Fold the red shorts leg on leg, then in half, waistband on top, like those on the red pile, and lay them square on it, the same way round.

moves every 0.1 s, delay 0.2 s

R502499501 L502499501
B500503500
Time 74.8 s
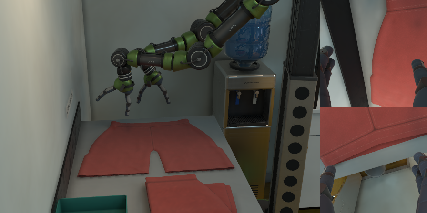C523 R488691722500600500401500516126t500425646i512574647m488574647e550611749 L442682687453588508587548486126t500575645i512426647m488426647e539620671

B499509500
B498519500
L501499497 B497528500
B497537500
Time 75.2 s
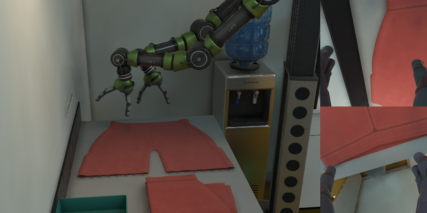C523 R488691720500600500401500516126t500425646i512574647m488574647e550611745 L442682684453588507587548485126t500575645i512426647m488426647e539620667

B496545500
B495552500
B494557500
B494560500
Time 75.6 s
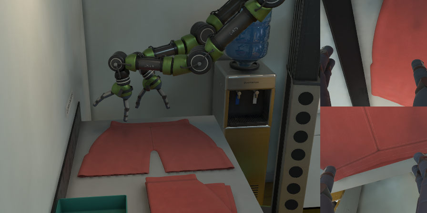C523 R486691700500600500401500516126t500425646i512574647m488574647e549610727 L440682665453588508587548486126t500575645i512426647m488426647e537620649

B494562500
B494563500
B495562500
B495560500
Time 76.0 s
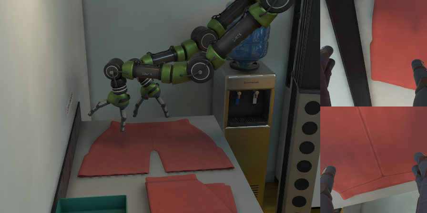C523 R485691674500600500401500516126t500425646i512574647m488574647e547611701 L439682639453588508587548486126t500575645i512426647m488426647e535620623

B495556500
B495551500
B496544500
B497536500
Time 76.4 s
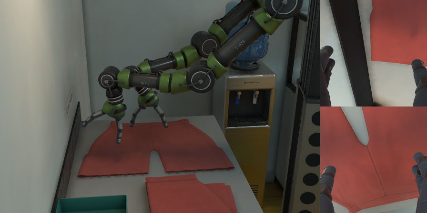C523 R482691650500600500401500516126t500425646i512574647m488574647e545611677 L437683614453588508587548486126t500575645i512426647m488426647e534620599

B497528500
B498519500
B499509500
hold
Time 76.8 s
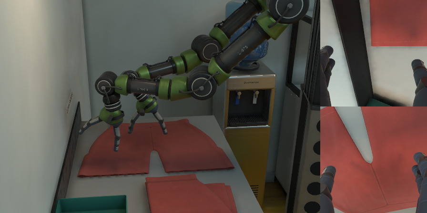C523 R482691637500600500401500516126t500425646i512574647m488574647e544611664 L436682602453588508587548486126t500575645i512426647m488426647e533620587

hold
hold
hold
hold
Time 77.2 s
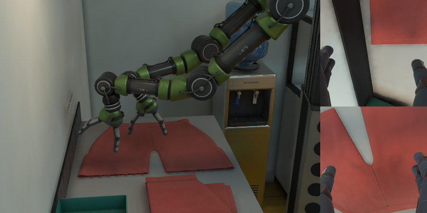C523 R482691638500600500401500516126t500425646i512574647m488574647e544611664 L436682603453588508587548485126t500575645i512426647m488426647e533620586

hold
hold
hold
hold
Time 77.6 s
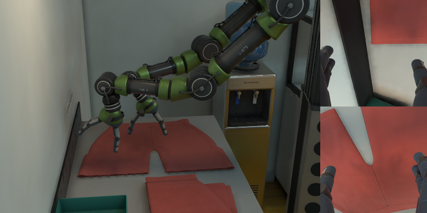C523 R482691637500600500401500516126t500425646i512574647m488574647e544610664 L436682602453588508587548486126t500575645i512426647m488426647e533620586

R502499503500501501500 L502499502499501500500
R501499504500503501500t500501500 L502499501498503500500t500499500i500501500m500501500
R500499506499506502500t500504501i500497501m500497501 L503499500497505501500t500495501i500504501m500504501
R498498508499508503500t500502500i500498500m500498500 L504498500496507501500t500498500i500503500m500503500
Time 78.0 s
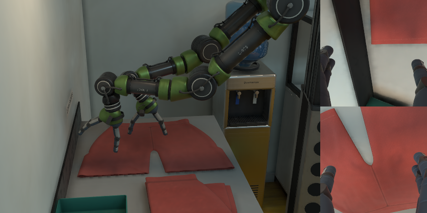C523 R482691637500600500401500517126t500425646i512574647m488574647e544611664 L436682602453588508587548485126t500575645i512426647m488426647e533620586

R498499511499510504500t500505502i500495502m500495502 L504499500495509501500t500495502i500504501m500504501
R497499513499512505500t500501499i500498499m500498499 L505499501494511500500t500499499i500502499m500502499
R496499515499515505500t500504501i500498501m500498501 L505499501493513500500t500495501i500503501m500503501
R494499517498517506500t500511503i500493502m500493502 L506499501492515500500t500500499i500501499m500501499
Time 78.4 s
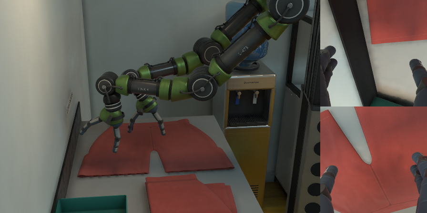C523 R481691640497600500403497525124t500429647i512570648m488570648e547614666 L436682602453588508585548477124t500571646i512430647m488430647e533620587

R493499519498520506500t500501500i500501500m500501500 L506499501491517500500t500497501i500503501m500503501
R492499521497521507500t500508501i500493501m500493501 L506499501490519500500t500490503i500509502m500509502
R492499522497523507500t500496497i500502498m500502498 L506498501489520499500t500498500i500501500m500501500
R491499523496524507500t500499498i500500498m500500498 L506498501488521499500t500492501i500506501m500506501
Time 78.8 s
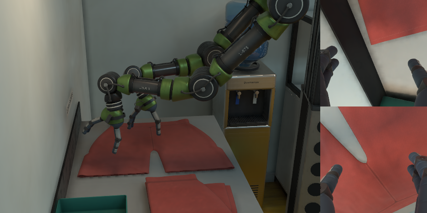C523 R478691645490599499411491545115t500435648i512567648m488567648e552620672 L438682602454589508579544457116t500567647i512434648m488434648e535621588

R491499524496525507500t500499498i500500498m500500498 L506498501488522499500t500504497i500498498m500498498
R491499524495525506500t500503499i500498499m500498499 L506499501488523498500t500501498i500501499m500501499
R490499524495524506500t500504500i500496500m500496500 L506499501489523498500t500501498i500501499m500501499
R490499524495524505500t500504500i500495500m500495500 L506499501489523497500t500497499i500503499m500503499
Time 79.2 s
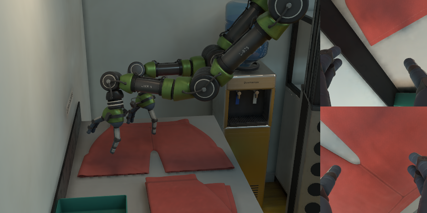C523 R475691653483598499426488567112t500436646i512565647m488565647e557625677 L439682602457590507566537435110t500564646i512437647m488437647e536622590

R490499524494524504500t500503500 L505499501489522497500t500496500i500503500m500503500
R490497523494525503500t500504500i500496500m500496500 L505499501489522497500t500495500i500504500m500504500
R490496523494524503500t500504500i500495500m500495500 L504499500489523496500i500502500m500502500
R490494524494524502500t500507501i500494501m500494501 L504499500490523496500t500489501i500509501m500509501
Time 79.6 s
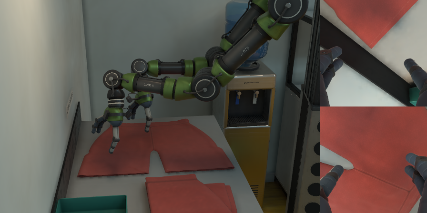C523 R471691659478598498444489582104t500439646i512561647m488561647e560628680 L441682602461592507552528419104t500561646i512440647m488440647e537623591

R490493524494524501500t500519501i500486501m500486501 L504499500490523496500t500497500i500502500m500502500
R489492524494525501500t500504500i500496500m500496500 L503499500491523496500t500496500i500504500m500504500
R489491523494524500500t500500499i500497499m500497499 L503498500491524495500t500499499i500503499m500503499
R489490523494524499500t500500499i500499499m500499499 L502498500491524495500t500496499
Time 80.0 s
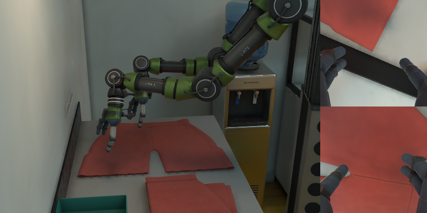C523 R468689667476597498470495595080t500453647i512550648m488550648e563629685 L442682602467594506528515405092t500554646i512445647m488445647e539623592

R489488523494524498500t500499499 L501498500491524495500t500497500i500504500m500504500
R489487524495525497500t500506500i500496500m500496500 L500498500492524495500t500493500i500505500m500505500
R489487523495525496500t500501500 L498496501493524495500t500483499i500513500m500513500
R489486523495524496500t500507500i500495500m500495500 L497495501493524495500t500496500i500505500m500505500
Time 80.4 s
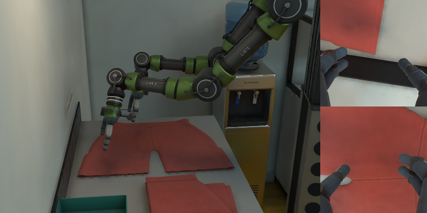C523 R464687673477597498492500600082t500451646i512550647m488550647e563630687 L442682603473596504507506400085t500551645i512449647m488449647e539624593

R489486523495524495500t500501500i500497500m500497500 L495492501493524495500t500497500
R489485523496524495500t500507500i500495500m500495500 L494491502494524495500t500503501i500501500m500501500
R489484523496525494500t500501500i500497500m500497500 L492490502494525495500t500501500
R489484523497525494500t500507499i500495500m500495500 L490489502495525495500t500498500i500504500m500504500
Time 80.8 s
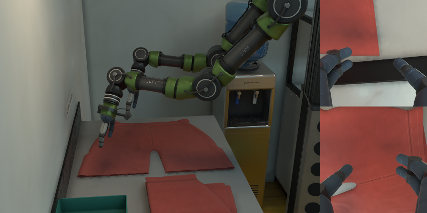C523 R461683681481598498518505598073t500455646i512545647m488545647e562629690 L441681603480598503481499402071t500543645i512456647m488456647e539623593

R489485523497525493500t500501500i500497500m500497500 L489489502495525495500t500494500
R488485523498525492500t500507499i500495500m500495500 L489488503496525495500t500497500i500503500m500503500
R488485523499525492500t500501500i500497500m500497500 L488488503496525495500t500494500i500505500m500505500
R489485523499525492500t500506500i500496500m500496500 L487486503496525496500t500487498i500511499m500511499
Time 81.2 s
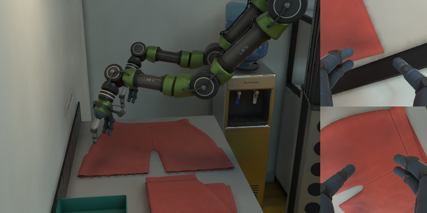C523 R457678689489599499547506588064t500460645i512541647m488541647e557625693 L437678604487599502453496412064t500540646i512459647m488459647e536621593

R489485523500525492500t500514498i500489499m500489499 L486486503497524496500t500498500i500501500m500501500
R489485523500525493500t500503500i500495500m500495500 L486486503497524496500t500491498i500507499m500507499
R489486523500525495500t500506499i500494499m500494499 L486486503498525496500t500503501i500501500m500501500
R489487523500525497500t500496501i500501500m500501500 L486487502498525496500t500501500i500500501m500500501
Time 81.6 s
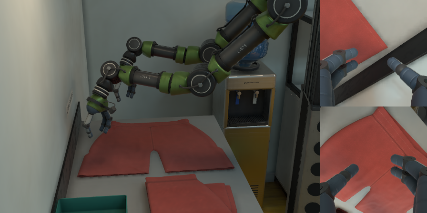C523 R453674696498600500569502572045t500470644i512533646m488533646e553621695 L433674605492600501431495427051t500533645i512465646m488465646e533618593

R489488523500525499500t500497501 L487488502498525497500t500503501i500500501m500500501
R489488523500525500500i500501501m500501501 L487488502499525497500
R490490522500524501500 L488490502499524498500
R490491522500524501500 L489490502499524498500
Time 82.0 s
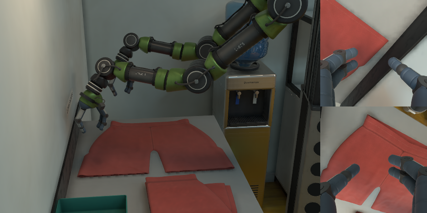C523 R449670703500600500586500551049t500467645i512533646m488533646e550619696 L428670606497600500414497448051t500534645i512466647m488466647e530615593

R491493520500522500500 L490491501499522499500
R492494519501521500500 L492493501500521499500
R493495517501518500500 L493495500500518499500
R494496515501516500500 L495496500500516499500
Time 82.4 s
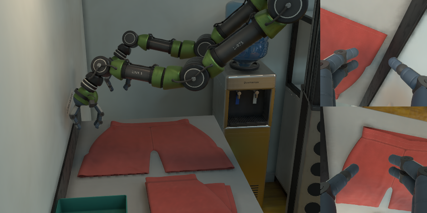C523 R447668709500600499595500532050t500466646i512533647m488533647e549617698 L425668607499600500405499468051t500534645i512467647m488467647e528613592

R495497512500514500500 L496497499500514500500
R496497510500512501500 L498498499500512500500
R497498508500509501500 L499498499500509500500
R498499506500507501500 L500498500500507500500
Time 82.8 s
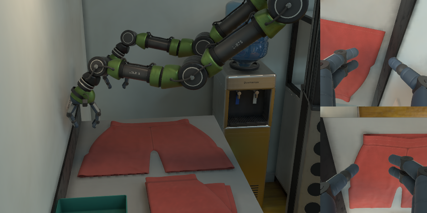C523 R444667714500600500599500513050t500466646i512533647m488533647e547615699 L423667607500600500401500487051t500534645i512467647m488467647e526612591

R499499504
hold
hold
hold
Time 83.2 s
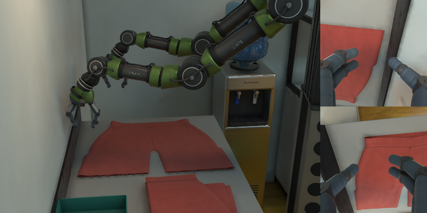C523 R443667716500600500600500508050t500466646i512533647m488533647e546615699 L422667607500600499400500492051t500534645i512467647m488467647e526612590

hold
hold
L502499499
R503498499 L503499499
L503498499
R503498499 L503498499
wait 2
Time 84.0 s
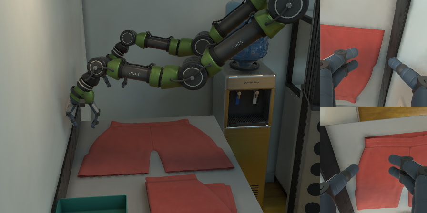C523 R443667716499600500600501507050t500466646i512533647m488533647e547615699 L423667607500600500400500493051t500534645i512467647m488467647e526612590

hold
R502500500 L502500499
R502504500e496501500 L502504499e497502500
R502511500e496508500 L502511499e497509500
R502519500e496516500 L501519500e497516500
R501527500e496521500 L501527500e497521500
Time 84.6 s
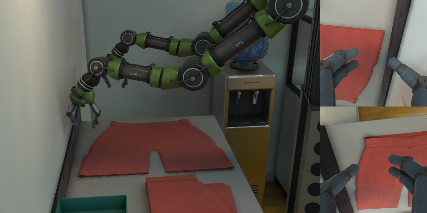C523 R444668716500600500600500507050t500466646i512533647m488533647e547615699 L423667606500600500400500493051t500534645i512467647m488467647e526612590

R501532499e496524500 L501532500e497524500
R501532499e496525500 L501532500e497525500
R501530499e496525500 L502531500e497526500
R501528500e496525500 L502529500e497526500
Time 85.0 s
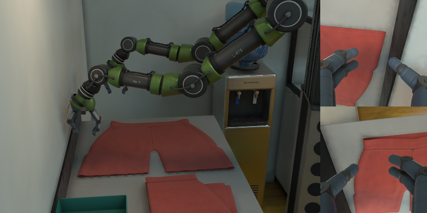C523 R444677716500600500600500507050t500466646i512533647m488533647e547624699 L423677606500600500400500493051t500534645i512467647m488467647e526621590

R502528500e496525500 L502528500e497526500
R502526500e496525500 L502526499e497525500
R502527500e497525500 L501527499e497524500
R501525500e496524500 L501525499e497524500
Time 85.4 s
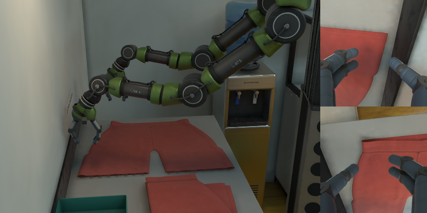C523 R444686716500600500600500507050t500466646i512533647m488533647e547633699 L423686606500600500400500493051t500534645i512467647m488467647e526630590

R501526499e496524500 L501526500e497525500
R501527499e496525500 L501526500e497525500
R502527499e497525500 L502527500e497526500
R502526500e497525500 L502527500e497525500
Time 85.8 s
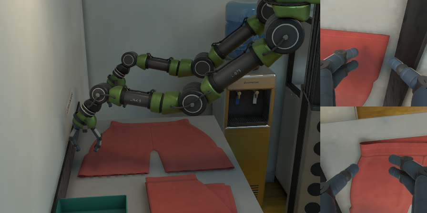C523 R444695716500600500600500507050t500466646i512533647m488533647e547641699 L423695606500600500400500493051t500534645i512467647m488467647e526638590

R502526500e497524500 L502526500e497525500
R501524500e496524500 L501524500e497524500
R501520500e496524500 L501520499e497525500
R501513500e496517500 L501513499e497518500
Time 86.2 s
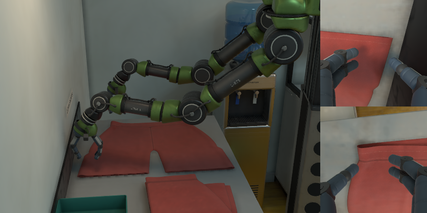C523 R444703716500600500600500507050t500466646i512533647m488533647e547650699 L423703606500600500400500493051t500534645i512467647m488467647e526647590

hold
hold
hold
L502500500
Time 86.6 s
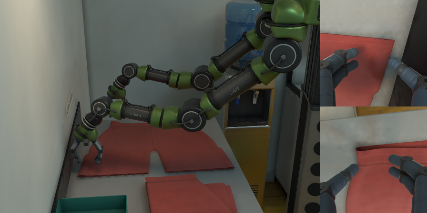C523 R444707716500600500600501507050t500466646i512533647m488533647e547655699 L423706606500600500400500493051t500534645i512467647m488467647e526652590

hold
hold
L501500500
R502503499500500499500 L501503499
R502507499 L501507499
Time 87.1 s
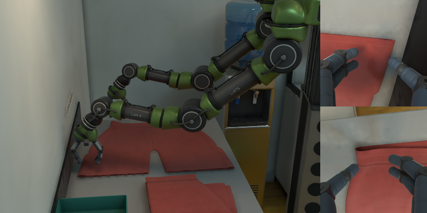C523 R444707716500600500600501507050t500466646i512533647m488533647e547655699 L423707606500600500400500493051t500534645i512467647m488467647e526652590

R502512499501500499500 L501511498501500499500
R502514499501500499500 L501515498
R502516499 L500516498
R502516499500500498500 L500517498500500499500
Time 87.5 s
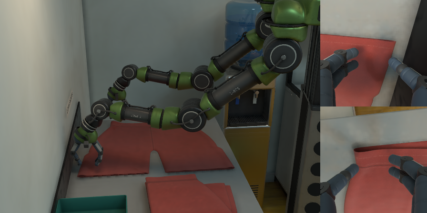C523 R444709716501600500600499507050t500466646i512533647m488533647e546655699 L423709606500600500400500493051t500534645i512467647m488467647e526652590

R502516499 L500515498
R502513500 L500513498500500499500
R502509500 L501508499
R502504500
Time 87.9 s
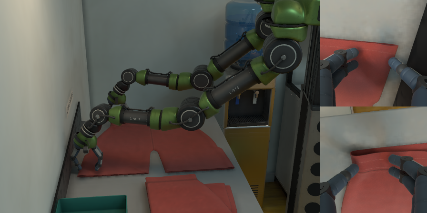C523 R444715716503600500600497507050t500466646i512533647m488533647e545654699 L422715606502600500400502493051t500534645i512467647m488467647e524650590

L502501500
hold
hold
hold
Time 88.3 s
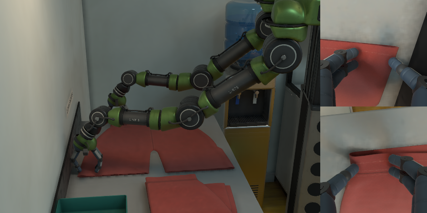C523 R444716716503600500600497507050t500466646i512533647m488533647e545654699 L422716606502600500400502493051t500534645i512467647m488467647e524649590

hold
R502501499 L502500499
R502502499 L502501499
R502503499
R501503500 L502501500
R501503500
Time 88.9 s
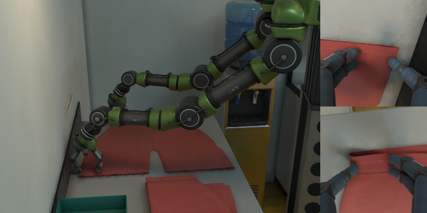C523 R444717715503600500600497507050t500466646i512533647m488533647e546654699 L422717606502600500400502493051t500534645i512467647m488467647e524650590

R501503500 L501500500
R502503500 L501500500
R502503500
R502503500 L502501499
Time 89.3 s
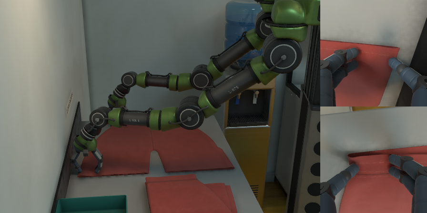C523 R444718716503600500600497507050t500466646i512533647m488533647e545654699 L422717606502600500400502493051t500534645i512467647m488467647e523649590

R502503500
hold
L501501500
hold
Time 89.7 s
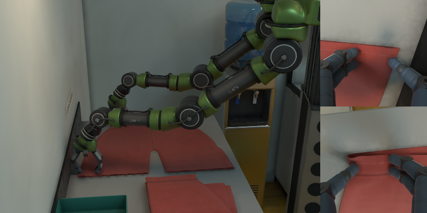C523 R444719716502600500600498507050t500466645i512533647m488533647e545653699 L422717605502600500400502493051t500534645i512467647m488467647e523649590

Rt500501500i500499500m500499500 Li500501499m500501499
Rt500505499i500496499m500496499 L501501500t500496499i500504499m500504499
Rt500509499i500493499m500493499 Lt500491498i500507498m500507498
Rt500511498i500491498m500491498 Lt500487497i500510498m500510498
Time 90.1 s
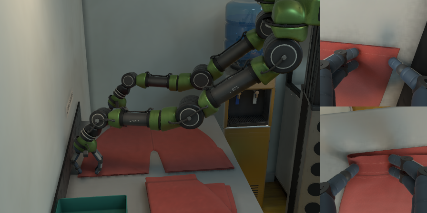C523 R444719716502600500600498507049t500467645i512533647m488533647e545653699 L422718605502600500400502493049t500534645i512468646m488468646e523649590

Rt500508499i500493499 L501500500t500491498
Rt500504500m500495500 L502500500t500496500i500504500m500504500
R502502499t500501500 L502501500
Rt500499501i500498501 Lt500501501i500500501m500500501
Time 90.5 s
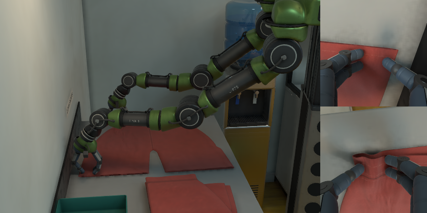C523 R444719716503600500600498507032t500476644i512526645m488526645e545653699 L422718605502600500400502493029t500523643i512477645m488477645e523649590

Lt500501501
Rt500498501i500499501 L501500500t500502501m500500501
L501501500i500499501
R501503500m500499500
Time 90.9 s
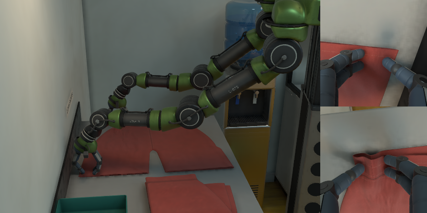C523 R444719716502600500600498507032t500476645i512525646m488525646e545653699 L422719606502600500400502493030t500524644i512477646m488477646e523649590

L501502500
hold
R501502500 Lt500501501
Rt500497500i500501500m500501500 Lt500502501i500498501m500498501
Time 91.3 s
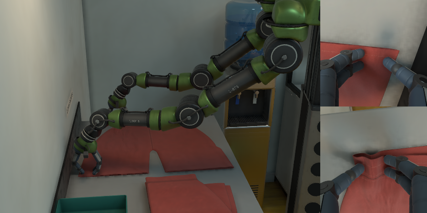C523 R444719716502600500600498507032t500476645i512525646m488525646e545653699 L422719606502600500400502493031t500524645i512477646m488477646e523648590

Rt500495501i500503501m500503501 L502501500t500504501i500496501m500496501
Rt500494501i500504500m500504501 Lt500506501i500494501m500494501
Ri500504500 Lm500494500
Rt500496500i500504500m500504500 Lt500505500i500494500m500494500
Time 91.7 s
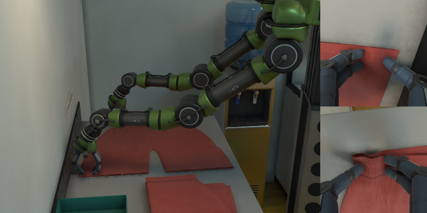C523 R444719716502600500600498507037t500473645i512527646m488527646e545653699 L422719606502600500400502493034t500527645i512475646m488475646e523648590

Rt500496500 Lt500505500i500494500m500494500
Rt500496501 Lt500505500i500493500
Rt500498501 Lt500503501i500496501m500498501
R502503499t500505500i500496500m500496500 Lt500498500i500501500m500501500
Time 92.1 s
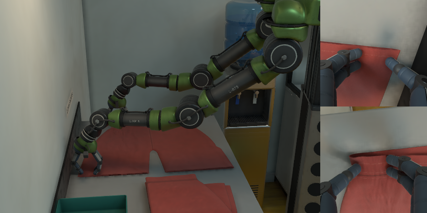C523 R444719716502600500600498507043t500469645i512529646m488529646e545653699 L422719606502600500400502493041t500529645i512471646m488471646e523649590

Rt500512497i500491498m500491498 Lt500492498i500507499m500506499
Rt500518495i500486497m500486497 Lt500487496i500511498m500510498
Rt500517495i500487497m500486497 Lt500484495i500513497m500513497
R502501500t500510498 L501501499t500487496i500512498m500511498
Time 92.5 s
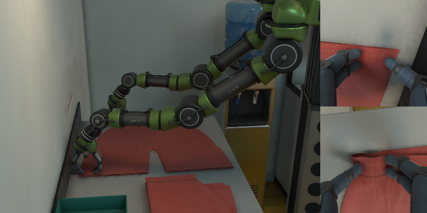C523 R444719716502600500600498507027t500479643i512523645m488523645e545653699 L422719606502600500400502493032t500523644i512475645m488475645e523649590

Rt500502500i500496500m500495500 L501501499t500493499i500508499
R502501500t500498502i500499501m500499501 Lt500499501i500503500m500503500
Rt500496503i500501502m500501502 Lt500502502i500500501m500500501
R502502500t500496503i500502502m500502502 Lt500504503i500499502m500499502
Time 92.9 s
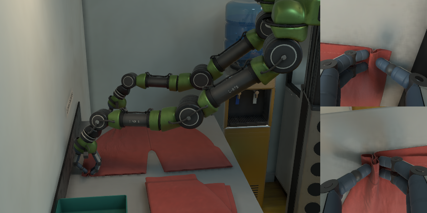C523 R444719716503600500600497507011t500487641i512515644m488515644e545653699 L422719606502600500400502493011t500512641i512485644m488485644e523649590

L501501500t500504503i500498502m500498502
R502503500t500498501
Rt500498501 Lt500503501m500498501
Rt500497501i500503501m500503501 Lt500504501i500498501m500497501
Rt500495502i500505502m500505502 Lt500506501i500496501m500496501
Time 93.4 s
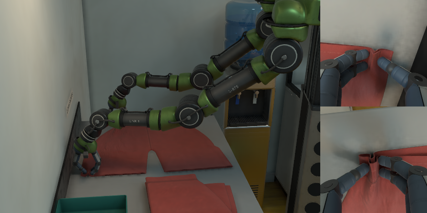C523 R444719716502600500600498507015t500484644i512516645m488515645e545653699 L422719606502600500400502493015t500515644i512484645m488484645e523648590

Rt500493502i500506502m500507502 Lt500507502i500494501m500495501
Ri500506502 Lt500507502m500495501
Rt500493501i500506501m500507501 L502502499t500507502i500494501m500495501
R502503499t500494501i500506501m500506501 Li500495501m500495501
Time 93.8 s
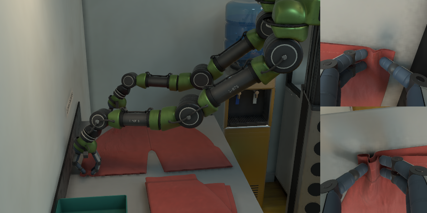C523 R444719716502600500600498507021t500480645i512519646m488519646e545653699 L422719606502600500400502493022t500519644i512480646m488480646e523648590

Rm500506501 Lt500506501
Rt500498500i500502501m500503501 L502502500t500502501i500500501m500500501
Rt500505499i500496500m500497500 Lt500496499i500503499m500504499
Rt500512496i500491498m500491498 L503502500t500488497i500509498m500509498
Rt500518493i500486496m500486496 Lt500482494i500513496m500514496
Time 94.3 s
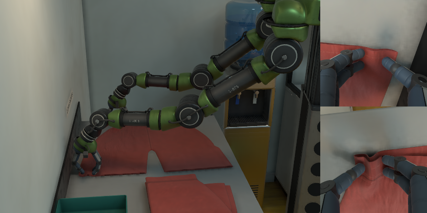C523 R444719716502600500600498507029t500477645i512522646m488523646e545653699 L422719606501600500400501493029t500523645i512477646m488477646e523648590

R502502500t500518492i500485495m500485495 Lt500483493i500514496m500514495
Rt500512496m500490497 Lt500489496m500511497
Rt500504500i500495499m500496500 Lt500498500i500504500m500504500
R502501500t500500502i500498501m500499501 L501500499t500502502i500500501m500500501
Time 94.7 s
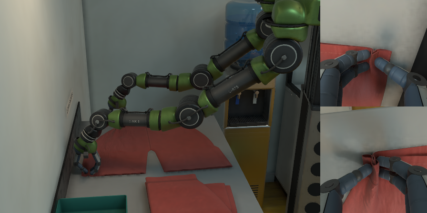C523 R444719715503600500600497507003t500491640i512512643m488511643e545653699 L422719606502600500400502493001t500507640i512489643m488490643e523649590

R502502500t500498502i500499501m500500501 Lt500503503i500499502m500499502
Rt500497502i500500501m500501501 L501501499t500504503i500498502m500498502
Rt500497502m500502501
R502503500t500497502i500501501 L502502500m500498501
Ri500502501m500503501 Lt500502501i500498501
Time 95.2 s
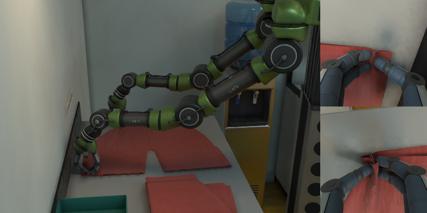C523 R444719716502600500600498507006t500489643i512512645m488511644e545653699 L422719606502600500400502493004t500510643i512488645m488489645e523648590

Rt500497501i500503501 Lt500503501m500497501
Rt500496502i500504502m500504502 Lt500505501i500496501m500495501
Rt500495502i500504502m500505502 Lt500506502i500495502m500494502
Rt500495502i500505502 Lt500506502i500495502
Rt500495502m500505502 L502502499t500506502i500495502m500495502
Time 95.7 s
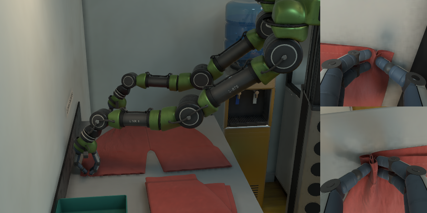C523 R444719716502600500600498507009t500486644i512513645m488513645e545653699 L422719606502600500400502493009t500513644i512488645m488488645e523648590

R502503500500500499500t500498501i500503501m500503502 Lt500502501i500498501m500498501
Rt500502499i500499500m500499500 L502502500i500498501
Rt500506498i500496499m500497499
Rt500507498i500495499m500496499
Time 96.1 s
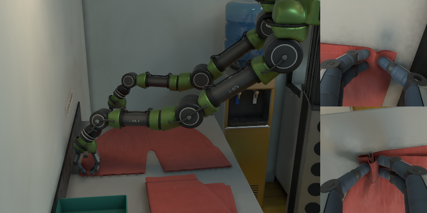C523 R444719716502600500600498507013t500484645i512515646m488515646e545653699 L422719606502600500400502493014t500516645i512485646m488485646e523648590

Rt500507498i500494499m500495499 Lt500499501i500501501m500501501
R502502499t500511495i500491497m500492497 Lt500495498i500503499m500504499
Rt500511495i500490497m500492497 Lt500488495i500508497m500509497
Rt500509496i500492497m500494498 Lt500486494i500511496m500511496
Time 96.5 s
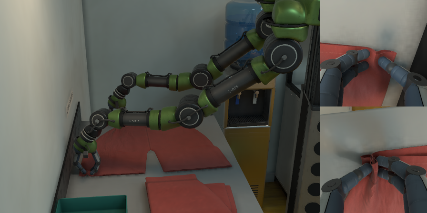C523 R444719716503600500600497507005t500489643i512512645m488511645e545653699 L422719606502600500400502493013t500516646i512485646m488485647e523648590

Rt500509496i500491497m500493498 L502501499t500488495m500509496
Rt500514493i500488495m500489496 Lt500490495i500509497m500509496
R502503500t500517491i500484493m500486494 L502501499t500487494i500511496m500511496
Rt500522487i500480491m500482492 Lt500483491i500514494m500514494
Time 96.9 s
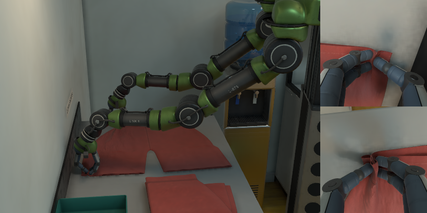C523 R444719716503600500600497507003t500491643i512511645m488510644e545653699 L422719606502600500400502493000t500508642i512491644m488491644e523649590

R502502500t500523487 Li500514494m500514494
Ri500480491 L501502499
hold
R502503500m500482491 Lt500484492i500513495
Lt500481490i500515493m500516493
Rt500522487 Lt500479487i500518491m500518491
Lt500478487i500519491m500519491
hold
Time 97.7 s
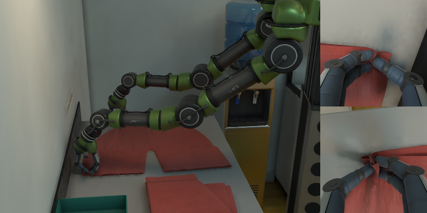C523 R444719716503600500600497507001t500492642i512511645m488510644e545653699 L422719606502600500400502493000t500507642i512492644m488492644e523648590

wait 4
R501500500 L501499499
R501494500e498489500 L501493499e498488500
R501484500e498481500 L501483500e498480500
R502473500e499474500 L501472500e498473500
R502465500e499471500 L502465500t500478487e499470500
R503466500e498469500 L503466499e498469500
R502469500e497467500 L503469499e497467500
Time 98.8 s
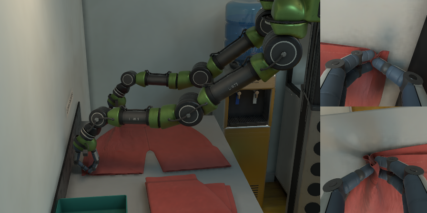C523 R444716716503600500600497507000t500492642i512510645m488510644e545650699 L422716606502600500400502493000t500506642i512493644m488493644e523645590

R501478500e496467501 L502478499i500518491e495466500
Re496476501 Le495474501
hold
hold
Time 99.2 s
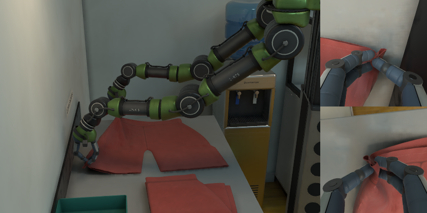C523 R445706716503600500600497507000t500492642i512510645m488510644e545639699 L422706606502600500400502493000t500506642i512493644m488493644e523635590

hold
hold
hold
R503496500500500501500 L503493500
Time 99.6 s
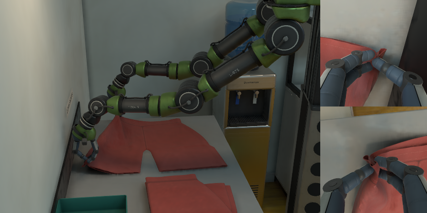C523 R444705716503600500600497507000t500492642i512510645m488510644e545638699 L422705606502600500400502493000t500506642i512493644m488493644e523634590

R504493500500500502500 L505488500500501501500
R506490500500500503500 L507480500500501502500
R509487500500500504500 L511474500500500504500
R512485500500500504500 L515467501500500504500
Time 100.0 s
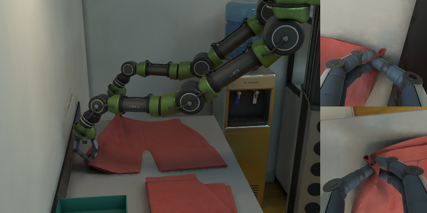C523 R445704716502600500600498507000t500492642i512510645m488510644e547640699 L423703606501600500400501493000t500506642i512493644m488493644e525636590

R515483501500500505500 L520463501499500505500
R517482501500500505500 L524459502499500505500
R519482501500500505500 L528458502499500506500
R520483502499500506500 L532458503500500506500
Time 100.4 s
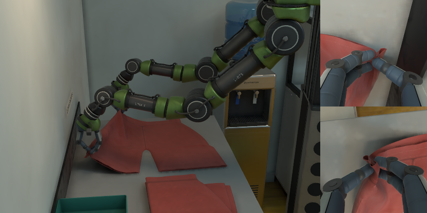C523 R448699716497600500600503507000t500492642i512510645m488510644e553646698 L428692606496600500400496493000t500506642i512493644m488493644e532644589

R522484502499500506500 L535460503500500505500
R523485502499500506500 L537462503500500505500
R523486501500500506500 L539464503499500505500
R523487501500500506500 L540467503499500506500
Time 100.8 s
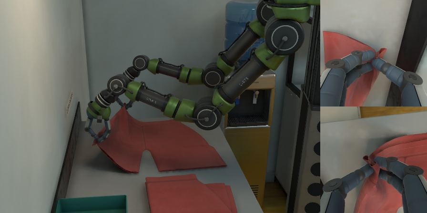C523 R453695716491600500599509507000t500492642i512509645m488510644e559651698 L436681607490600500401490493000t500506642i512493644m488493644e539650589

R523489501500500506500 L542469503499500506500
R524490502499500506500 L543471504500500506500
R524490502499500506500 L544473503500500505500
R524490501499500506500 L545475504500500505500
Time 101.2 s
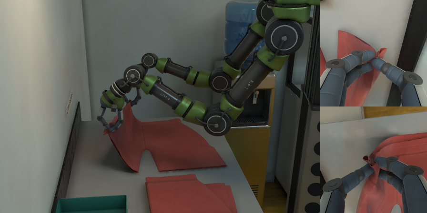C523 R460691717485599500599515507000t500492642i512509645m488509644e567656697 L448671608484599499402484493000t500506642i512493644m488493644e548656589

R523491501500500506500 L546478504499500505500
R524492502500501506500 L547481504499500505500
R524493502500500506500 L548483504499500506500
R525494502499500506500 L549486503500500506500
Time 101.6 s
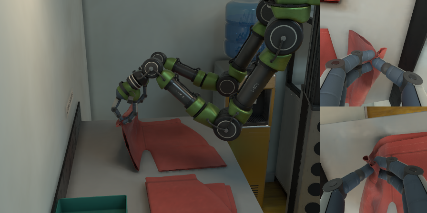C523 R468688717478597499597523507000t500492642i512509645m488509644e577662695 L463663609477597499403477494000t500506642i512493644m488493644e560662588

R524496501499500506500 L550489504500500506500
R525497501499500506500 L551492503500500505500
R525499502500500506500 L551495504499500505500
R525500502500500506500 L550498504499500505500
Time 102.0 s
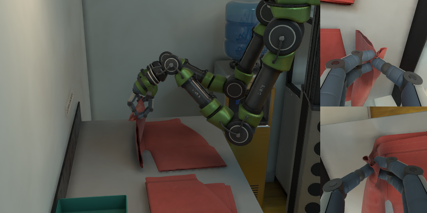C523 R475687718471596498596529507000t500492642i512509645m488509644e586665694 L477659610471596498405471494000t500505642i512493644m488493645e572666586

R524501501500500506500 L550501504499500506500
R524502501499500506500 L548504503500500506500
R522503501499500506500 L546507503500500505500
R521504501499500505500 L542508502500500504500m500519490
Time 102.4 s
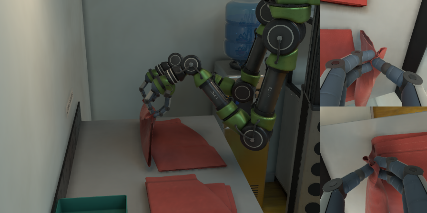C523 R482687718465594498593535507000t500492642i512509645m488509644e595667692 L492659612465594498407465494000t500505642i512493644m488493645e586669581

R518504501500501504500 L536508502500500504500
R514503501500500503500 L529508502500500503500
R510503501500500503500 L521507502500500503500
R506502500 L514504501
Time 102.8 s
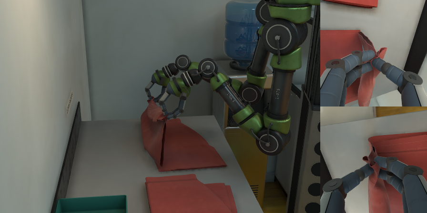C523 R487689718461592498592539507000t500492642i512509645m488509644e602669689 L504662612461592497408460494000t500505642i512493644m488493644e598669574

R504501500
L504500500500500500500
hold
hold
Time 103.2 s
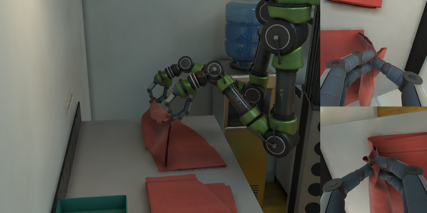C523 R489689719459591497591541507000t500492642i512509645m488509644e604669689 L507663613459591498409459494000t500505642i512493644m488493644e601669571

hold
hold
hold
L501500499
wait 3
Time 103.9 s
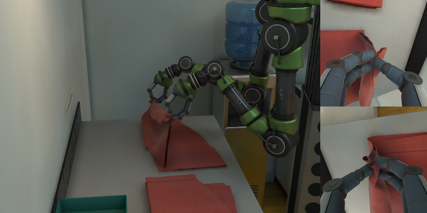C523 R489689719459591497591541507000t500492642i512509645m488509644e604669689 L507663613459591497409459494000t500505642i512493644m488493644e601669571

L499499499
L498499499500499500500
R500499500499501500500 L496499498
L494498498
L492498497
R500499499500500500500 L491498497
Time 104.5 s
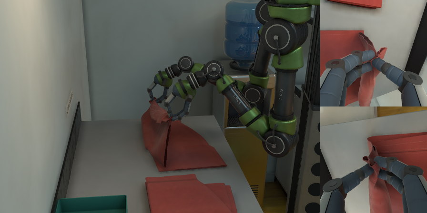C523 R489689719459591497591541506000t500492642i512509645m488509644e604669689 L506663612459591497409459493000t500505642i512493644m488493644e600669572

R500499499 L490498497
R500499499 L490498497
R500499500500500501500 L490498497
R500499500 L491498497
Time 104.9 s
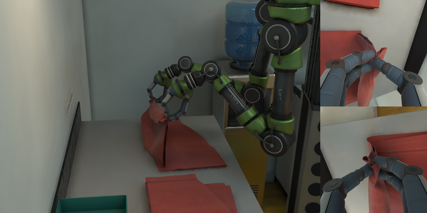C523 R488689719459591497591541506000t500492642i512509645m488509644e604669689 L503663612460591497409459493000t500505642i512493644m488493644e599669573

L493499498
R501500500500500501500 L497500498
R502500500500500502500 L501503499500500501500
R503501500 L504507500500500502500
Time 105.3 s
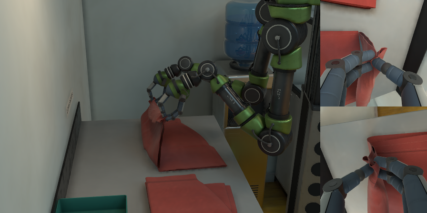C523 R488689719459591497591541506000t500492642i512509645m488509644e604669689 L500663611460591497409459493000t500505642i512493644m488493644e597669575

R505502501500500503500 L508511501500500503500
R506503501500500504500 L510515501500500503500
R507504501500500504500 L512517501500500504500
R507504501500500505500 L513518501500500504500
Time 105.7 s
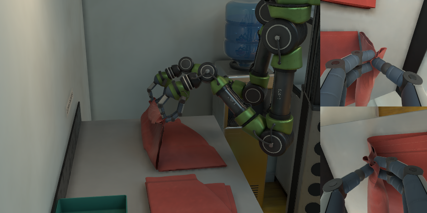C523 R489690719457590497590543506000t500492642i512509645m488509644e606669688 L501665611458591497410458493000t500505642i512493644m488493644e600669572

R507504502500500505500m500482492 L514518502500500504500
R507505502499501505500 L514517502500500504500
R508505502499501505500 L515517503500500504500
R508506502500501505500i500481491 L517517502499500505500
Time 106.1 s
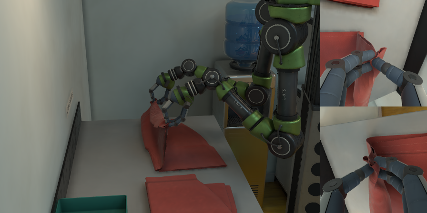C523 R490691719453588497588547506000t500492642i512509645m488509644e609669687 L504670612455589497411455493000t500505642i512493644m488493644e605669568

R509506502500500505500t500522487 L519517503499501505500
R510506502500500506500 L520517503499501506500
R511507503499500506500 L521517503500500506500
R511508503499500506500 L521517503500500506500
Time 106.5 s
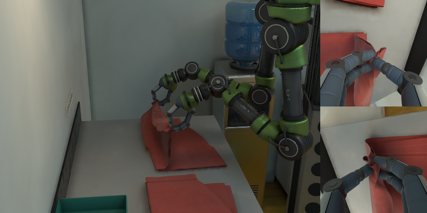C523 R493693720448585497585552506000t500492642i512509645m488509644e613669685 L509676613450586496414450494000t500505642i512493644m488493644e612667560

R510508503499500506500 L521517503500500506500
R510508502500500506500 L520517503500500506500
R509508502500500506500 L520517503499500506500
R509508502500500506500 L519516503500500506500
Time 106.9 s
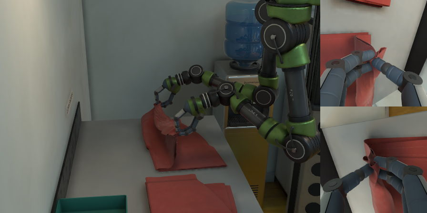C523 R495695721443582496582557505000t500492642i512509645m488509644e616669683 L514680614445583496417445494000t500505642i512493644m488493644e614665554

R509508502499500506500 L519516503499500507500
R509508502499500506500 L519517502500500507500
R509509503500500506500 L519517502499500507500
R508509502500500506500 L519517502500500506500
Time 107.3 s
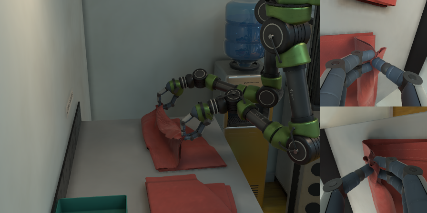C523 R498698721438578495578562505000t500492642i512509645m488509644e621669680 L521686615439579495421439494000t500505642i512493644m488493644e614662545

R508509503500500506500 L519517503499500506500
R508509503499500506500 L518516503500500506500
R508509502499500505500 L518516503499500506500
R507509502499500505500 L518516503499500506500
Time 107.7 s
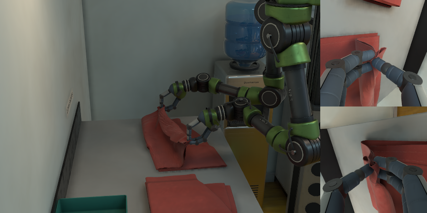C523 R500701722433574495574567505000t500492642i512508644m488509644e623669678 L526692615434575495426433494000t500505642i512493644m488493644e610661540

R507509502500501506500 L518517503499500506500
R507509502500501506500 L518517503500500506500
R507509502500500506500 L518517503500500506500
R506509502499500506500 L518517503500500506500
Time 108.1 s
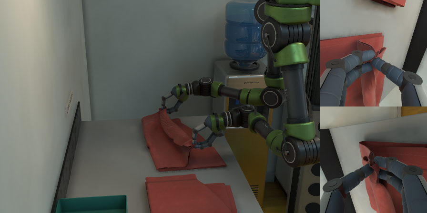C523 R502704723430571495571571505000t500492642i512508644m488509644e624669677 L531696616429571495430429495000t500505642i512493644m488493644e606661538

R506509502499500506500 L518517503499500506500
R506509502499500506500 L517517503499500506500
R506509502500500506500 L517516503499500505500
R505508502500501505500 L516516503500500504500
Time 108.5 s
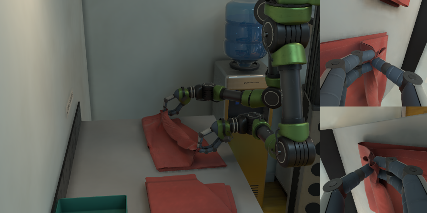C523 R504707723425566494566575504000t500492642i512508644m488509644e625668676 L536702617424565494435424495000t500505642i512493644m488493644e599661538

R505507502500501505500 L515515502500500504500
R504507501 L514514502500500504500
R504507501500500503500 L513513501
R503506501500500503500 L511512501500500502500
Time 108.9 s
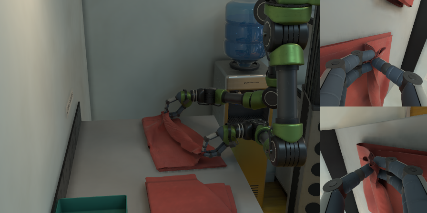C523 R505710724421562495561579504000t500492642i512508644m488509644e625668675 L541707618421561494439421495000t500505642i512493644m488493645e595662540

R503505501 L510510501
R503504501 L508509501500500501500
R502504501500500501500 L507507501
R502503500499500501500 L506506501499500501500
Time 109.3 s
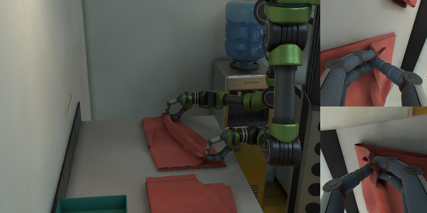C523 R506711724420559495559581504000t500492642i512508644m488509644e625668675 L544710618420559494441419495000t500505642i512493644m488493645e592663542

R501502500 L505505501
R501501500 L504504500
R501500500500500501500
R501500500
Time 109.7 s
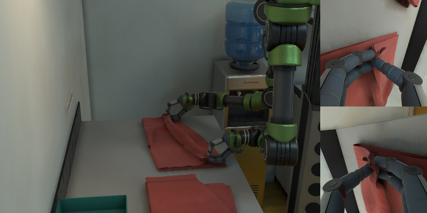C523 R506713724419559494559581504000t500492642i512508644m488509644e625668675 L546712619419559494442419496000t500505642i512493644m488493645e591663543

hold
hold
hold
R501499500 L501499500
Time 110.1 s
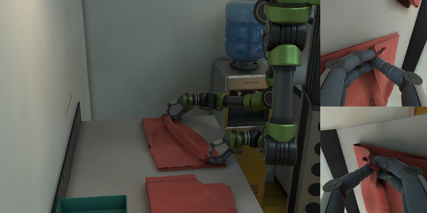C523 R506713724419558494558581504000t500492642i512508644m488509644e625668675 L546713619419559494442419496000t500505642i512493644m488493645e591664543

Rt500516491i500487494m500487494 L501498500501500501500t500485491i500513494m500514493
R501498500t500501499i500500499m500500499 Lt500500499i500500499m500501499
R502497500t500491503i500508502m500507502 L502497500t500510503i500492502m500493502
R503496500t500484503i500515502m500514502 L503497500t500517504i500486502m500486502
R504496500t500487503i500511502m500510502 L504496500t500514504i500489502m500489502
R505495500t500487501i500512501m500512501 L505496500t500512502i500489501m500489501
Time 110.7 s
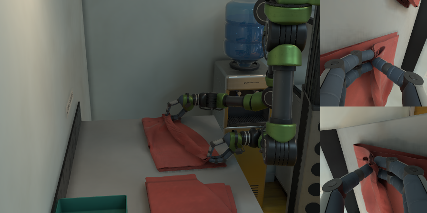C523 R506712724419558494558581504007t500488643i512512645m488513645e625668675 L546712619419558494442419495003t500510643i512490645m488490645e591664543

R507495501501500499500t500495500i500504500m500504500 L507495500500500499500t500504500i500496500m500496500
R509494501501500498500t500494500i500506500m500506500 L509494500500500498500t500505500i500494500m500494500
R511493501500500497500i500504500 L511494501500500497500i500497500m500497500
R513492501500500495500t500496500i500505500m500505500 L513492501500500495500t500505500i500495500m500495500
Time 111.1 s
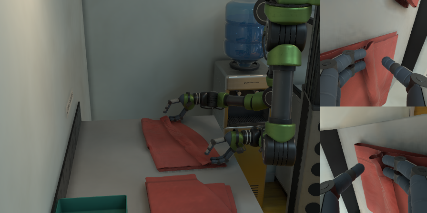C523 R507711724419558494558581504032t500475645i512524647m488524646e626668674 L547711619419558495442419495028t500523646i512479647m488479647e590663543

R515491501500500494500m500503500 L515491501500500494500
R516489501501500492500 L517489501501500492500t500504500i500496500m500495500
R517487501501500491500t500497500i500503500m500503500 L517487501501500491500t500503500i500496500
R517485501501500489500 L517485501501500489500t500504500i500496500m500496500
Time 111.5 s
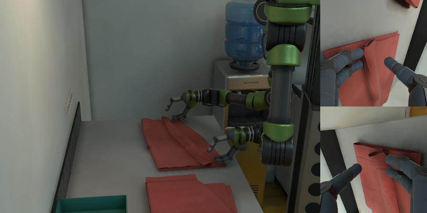C523 R512709724422563495562578504041t500470645i512529647m488529646e628667671 L552709619422562495438422495037t500528646i512474647m488474647e588663542

R517484501501500488500t500496500i500504500m500504500 L516484501501500488500i500496500m500497500
R514483501501500487500 L515483501501500487500t500504500i500496500m500496500
R513483501501500487500 L513483501501500487500
R510483501501500488500 L510484501501500488500
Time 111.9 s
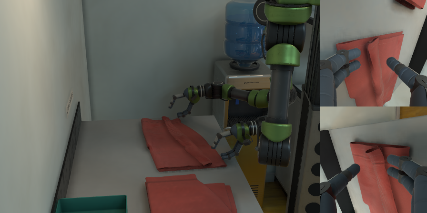C523 R517705725430571495571570505047t500467645i512532647m488531646e630667669 L557705619430571495429430495045t500532646i512469647m488470647e586662541

R509485501501500489500 L508485501501500490500
R506488501501500491500 L506488500501500492500
R504491501501501493500 L504491500500500493500
hold
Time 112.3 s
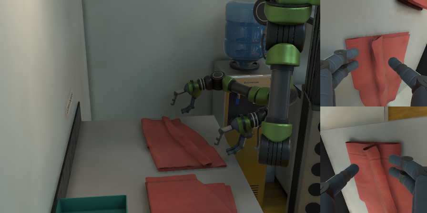C523 R520700725439579496579561506049t500466645i512533647m488533646e630667669 L560700620439579496421439494050t500534646i512467647m488467647e586662540

hold
R501498500500500499500
L501499500
hold
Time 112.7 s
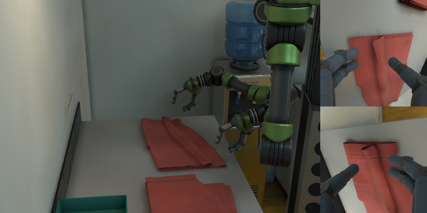C523 R521699725443582497582557506049t500466645i512533647m488533646e630667669 L561699620443582496418443494050t500534646i512467647m488467647e586662539

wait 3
R500500500
hold
hold
R498500497500499497500 L498500502501500497500
R497500494501498494500t500499500i500501500m500501500 L494499503501499494500t500501500i500499500m500499500
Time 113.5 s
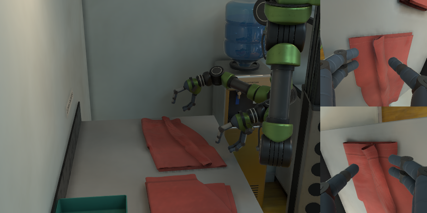C523 R521698725444582496582557506049t500466645i512533647m488533646e630667670 L561699620443582496418443494050t500534646i512467647m488467647e586662539

R495500490501498490500 L489499505502498489500
R494500487502497487500 L485500507502498486500
R493501484503497484500t500499500i500501500m500501500 L482501509503497483500t500501500i500499500m500499500
R491501483503497481500t500499500i500501500m500502500 L479502510503497482500t500501500i500498500m500499500
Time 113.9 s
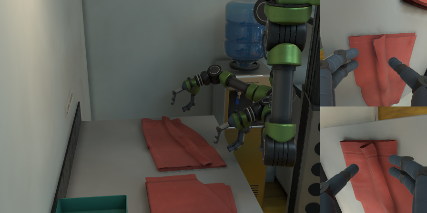C523 R519699723451587496587549508051t500465645i512533647m488533646e629667672 L558699621451587496413451492051t500535646i512467647m488467647e591662539

R490502482503497480500 L478502511504497481500
R490502482503497480500t500498500i500502500 L477503511504497481500t500502500m500498500
R490502482503497480500 L477504510503497481500
R490503482503497481500m500501500 L477504510503497481500i500499500m500498500
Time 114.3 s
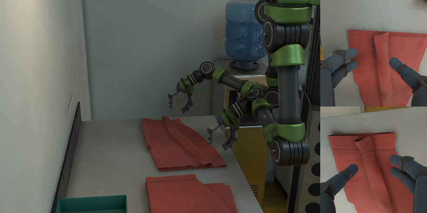C523 R517700717470595497594531512053t500465645i512534647m488535646e624669679 L552700624470595497405470488053t500535646i512465646m488466647e601664544

R489504482502497482500 L478504509503497482500
R489505483502497482500t500499500i500501500m500502500 L479505509503497483500t500501500i500498500
R489505483501497482500 L480506509502497483500m500499500
R489506483501497482500t500498500i500502500 L480507509502497483500t500502500i500498500m500498500
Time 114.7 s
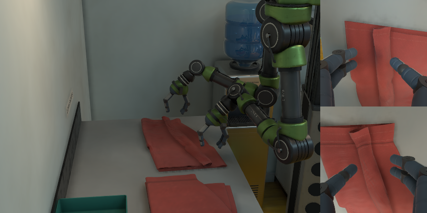C523 R514701712489599499598511516055t500463645i512535647m488535646e615669684 L546702627490599499402490484055t500537646i512464646m488464647e606667555

R489506483501497482500 L480507509501497483500
R489507483501497482500i500502500m500501500 L480508509501497483500
R489508484501497484500 L482508508501497484500t500501500i500499500
R490510486501497485500m500501500 L484509507501497485500
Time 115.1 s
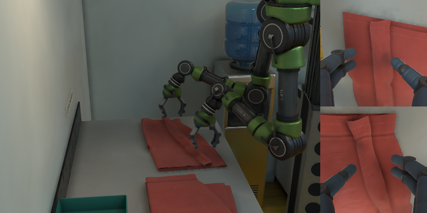C523 R510704707509600500598492519058t500462645i512537647m488537646e603669688 L540704630509600500402508481058t500538646i512463646m488463647e602669566

R492512488501498488500 L487511505501498487500
R494513491501498490500 L490512504501499490500
R496514493501499492500 L493514502501499493500
R497515495500500494500 L495515501501500494500
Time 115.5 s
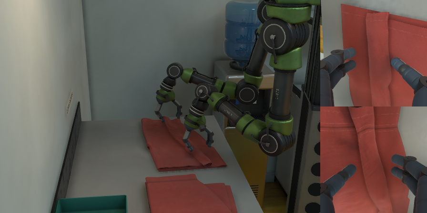C523 R508707704522598501595478522059t500462645i512538647m488537646e596668689 L536707632522598501405522479059t500539646i512463646m488463647e598669573

R498515496500500496500 L497515501
R498515497500500497500 L497514501500500497500
R499513498 L499512501
R500510499 L500510500
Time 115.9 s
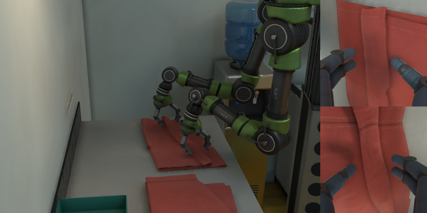C523 R507712702529596502593472522059t500462645i512538647m488537646e591667689 L534712633529596502407529479059t500539646i512462646m488463647e595669576

R501507499
R501503499 L501503499
hold
hold
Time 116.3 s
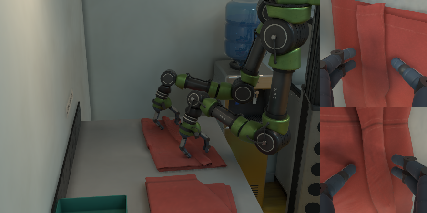C523 R506715702530595502593471522059t500462645i512538647m488537646e591667689 L534715633530596502407529478059t500539646i512462646m488463647e595669576

R503500500 L503500500
R506500501 L506500501
R509500502 L509500501
R511500502 L511501502
R512500502 L512501502
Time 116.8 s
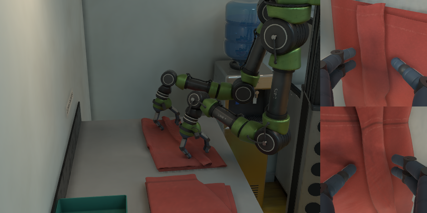C523 R507715702530596502593471522059t500462645i512538647m488537646e592667689 L535715633529596502407529478059t500539646i512462646m488463647e595669576

R512500502 L512500502
R513500502 L512500502
R512499503 L513500503
R513500503t500500501 L513500503
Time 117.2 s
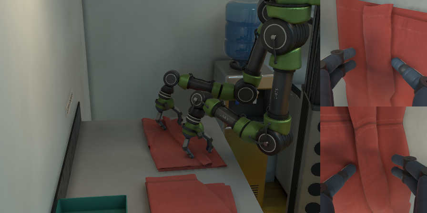C523 R510715703529596502593471522059t500461645i512538647m488537646e594667688 L537715634529596502407529478060t500539646i512462646m488463647e596669575

R513500503 L513499503
R513500502 L513499502
R513499502 L513500502
R513500502 L513500502
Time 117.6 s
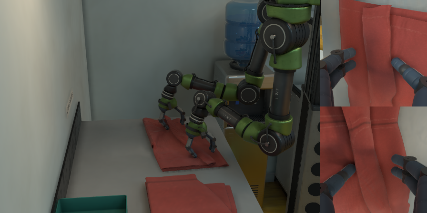C523 R514715704529596502593471522060t500460646i512538647m488537646e598668688 L541715635529596502407529478060t500539646i512462646m488463647e598669573

R513500503 L513500503
R513500503 L513500503
R513500503t500501499 L512500503
R512499502 L511500502
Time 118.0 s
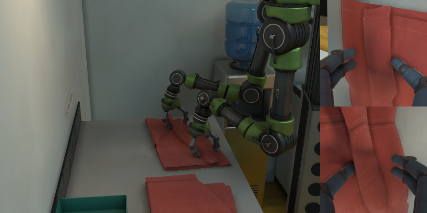C523 R517715704529596502593471522060t500460646i512538647m488537646e601669688 L545715636529596502407529478060t500539646i512462646m488463647e599669572

R510499502 L510499502
Rt500501500 L507499501
Lt500499499
R502500500
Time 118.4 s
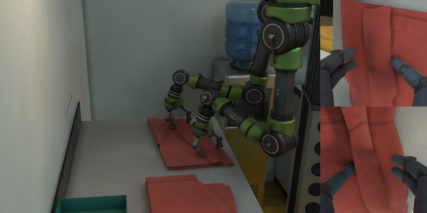C523 R521715705529596502593471522060t500461645i512538647m488537646e604669687 L548715636529596502407529478060t500539646i512462646m488463647e599669570

hold
Rt500501500
hold
hold
Lt500500501
L501501499
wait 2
L502500500
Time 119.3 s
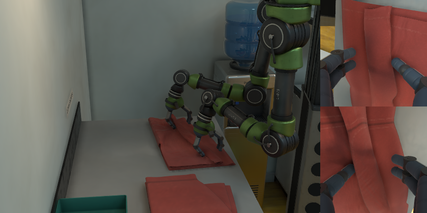C523 R521715705529596502593471522059t500461645i512538647m488537646e604669687 L549715637529596502407529478060t500539645i512462646m488463647e599669570

L502501500
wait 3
Rt500502500
hold
hold
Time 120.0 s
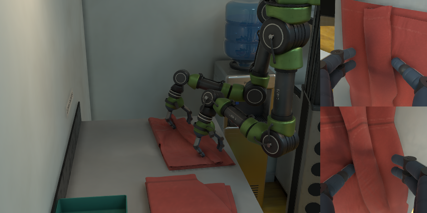C523 R521715705529596502593471522058t500462645i512538647m488537646e604669687 L549715637529596502407529478060t500539646i512462646m488463647e599669570

Rt500501500
R502499500
R504499501
R506499501501500500500
R508498502t500500501
R509497502
R510495503
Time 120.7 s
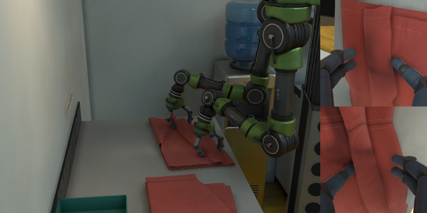C523 R522715706529596502593471522058t500462645i512538647m488537646e605669687 L549715637529596502407529478059t500539646i512462646m488463647e599669570

R510493503t500500499
R511491502
R511491502 L501501499
R511491502
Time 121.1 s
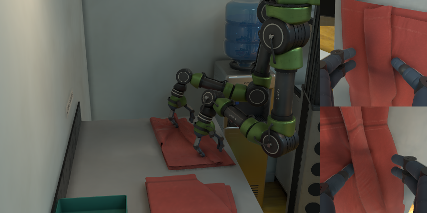C523 R525713707529596503593471522060t500461646i512538647m488537646e608669686 L549715637529596502407529478059t500539646i512462646m488463647e599669570

R511491503t500501500
R511492503
R512493503
R512495503
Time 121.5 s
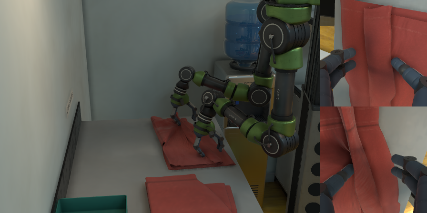C523 R528711707529596503593471522060t500460645i512538647m488537646e610669686 L549715637529596502407529478059t500539646i512462646m488463647e599669570

R513496503
R513498503
R514499503
R514501503t500502500
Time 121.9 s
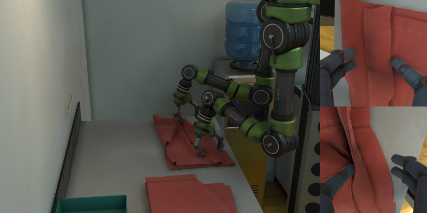C523 R532710708529596503593471522060t500461645i512538647m488537646e612669685 L549715637529596502407529478059t500539646i512462646m488463647e599669570

R514502503
R513503503
R512504503
R512506503
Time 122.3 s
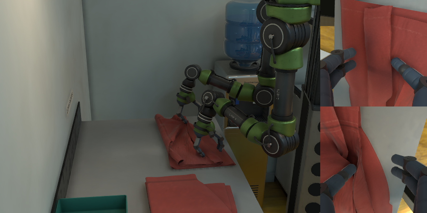C523 R536710709529596503593471522059t500462645i512538647m488537646e616669684 L549715637529596502407529478059t500539646i512462646m488463647e599669570

R512506503
R511506503t500500501
R511505503
R510504502
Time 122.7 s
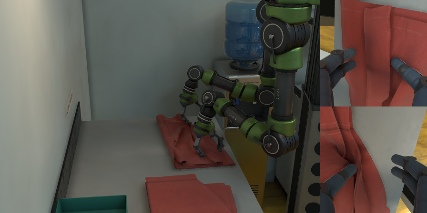C523 R539712710529596503593471522058t500462645i512538647m488537646e619669683 L549715637529596502407529478059t500539646i512462646m488463647e599669570

R509503502
Rt500500499
R505501501 Lt500501499
hold
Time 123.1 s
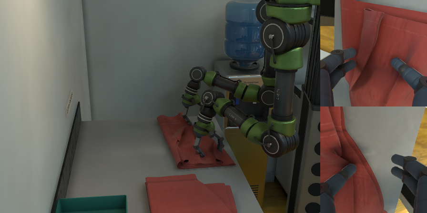C523 R542713711529596503593471522059t500461646i512538647m488537646e621669682 L549715637529596502407529478059t500539646i512462646m488463647e599669570

hold
Lt500501500
L502501500
Lt500501501
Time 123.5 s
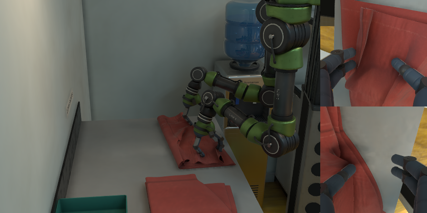C523 R542714711529596503593471522059t500461645i512538647m488537646e621669681 L549716637529596502407529478059t500539645i512462646m488463647e599669570

hold
Lt500500501
Lt500500501
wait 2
R499499500 L501501499
R497500499499501500500
R494500499
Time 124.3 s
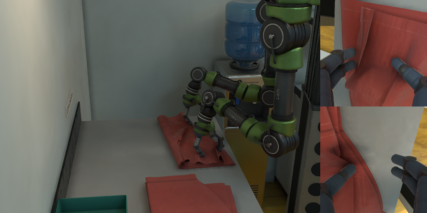C523 R542714711529596503593471522059t500461645i512538647m488537646e621669681 L549716637529596502407528478059t500539646i512462646m488463647e599669570

R493500498
R491500498500500500500
R491500498
R491500497
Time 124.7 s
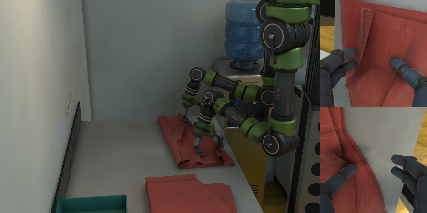C523 R541714711530595501593471521059t500461645i512538647m488537646e619669682 L549715637529596502407528478059t500539646i512462646m488463647e599669570

R491500497
R491499497
R491499497
R491499497 Lt500501500
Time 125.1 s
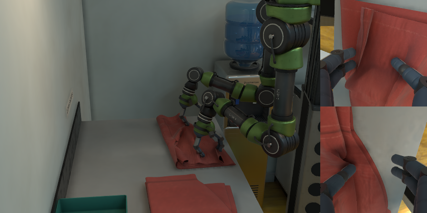C523 R538714710530595502593471522059t500461645i512538647m488537646e617669683 L549715637529596502407528478059t500539646i512462646m488463647e599669570

R491500497
R491500497
R491500497
R491499497
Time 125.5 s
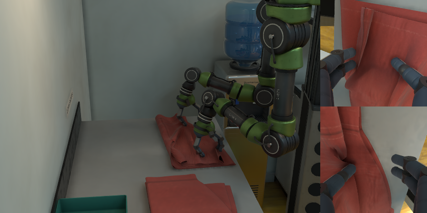C523 R535714709530595502593471522059t500461645i512538647m488537646e614669684 L549716637529596502407529478059t500539645i512462646m488463647e599669570

R491499498
R492499498 Lt500502500
R494500498
hold
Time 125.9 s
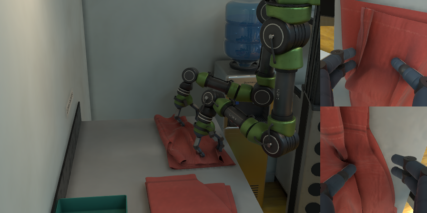C523 R531714709530595502593471522059t500461645i512538647m488537646e612669685 L549716637529596502407529478059t500539645i512462646m488463647e599669570

R498499499
Rt500499501 Lt500501501
hold
hold
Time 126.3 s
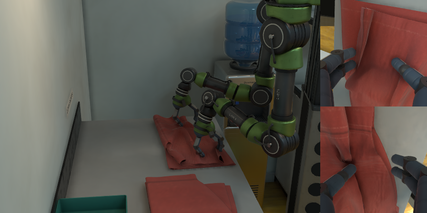C523 R530714709530595502593471522059t500461645i512538647m488537646e611669685 L549716637529596502407529478060t500539645i512462646m488463647e599669570

hold
R499500499
R496500498501500500500
R494500497
R492500496t500500499
R491500496
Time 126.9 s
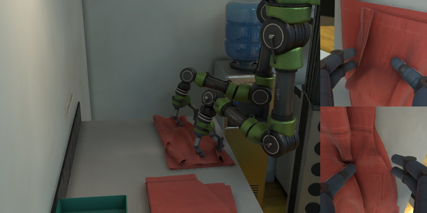C523 R529714708530595502593471521059t500461646i512538647m488537646e610669686 L549715637529596502407528478059t500539646i512462646m488463647e599669570

R491500496t500499499 Lt500502500
R490500496
R490500496
R491500495
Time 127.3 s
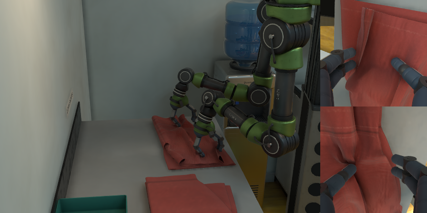C523 R526714707530595503593470521059t500462645i512538647m488537646e608669686 L549715637529596502407528478059t500539646i512462646m488463647e599669570

R491500495
R491500495 L501500499
R490499495 Lt500502500
R490500496t500500501 L501501500
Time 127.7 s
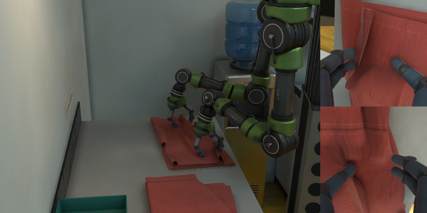C523 R523714706530595502593470521060t500461645i512538647m488537646e605669687 L549715637529596502407529478059t500539646i512462646m488463647e599669570

R491500496
R492500496 Lt500501500
R493499496
hold
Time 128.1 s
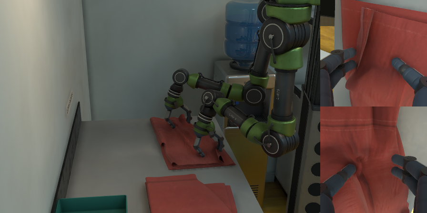C523 R520714705530595503593470521060t500461646i512538647m488537646e602669687 L549715637529596502407529478060t500539645i512462646m488463647e599669570

hold
hold
hold
R499500499 L502501499501500499500
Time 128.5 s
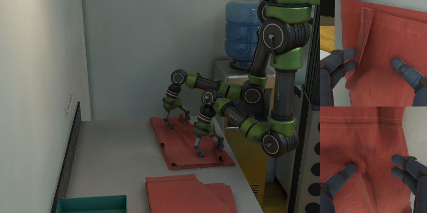C523 R518714704530595503593470521060t500461646i512538647m488537646e601669687 L549715637529596502407529478059t500539645i512462646m488463647e599669570

R497500499499500501500
R496499498
R495498498
R496496498 L501500499
R496494498
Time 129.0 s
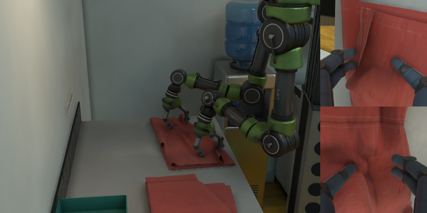C523 R517714704529596502593471522060t500461646i512538647m488537646e601669688 L549715637529596503407529479060t500539645i512462646m488463647e600669570

R497493498 L501498499
R498492499 L502496499
R500492499 L501494499
R501492499 L501492499
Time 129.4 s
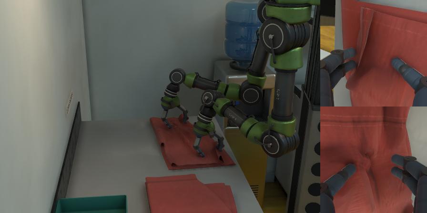C523 R516713704529596502593471522060t500461646i512538647m488537646e600668688 L549715637529596503407529479060t500539645i512462646m488463647e600669570

R501492499 L501492500t500499500
R501492500 L501491500
R501492500 L502492500
R501492500 L503492500
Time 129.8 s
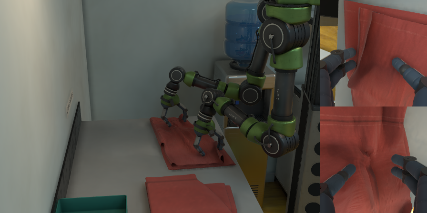C523 R516711703529596502593471522060t500461646i512538647m488537646e599668688 L549713636530595503407530479060t500540646i512462646m488463647e600669570

R501492500 L504492500
R501493500 L503493500
L503495500
hold
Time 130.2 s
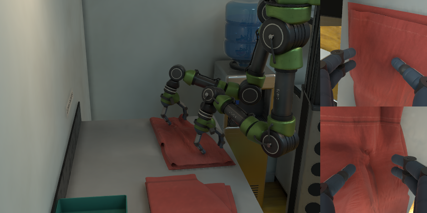C523 R516708704529596502593471522060t500461646i512538647m488537646e599668688 L550711636530595503407530479060t500539646i512462646m488463647e599669570

hold
R501499499
hold
hold
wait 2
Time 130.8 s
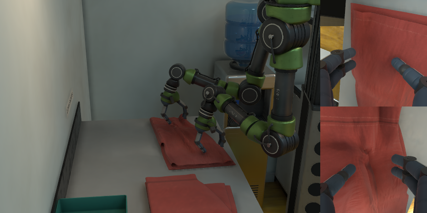C523 R516708703529596502593471522060t500461646i512538647m488537646e598668688 L550710637530595503407530479060t500539646i512462646m488463647e599669570

R501496500e499496500 L500496500e499496501
R501489500e499489500 L500489500e499489501
R501480500e499480500 L501480500e499481501
R501472499e498474500 L501472499e499475501
R501466499e498471500 L501466499e499472502
R501465499e497470500 L501465499e499471502
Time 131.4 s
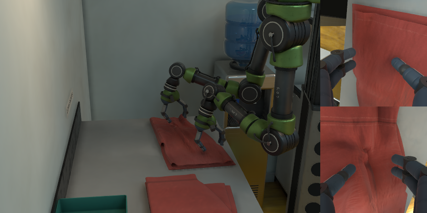C523 R516705704529596502593471522060t500461646i512538647m488537646e598666688 L550707637530595503407530479060t500539646i512462646m488463647e599667570

R501466500e498470500 L501467500e499471502
R501469500e498470500 L501469500e499471501
R501470500e499471500 L501471500e499471501
R501472500e499471500 L501472499e500471501
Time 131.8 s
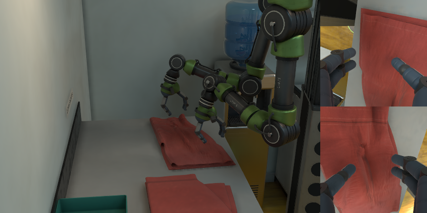C523 R516694703529596502593471522060t500461646i512538647m488537646e598655688 L550696637530595503407530479060t500539646i512462646m488463647e599656571

R501471499e499471500 L501472499e500471501
R501471499e499471500 L501471499e500471501
R501471499e499471500 L501471499e500471501
R501473500e499471500 L501473500e500471500
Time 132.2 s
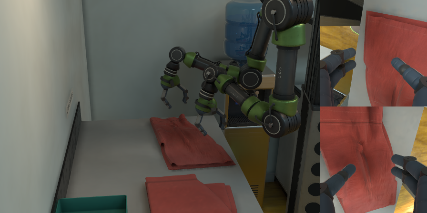C523 R516685704529596502593471522060t500461646i512538647m488537646e598646688 L550687637530595503407530479060t500539646i512462646m488463647e599647571

R501479500e500473500 L501479500e500472500
R501487500
hold
hold
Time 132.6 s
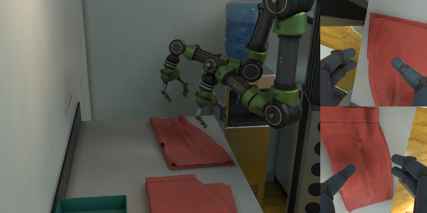C523 R516678704529596502593471522060t500461646i512538647m488537646e598639688 L550680637530595503407530479060t500539646i512462646m488463647e599641570

L501498499
hold
hold
hold
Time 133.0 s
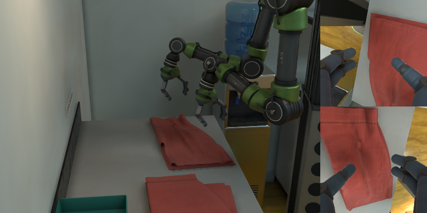C523 R516676704529596502593471522060t500461646i512538647m488537646e598637688 L550679637530595503407530479060t500539646i512462646m488463647e599638570

R502499499500498500500m500501500 L499499499499497501500i500499500m500499500
R502500499500497500500i500501500 L497500498498494503500t500501500m500498500
R503500499500496500500 L495500497498490505500
R504500499499495501500t500499499i500502500m500502500 L493500495497487507500t500502500i500498500m500498500
R505501499498493502500 L492500494498484508500
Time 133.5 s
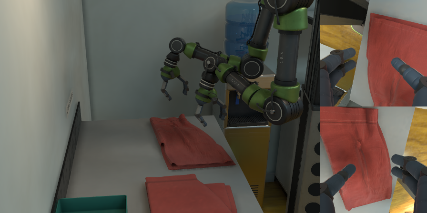C523 R516677703529596502593471524060t500461646i512538647m488538646e599637688 L549679636528596503408527474061t500540645i512462646m488461647e599638570

R506501498497492503500t500498500i500502500 L491500494498483509500t500502500i500498500m500498500
R506501498497491503500 L491501494498482509500i500498500
R506501498497490504500t500498500i500502500m500502500 L490501495499481509500t500502500i500498500m500498500
R507502498497490504500t500499500i500501500 L490501495499481509500
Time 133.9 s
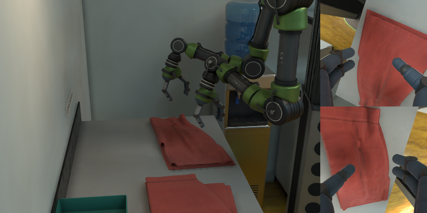C523 R517677703527596502591474532063t500459646i512540647m488539646e601637688 L546679635519598505411519457064t500541645i512460646m488460647e599638570

R507502498497490504500t500499500i500502500 L490501495500480509500t500502500i500498500m500498500
R508502498497490503500i500501500 L490501495501480509500
R507502498497489503500t500499500i500502500m500502500 L490501495502480508500t500502500i500498500m500498500
R508502498497489503500t500499500 L490501495502480508500i500498500
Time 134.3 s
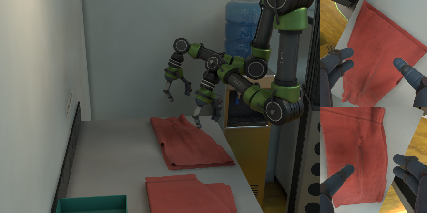C523 R519678703522597502588479542066t500458646i512541647m488541646e604638687 L542680633508599507421511440068t500543645i512458646m488458647e600638570

R508503497498489504500t500498500i500502500 L490502496503480508500t500502500i500497500m500498500
R508503498498489504500 L490502496503480508500m500498500
R507502497498489504500t500498500i500502500m500502500 L490503496504480508500t500502500i500497500m500497500
R508502498498489503500 L489503496505480509500t500502500
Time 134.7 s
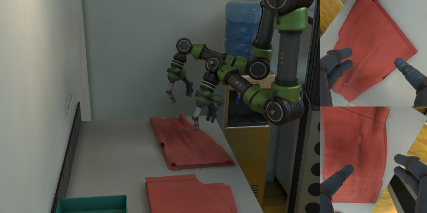C523 R521679702519598502583483553069t500456646i512543647m488542646e607638687 L539680632498599511435507424072t500545646i512456646m488457647e600638569

R508502497498489503500t500498500 L489503496506481509500t500503500i500498500m500497500
R508503497498489503500i500501500 L488503496507481509500t500502500
R508503497498490503500i500502500m500502500 L489503496508481508500t500502500i500498500m500498500
R508503497498489503500 L489504496509480508500m500498500
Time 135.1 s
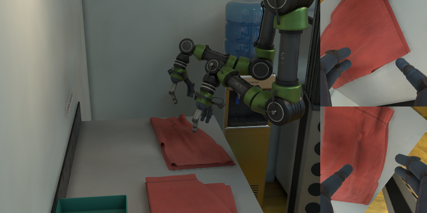C523 R523680701515599502577487562072t500455646i512544647m488544646e609638686 L535681631486598515451506413076t500547646i512454646m488454647e600638568

R508503497498489503500t500499500 L489504497510480507500t500502500i500497500m500498500
R508503497498489504500 L489504497510481507500t500502500m500498500
R508503497498489504500t500498500i500501500m500502500 L489503497510481506500t500503500i500497500m500498500
R508503497498489504500 L490503497510482505500t500502500m500498500
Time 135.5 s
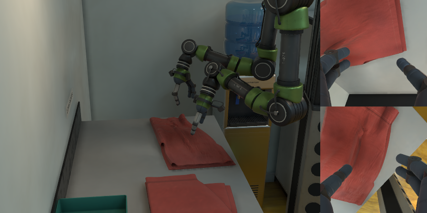C523 R525681701512599501571490570074t500454646i512545647m488545646e611638685 L531682631476595520468512406080t500549646i512452646m488452647e601638568

R508503497499489503500t500498500i500502500 L491503497511482504500t500502500m500498500
R509503497499489503500 L492503498511482503500i500499500
R509503497499489503500t500498500i500502500m500502500 L492503498511481502500t500502500i500498500m500498500
R508503497499489503500t500499500 L493502498511481502500
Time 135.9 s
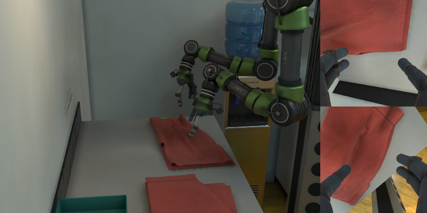C523 R527682700508600501562494578077t500452646i512546647m488546646e614638685 L528683630467591525485521403084t500551646i512450646m488450647e603638567

R508503497499489503500t500498500i500502500 L493502499511481501500m500498500
R508503496499489503500t500499500 L494501499511482501500
R509503496499489503500t500499500m500501500 L494501499512482500500t500501500i500499500
R509503496499489503500t500499500i500501500 L494501500512482500500m500499500
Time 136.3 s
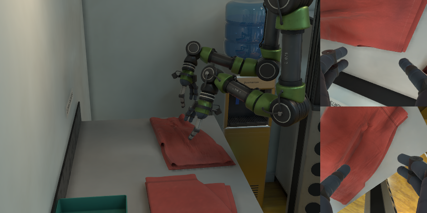C523 R529683699504600500552497586080t500451646i512548647m488548646e616638684 L525684630459587528507534406087t500553646i512449646m488448647e603637567

R509503496500489503500t500498500i500502500m500502500 L494501499512482499500t500502500i500499500m500499500
R509503496500489503500 L494501500512482499500t500501500i500499500
R509503496500489503500m500502500 L494501500513482498500t500501500i500498500m500499500
R509504496500489503500 L495501500513482498500m500499500
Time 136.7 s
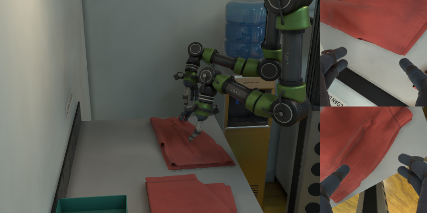C523 R532684698501600500541499591083t500449646i512549647m488549646e619638683 L523685630454584531524545414089t500554646i512448647m488448647e604637567

R509504496500489503500t500499500i500501500m500502500 L496501500513482497500t500501500m500498500
R509504496500489503500 L497501501512482496500m500499500
R509503495500489503500t500498500i500502500 L497500501512482496500t500501500m500499500
R510504495500489503500 L498500501512482495500
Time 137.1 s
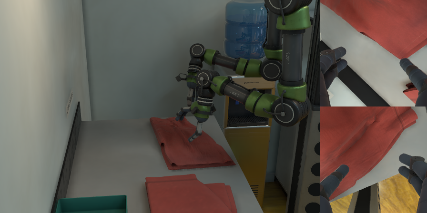C523 R534686697498600500530500595085t500448646i512550647m488551646e621638682 L521685630451581533541555427091t500554646i512446647m488447647e605637567

R509504495500489503500i500502500m500502500 L498500501512482495500
R510504495500488503500t500499500 L499499501512482494500
R509504495500488503500t500499500i500502500 L499499501511482494500t500501500i500499500m500499500
R509504495500489503500i500501500 L499499501511481494500
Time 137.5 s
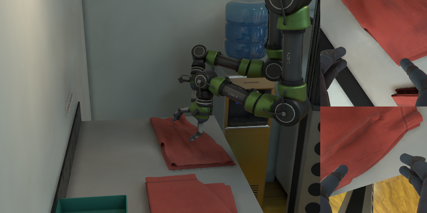C523 R537687695495600500518501598088t500447646i512552647m488552646e623638681 L520685631449579533557560444091t500555646i512446647m488446647e605637568

R510504495500489503500t500498500i500502500m500501500 L499500502510481494500
R510504495501489503500i500501500 L500500502510481494500
R510504495501489503500i500502500m500502500 L500500502510481494500t500501500i500499500m500499500
R510504495501489503500i500501500 L500499502509480494500
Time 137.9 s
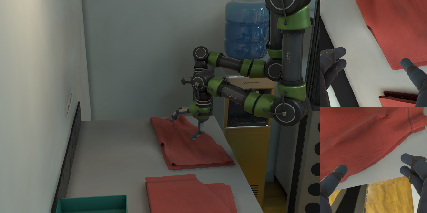C523 R539688694492600499506501600090t500446646i512553647m488553646e625637680 L519685631447579531570561464093t500555646i512446647m488446647e605638569

R510504495501489503500t500499500i500501500 L500499502509480494500
R510504495501489503500i500501500 L500499503509480494500
R509504495501490503500t500499500m500501500 L500499503509480494500
R508503495501491502500 L500499503508480495500
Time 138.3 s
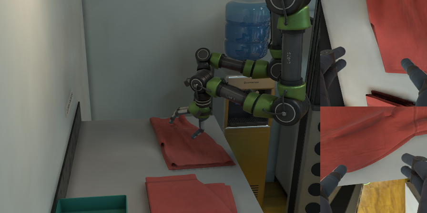C523 R542690692488599499495500600092t500445646i512554647m488554646e628637679 L519685632446580528580559486094t500556646i512445647m488445647e605638569

R507503496501492502500 L501499502507481495500i500499500
R506502497501493502500 L501500502506483496500
R505501497 L501500501505486497500
R503501498500497501500 L501500501504491498500
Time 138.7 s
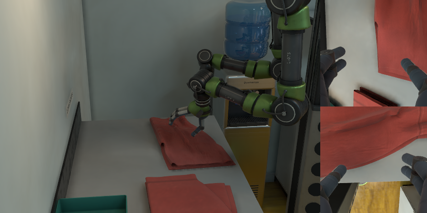C523 R544691691486599499486499599093t500444646i512555647m488555646e630637679 L518685633446581523584554507094t500556646i512445647m488445647e604638569

R502500499 L501500500502495499500
hold
hold
L501499500
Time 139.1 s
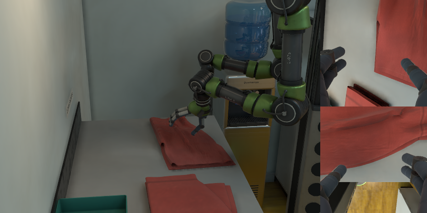C523 R544691691485599499483499599093t500444646i512555647m488555646e630637678 L518685633445581521584552516094t500556646i512445647m488445647e605638569

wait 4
L500499500
hold
hold
hold
R501501498 L499500503502496498500
R502502496 L497501506504493495500
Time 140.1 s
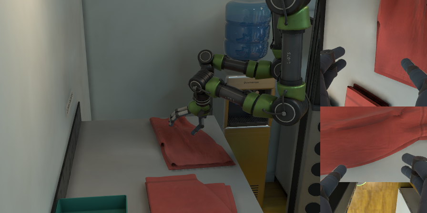C523 R544691691485599499483499599093t500444646i512555647m488555646e630637678 L518685633445581521584552516094t500556646i512445647m488445647e604638569

R502503493500501500500 L493503510506488493500
R503504492500501499500 L491504512507485491500
R502505491 L490505514508482489500
R502506490500501499500 L490505515508481488500
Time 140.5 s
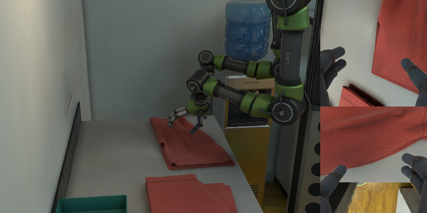C523 R545692689486599499484499599093t500444646i512555647m488555646e631636678 L517686636448583519585546527094t500556646i512445647m488445647e601638572

R502506490500501499500 L489506516508480488500
R503506490500501499500 L490506516507480489500
R503506490500501499500 L490507516507480489500
R503506490500501499500 L491507516506480489500
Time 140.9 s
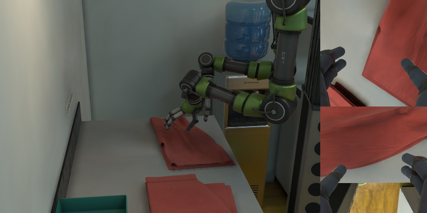C523 R545694686487599499485499599093t500444646i512555647m488555646e632636679 L513688640455588516582533547094t500556646i512445647m488445647e596638576

R503507491500501499500 L491507516506480489500
R502507491500501499500 L491507516506481490500
R502507491500501499500 L492508516505481490500
R502507491500501498500 L492508516505481490500
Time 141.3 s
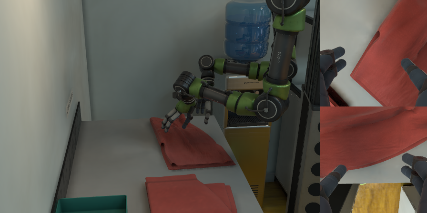C523 R545696684488599500485499599093t500444646i512555647m488555646e633636679 L511690645462592513574522563094t500556646i512445647m488445647e591638578

R502507492 L492508516504480490500
R502507492500501498500 L492508517504480490500
R501507492 L493509517503480491500
R501507492500501498500 L493509518503480491500
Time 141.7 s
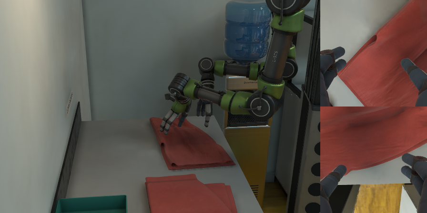C523 R546699681490600500487499599093t500444646i512555647m488555646e633636680 L508693651471595510559510580094t500556646i512445647m488445647e585637583

R501508492 L494510518503480490500
R501508492500501498500 L493510519502479490500
R501508492500501498500 L493510519502479490500
R501508492500501498500 L493510519501479491500
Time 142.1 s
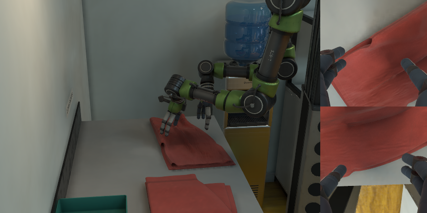C523 R546701679492600500487499599093t500444646i512555647m488555646e633636681 L506697656479598507541502591094t500556646i512445647m488445647e580636586

R501508492500501498500 L494511519501480491500
R501508493500501497500 L495512518500480491500
R501509493 L495512517500481492500
R501509494500501498500 L495513516499483493500
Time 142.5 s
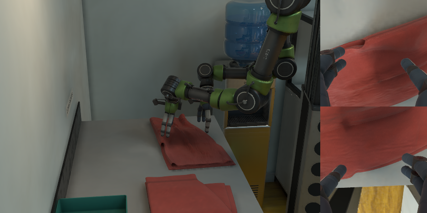C523 R546703677494600500488499599093t500444646i512555647m488555646e632636682 L504700661487599504523499597094t500556646i512445647m488445647e577635590

R501510494500501498500 L496513514499485494500
R501510495500501498500 L498514512499487495500
R501511496500500498500 L499515509500488496500
R501512497500500498500 L499516507500490496500
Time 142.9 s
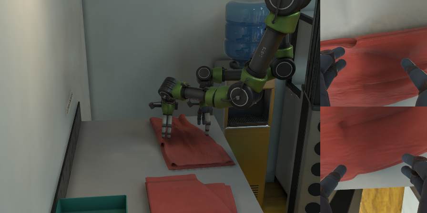C523 R546707675497600500490500599093t500444646i512555647m488555646e630637683 L502705667495600501503499600094t500556646i512445647m488445647e571633595

R501513497 L500517506500492497500
R501514498 L500517505499493497500
R500513498500500499500 L500516504
R500511499 L501514502500496499500
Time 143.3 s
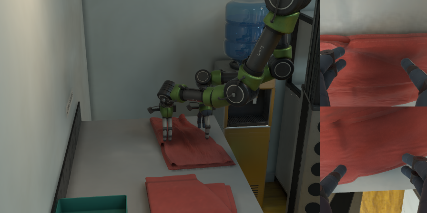C523 R546711674499600500489500599093t500444646i512555647m488555646e629637683 L502710669499600500493500600094t500556646i512445647m488445647e568631598

R500507499 L501510501
L501505500
hold
hold
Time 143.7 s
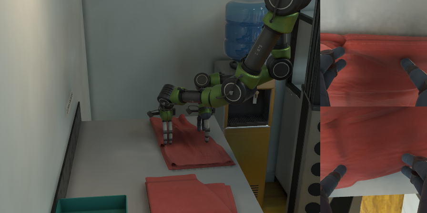C523 R546714674500600500490500599093t500444646i512555647m488555646e628637683 L502714670500600500490500599094t500556646i512445647m488445647e567631600

hold
R501500500 L501500499
R501501500 L501501499
R501502500 L501503499
R501503499 L501504499
R501503499 L500504500
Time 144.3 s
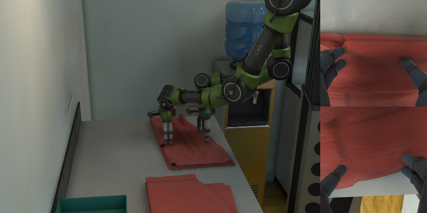C523 R546714674500600500490500599093t500444646i512555647m488555646e628637683 L502714670500600500490500599094t500556646i512445647m488445647e567631600

R501503499 L500504500
L501504499
L501504499
R501501500 L501504499
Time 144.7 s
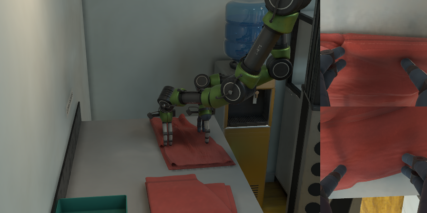C523 R546715674500600500490500599093t500444646i512555647m488555646e627637683 L502716670500600500490500599094t500556646i512445647m488445647e566630600

R501502499 L501503499
hold
R501503499 L501501499
R501503500 L501502500
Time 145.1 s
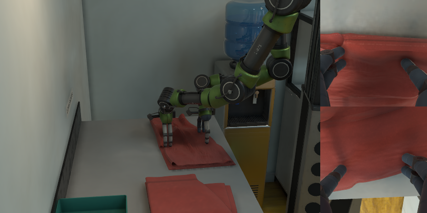C523 R546716674500600500490500599093t500444646i512555647m488555646e627637683 L502717670500600500490500599094t500556646i512444647m488445647e566630600

R501503500 L501502500
R501503500 L501502500
R500503499 L501502500
R500503499
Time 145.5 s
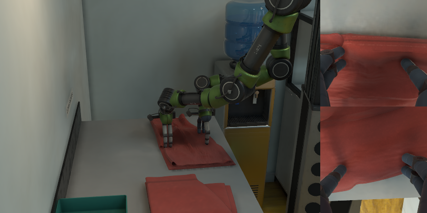C523 R546717674500600500490500599093t500444646i512555647m488555646e627637683 L502718670500600500490500599094t500556646i512444647m488445647e566630601

R500503499 L501501499
R501503499 L501502499
R501503500 Li500501500
R501503500t500502500i500498500m500497500 L501502499t500497500i500503500m500502500
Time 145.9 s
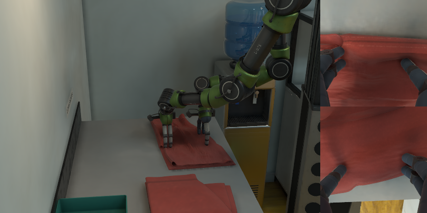C523 R546718674500600500490500599093t500444646i512555647m488555646e627637683 L502718670500600500490500599095t500556646i512444647m488445647e565630601

Rt500508501i500494501m500493501 L501502499t500489501i500509501m500508501
Rt500513501i500489501m500489501 Lt500482500i500515501m500514501
Rt500513500m500489501 Lt500482500i500515501m500515501
Rt500508499i500492500m500492500 L501503499t500489499m500511500
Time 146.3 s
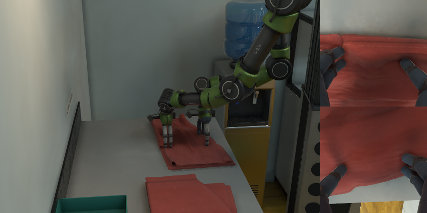C523 R546718674500600500490500599089t500447646i512554647m488553647e626637683 L502718670500600500490500599088t500552646i512446647m488447647e565629601

R501503500500500499500t500505499i500494499m500494499 Lt500494499i500510499m500509499
Rt500502500i500496500m500497500 Lt500498499i500506499m500506499
R501502499t500498500i500501500m500501500 L501502500t500505500i500501500m500499500
Rt500493500i500504500m500505500 Lt500512500i500493500m500493500
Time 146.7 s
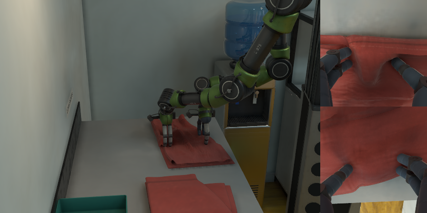C523 R546718674500600500490500599073t500456646i512547647m488545647e626637683 L502718670500600499490501599065t500539646i512456647m488457647e565629601

Rt500492500i500505500m500506500 Lt500513500i500491500m500491500
Rt500492500i500505500m500507500 Lt500512500i500490500m500490500
Rt500494500i500505500m500506500 Lt500509500i500492500m500491500
Li500494500m500493500
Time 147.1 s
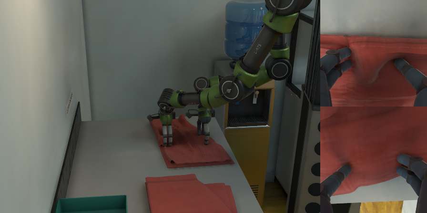C523 R546718674500600500490500599079t500451646i512548646m488547647e626637683 L502718670500600500490500599076t500547645i512454646m488454646e565629601

Rt500497500i500503500m500503500 Lt500504500
R502502500t500503500i500497500m500498500 Lt500497500i500503500m500503500
Rt500512500i500490500m500490500 L501502498t500486500i500512501m500512501
R502503500t500522499i500483500m500483500 L501503499t500474498i500521500m500521500
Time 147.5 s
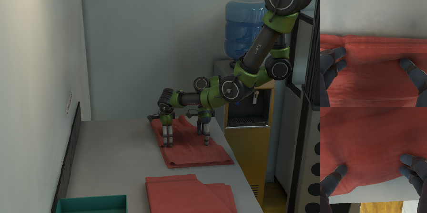C523 R546718674500600500489500599088t500446646i512552646m488552647e626637683 L502718670500600500490500599091t500555646i512447646m488447646e565629601

Rt500525497i500480499m500480499 Lt500470496i500525498m500525498
Rt500520497i500482499m500483499 L502503499t500476496i500523498m500522498
R501502500t500512498i500486499m500487499 Li500517498m500517498
Rt500504500i500492500m500494500 L501501499t500496499i500508499m500508499
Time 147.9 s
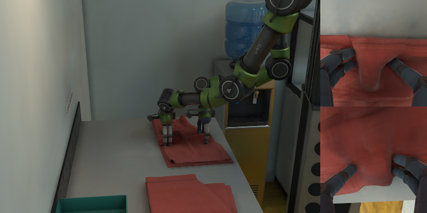C523 R546718674500600500490500599049t500469644i512536646m488534646e626637683 L502718670500600500490500599041t500527643i512468645m488468645e565629601

Rt500493502i500502501m500504501 Lt500509502i500496501m500495501
Rt500484502i500512501m500513501 Lt500520503i500484502m500484502
Rt500482502i500514501m500515501 Lt500522503i500481502m500481502
Rt500484501i500515501m500515501 Lt500520502i500481502m500481502
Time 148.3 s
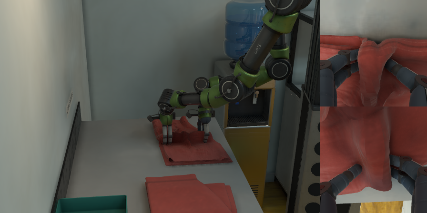C523 R546718674500600500490500599043t500470644i512531646m488531646e626637683 L502718670500600500490500599036t500526643i512474644m488473645e565630601

Rt500488500i500512500m500512500 Lt500514501i500484501m500485501
Rt500491500i500509500m500509500 Lt500510500i500488500m500488500
L501503499
Rt500504500i500497500m500497500 Lt500498500i500503500m500502500
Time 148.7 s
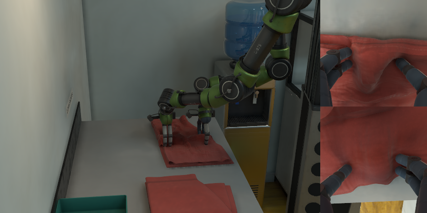C523 R546718674500600500490500599076t500453645i512546646m488546647e626637683 L502718670500600500490500599077t500548646i512454647m488455647e565629601

R501503500t500519499i500485500m500486500 Lt500496500m500505500
Rt500531495i500476498m500476498 Lt500495500i500506501
Rt500534492i500472496m500472496 Lt500495500i500506501m500505501
R501502500t500525493i500477496m500478496 Lt500499500i500502500m500501500
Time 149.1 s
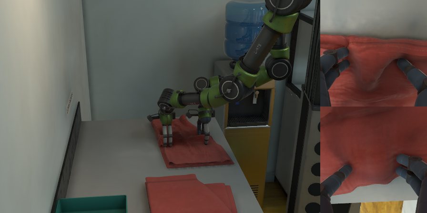C523 R546718674500600500490500599057t500464645i512539646m488538646e626637683 L502718670500600500490500599078t500548646i512453646m488453646e565629601

Rt500512498i500485498m500486498 Lt500489499i500510500m500509500
R501501499t500500503i500493501m500495501 Lt500479497i500518499m500518499
R501501499t500496504i500498502m500499502 Lt500473495i500523498m500522498
R501502499t500495504m500501502 L502502499t500481496m500518498
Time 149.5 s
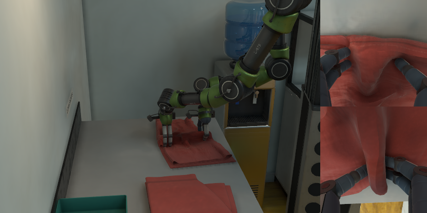C523 R546719674500600500490500599015t500486640i512518643m488517643e626637683 L502718670500600499490501599063t500539645i512458646m488459646e565629601

Ri500500502 Lt500490499i500513499m500512499
Rt500497502m500502502 Lt500497501m500507500
Ri500501502 L501502500t500501502i500503501m500504501
Rt500497501 Li500502501
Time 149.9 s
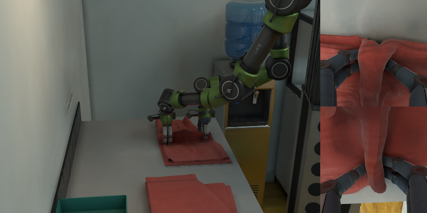C523 R546719674500600500490500599018t500482643i512518645m488518645e626637683 L502719670500600500490500599028t500521642i512476644m488476645e565629601

Lt500502501i500501501m500501501
Rt500498501 Lt500502501i500500501
R501502500t500498501 Lm500500501
Rt500496501i500503501m500504501 Lt500503501i500498501m500499501
Rt500489502i500511502m500511502 Lt500509501i500492501m500493501
Rt500481501i500519501m500520501 Lt500515501i500486501m500486501
Rt500480501i500521501m500521501 Lt500516501i500484501m500484501
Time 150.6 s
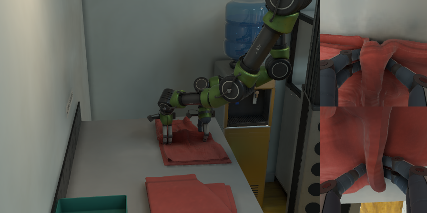C523 R546719674500600500490500599021t500480644i512518645m488518646e626637683 L502718670500600500490500599031t500524644i512476645m488476646e565629601

Rt500481500i500520500m500520500 L501503498t500514501i500484501m500484501
Rt500486500i500516500m500516500 Lt500510500i500487501m500487500
Rt500489500i500513500m500512500 Lt500507500i500489501m500489500
R502502499i500510500 Li500491501m500492500
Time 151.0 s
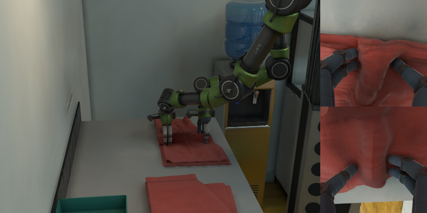C523 R546718674500600500490500599055t500462645i512535646m488535646e626637683 L502718670500600500490500599057t500539645i512465646m488465646e565629601

Rt500503500i500498500m500498500 L502502498t500497500i500501500m500502500
Rt500518499i500486500m500487500 Lt500486499i500511500m500512500
Rt500530494i500476497m500477497 L502503498t500474495i500521497m500522497
Rt500534491i500472496m500473496 Lt500468491i500527495m500527495
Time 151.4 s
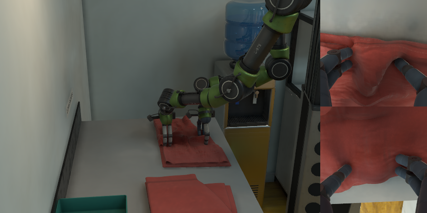C523 R546718674500600500490500599071t500455645i512543646m488543646e626637683 L502718670500600500490500599069t500543645i512458646m488457646e565629601

Rt500526492i500476495m500477495 Lt500475492i500523495m500523495
R501502500t500512497i500486498m500486498 Lt500487497i500514498m500514498
Rt500501503i500494501m500495501 L500501500t500500503i500505502m500505502
Rt500496504i500499502m500500502 L501501500t500504504i500501502m500501502
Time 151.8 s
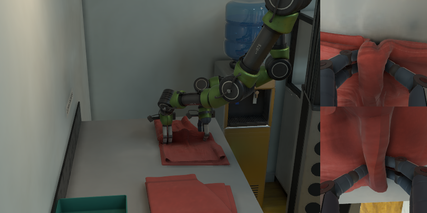C523 R546719674500600500489500599014t500487638i512518643m488519643e626637683 L502719670500600500490500599017t500515639i512481643m488481642e565630601

Rt500495504i500501502m500501502 L501502500t500505504i500500502m500499502
R501503499t500496503i500501502
R500503500t500496503i500502502m500502502 Lt500503502i500499502m500499502
Lt500503502i500498502m500498502
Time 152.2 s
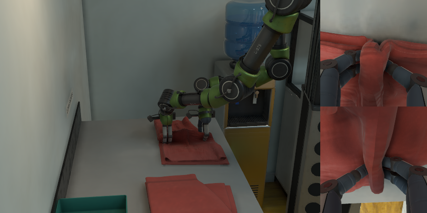C523 R546719674500600500490500599013t500485642i512515644m488516644e626637683 L502719670500600500490500599017t500517643i512484644m488483644e565629601

R501502500t500496502i500504502m500504502 Lt500503501i500497501m500497502
Rt500490502i500510502m500509502 Lt500508502i500492502m500491502
Rt500484502i500516502m500516502 L501503499t500513501i500486501m500486501
Rt500483501i500517501m500517501 Lt500514501i500484502m500484502
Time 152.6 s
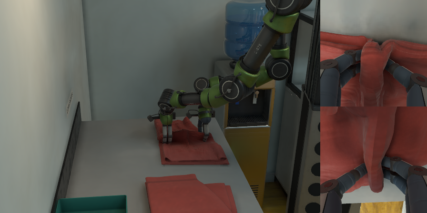C523 R546719674500600500490500599017t500482644i512516645m488517645e626637683 L502718670500600500490500599021t500521644i512482645m488482645e565629601

Rt500484501i500517501m500516501 L501503498t500513500i500484501m500485501
Rt500487500i500514501m500513500 Lt500510500i500486501m500487501
R501502500t500490500i500511501m500511500 Lt500507500i500488501m500489501
Ri500509501m500509500 L502503498t500505500i500490501m500491501
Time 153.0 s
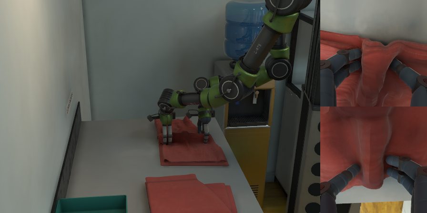C523 R546719674500600500490500599049t500466645i512532646m488532646e626637683 L502718670500600500490500599049t500535645i512469646m488468646e565629601

Rt500503500i500499501m500498501 Lt500498500i500500501m500501501
Rt500517498i500488499m500487499 L502503498t500486498i500511499m500511499
Rt500528493i500479496m500477496 Lt500474493i500521496m500521496
R502503499t500532489i500475494m500474494 Lt500469490i500526494m500526494
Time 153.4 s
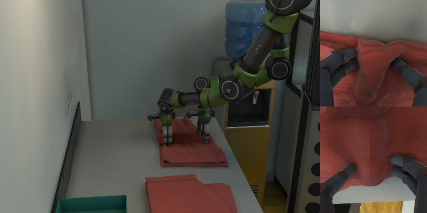C523 R546718674500600500490500599056t500463645i512535646m488537646e626637683 L502718670500600500490500599055t500537645i512465646m488464646e565629601

Rt500524491i500479495m500479495 L501502499t500476491i500521494m500521494
Rt500510498i500489498m500489498 Lt500489497i500512498m500512498
Rt500500503i500496501m500496501 Lt500499502i500505501m500505501
R501501499t500496504i500500502m500500502 L501502499t500503504i500501502m500501502
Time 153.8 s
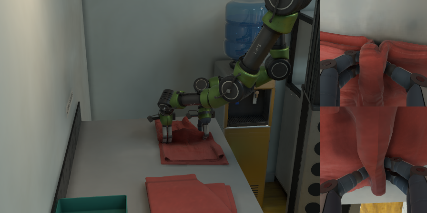C523 R546719674500600500490500599005t500491637i512514642m488514642e626638683 L502719670500600500490500599008t500511638i512485642m488485642e565630601

R501502499t500496504i500501502m500501502 Lt500504504i500500502m500499502
Rt500496503i500501502 Lt500503503i500499502
R501503500t500496503i500502502m500502502 Lt500503502m500498502
Li500498501
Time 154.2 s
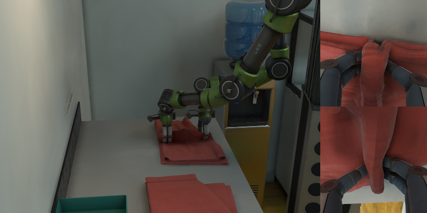C523 R546719674500600500490500599010t500487643i512514644m488514644e626637683 L502719670500600500490500599013t500516643i512486644m488486644e565629601

Rt500496502i500503502m500503502 Lt500503501i500497501m500497502
R501503500t500492502i500507502m500507502 L501503499t500506501i500493501m500493502
Rt500488502i500512502m500512502 Lt500509502i500489502m500489502
R501502500t500487502i500513502m500513502 Lt500510502i500488502m500488502
Rt500487502i500513502m500513502 Lt500509501i500488502m500488502
Rt500489501i500511502m500511501 Lt500508501i500490502m500489502
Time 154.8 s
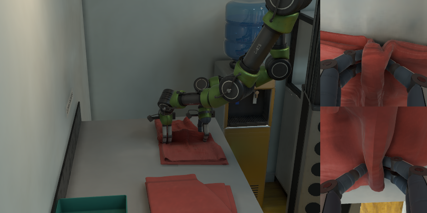C523 R546719674500600500490500599024t500479644i512520645m488520645e626637683 L502718670500600500490500599027t500523645i512480645m488480645e565629601

Rt500491501i500510502m500510501 L502503498i500491502m500490502
Ri500509502m500508501 Lt500505501i500492502
Rt500503500i500500501m500499501 Lt500498500i500500501m500500501
R501502500t500514497i500491499m500490499 Lt500489497i500507499m500508499
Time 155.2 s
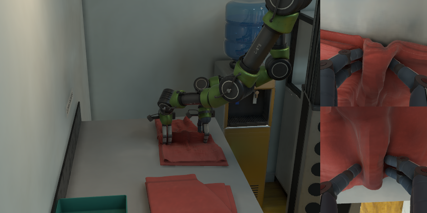C523 R546718674500600500490500599041t500470645i512527646m488529646e626637683 L502718670500600500490500599040t500530646i512473646m488473646e565629601

Rt500524492i500482495m500481495 Lt500480494i500514497m500515497
Rt500527489i500478493m500478493 Lt500478492i500517495m500517495
R501502499t500520492i500483495m500483495 Lt500481492i500516495m500516495
Rt500507499i500492499m500492499 Lt500491497i500510498m500509498
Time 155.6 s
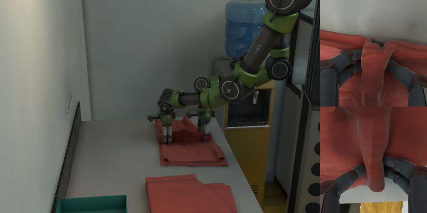C523 R546719674500600500490500599008t500489640i512514643m488514643e626638683 L502719670500600500490500599015t500515641i512483644m488483644e565629601

R502501499t500501502i500497501m500498501 Lt500498501i500504500m500503500
Rt500498502i500499501m500500501 Lt500502503i500501501m500501501
R501502500t500498502i500500501m500500501 Lt500503503i500500502m500500502
R501503500t500497502i500501501m500501501 Lt500503502i500499501m500499501
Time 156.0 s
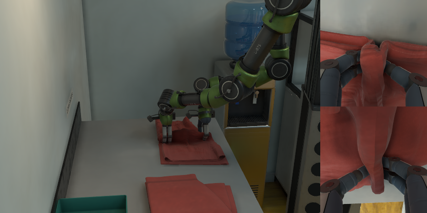C523 R546719674500600500490500599006t500489641i512513644m488513644e626637683 L502719670500600500490500599010t500512641i512486644m488486644e565629601

Rt500497503i500502502m500502502 L501503499t500503502m500498502
Rt500497502 Li500499501
Rt500497502i500503502m500503502 Li500498501
R501503500t500495502i500505502m500505502 Lt500503501i500497502m500496502
Rt500493502i500507502m500507502 L501503499t500504501i500495502m500494502
R501502500t500492502i500508502m500508502 Lt500505502i500494502
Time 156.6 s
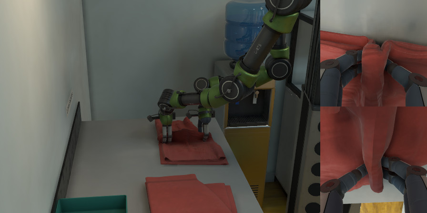C523 R546719674500600500490500599009t500486644i512513645m488513645e626637683 L502718670500600500490500599014t500517644i512485645m488486645e565629601

Rt500492502i500508502m500508502 Li500494502m500493502
Rt500492501i500508502m500507501 Lt500504501i500493502m500493502
Rt500493501i500508502m500507501 L502503498i500493502m500493502
Rt500494501m500506501 L502503498t500504501m500493502
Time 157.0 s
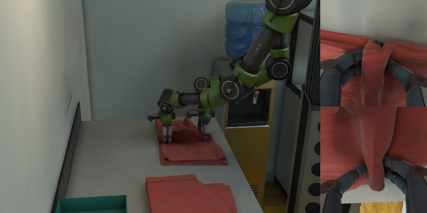C523 R546719674500600500490500599020t500480645i512518645m488518646e626637683 L502718670500600500490500599021t500520645i512482646m488482646e565629601

Rt500502500i500501501m500500501 Lt500498500i500500501m500499501
Rt500511497i500493499m500492499 Lt500492498i500504499m500504499
R502502500t500520493i500486496m500485496 Lt500487496i500509498m500509498
Rt500522490i500483494m500482494 Lt500486495i500510497m500510497
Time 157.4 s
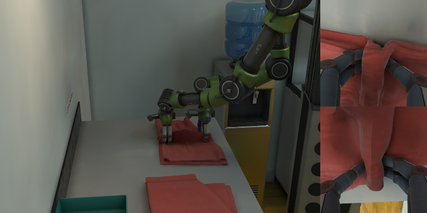C523 R546718674500600500490500599022t500480645i512519646m488520646e626637683 L502718670500600500490500599022t500520645i512481646m488481646e565629601

Rt500518491i500485494m500485494 Lt500484493i500513496m500512496
R501502499t500511496i500490497m500490497 Lt500488495m500510497
Rt500508497i500492498m500493498 Lt500491497i500509498m500508498
Rt500506499i500494499m500495499 Lt500494498i500507498m500506499
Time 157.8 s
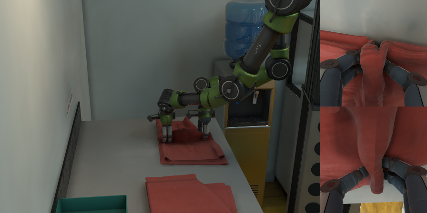C523 R546719674500600500490500599004t500490641i512512644m488511644e626637683 L502718670500600500490500599008t500511642i512487645m488486644e565630601

Rt500505499i500495499m500496499 Lt500495499i500506499m500505499
R501503500t500503500i500497500m500498500 Lt500496499i500505499m500504499
Rt500507497i500493498m500494498 Lt500491496i500509497m500508497
R501502500 Lt500488495i500510496m500510497
Rt500514493i500488496m500488496 Lt500481490i500516493m500516494
Rt500519490i500484493m500484493 Lt500477487i500520491m500519492
Rt500522488i500482492m500482492 Lm500519491
R501503499i500481492m500482492 Lm500519492
Rt500522488
R501502499
hold
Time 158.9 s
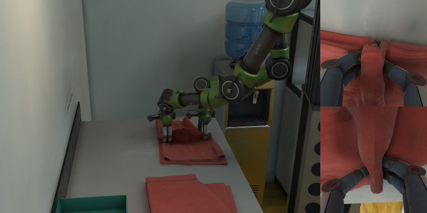C523 R546719674500600500490500599003t500491642i512511644m488511644e626637683 L502719670500600500490500599004t500509642i512488644m488488644e565629601

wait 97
R501501499
R502500498499500500500t500518490i500484493m500484493
R502499498495500500500t500513494i500488496m500489496
R502497498491500500500t500510496i500491497m500491497
R501495498485500499500t500506498i500494498m500495498
R501494499482500498500t500496502i500502501m500503501
R501493498481500498500t500488503i500509502m500510502
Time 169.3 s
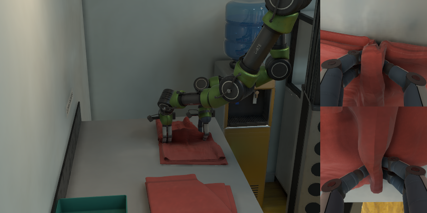C523 R546718673500600493490507599004t500490643i512512645m488511645e626637683 L502719670500600500490500599004t500509642i512488644m488488644e565629601

R501493497483500499500t500490503i500508502m500508502
R501494496t500484501i500514501m500514501
R501496494495500500500t500495500i500505500m500505500
R501499493504500500500t500492500i500508500m500509500
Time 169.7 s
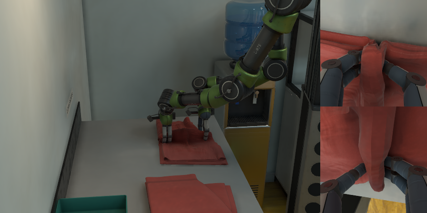C523 R546716672501597475490525596024t500479646i512520647m488520647e622638682 L502719670500600500490500599004t500509642i512488644m488488644e565629601

R501501492511500500500m500505500
R501503493517500501500
R501504494519500502500
R501504496519500502500
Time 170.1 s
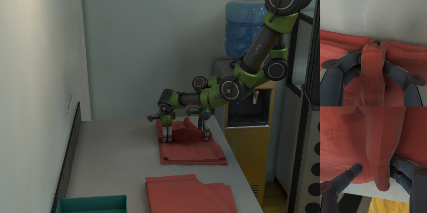C523 R546716670502598482490518598039t500471646i512527647m488528647e624638683 L502719670500600500490500599004t500509642i512488644m488488644e565629601

R501503497517500502500
R500502498513500502500
R500502498509500501500
R501501499506500501500
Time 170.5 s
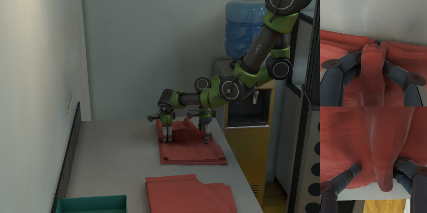C523 R546717670500600499490501599040t500471646i512528647m488528647e627637684 L502719670500600500490500599004t500509642i512488644m488488644e565629601

R501501499
hold
hold
hold
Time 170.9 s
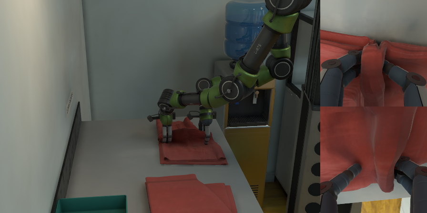C523 R546718670499600506490494599041t500471646i512528647m488528647e628637685 L502719670500600500490500599004t500509642i512488644m488488644e565629601

hold
hold
R501502500
hold
R501503500
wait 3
Ri500499500
R501502501t500506499i500495499m500496499
R500502502t500512497i500490498m500490498
R500502503t500521493i500484496m500484496
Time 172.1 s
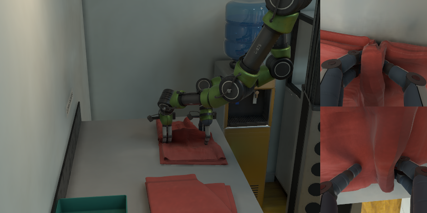C523 R546718669499600506490494599040t500471645i512528647m488528647e628637685 L502719670500600500490500599004t500509642i512488644m488488644e565629601

R500502503t500527489i500478493m500478493
R501501503t500521491
R501501503t500509497i500489497m500490497
R501501503t500503501i500494499m500495500
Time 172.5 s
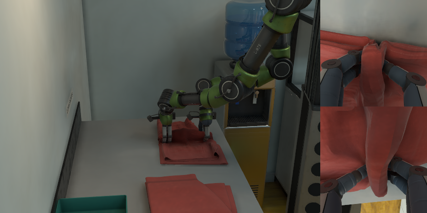C523 R546718670499600506490494599005t500491639i512513643m488513643e627637685 L502719670500600500490500599004t500509642i512488644m488488644e565629601

R500501503t500501502i500496500m500497501
R500501503i500497500
R500502503t500503500i500495499m500496499
R501502503m500496499
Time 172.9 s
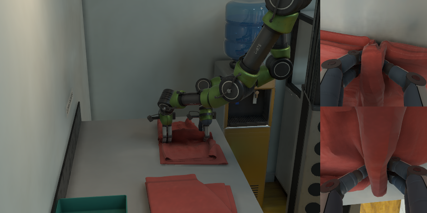C523 R546718671499600506490494599007t500489642i512513645m488513645e627637684 L502719670500600500490500599004t500510642i512488644m488488644e565629601

R501502503t500505498i500493498m500494498
R501502503t500510496i500490497m500490497
R501502503t500513494i500487495m500488495
R501502504t500520490i500482492m500483492
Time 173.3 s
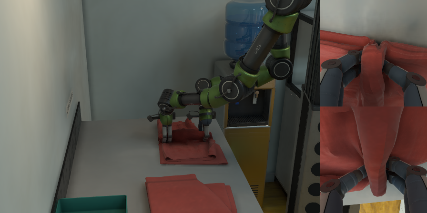C523 R546719672499600506490494599006t500489642i512513645m488513645e627637684 L502719670500600500490500599004t500510642i512488644m488488644e565629601

R501502504t500521489i500482492m500482492
R500502504t500521489i500481492m500482492
R500502504i500481491
Rm500482492
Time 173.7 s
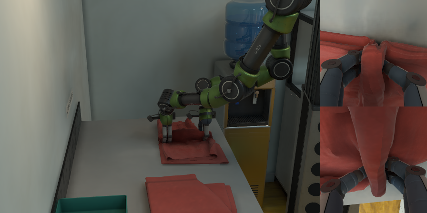C523 R546718673499600506490494599004t500490641i512512645m488512644e627637684 L502719670500600500490500599004t500510642i512488644m488488644e565629601

hold
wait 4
R501501500498500500500
R501499500496500499500t500520490i500482492m500483493
R501499499t500517491i500484493m500485493
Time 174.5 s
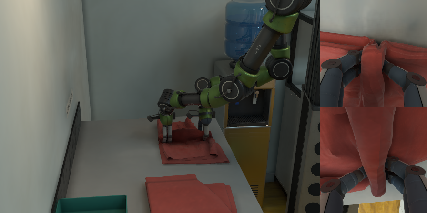C523 R546718674499600506490494599004t500490641i512511645m488512644e627637684 L502719670500600500490500599004t500510642i512488644m488488644e565629601

R501499499499500500500t500515494i500487495m500487495
R501499497t500510497i500491497m500491497
R501498496502500500500t500508498i500492498m500493498
R501499496501500500500t500504499i500495498m500495499
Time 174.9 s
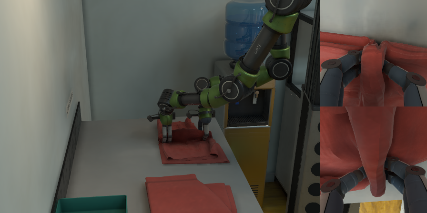C523 R546718674500600503490497599004t500490642i512511645m488512644e627637684 L502719670500600500490500599004t500509642i512488644m488488644e565629601

R501499496t500495501i500502500m500502500
R501500497t500490503i500507501m500507501
R501500496499500500500t500490503i500507501m500507501
Rt500488502i500509501m500509501
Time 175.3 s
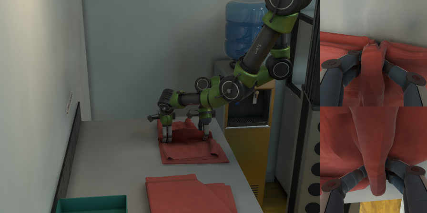C523 R546718673500600504490496599008t500488643i512513646m488513645e627637684 L502719670500600500490500599004t500509642i512488644m488488644e565629601

R501500496t500493501i500506501m500505501
Rt500492500i500505500m500505500
R501500496t500493500i500504500m500504500
R501500496499500500500t500492500i500504500m500504500
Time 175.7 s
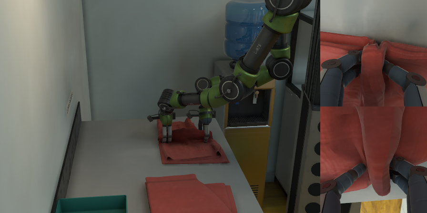C523 R546718672500600504490496599027t500477645i512521647m488521646e627637684 L502719670500600500490500599004t500509642i512488644m488488644e565629601

R501500496t500492500i500505500m500504500
R501500497m500503500
R501500497t500496500
hold
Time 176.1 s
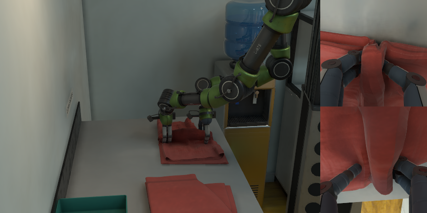C523 R546718671500600503490497599038t500470645i512525647m488525646e627637684 L502719670500600500490500599004t500509642i512488644m488488644e565629601

Rt500502500i500498500m500498500
Rt500508499i500494499m500494499
Rt500513497i500490498m500490498
Rt500513497i500490498m500490498
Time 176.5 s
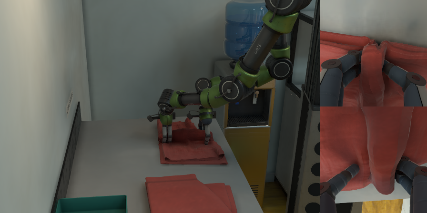C523 R546718670500600503490497599043t500467645i512527646m488527646e627637684 L502719670500600500490500599004t500509642i512488644m488488644e565629601

Rt500507499m500494499
Rt500502501i500497500
Rt500499502m500499501
Ri500499501
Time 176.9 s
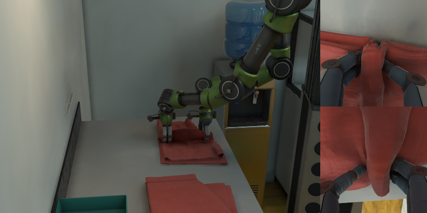C523 R546718670500600503490497599020t500480643i512517645m488517645e627637684 L502719670500600500490500599004t500509642i512488644m488488644e565629601

Rt500499501i500499501
R501501499t500499500i500501500m500501500
R501501498501500500500t500498501i500503501m500504501
R500502498t500497501i500505501m500505501
Rt500494501i500507501m500507501
R500502501t500494501i500507500
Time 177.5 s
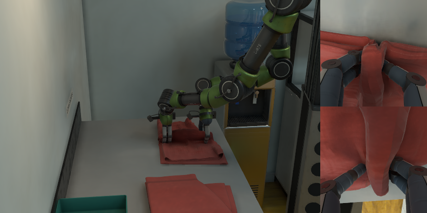C523 R546718670500600503490497599023t500479645i512519646m488519646e627637684 L502719670500600500490500599004t500509642i512488644m488488644e565629601

R500502502t500493501i500508500m500505500
R500501503499500500500t500491501i500508500m500505500
R500502504t500490501i500508500m500506500
R500502504t500489501i500508500m500505500
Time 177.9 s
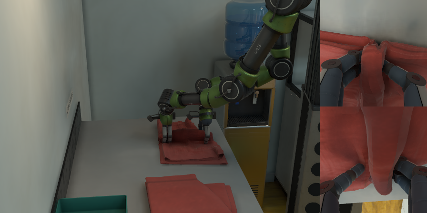C523 R546718670500600503490497599033t500475645i512526646m488525647e627637684 L502719670500600500490500599004t500509642i512488644m488488644e565629601

R500502504t500489500i500508500m500505500
R500501504t500489500i500508500m500505500
R500501504t500488500i500509500m500508500
R499502504m500507500
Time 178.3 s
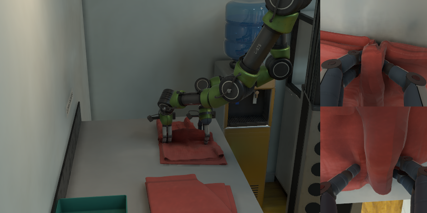C523 R546718671500600502490498599049t500466645i512534646m488530647e627637684 L502719670500600500490500599004t500509642i512488644m488488644e565629601

R499502504500500500500t500490500i500508500m500509500
R499502504t500493500m500508500
R500501504t500492500i500507500m500509500
R500501504t500495500i500505500
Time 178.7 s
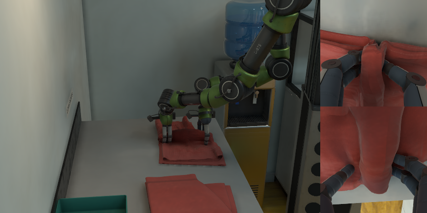C523 R546718672500600502490498599066t500457645i512542646m488538647e626637684 L502719670500600500490500599004t500510642i512488644m488488644e565629601

R500502504t500496500m500503500
R500502504t500500501i500501500m500499500
R500502504t500503500i500498500m500499500
R499502505m500501500
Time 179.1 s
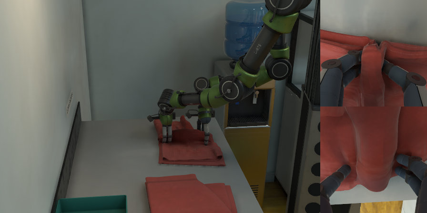C523 R545718674500600502490498599076t500452645i512546646m488544647e626637684 L502719670500600500490500599004t500510642i512488644m488488644e565629601

R499502505t500501500i500502500m500504500
R499502505t500498500i500504500m500505500
R500502504500500500500t500497500i500506500m500506500
Rt500496501i500507501m500508500
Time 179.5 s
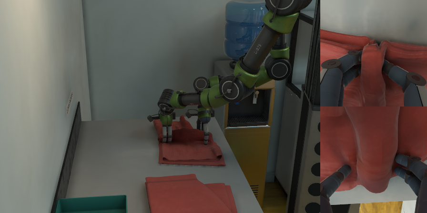C523 R545718675500600502490498599075t500452645i512545646m488544646e625637683 L502719670500600500490500599004t500510642i512488644m488488644e565629601

R501502500t500496501i500507501m500507500
R501501498t500494501i500509501m500509500
R501502497t500494500i500508500m500508500
R501502496t500492500i500509499m500508499
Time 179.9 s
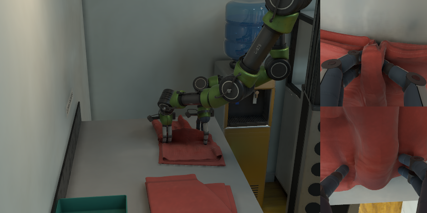C523 R545718676500600501490499599086t500448646i512551647m488551647e625638683 L502719670500600500490500599004t500510642i512488644m488488644e565629601

R502502496t500491499i500510498m500508499
R502502496t500491499i500508499
R502502496t500490499i500508499m500502500
R502502495
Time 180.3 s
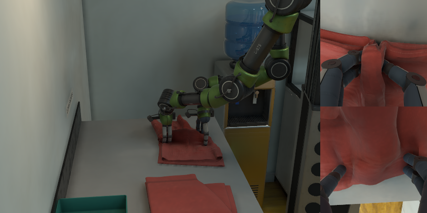C523 R545718675500600501490499599102t500441646i512560646m488560646e625638683 L502719670500600500490500599004t500509642i512488644m488488644e565629601

Rt500491499i500506500m500501501
R502502495
Ri500503500
Rt500499500i500500501m500498500
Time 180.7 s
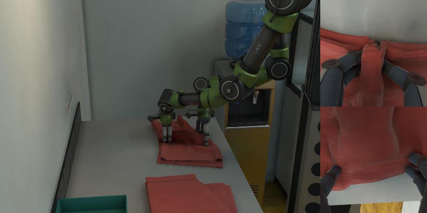C523 R545718674500600501490499599112t500435645i512566646m488562646e626637684 L502719670500600500490500599004t500509642i512488644m488488644e565629601

R501502498t500508502i500493502m500494501
Rt500516503i500487503m500488502
Rt500522503i500482503m500484502
Ri500486502m500488501
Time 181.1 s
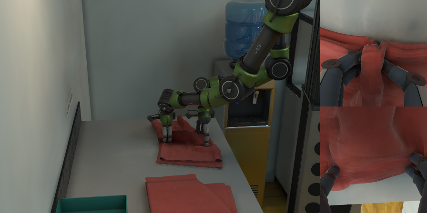C523 R545718673500600501490499599113t500433645i512566647m488561647e626637684 L502719670500600500490500599004t500509642i512488644m488488644e565629601

Rt500511500i500491500m500493500
Rt500504499i500495499m500498499
Rt500501499i500497499
Rt500500499i500498499m500500499
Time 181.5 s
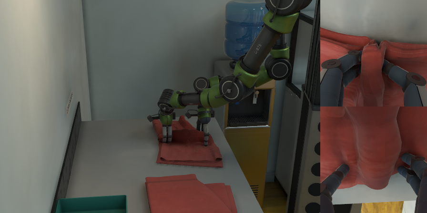C523 R545718672500600501490499599085t500450648i512554649m488549648e626637684 L502719670500600500490500599004t500509642i512488644m488488644e565629601

Ri500497499m500499499
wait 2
R501502500501501500500
R501501500
hold
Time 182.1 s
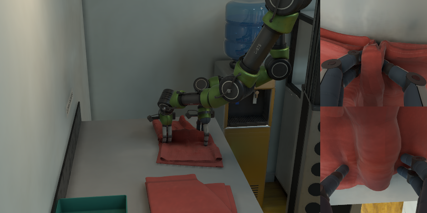C523 R545718673500600501490499600084t500449646i512552647m488548647e626637684 L502719670500600500490500599004t500509642i512488644m488488644e565629601

R501502499t500497500i500501500m500503500
R501503499501501500500m500504500
R501503498501502500500t500488500i500510500m500514500
R500503497t500496500i500502500m500506500
R500503497501502500500t500488500i500511500m500514500
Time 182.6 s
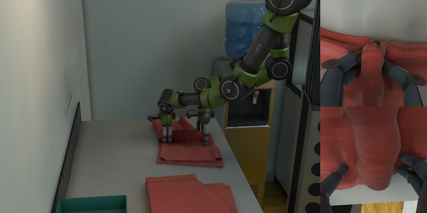C523 R545718672500600501491499600087t500447646i512553646m488550647e626637684 L502719670500600500490500599004t500509642i512488644m488488644e565629601

R500503497501502500500t500492499i500506500m500508499
R500503497501503500500t500482498i500515499m500517498
R500503497t500489498i500509499m500510498
R500502497501502500500t500485498i500513498m500514498
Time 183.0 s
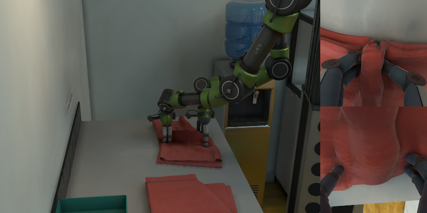C523 R545718672500600501493499600109t500437646i512563647m488563647e626637684 L502719670500600500490500599004t500509642i512488644m488488644e565629601

R500502496501502500500i500510498m500507499
R500502496t500490498i500510498m500502501
R500502496501502500500t500494498i500506499
R500501497t500496499m500497502
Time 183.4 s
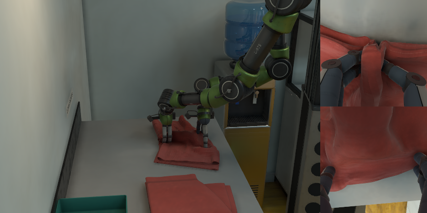C523 R544719671500600501495499600126t500422644i512575645m488577645e626637684 L502719670500600500490500599004t500509642i512488644m488488644e565629601

R500501497t500499499i500501500m500498501
R501500498500501500500t500501501i500498501
R501501498t500502501i500497501
R501501499t500503501i500495501
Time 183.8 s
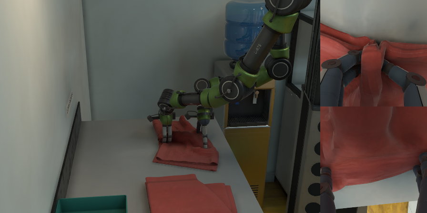C523 R544719670500600501497499600126t500418643i512581644m488575646e626637684 L502719670500600500490500599004t500509642i512488644m488488644e565629601

Rt500504501i500494501
Rt500505501i500495501
Ri500496501
Rt500505502i500496502
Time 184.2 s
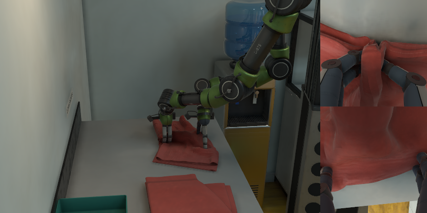C523 R544719670500600501498499600126t500421644i512576646m488575647e626637684 L502719670500600500490500599004t500509642i512488644m488488644e565629601

Rt500505502
hold
Rt500505502
hold
Rt500505502
hold
Rt500504502
hold
Rt500504502
hold
Rt500504502
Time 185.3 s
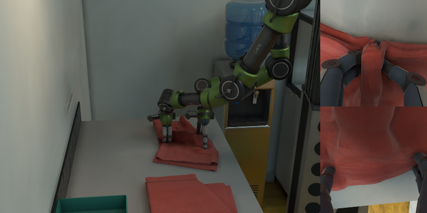C523 R544718670500600500498500600126t500425646i512574647m488574647e626637684 L502719670500600500490500599004t500509642i512488644m488488644e565629601

hold
Ri500497501
Rt500504502
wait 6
Ri500498501
hold
hold
hold
R501499501t500504501
R501495501i500498501
R501492501
R500489500t500504500i500496500m500495500
R500487498t500509503i500492502m500491503
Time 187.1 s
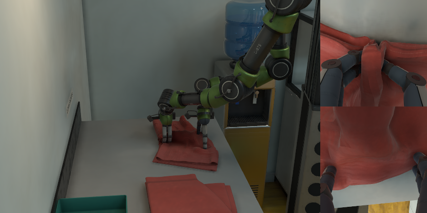C523 R544718670500600501498499600126t500428646i512573647m488574647e627637684 L502719670500600500490500599004t500509642i512488644m488488644e565629601

R501487497t500521505i500483504m500481505
R502489496t500535503i500473504m500472504
R502492496t500494497i500503498m500503498
R502495496t500492495i500503496m500503496
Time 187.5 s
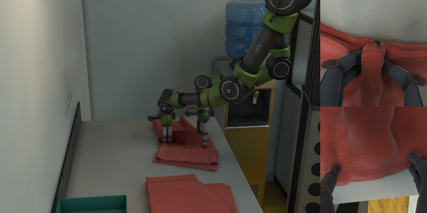C523 R544714670500600501498499600104t500441650i512562650m488562650e628637684 L502719670500600500490500599004t500509642i512488644m488488644e565629601

R502497496t500490494i500504495m500504495
R502499496500501499500m500496497
R502501495t500507499i500492499m500492499
R501503496t500511500i500489500m500489500
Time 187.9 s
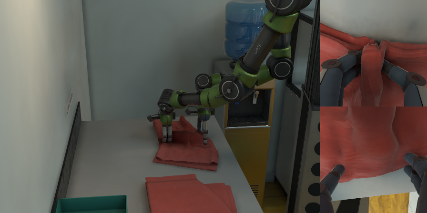C523 R544713669500600501498499600101t500440647i512559648m488559648e628637684 L502719670500600500490500599004t500509642i512488644m488488644e565629601

R501504496501500500500t500512500i500488500m500488500
R501506497t500511500i500488500m500488500
R501508497t500505500i500496500m500495500
R501509498501501501500t500516498i500487499m500487499
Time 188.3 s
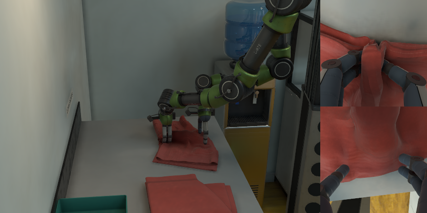C523 R545713667501600502498498600079t500452646i512548647m488548647e628637685 L502719670500600500490500599004t500509642i512488644m488488644e565629601

R501510499t500503500i500497500m500497500
R501509499501500500500t500514498i500489499m500489499
R501507500501500500500t500495500i500503500m500503500
Rt500495500
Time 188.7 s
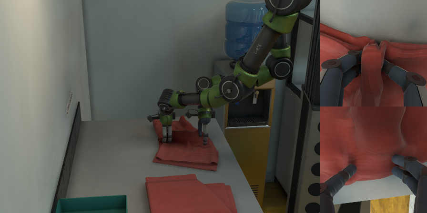C523 R545716667500600503499497600056t500464645i512537646m488537646e628637685 L502719670500600500490500599004t500509642i512488644m488488644e565629601

R501502500t500492501
hold
hold
hold
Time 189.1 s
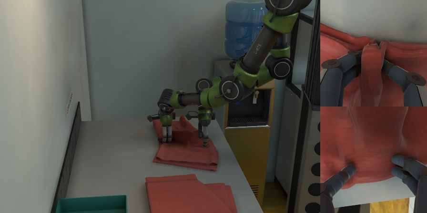C523 R545718667500600503499497600061t500460645i512538646m488539646e627637685 L502719670500600500490500599004t500509642i512488644m488488644e565629601

Rt500499500
hold
hold
Rt500499500
hold
hold
Rt500499500
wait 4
R501501499
R501502499499499500500
hold
hold
R501502500
R501502499t500502500i500498500m500498500 L501503499
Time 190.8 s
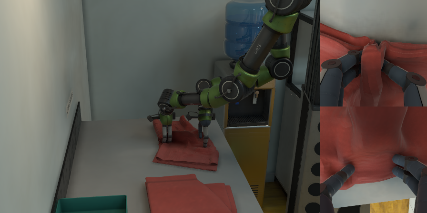C523 R545718667500600503498497600063t500459645i512539646m488539646e627637685 L502719670500600500490500599004t500509642i512488644m488488644e565629601

R501502498500501500500t500509499i500493500m500493500 L501503499500502500500
R501501497500502500500t500518497i500486499m500486499 L501503500500503500500
R502502497500503500500t500528493i500479496m500479496 L502502500500504500500
R502502497501503500500t500526492i500478495m500478495
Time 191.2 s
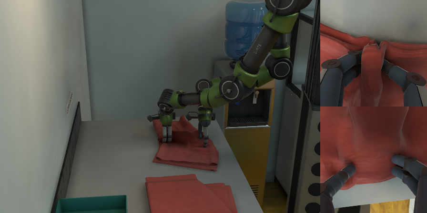C523 R545718666500600502499498600052t500466644i512535646m488535646e627637685 L502719670500600500491500600004t500509642i512488644m488488644e565629601

R502502496500503500500t500516496i500484497m500484497 L502503499500504500500
R502501496500503500500t500505499i500492499m500492499 L502503499500504500500
R502500496500503501500t500494504i500503502m500503502 L502502499500504500500
R502500496500503501500t500487505i500509503m500509503 L502502499500504500500
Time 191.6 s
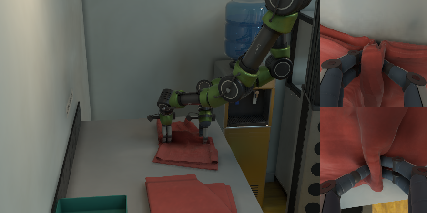C523 R545719665500600503502497600013t500487640i512517643m488517643e628637685 L502719670500600500495500600004t500509642i512488644m488488644e564629602

R502501496500503500500t500484505i500512503m500512503 L502503499500504500500
R501501496500503500500t500488504i500509503m500509503 L502503499500504500500
R501502496500503500500t500491503i500507502m500506502 L502503499500504500500
R501502496501503500500t500500501i500500501m500500501 L502503499500504500500
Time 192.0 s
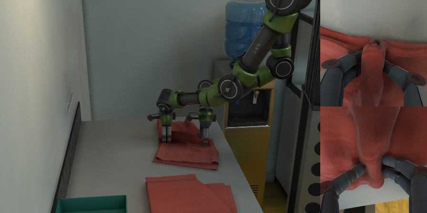C523 R546719664500600503505497600031t500476644i512524645m488524645e629637686 L502719670500600500498500600004t500509642i512488644m488488644e564629602

R502503496501503500500t500507498i500495499m500495499 L502502499500504500500
R502503496501503500500t500515495i500488497m500488497 L502502499500504500500
R502502496500503500500t500523491i500481494m500481494 L502503499500504500500
R501502496500504500500t500525488i500478492m500478492
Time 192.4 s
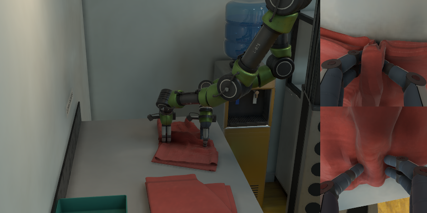C523 R546718663500600503508497600031t500476644i512524646m488525646e629637686 L502719670500600500502500600004t500509642i512488644m488489644e563628602

R501501496t500518493i500484495m500483495 L502502499500504500500
R501501496500503500500t500512496 L502502499500504500500
R501502496500503500500t500508498i500489497m500489497 L502503499501504500500
R501502496501503500500t500511496i500486496m500487496 L502503499501504500500
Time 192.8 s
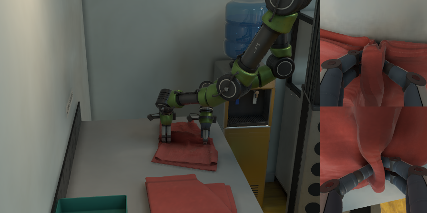C523 R546719662500600504511496599004t500492639i512514643m488514643e630637686 L502719670500600500506500600004t500509642i512488644m488489644e563628602

R501503496501503500500i500487496 L502503498500504500500
R501502496501503500500t500516492i500483493m500483493 L502502498500504500500
R501502495500503500500i500482493 L501503498500504500500
R501502495500503500500t500517491i500481492m500481492 L501503499500504500500
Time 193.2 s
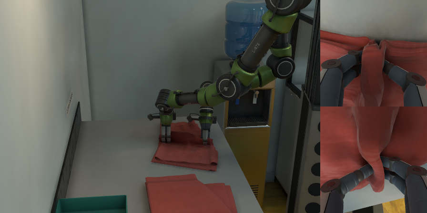C523 R546719661500600505515495599004t500492640i512513645m488514644e630637687 L502719670500600500510500599004t500509642i512488644m488489644e562628603

R501503495500503500500t500518491 L501503499500504500500
R501502495501503499500i500481491 L502503498500504500500
R501502496501503499500m500481492 L502503498500504500500
R501503496501503499500t500518490i500480491m500480492
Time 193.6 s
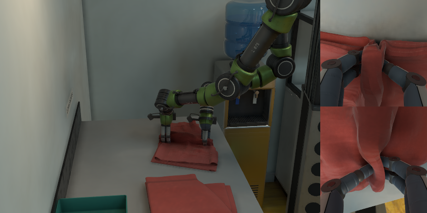C523 R546719660500600505518495598004t500492640i512513645m488514644e630637687 L502719670500600500514500599004t500509642i512488644m488489644e562628603

hold
R501502498
hold
Rm500480491
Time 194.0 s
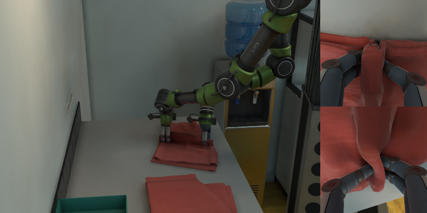C523 R545719659501600507520493598004t500492640i512513645m488514645e629637687 L503719670500600500517500599004t500509641i512488644m488489644e561627603

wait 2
R502501499 L502502499500501499500
R502499499 L502500498
R501497499 L501498498
R501494499 L501495498
R501491499 L501492499
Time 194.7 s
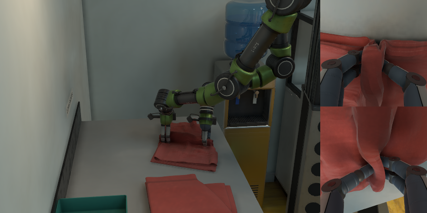C523 R546719659502600507521493598004t500492640i512513645m488513645e630637687 L503718670500600500518500598004t500509641i512488644m488489644e561627603

R501489499 L502489499
R502487499t500519490 L501486499
R501484499 L501484499
R501482499i500480491 L500481499
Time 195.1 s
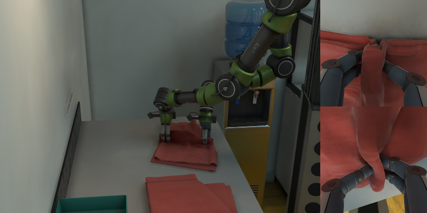C523 R546716659502600506521494598003t500492640i512513645m488513645e631637688 L503716670501600500518500598004t500509642i512489644m488488645e562628602

R500480499m500480491 L499480499501499500500
R499479500500499501500 L499478499
R498477501 L498477498m500519491
R498476501501498502500 L497476498501498500500
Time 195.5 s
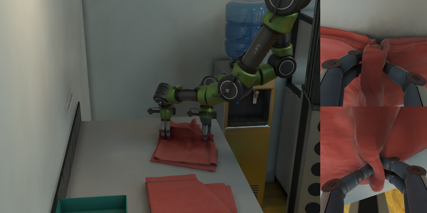C523 R545710659501600506520494598003t500492641i512513645m488513645e632636688 L502710670501600500517500599004t500509642i512489644m488488645e564629600

R497476502501498502500 L496476498
R497476502501497502500 L495476497501497500500
R496476502500496502500i500479491 L494476497501497500500
R495476503500496502500 L493476496501496500500
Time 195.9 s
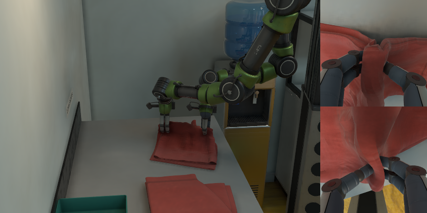C523 R544703660499600507518493598003t500492641i512513645m488513645e633636688 L501703669500600501515499599004t500509642i512489644m488488645e565630599

R494476503500496503500 L492476496501496500500
R493476503501496503500t500520489i500479490m500479491 L492475496501496500500
R493476503501495503500 L491475495501496500500
R493476504501495503500 L491475495502496500500
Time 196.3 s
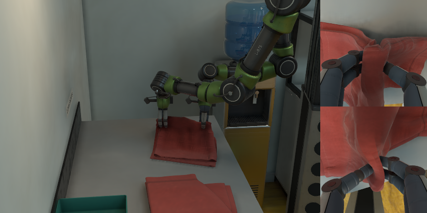C523 R542696661496600507514494599003t500492641i512512646m488513645e633636687 L499696668500600502511498599004t500509642i512489644m488488645e565630598

R493476504501495503500 L491476495502495500500
R492476504501495503500 L491476496502495500500
R492476504501494504500 L490476495502495500500
R492476504501494504500 L490476495502495500500
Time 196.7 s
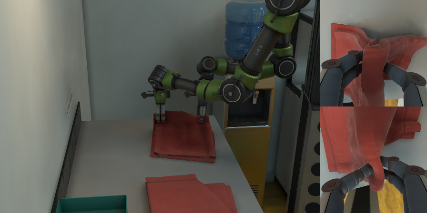C523 R540688662493599507509493599003t500492641i512512646m488513645e631637687 L496689667500600504506496600004t500509642i512489644m488488645e565631597

R492476504501494504500 L490475495502495500500
R492476504501495503500 L491476495502495500500
R492476504501495503500 L491475495502495500500
R492476504501495503500 L491476495501495500500
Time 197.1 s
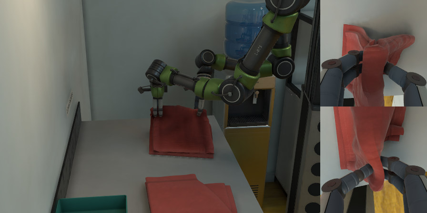C523 R537681664488599508503493600003t500492641i512512646m488513645e629637686 L492681666500600506501494600004t500509642i512489644m488488645e564630597

R492476504501495504500 L491475495501495500500
R493476504501495503500 L492476496501496500500
R493476504501496503500 L493476496502496500500
R494476503501496503500 L494476496502496500500
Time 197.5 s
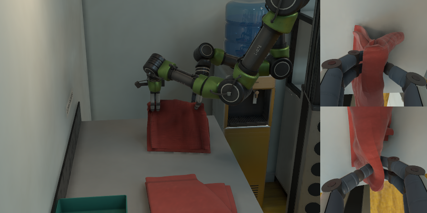C523 R534674665484598508498492600003t500492641i512512646m488512645e626637686 L489674664500600507496493600004t500509642i512489644m488488645e563630597

R495476503501496503500 L494475496
R496476502 L495476497501497500500
R496477502501497502500 L495476497501497500500
R497478501 L496478497
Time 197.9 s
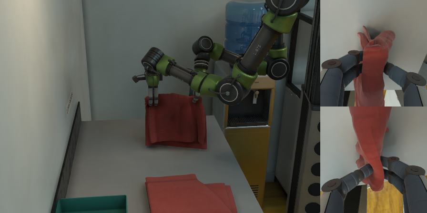C523 R532668666482598508495491599003t500492641i512512646m488512645e624638685 L487668664500600509493491599004t500509642i512489644m488488645e562629597

R498481501 L497480497
R499483501500499501500 L499483498
R499485500500499501500 L500485499500499500500
R500487500 L500486499
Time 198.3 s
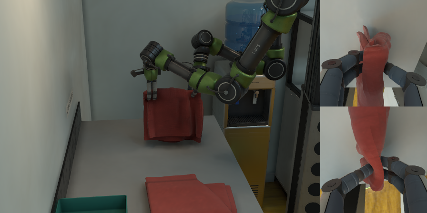C523 R531661667480598508493490599003t500492641i512512646m488512645e621638685 L486662663500600510490490599004t500509642i512489644m488488645e560629597

R501488500 L500488499
R501491500 L500491499
R501493499 L501493500
hold
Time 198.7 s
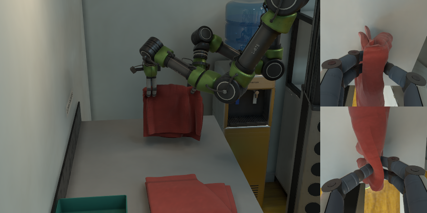C523 R530657667479598508492490599003t500492641i512512646m488512645e618638685 L485658663500600510490490599004t500509642i512489644m488488645e559628598

R501497499
L501498499
hold
hold
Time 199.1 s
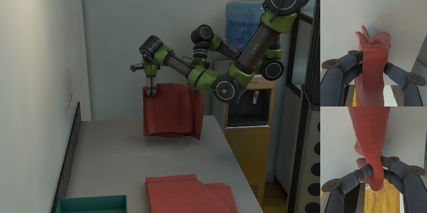C523 R530656667480598508492490599003t500492641i512512646m488512645e618638685 L485657663500600510490491599004t500509642i512489644m488488645e559628598

hold
hold
R502499499
hold
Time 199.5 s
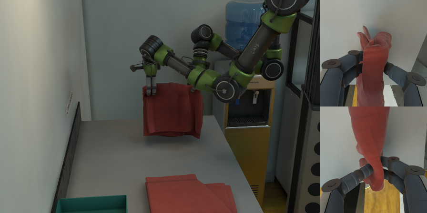C523 R530656667480598508492490599003t500492641i512512646m488512645e618638685 L485657663500600510490490599004t500509642i512489644m488488645e559628598

hold
hold
hold
hold
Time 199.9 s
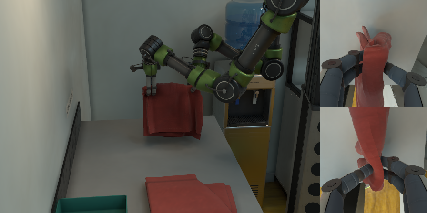C523 R530656667480598508492490599003t500492641i512512646m488512645e618638685 L485657663500600510490490599004t500509642i512489644m488488645e559628598

hold
hold
hold
hold
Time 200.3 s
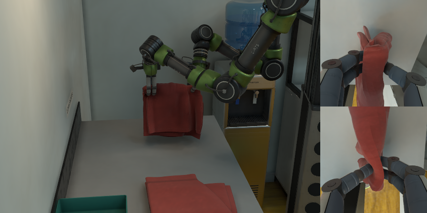C523 R530656667480598508492490599003t500492641i512512646m488512645e618638685 L485657663500600510490491599004t500509642i512489644m488488645e559628598

hold
hold
hold
hold
hold
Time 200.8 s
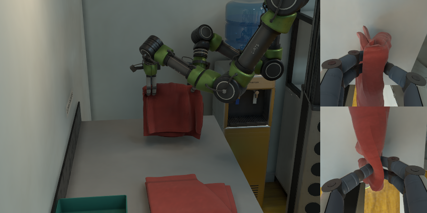C523 R530656667480598508492490599003t500492641i512512646m488512645e618638685 L485657663500600510490491599004t500509642i512489644m488488645e559628598

hold
hold
hold
hold
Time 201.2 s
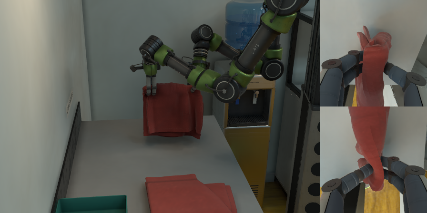C523 R530656667480598508492490599003t500492641i512512646m488512645e618638685 L485657663500600510490491599004t500509642i512489644m488488645e559628598

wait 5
L501499499501500500500
R501501498501500499500 L501501498502500500500
R501503496502501498500 L501504497503500500500
R501506493504501497500 L501507496504501500500
R501507490505502496500 L500509495505501501500
R500509489505502496500 L500511493506502501500
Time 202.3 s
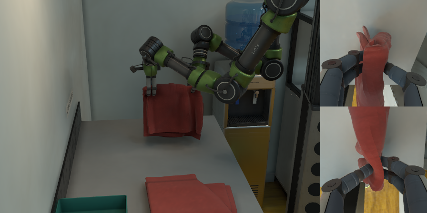C523 R530657666481598510493488599003t500492641i512512646m488512645e617638685 L485658663500599512490488599004t500509642i512489644m488488645e559628597

R500510489505502495500 L500513492506502501500
R500511489505502495500 L501513492506502501500
R500510488506502495500 L500513493506502501500
R500510489506503495500 L500513493507502501500
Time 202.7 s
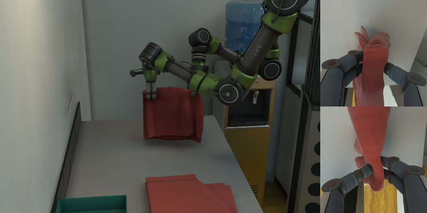C523 R530661663487598516494483598003t500492641i512512646m488512645e614638685 L485662661499598518492482598004t500509642i512489644m488488645e561630594

R500510489506503494500 L500514493507502501500
R500511489505503494500m500479490 L501513493507502501500
R500510489505502495500 L501512493506501501500
R500509490505502496500 L501511494505501501500
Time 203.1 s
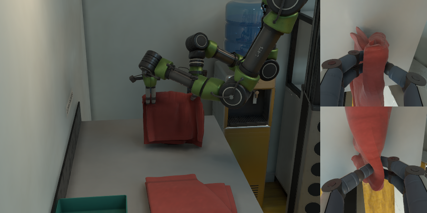C523 R530664660493597522496477597003t500492641i512512646m488513646e611638684 L485666659499597525494475597004t500509642i512489644m488489644e563631591

R500508492504501496500 L501509495505501501500
hold
hold
L501500499
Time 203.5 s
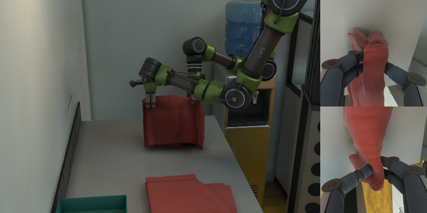C523 R529667658498596527496473596003t500492641i512512646m488513646e608638683 L485669657499596529496470595004t500509642i512489644m488489644e565632589

hold
hold
hold
B499505500
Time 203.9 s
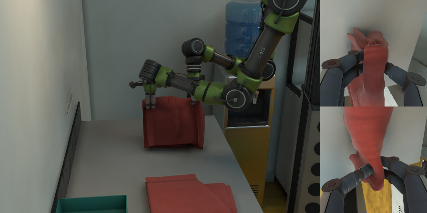C523 R529667658499596527496473596003t500492641i512512646m488513646e607638683 L485670657498595530496470595004t500509642i512489644m488489644e565632589

B497514500
B494525500
B491535500
B488544501
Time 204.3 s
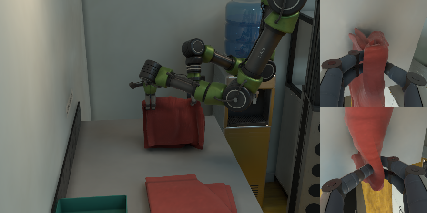C523 R530667655499596526496474596003t500492641i512512646m488513646e608638680 L485670655498596530496470595004t500509642i512489644m488489644e565632587

B487552501
B486558500
B485562500
B484564500
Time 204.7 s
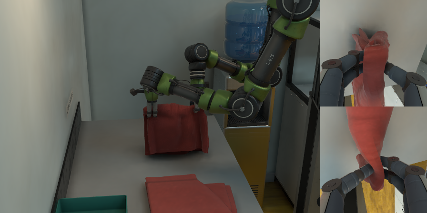C523 R532667630499596527496473596003t500492641i512512646m488513646e609638656 L487669630498595530496470595004t500509642i512489644m488489644e567632562

B484565501
B484564500
B485560500
L501499500 B486555500
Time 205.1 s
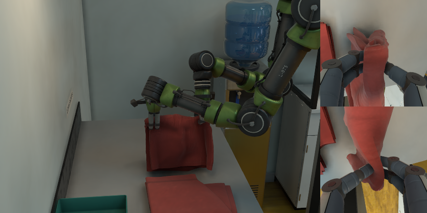C523 R533667606499596527496473596003t500492641i512512646m488513646e611638635 L489670606498595530496470595004t500509642i512489644m488489644e569632541

B488549501
B490541501
B492531500
B494521500
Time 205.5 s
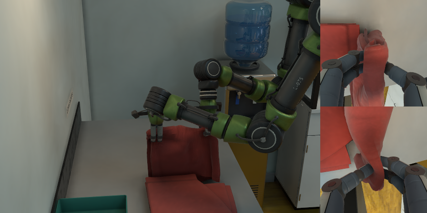C523 R535667582499596527496473596003t500492641i512512646m488513646e613638610 L491670581498595530495469595004t500509642i512489644m488489644e571632517

B497511500
hold
hold
hold
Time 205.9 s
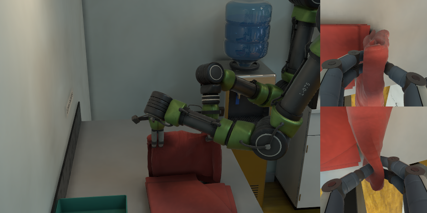C523 R536667574499596527496473596003t500492641i512512646m488513646e614638600 L491670574498595530495470595004t500509642i512489644m488489644e572632506

hold
hold
hold
hold
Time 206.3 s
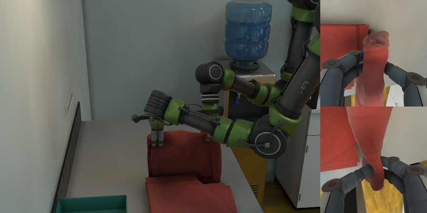C523 R536667575499596527496473596003t500492641i512512646m488513646e614638600 L491670575498595530495470595004t500509642i512489644m488489644e572632507

hold
hold
hold
hold
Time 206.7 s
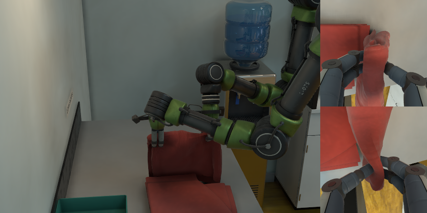C523 R536667575499596527496473596003t500492641i512512646m488513646e614638600 L491670574498595530495470595004t500509642i512489644m488489644e572632506

hold
hold
hold
hold
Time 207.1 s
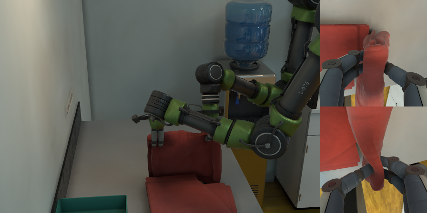C523 R536667575499596527496473596003t500492641i512512646m488513646e614638600 L491670574498595530495470595004t500509642i512489644m488489644e572632506

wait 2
R501500499500501500500 L501500499
R500501497 L501500497501501500500
R500502495501501499500 L501501495
R500503494 L501502494503501500500
R500504492502501499500 L500504492504500500500
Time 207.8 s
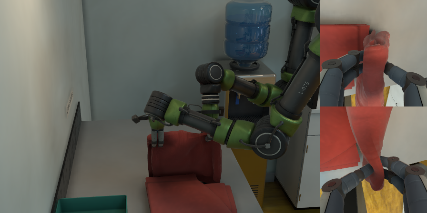C523 R536667575499596527497473596003t500492641i512512646m488513646e614638600 L491670574499595530496470595004t500509642i512489644m488489644e572632506

R500505491502501499500 L500505490505500500500
R499506489503501499500 L499506488505500501500
R499507488503500499500 L499507487506500501500
R499508486503500499500 L499508486507500501500
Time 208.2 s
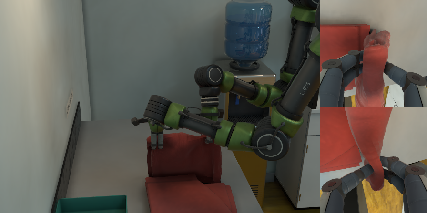C523 R536669573500596528497472596003t500492641i512512646m488513646e613638600 L491671572499594533496467594004t500509642i512489644m488489644e573633505

R500509485503500499500 L499508485507500500500
R500510484503501499500 L500509484507500500500
R500511484503501499500 L500510484507500500500
R501511484503501499500 L501510484507500501500
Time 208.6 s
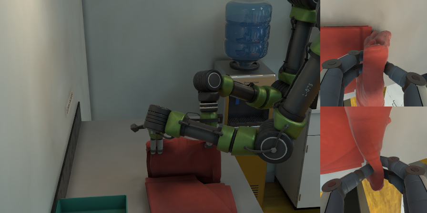C523 R535671569502595532497469595003t500492641i512512646m488513646e611638598 L490674568498592540496460592004t500509642i512489644m488489644e574633503

R501511484503500500500 L501510484507500501500
R502511484503500500500 L502510484507500501500
R503511485t500520489 L503511484506500500500
R502512485502500500500 L503511484506500500500
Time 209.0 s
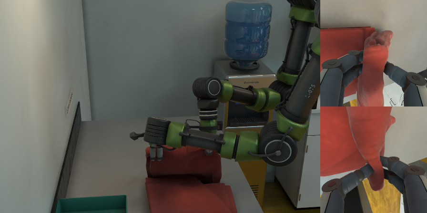C523 R535675563503594535497465594003t500492641i512512646m488513646e608637596 L490677563498588547497453588004t500509642i512489644m488489644e576634500

R503512485502500500500 L502511484505500500500
R502512485502500501500 L502511485505500501500
R503512485502500501500 L502511485505500501500
R503512486502500501500 L503511485505500500500
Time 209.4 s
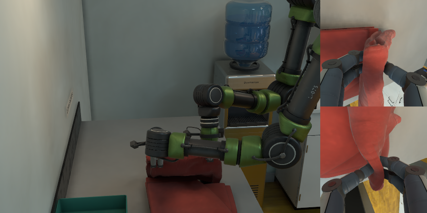C523 R535679559503593537497463593003t500492641i512512646m488513646e607637595 L490680559498586552497448585004t500509642i512489644m488489644e577635498

R503512485502500500500 L503511485505500500500
R503512486502500500500 L503511485505500500500
R502513485502500501500 L503512485504500500500
R503513485502499501500 L503512485504500500500
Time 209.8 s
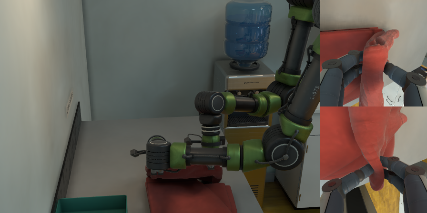C523 R535683554503592540497460592003t500492641i512512646m488513646e606637593 L491684554498582557497443582004t500509642i512489644m488489644e577635496

R503513485 L502512485504500501500
R503512486502500500500 L502512485504500501500
R503512486 L503511486504500500500
R503512486502500501500 L503511486504500500500
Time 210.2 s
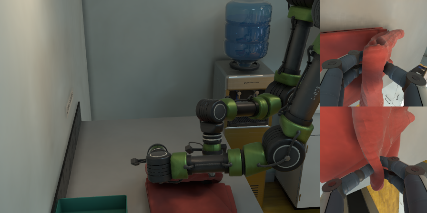C523 R536687550502591542497458591003t500492641i512512646m488513646e605636591 L491688549498580560497440580004t500509642i512489644m488489644e577635495

R503512485 L502511486
R503512485 L502511485503500500500
R503512485501500501500 L503512485503500500500
R503513486 L503512485503500500500
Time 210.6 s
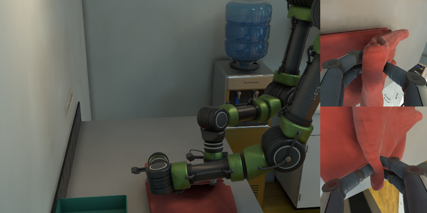C523 R536691545502590544497456590003t500492641i512512646m488513646e603636589 L492692545498577564497436577004t500509642i512489644m488489644e576634494

R503513486501500501500 L504511486503500500500
R503512486501499501500 L504511486503500500500
R504512486 L504511486503500501500
R504512486501499501500 L504512486503500501500
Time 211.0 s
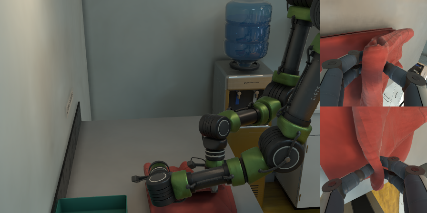C523 R537695541501589545498455589003t500492641i512512646m488513646e602635587 L492696540498575566497434575004t500509642i512489644m488489644e575634492

R504512486 L503512486503500500500
R504512486501500501500 L503511486503500500500
R504512486501500501500 L504511486503500500500
R504512487 L504511487
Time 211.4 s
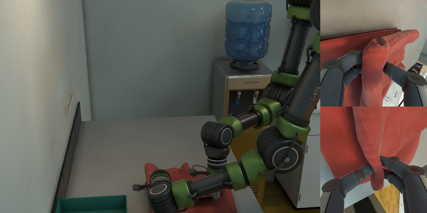C523 R537699536500589546497454589003t500492641i512512646m488513646e601634584 L493700536497573569497431573004t500509642i512489644m488489644e572633491

R504511488501500501500 L504510488502500500500
R504510489 L504508489
R503508490 L503508490501500500500
R503507492 L503507492501500500500
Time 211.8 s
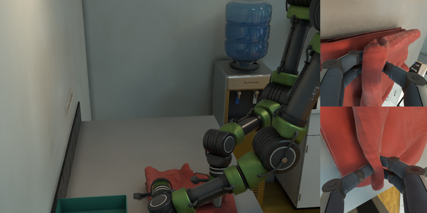C523 R538703533499588547497453588003t500492641i512512646m488513646e600634582 L493703532497571570497430571003t500509642i512489644m488489644e570633489

R503506494 L503505493
R502504495500499501500 L502504495
R502503496 L502503496
hold
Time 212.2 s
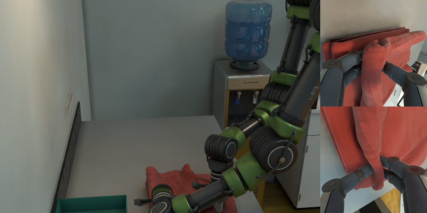C523 R539705530499588548498452588003t500492641i512512646m488513646e598633580 L494706529497570571497429570003t500509642i512489644m488489644e568631488

hold
hold
hold
hold
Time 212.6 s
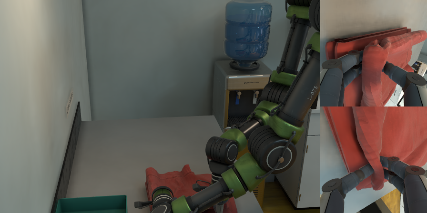C523 R539706529498588548497452588003t500492641i512512646m488513646e598633579 L494706528497570571497429570003t500509642i512489644m488489644e567631487

hold
hold
L502499501
hold
hold
L501499501
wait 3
Rt500518491i500481491m500480491 L501498501501500501500t500480490i500517493m500517493
R501500501500501500500t500515492i500483492m500483492 Lt500483492i500514494m500514494
Rt500510496i500488495m500488495 L502497500t500489495i500510496m500510496
R501499501t500497502i500499499m500498499 Lt500501501i500499500m500499500
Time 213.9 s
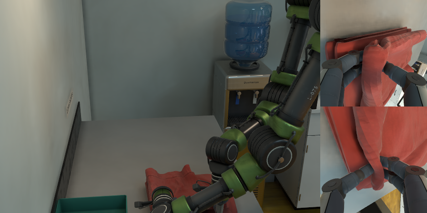C523 R539706529498588548497452588003t500492641i512512646m488513646e598633579 L494706528497570571497429570004t500509642i512489644m488489644e567631488

Rt500488504i500507501m500506501 L502497500t500510503i500492502m500492502
R502498500t500488504i500507501 L501497500t500511503i500491502m500491502
Rt500485503i500512501m500511501 L501497500t500514503i500488502m500489502
R501498500t500493501i500505500m500505500 L501496500m500492501
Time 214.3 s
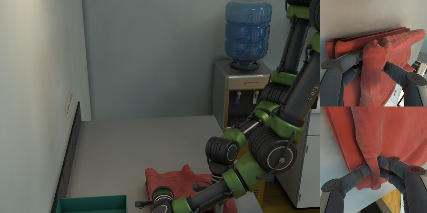C523 R539706529499588548498452588012t500485644i512515646m488515646e598633579 L494706528497569572497428569013t500515644i512485646m488484646e568631487

R501498500t500494500i500507500m500507500 Lt500507500i500492500m500492500
R501497500i500503500m500503500 L502496499t500502500i500497500m500494500
R501497500t500495499i500505500m500506500 L501496499t500503499i500496499m500492499
R501497500t500497500m500504500 L501495498t500503500i500497500m500492500
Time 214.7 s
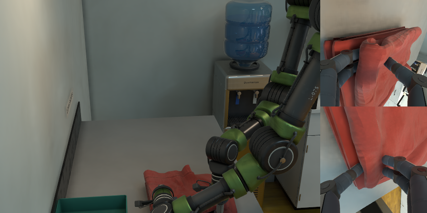C523 R539706529499588548498452588031t500475646i512523646m488523647e598633579 L494705528497569572497428569034t500526646i512475647m488475647e568632487

R501496500t500495500i500505500m500505500 L501495498t500505500i500496500m500493500
R501496500i500504500m500504500 L502495497t500504500i500496500m500497500
R502495499t500495500i500505500m500505500 L502495495t500504500i500496500
R502494498499500500500i500504500 L502495492t500504500i500495500m500498500
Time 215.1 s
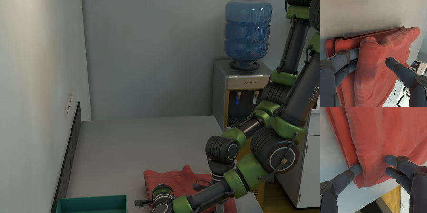C523 R539705528499588548498452588040t500471646i512528646m488528647e598633579 L494704527497569572497428569043t500530646i512471647m488468647e569632487

R502493496t500495500i500505500m500505500 L502495490t500504500i500496500
R502492495498500499500 L502494488499500500500t500504500i500496500m500497500
R502491494497500499500t500495500i500505500m500505500 L503493488t500504500i500496500m500496500
R501490494497500500500 L503492487498500500500t500504500i500496500
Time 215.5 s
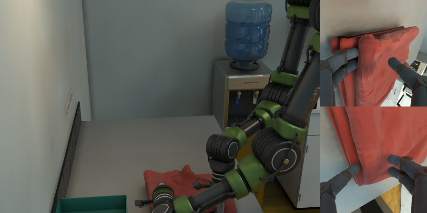C523 R539703528499588547498453588049t500466646i512532646m488532647e598633579 L494703525497569572497428569050t500534646i512467647m488467647e570632487

R502489495496500500500t500496500i500505500m500504500 L503491487497500500500t500504500i500496500m500496500
R502487495496500500500t500496500i500504500m500504500 L502489488496500500500t500504500i500496500m500496500
R503485495496500500500t500496500i500504500m500504500 L502486488495500500500t500504500i500496500m500496500
R503482494495500500500t500496500i500504500m500504500 L502484489494500500500t500504500i500496500m500496500
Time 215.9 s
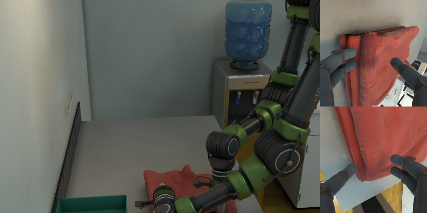C523 R539701525499589545498455589058t500462645i512537646m488537647e598633579 L495701521497571571497429571058t500538646i512463647m488463647e572633486

R503481494495500500500t500496500i500504500m500504500 L502482490494500500500t500504500i500496500m500496500
R503479495494500500500t500496500i500504500m500504500 L502480491493500499500t500504500i500496500m500496500
R502478497495500500500i500504500m500504500 L502478494493500499500m500496500
R502477499495500500500t500496500i500504500m500504500 L502478496492500499500t500504500i500496500m500496500
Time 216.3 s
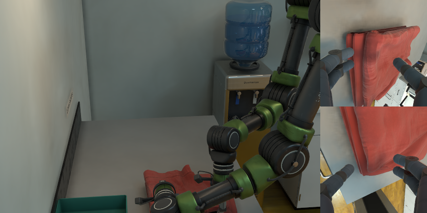C523 R540696523499592540497460592067t500457646i512541646m488541647e599633580 L495697517497574567497433574067t500543646i512459647m488459647e575634486

R503476499495500500500m500504500 L502476498492500500500
R503475500494500499500t500496500i500504500m500504500 L501475498491500500500t500504500i500496500m500496500
R503473500494500499500 L502473498491500500500i500497500
R503471500494500500500t500496500i500504500m500504500 L501471498491500500500t500504500i500496500m500496500
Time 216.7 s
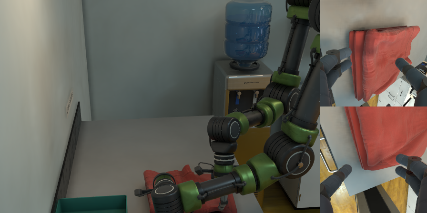C523 R540688522499594534497466594076t500453646i512546646m488546647e601634582 L495689515497580560497440580076t500547646i512454647m488454647e580635488

R503468501494500500500i500503500 L501467499490500499500i500496500m500497500
R503466501493500500500t500496500i500504500m500504500 L502465500489500499500t500504500i500496500m500496500
R503466501494500499500 L502465501489500499500
R503470501494500500500 L502469501490500500500
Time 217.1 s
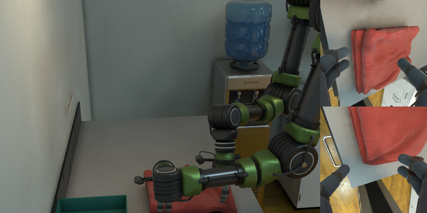C523 R541681522499596529497471596082t500449646i512549647m488549647e601634583 L495682514497585552497448585083t500551646i512451647m488451647e582636489

R502478501 L501478501493500500500
R502488501498500500500 L501487501
hold
hold
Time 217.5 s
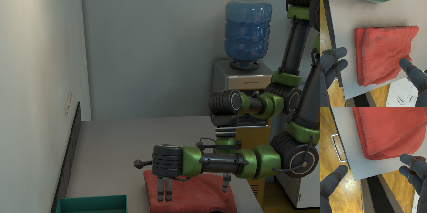C523 R541672522499597523497477597087t500447646i512552647m488552647e602635584 L496673514498590543496457590088t500553646i512449647m488448647e582636489

hold
R501499501
hold
hold
R501499502
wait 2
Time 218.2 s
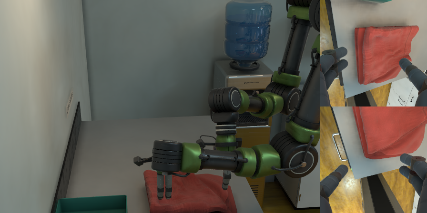C523 R541670522500598522497478597087t500447646i512552647m488552647e601635584 L495671514498591542496458591088t500553646i512449647m488448647e582636490

R500499508498500500500
R498499515497500500500
R496500526495500500500
R494500534494500500500
R492502542492500500500
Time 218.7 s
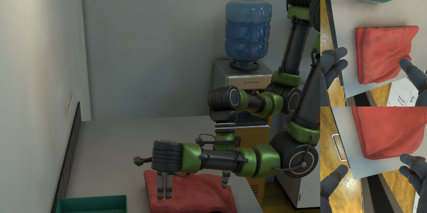C523 R540670525500598520497480598087t500447646i512552647m488552647e603635587 L495671514498591542496458591088t500553646i512449647m488448647e582636490

R490502546491500500500
R489503549491500500500
R489504550491500500500
R488505550491500500500
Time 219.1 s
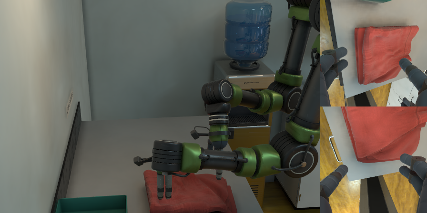C523 R537671538500599511497489599087t500447646i512552647m488552647e607637594 L495671514498591542496458591088t500553646i512449647m488448647e582636490

R488505549491500500500
R488506549491500500500
R487506548491500500500
R487508548491500500500
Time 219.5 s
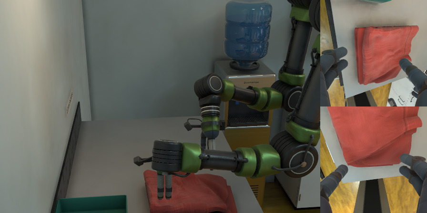C523 R533673553500600501497499600087t500447646i512552647m488552647e612638599 L495671514498591542496458591088t500553646i512449647m488448647e582636490

R487508548491500500500
R487510548491500500500
R486511548491500500500
R486513547491500500500
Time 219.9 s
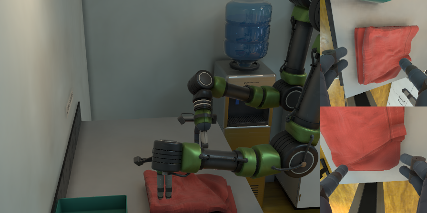C523 R529675567500600490497510599088t500447646i512552647m488552647e613638601 L495671514498591542496458591088t500553646i512449647m488448647e582636490

R485514547492500500500
R485516546492500499500
R485517545492500500500
R485517543492500500500
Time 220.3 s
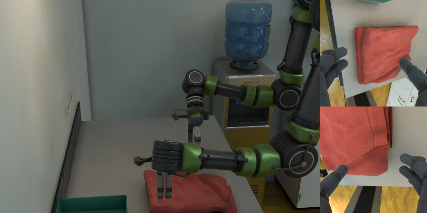C523 R525680581501598481497519598088t500447646i512552647m488552647e610638603 L495671514498591542496458591088t500553646i512449647m488448647e582636490

R486516540493500500500
R489514533494500500500
R492511526495500500500
R495507516
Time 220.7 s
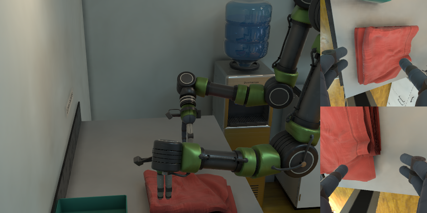C523 R520685594501596473497527596088t500447646i512552647m488552647e603637606 L495671514498591541496458591088t500553646i512449647m488448647e582636490

R498503509
hold
hold
hold
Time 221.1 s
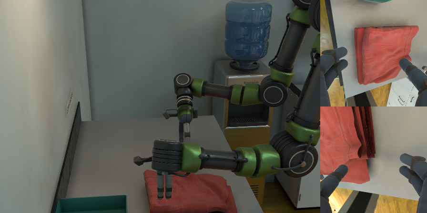C523 R519687598501595470497530595088t500447646i512552647m488552647e601636608 L495671514498591541496458591088t500553646i512449647m488448647e582636490

hold
hold
R501500499
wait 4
R498501496503500500500
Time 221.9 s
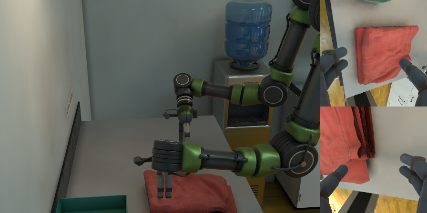C523 R519687598501595470497530595088t500447646i512552647m488552647e601636608 L495671514498591541496458591088t500553646i512449647m488448647e582636490

R496504492506500500500
R494507489509500500500
R493510488510500501500
R494512488510500501500
R495513489510500501500
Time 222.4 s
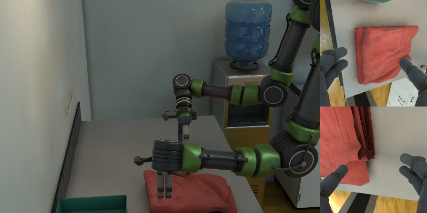C523 R518688596501597475497525597088t500447646i512552647m488552647e601636607 L495671514498591541496459591088t500553646i512449647m488448647e582636490

R497515491510500501500
R498516493510500501500
R500516495509500500500
R500515497508500500500
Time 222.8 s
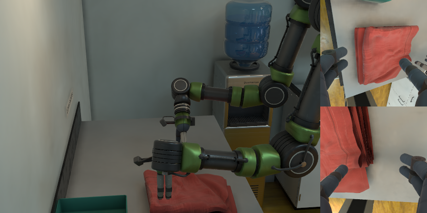C523 R515693593500599487497513599088t500447646i512552647m488552647e600636605 L495671514498591541496458591088t500553646i512449647m488448647e582636490

R501510498
hold
hold
hold
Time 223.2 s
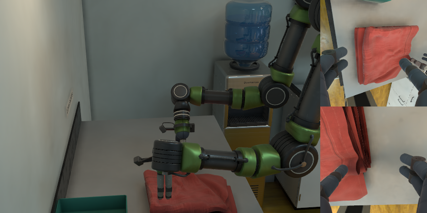C523 R515697592501600495497505600088t500447646i512552647m488552647e600636604 L495671514498591541496458591088t500553646i512449647m488448647e582636490

hold
R501500501
R501501501
R502503501
R503505501500500501500
R504506501
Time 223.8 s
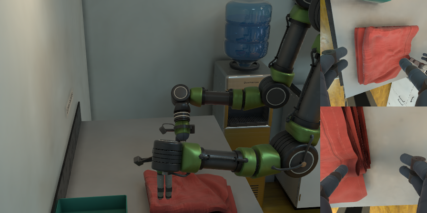C523 R515697592501600495497505600088t500447646i512552647m488552647e600636604 L495671514498591541496458591088t500553646i512449647m488448647e582636490

R504506501
R504506500
R504506500
R505506500
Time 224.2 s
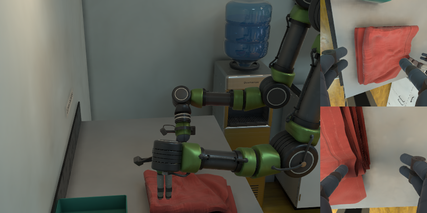C523 R516699592500600495497505600088t500447646i512552647m488552647e601636604 L495671514498591541496458591088t500553646i512449647m488448647e582636490

R505506501
R505506501
R506506501
R506506500
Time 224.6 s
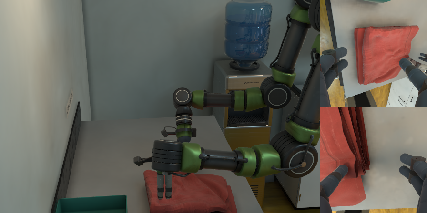C523 R517701592500600495497505600088t500447646i512552647m488552647e602636604 L495671514498591541496458591088t500553646i512449647m488448647e582636490

R506506500
R505506500
R505506501
R505506501
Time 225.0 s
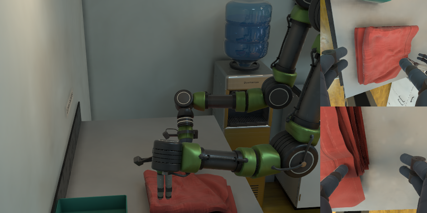C523 R518703592500600495497505600088t500447646i512552647m488552647e603637604 L495671514498591541496458591088t500553646i512449647m488448647e582636490

R505506501
R505505501
R505506500
R505506500
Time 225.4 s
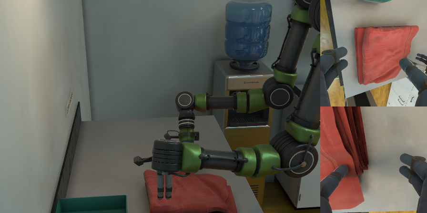C523 R520705592500600495497505600088t500447646i512552647m488552647e604637604 L495671514498591541496458591088t500553646i512449647m488448647e582636490

R505507500
R504507501
R504506501
R503506500
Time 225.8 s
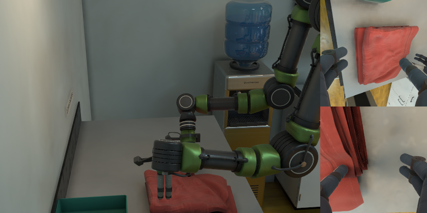C523 R521707592500600495497505600088t500447646i512552647m488552647e605637604 L495671514498591541496458591088t500553646i512449647m488448647e582636490

R503505500t500501500
R501498500
hold
hold
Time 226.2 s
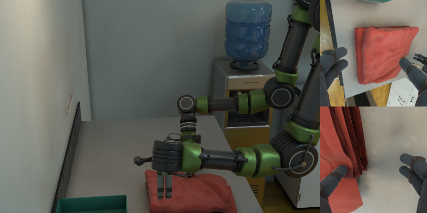C523 R521709592499600494497506600088t500446645i512552647m488552647e605637604 L495671514498591541496458591088t500553646i512449647m488448647e582636490

hold
hold
Rt500502500
R502499500
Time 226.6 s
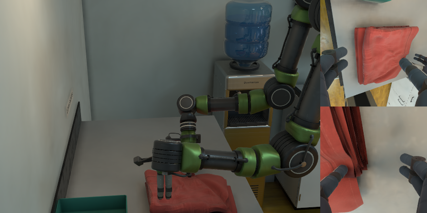C523 R521708592500600495497505600088t500447645i512552647m488552647e605637604 L495671514498591541496458591088t500553646i512449647m488448647e582636490

R502496500501499500500 L501498500499500500500
R502492500t500501501i500501500 L501497500t500501500i500498500m500499500
R501487500t500500501 L501495500
R501483500t500499501i500502500m500502500 L502494500t500502500i500497500m500497500
R501478500t500498500i500501500 L502492500500500501500t500502500i500498500m500498500
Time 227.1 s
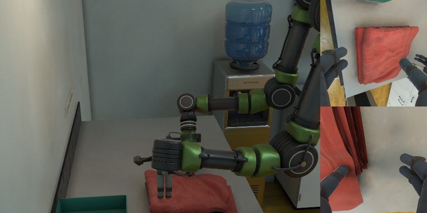C523 R521706592500600495496505600087t500448646i512552647m488552647e606637604 L495671514498591541496459591089t500554646i512447647m488448647e582636490

R500474501t500496500i500503500m500504500 L502489499500499501500t500504500i500496500m500496500
R499470503500500501500 L503487498500499502500
R497468506499500502500t500494500i500506500m500505500 L503484498t500506500i500494500m500494500
R495467509499500504500 L504481498499499502500i500496500
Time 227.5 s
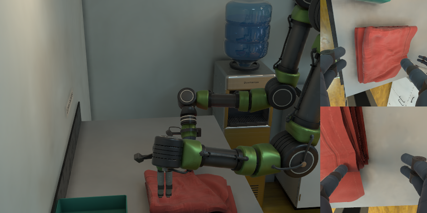C523 R521699592500600496496504600093t500444646i512554647m488555647e606637604 L496668513497591541496459591095t500557646i512444647m488445647e583636490

R493466511498501505500t500493500i500507500m500506500 L504480498499499502500t500506500i500494500m500493500
R492466512498501505500 L504479497499499502500
R492466512498501505500t500494500i500506500m500507500 L504479497499499502500t500506500i500494500m500494500
R492467513499500505500 L504480497499499502500
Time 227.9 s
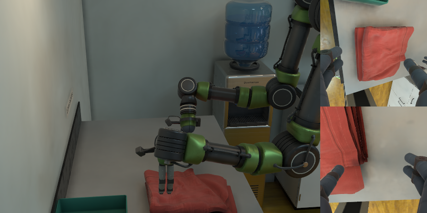C523 R519689595495600494497506600106t500438646i512561647m488560647e607637604 L496662513495592540496460592108t500563646i512438647m488438647e583636490

R493468513499500505500t500495500i500506500m500506500 L504480497499499502500t500505500i500494500m500495500
R493469513499500506500 L504480498500499503500
R493469514498500506500t500494500i500506500m500505500 L504480498t500505500i500495500m500495500
R492470515498501505500 L504481498500499502500
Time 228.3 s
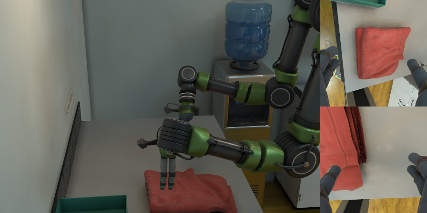C523 R516679599490599493496507600118t500432646i512567647m488567647e605637605 L497656512492592539496461592120t500569646i512432647m488432647e584636490

R493472515498501505500t500495500i500504500m500505500 L504482497499499502500t500505500i500496500m500496500
R493474514499501505500 L503483497i500498500
R494478513499500504500t500497500i500502500m500503500 L503485498i500498500m500498500
R495482510499500503500 L502488498500500501500t500501500
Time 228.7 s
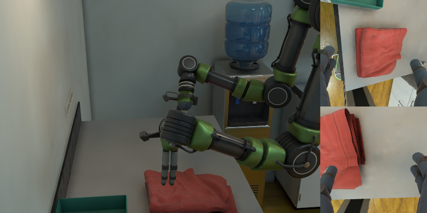C523 R513670604484598491497509600126t500426646i512572647m488573647e604637606 L498651511490592538496461592126t500574646i512427647m488427647e584636489

R496487508499500502500i500501500 L502491499500500501500
hold
R500496502500500501500
hold
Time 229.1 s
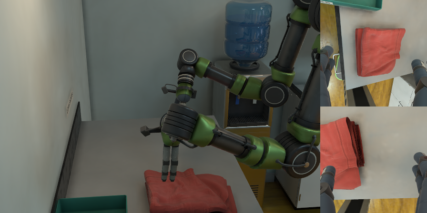C523 R511666606481598490497510599126t500424646i512574646m488574647e602636607 L498648510489592538496461592126t500575646i512426647m488426647e584636489

hold
hold
hold
hold
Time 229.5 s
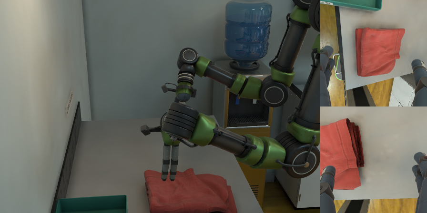C523 R511665606481598490497509599126t500424646i512574646m488574647e602636607 L498648510489592538496461592126t500575646i512426647m488426647e584636489

hold
hold
hold
hold
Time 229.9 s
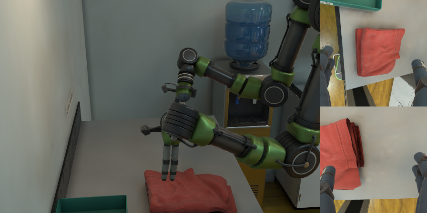C523 R511665606481598490496509599126t500424646i512574646m488574647e602636607 L498648510489592538496461592126t500575646i512426647m488426647e584636489

done
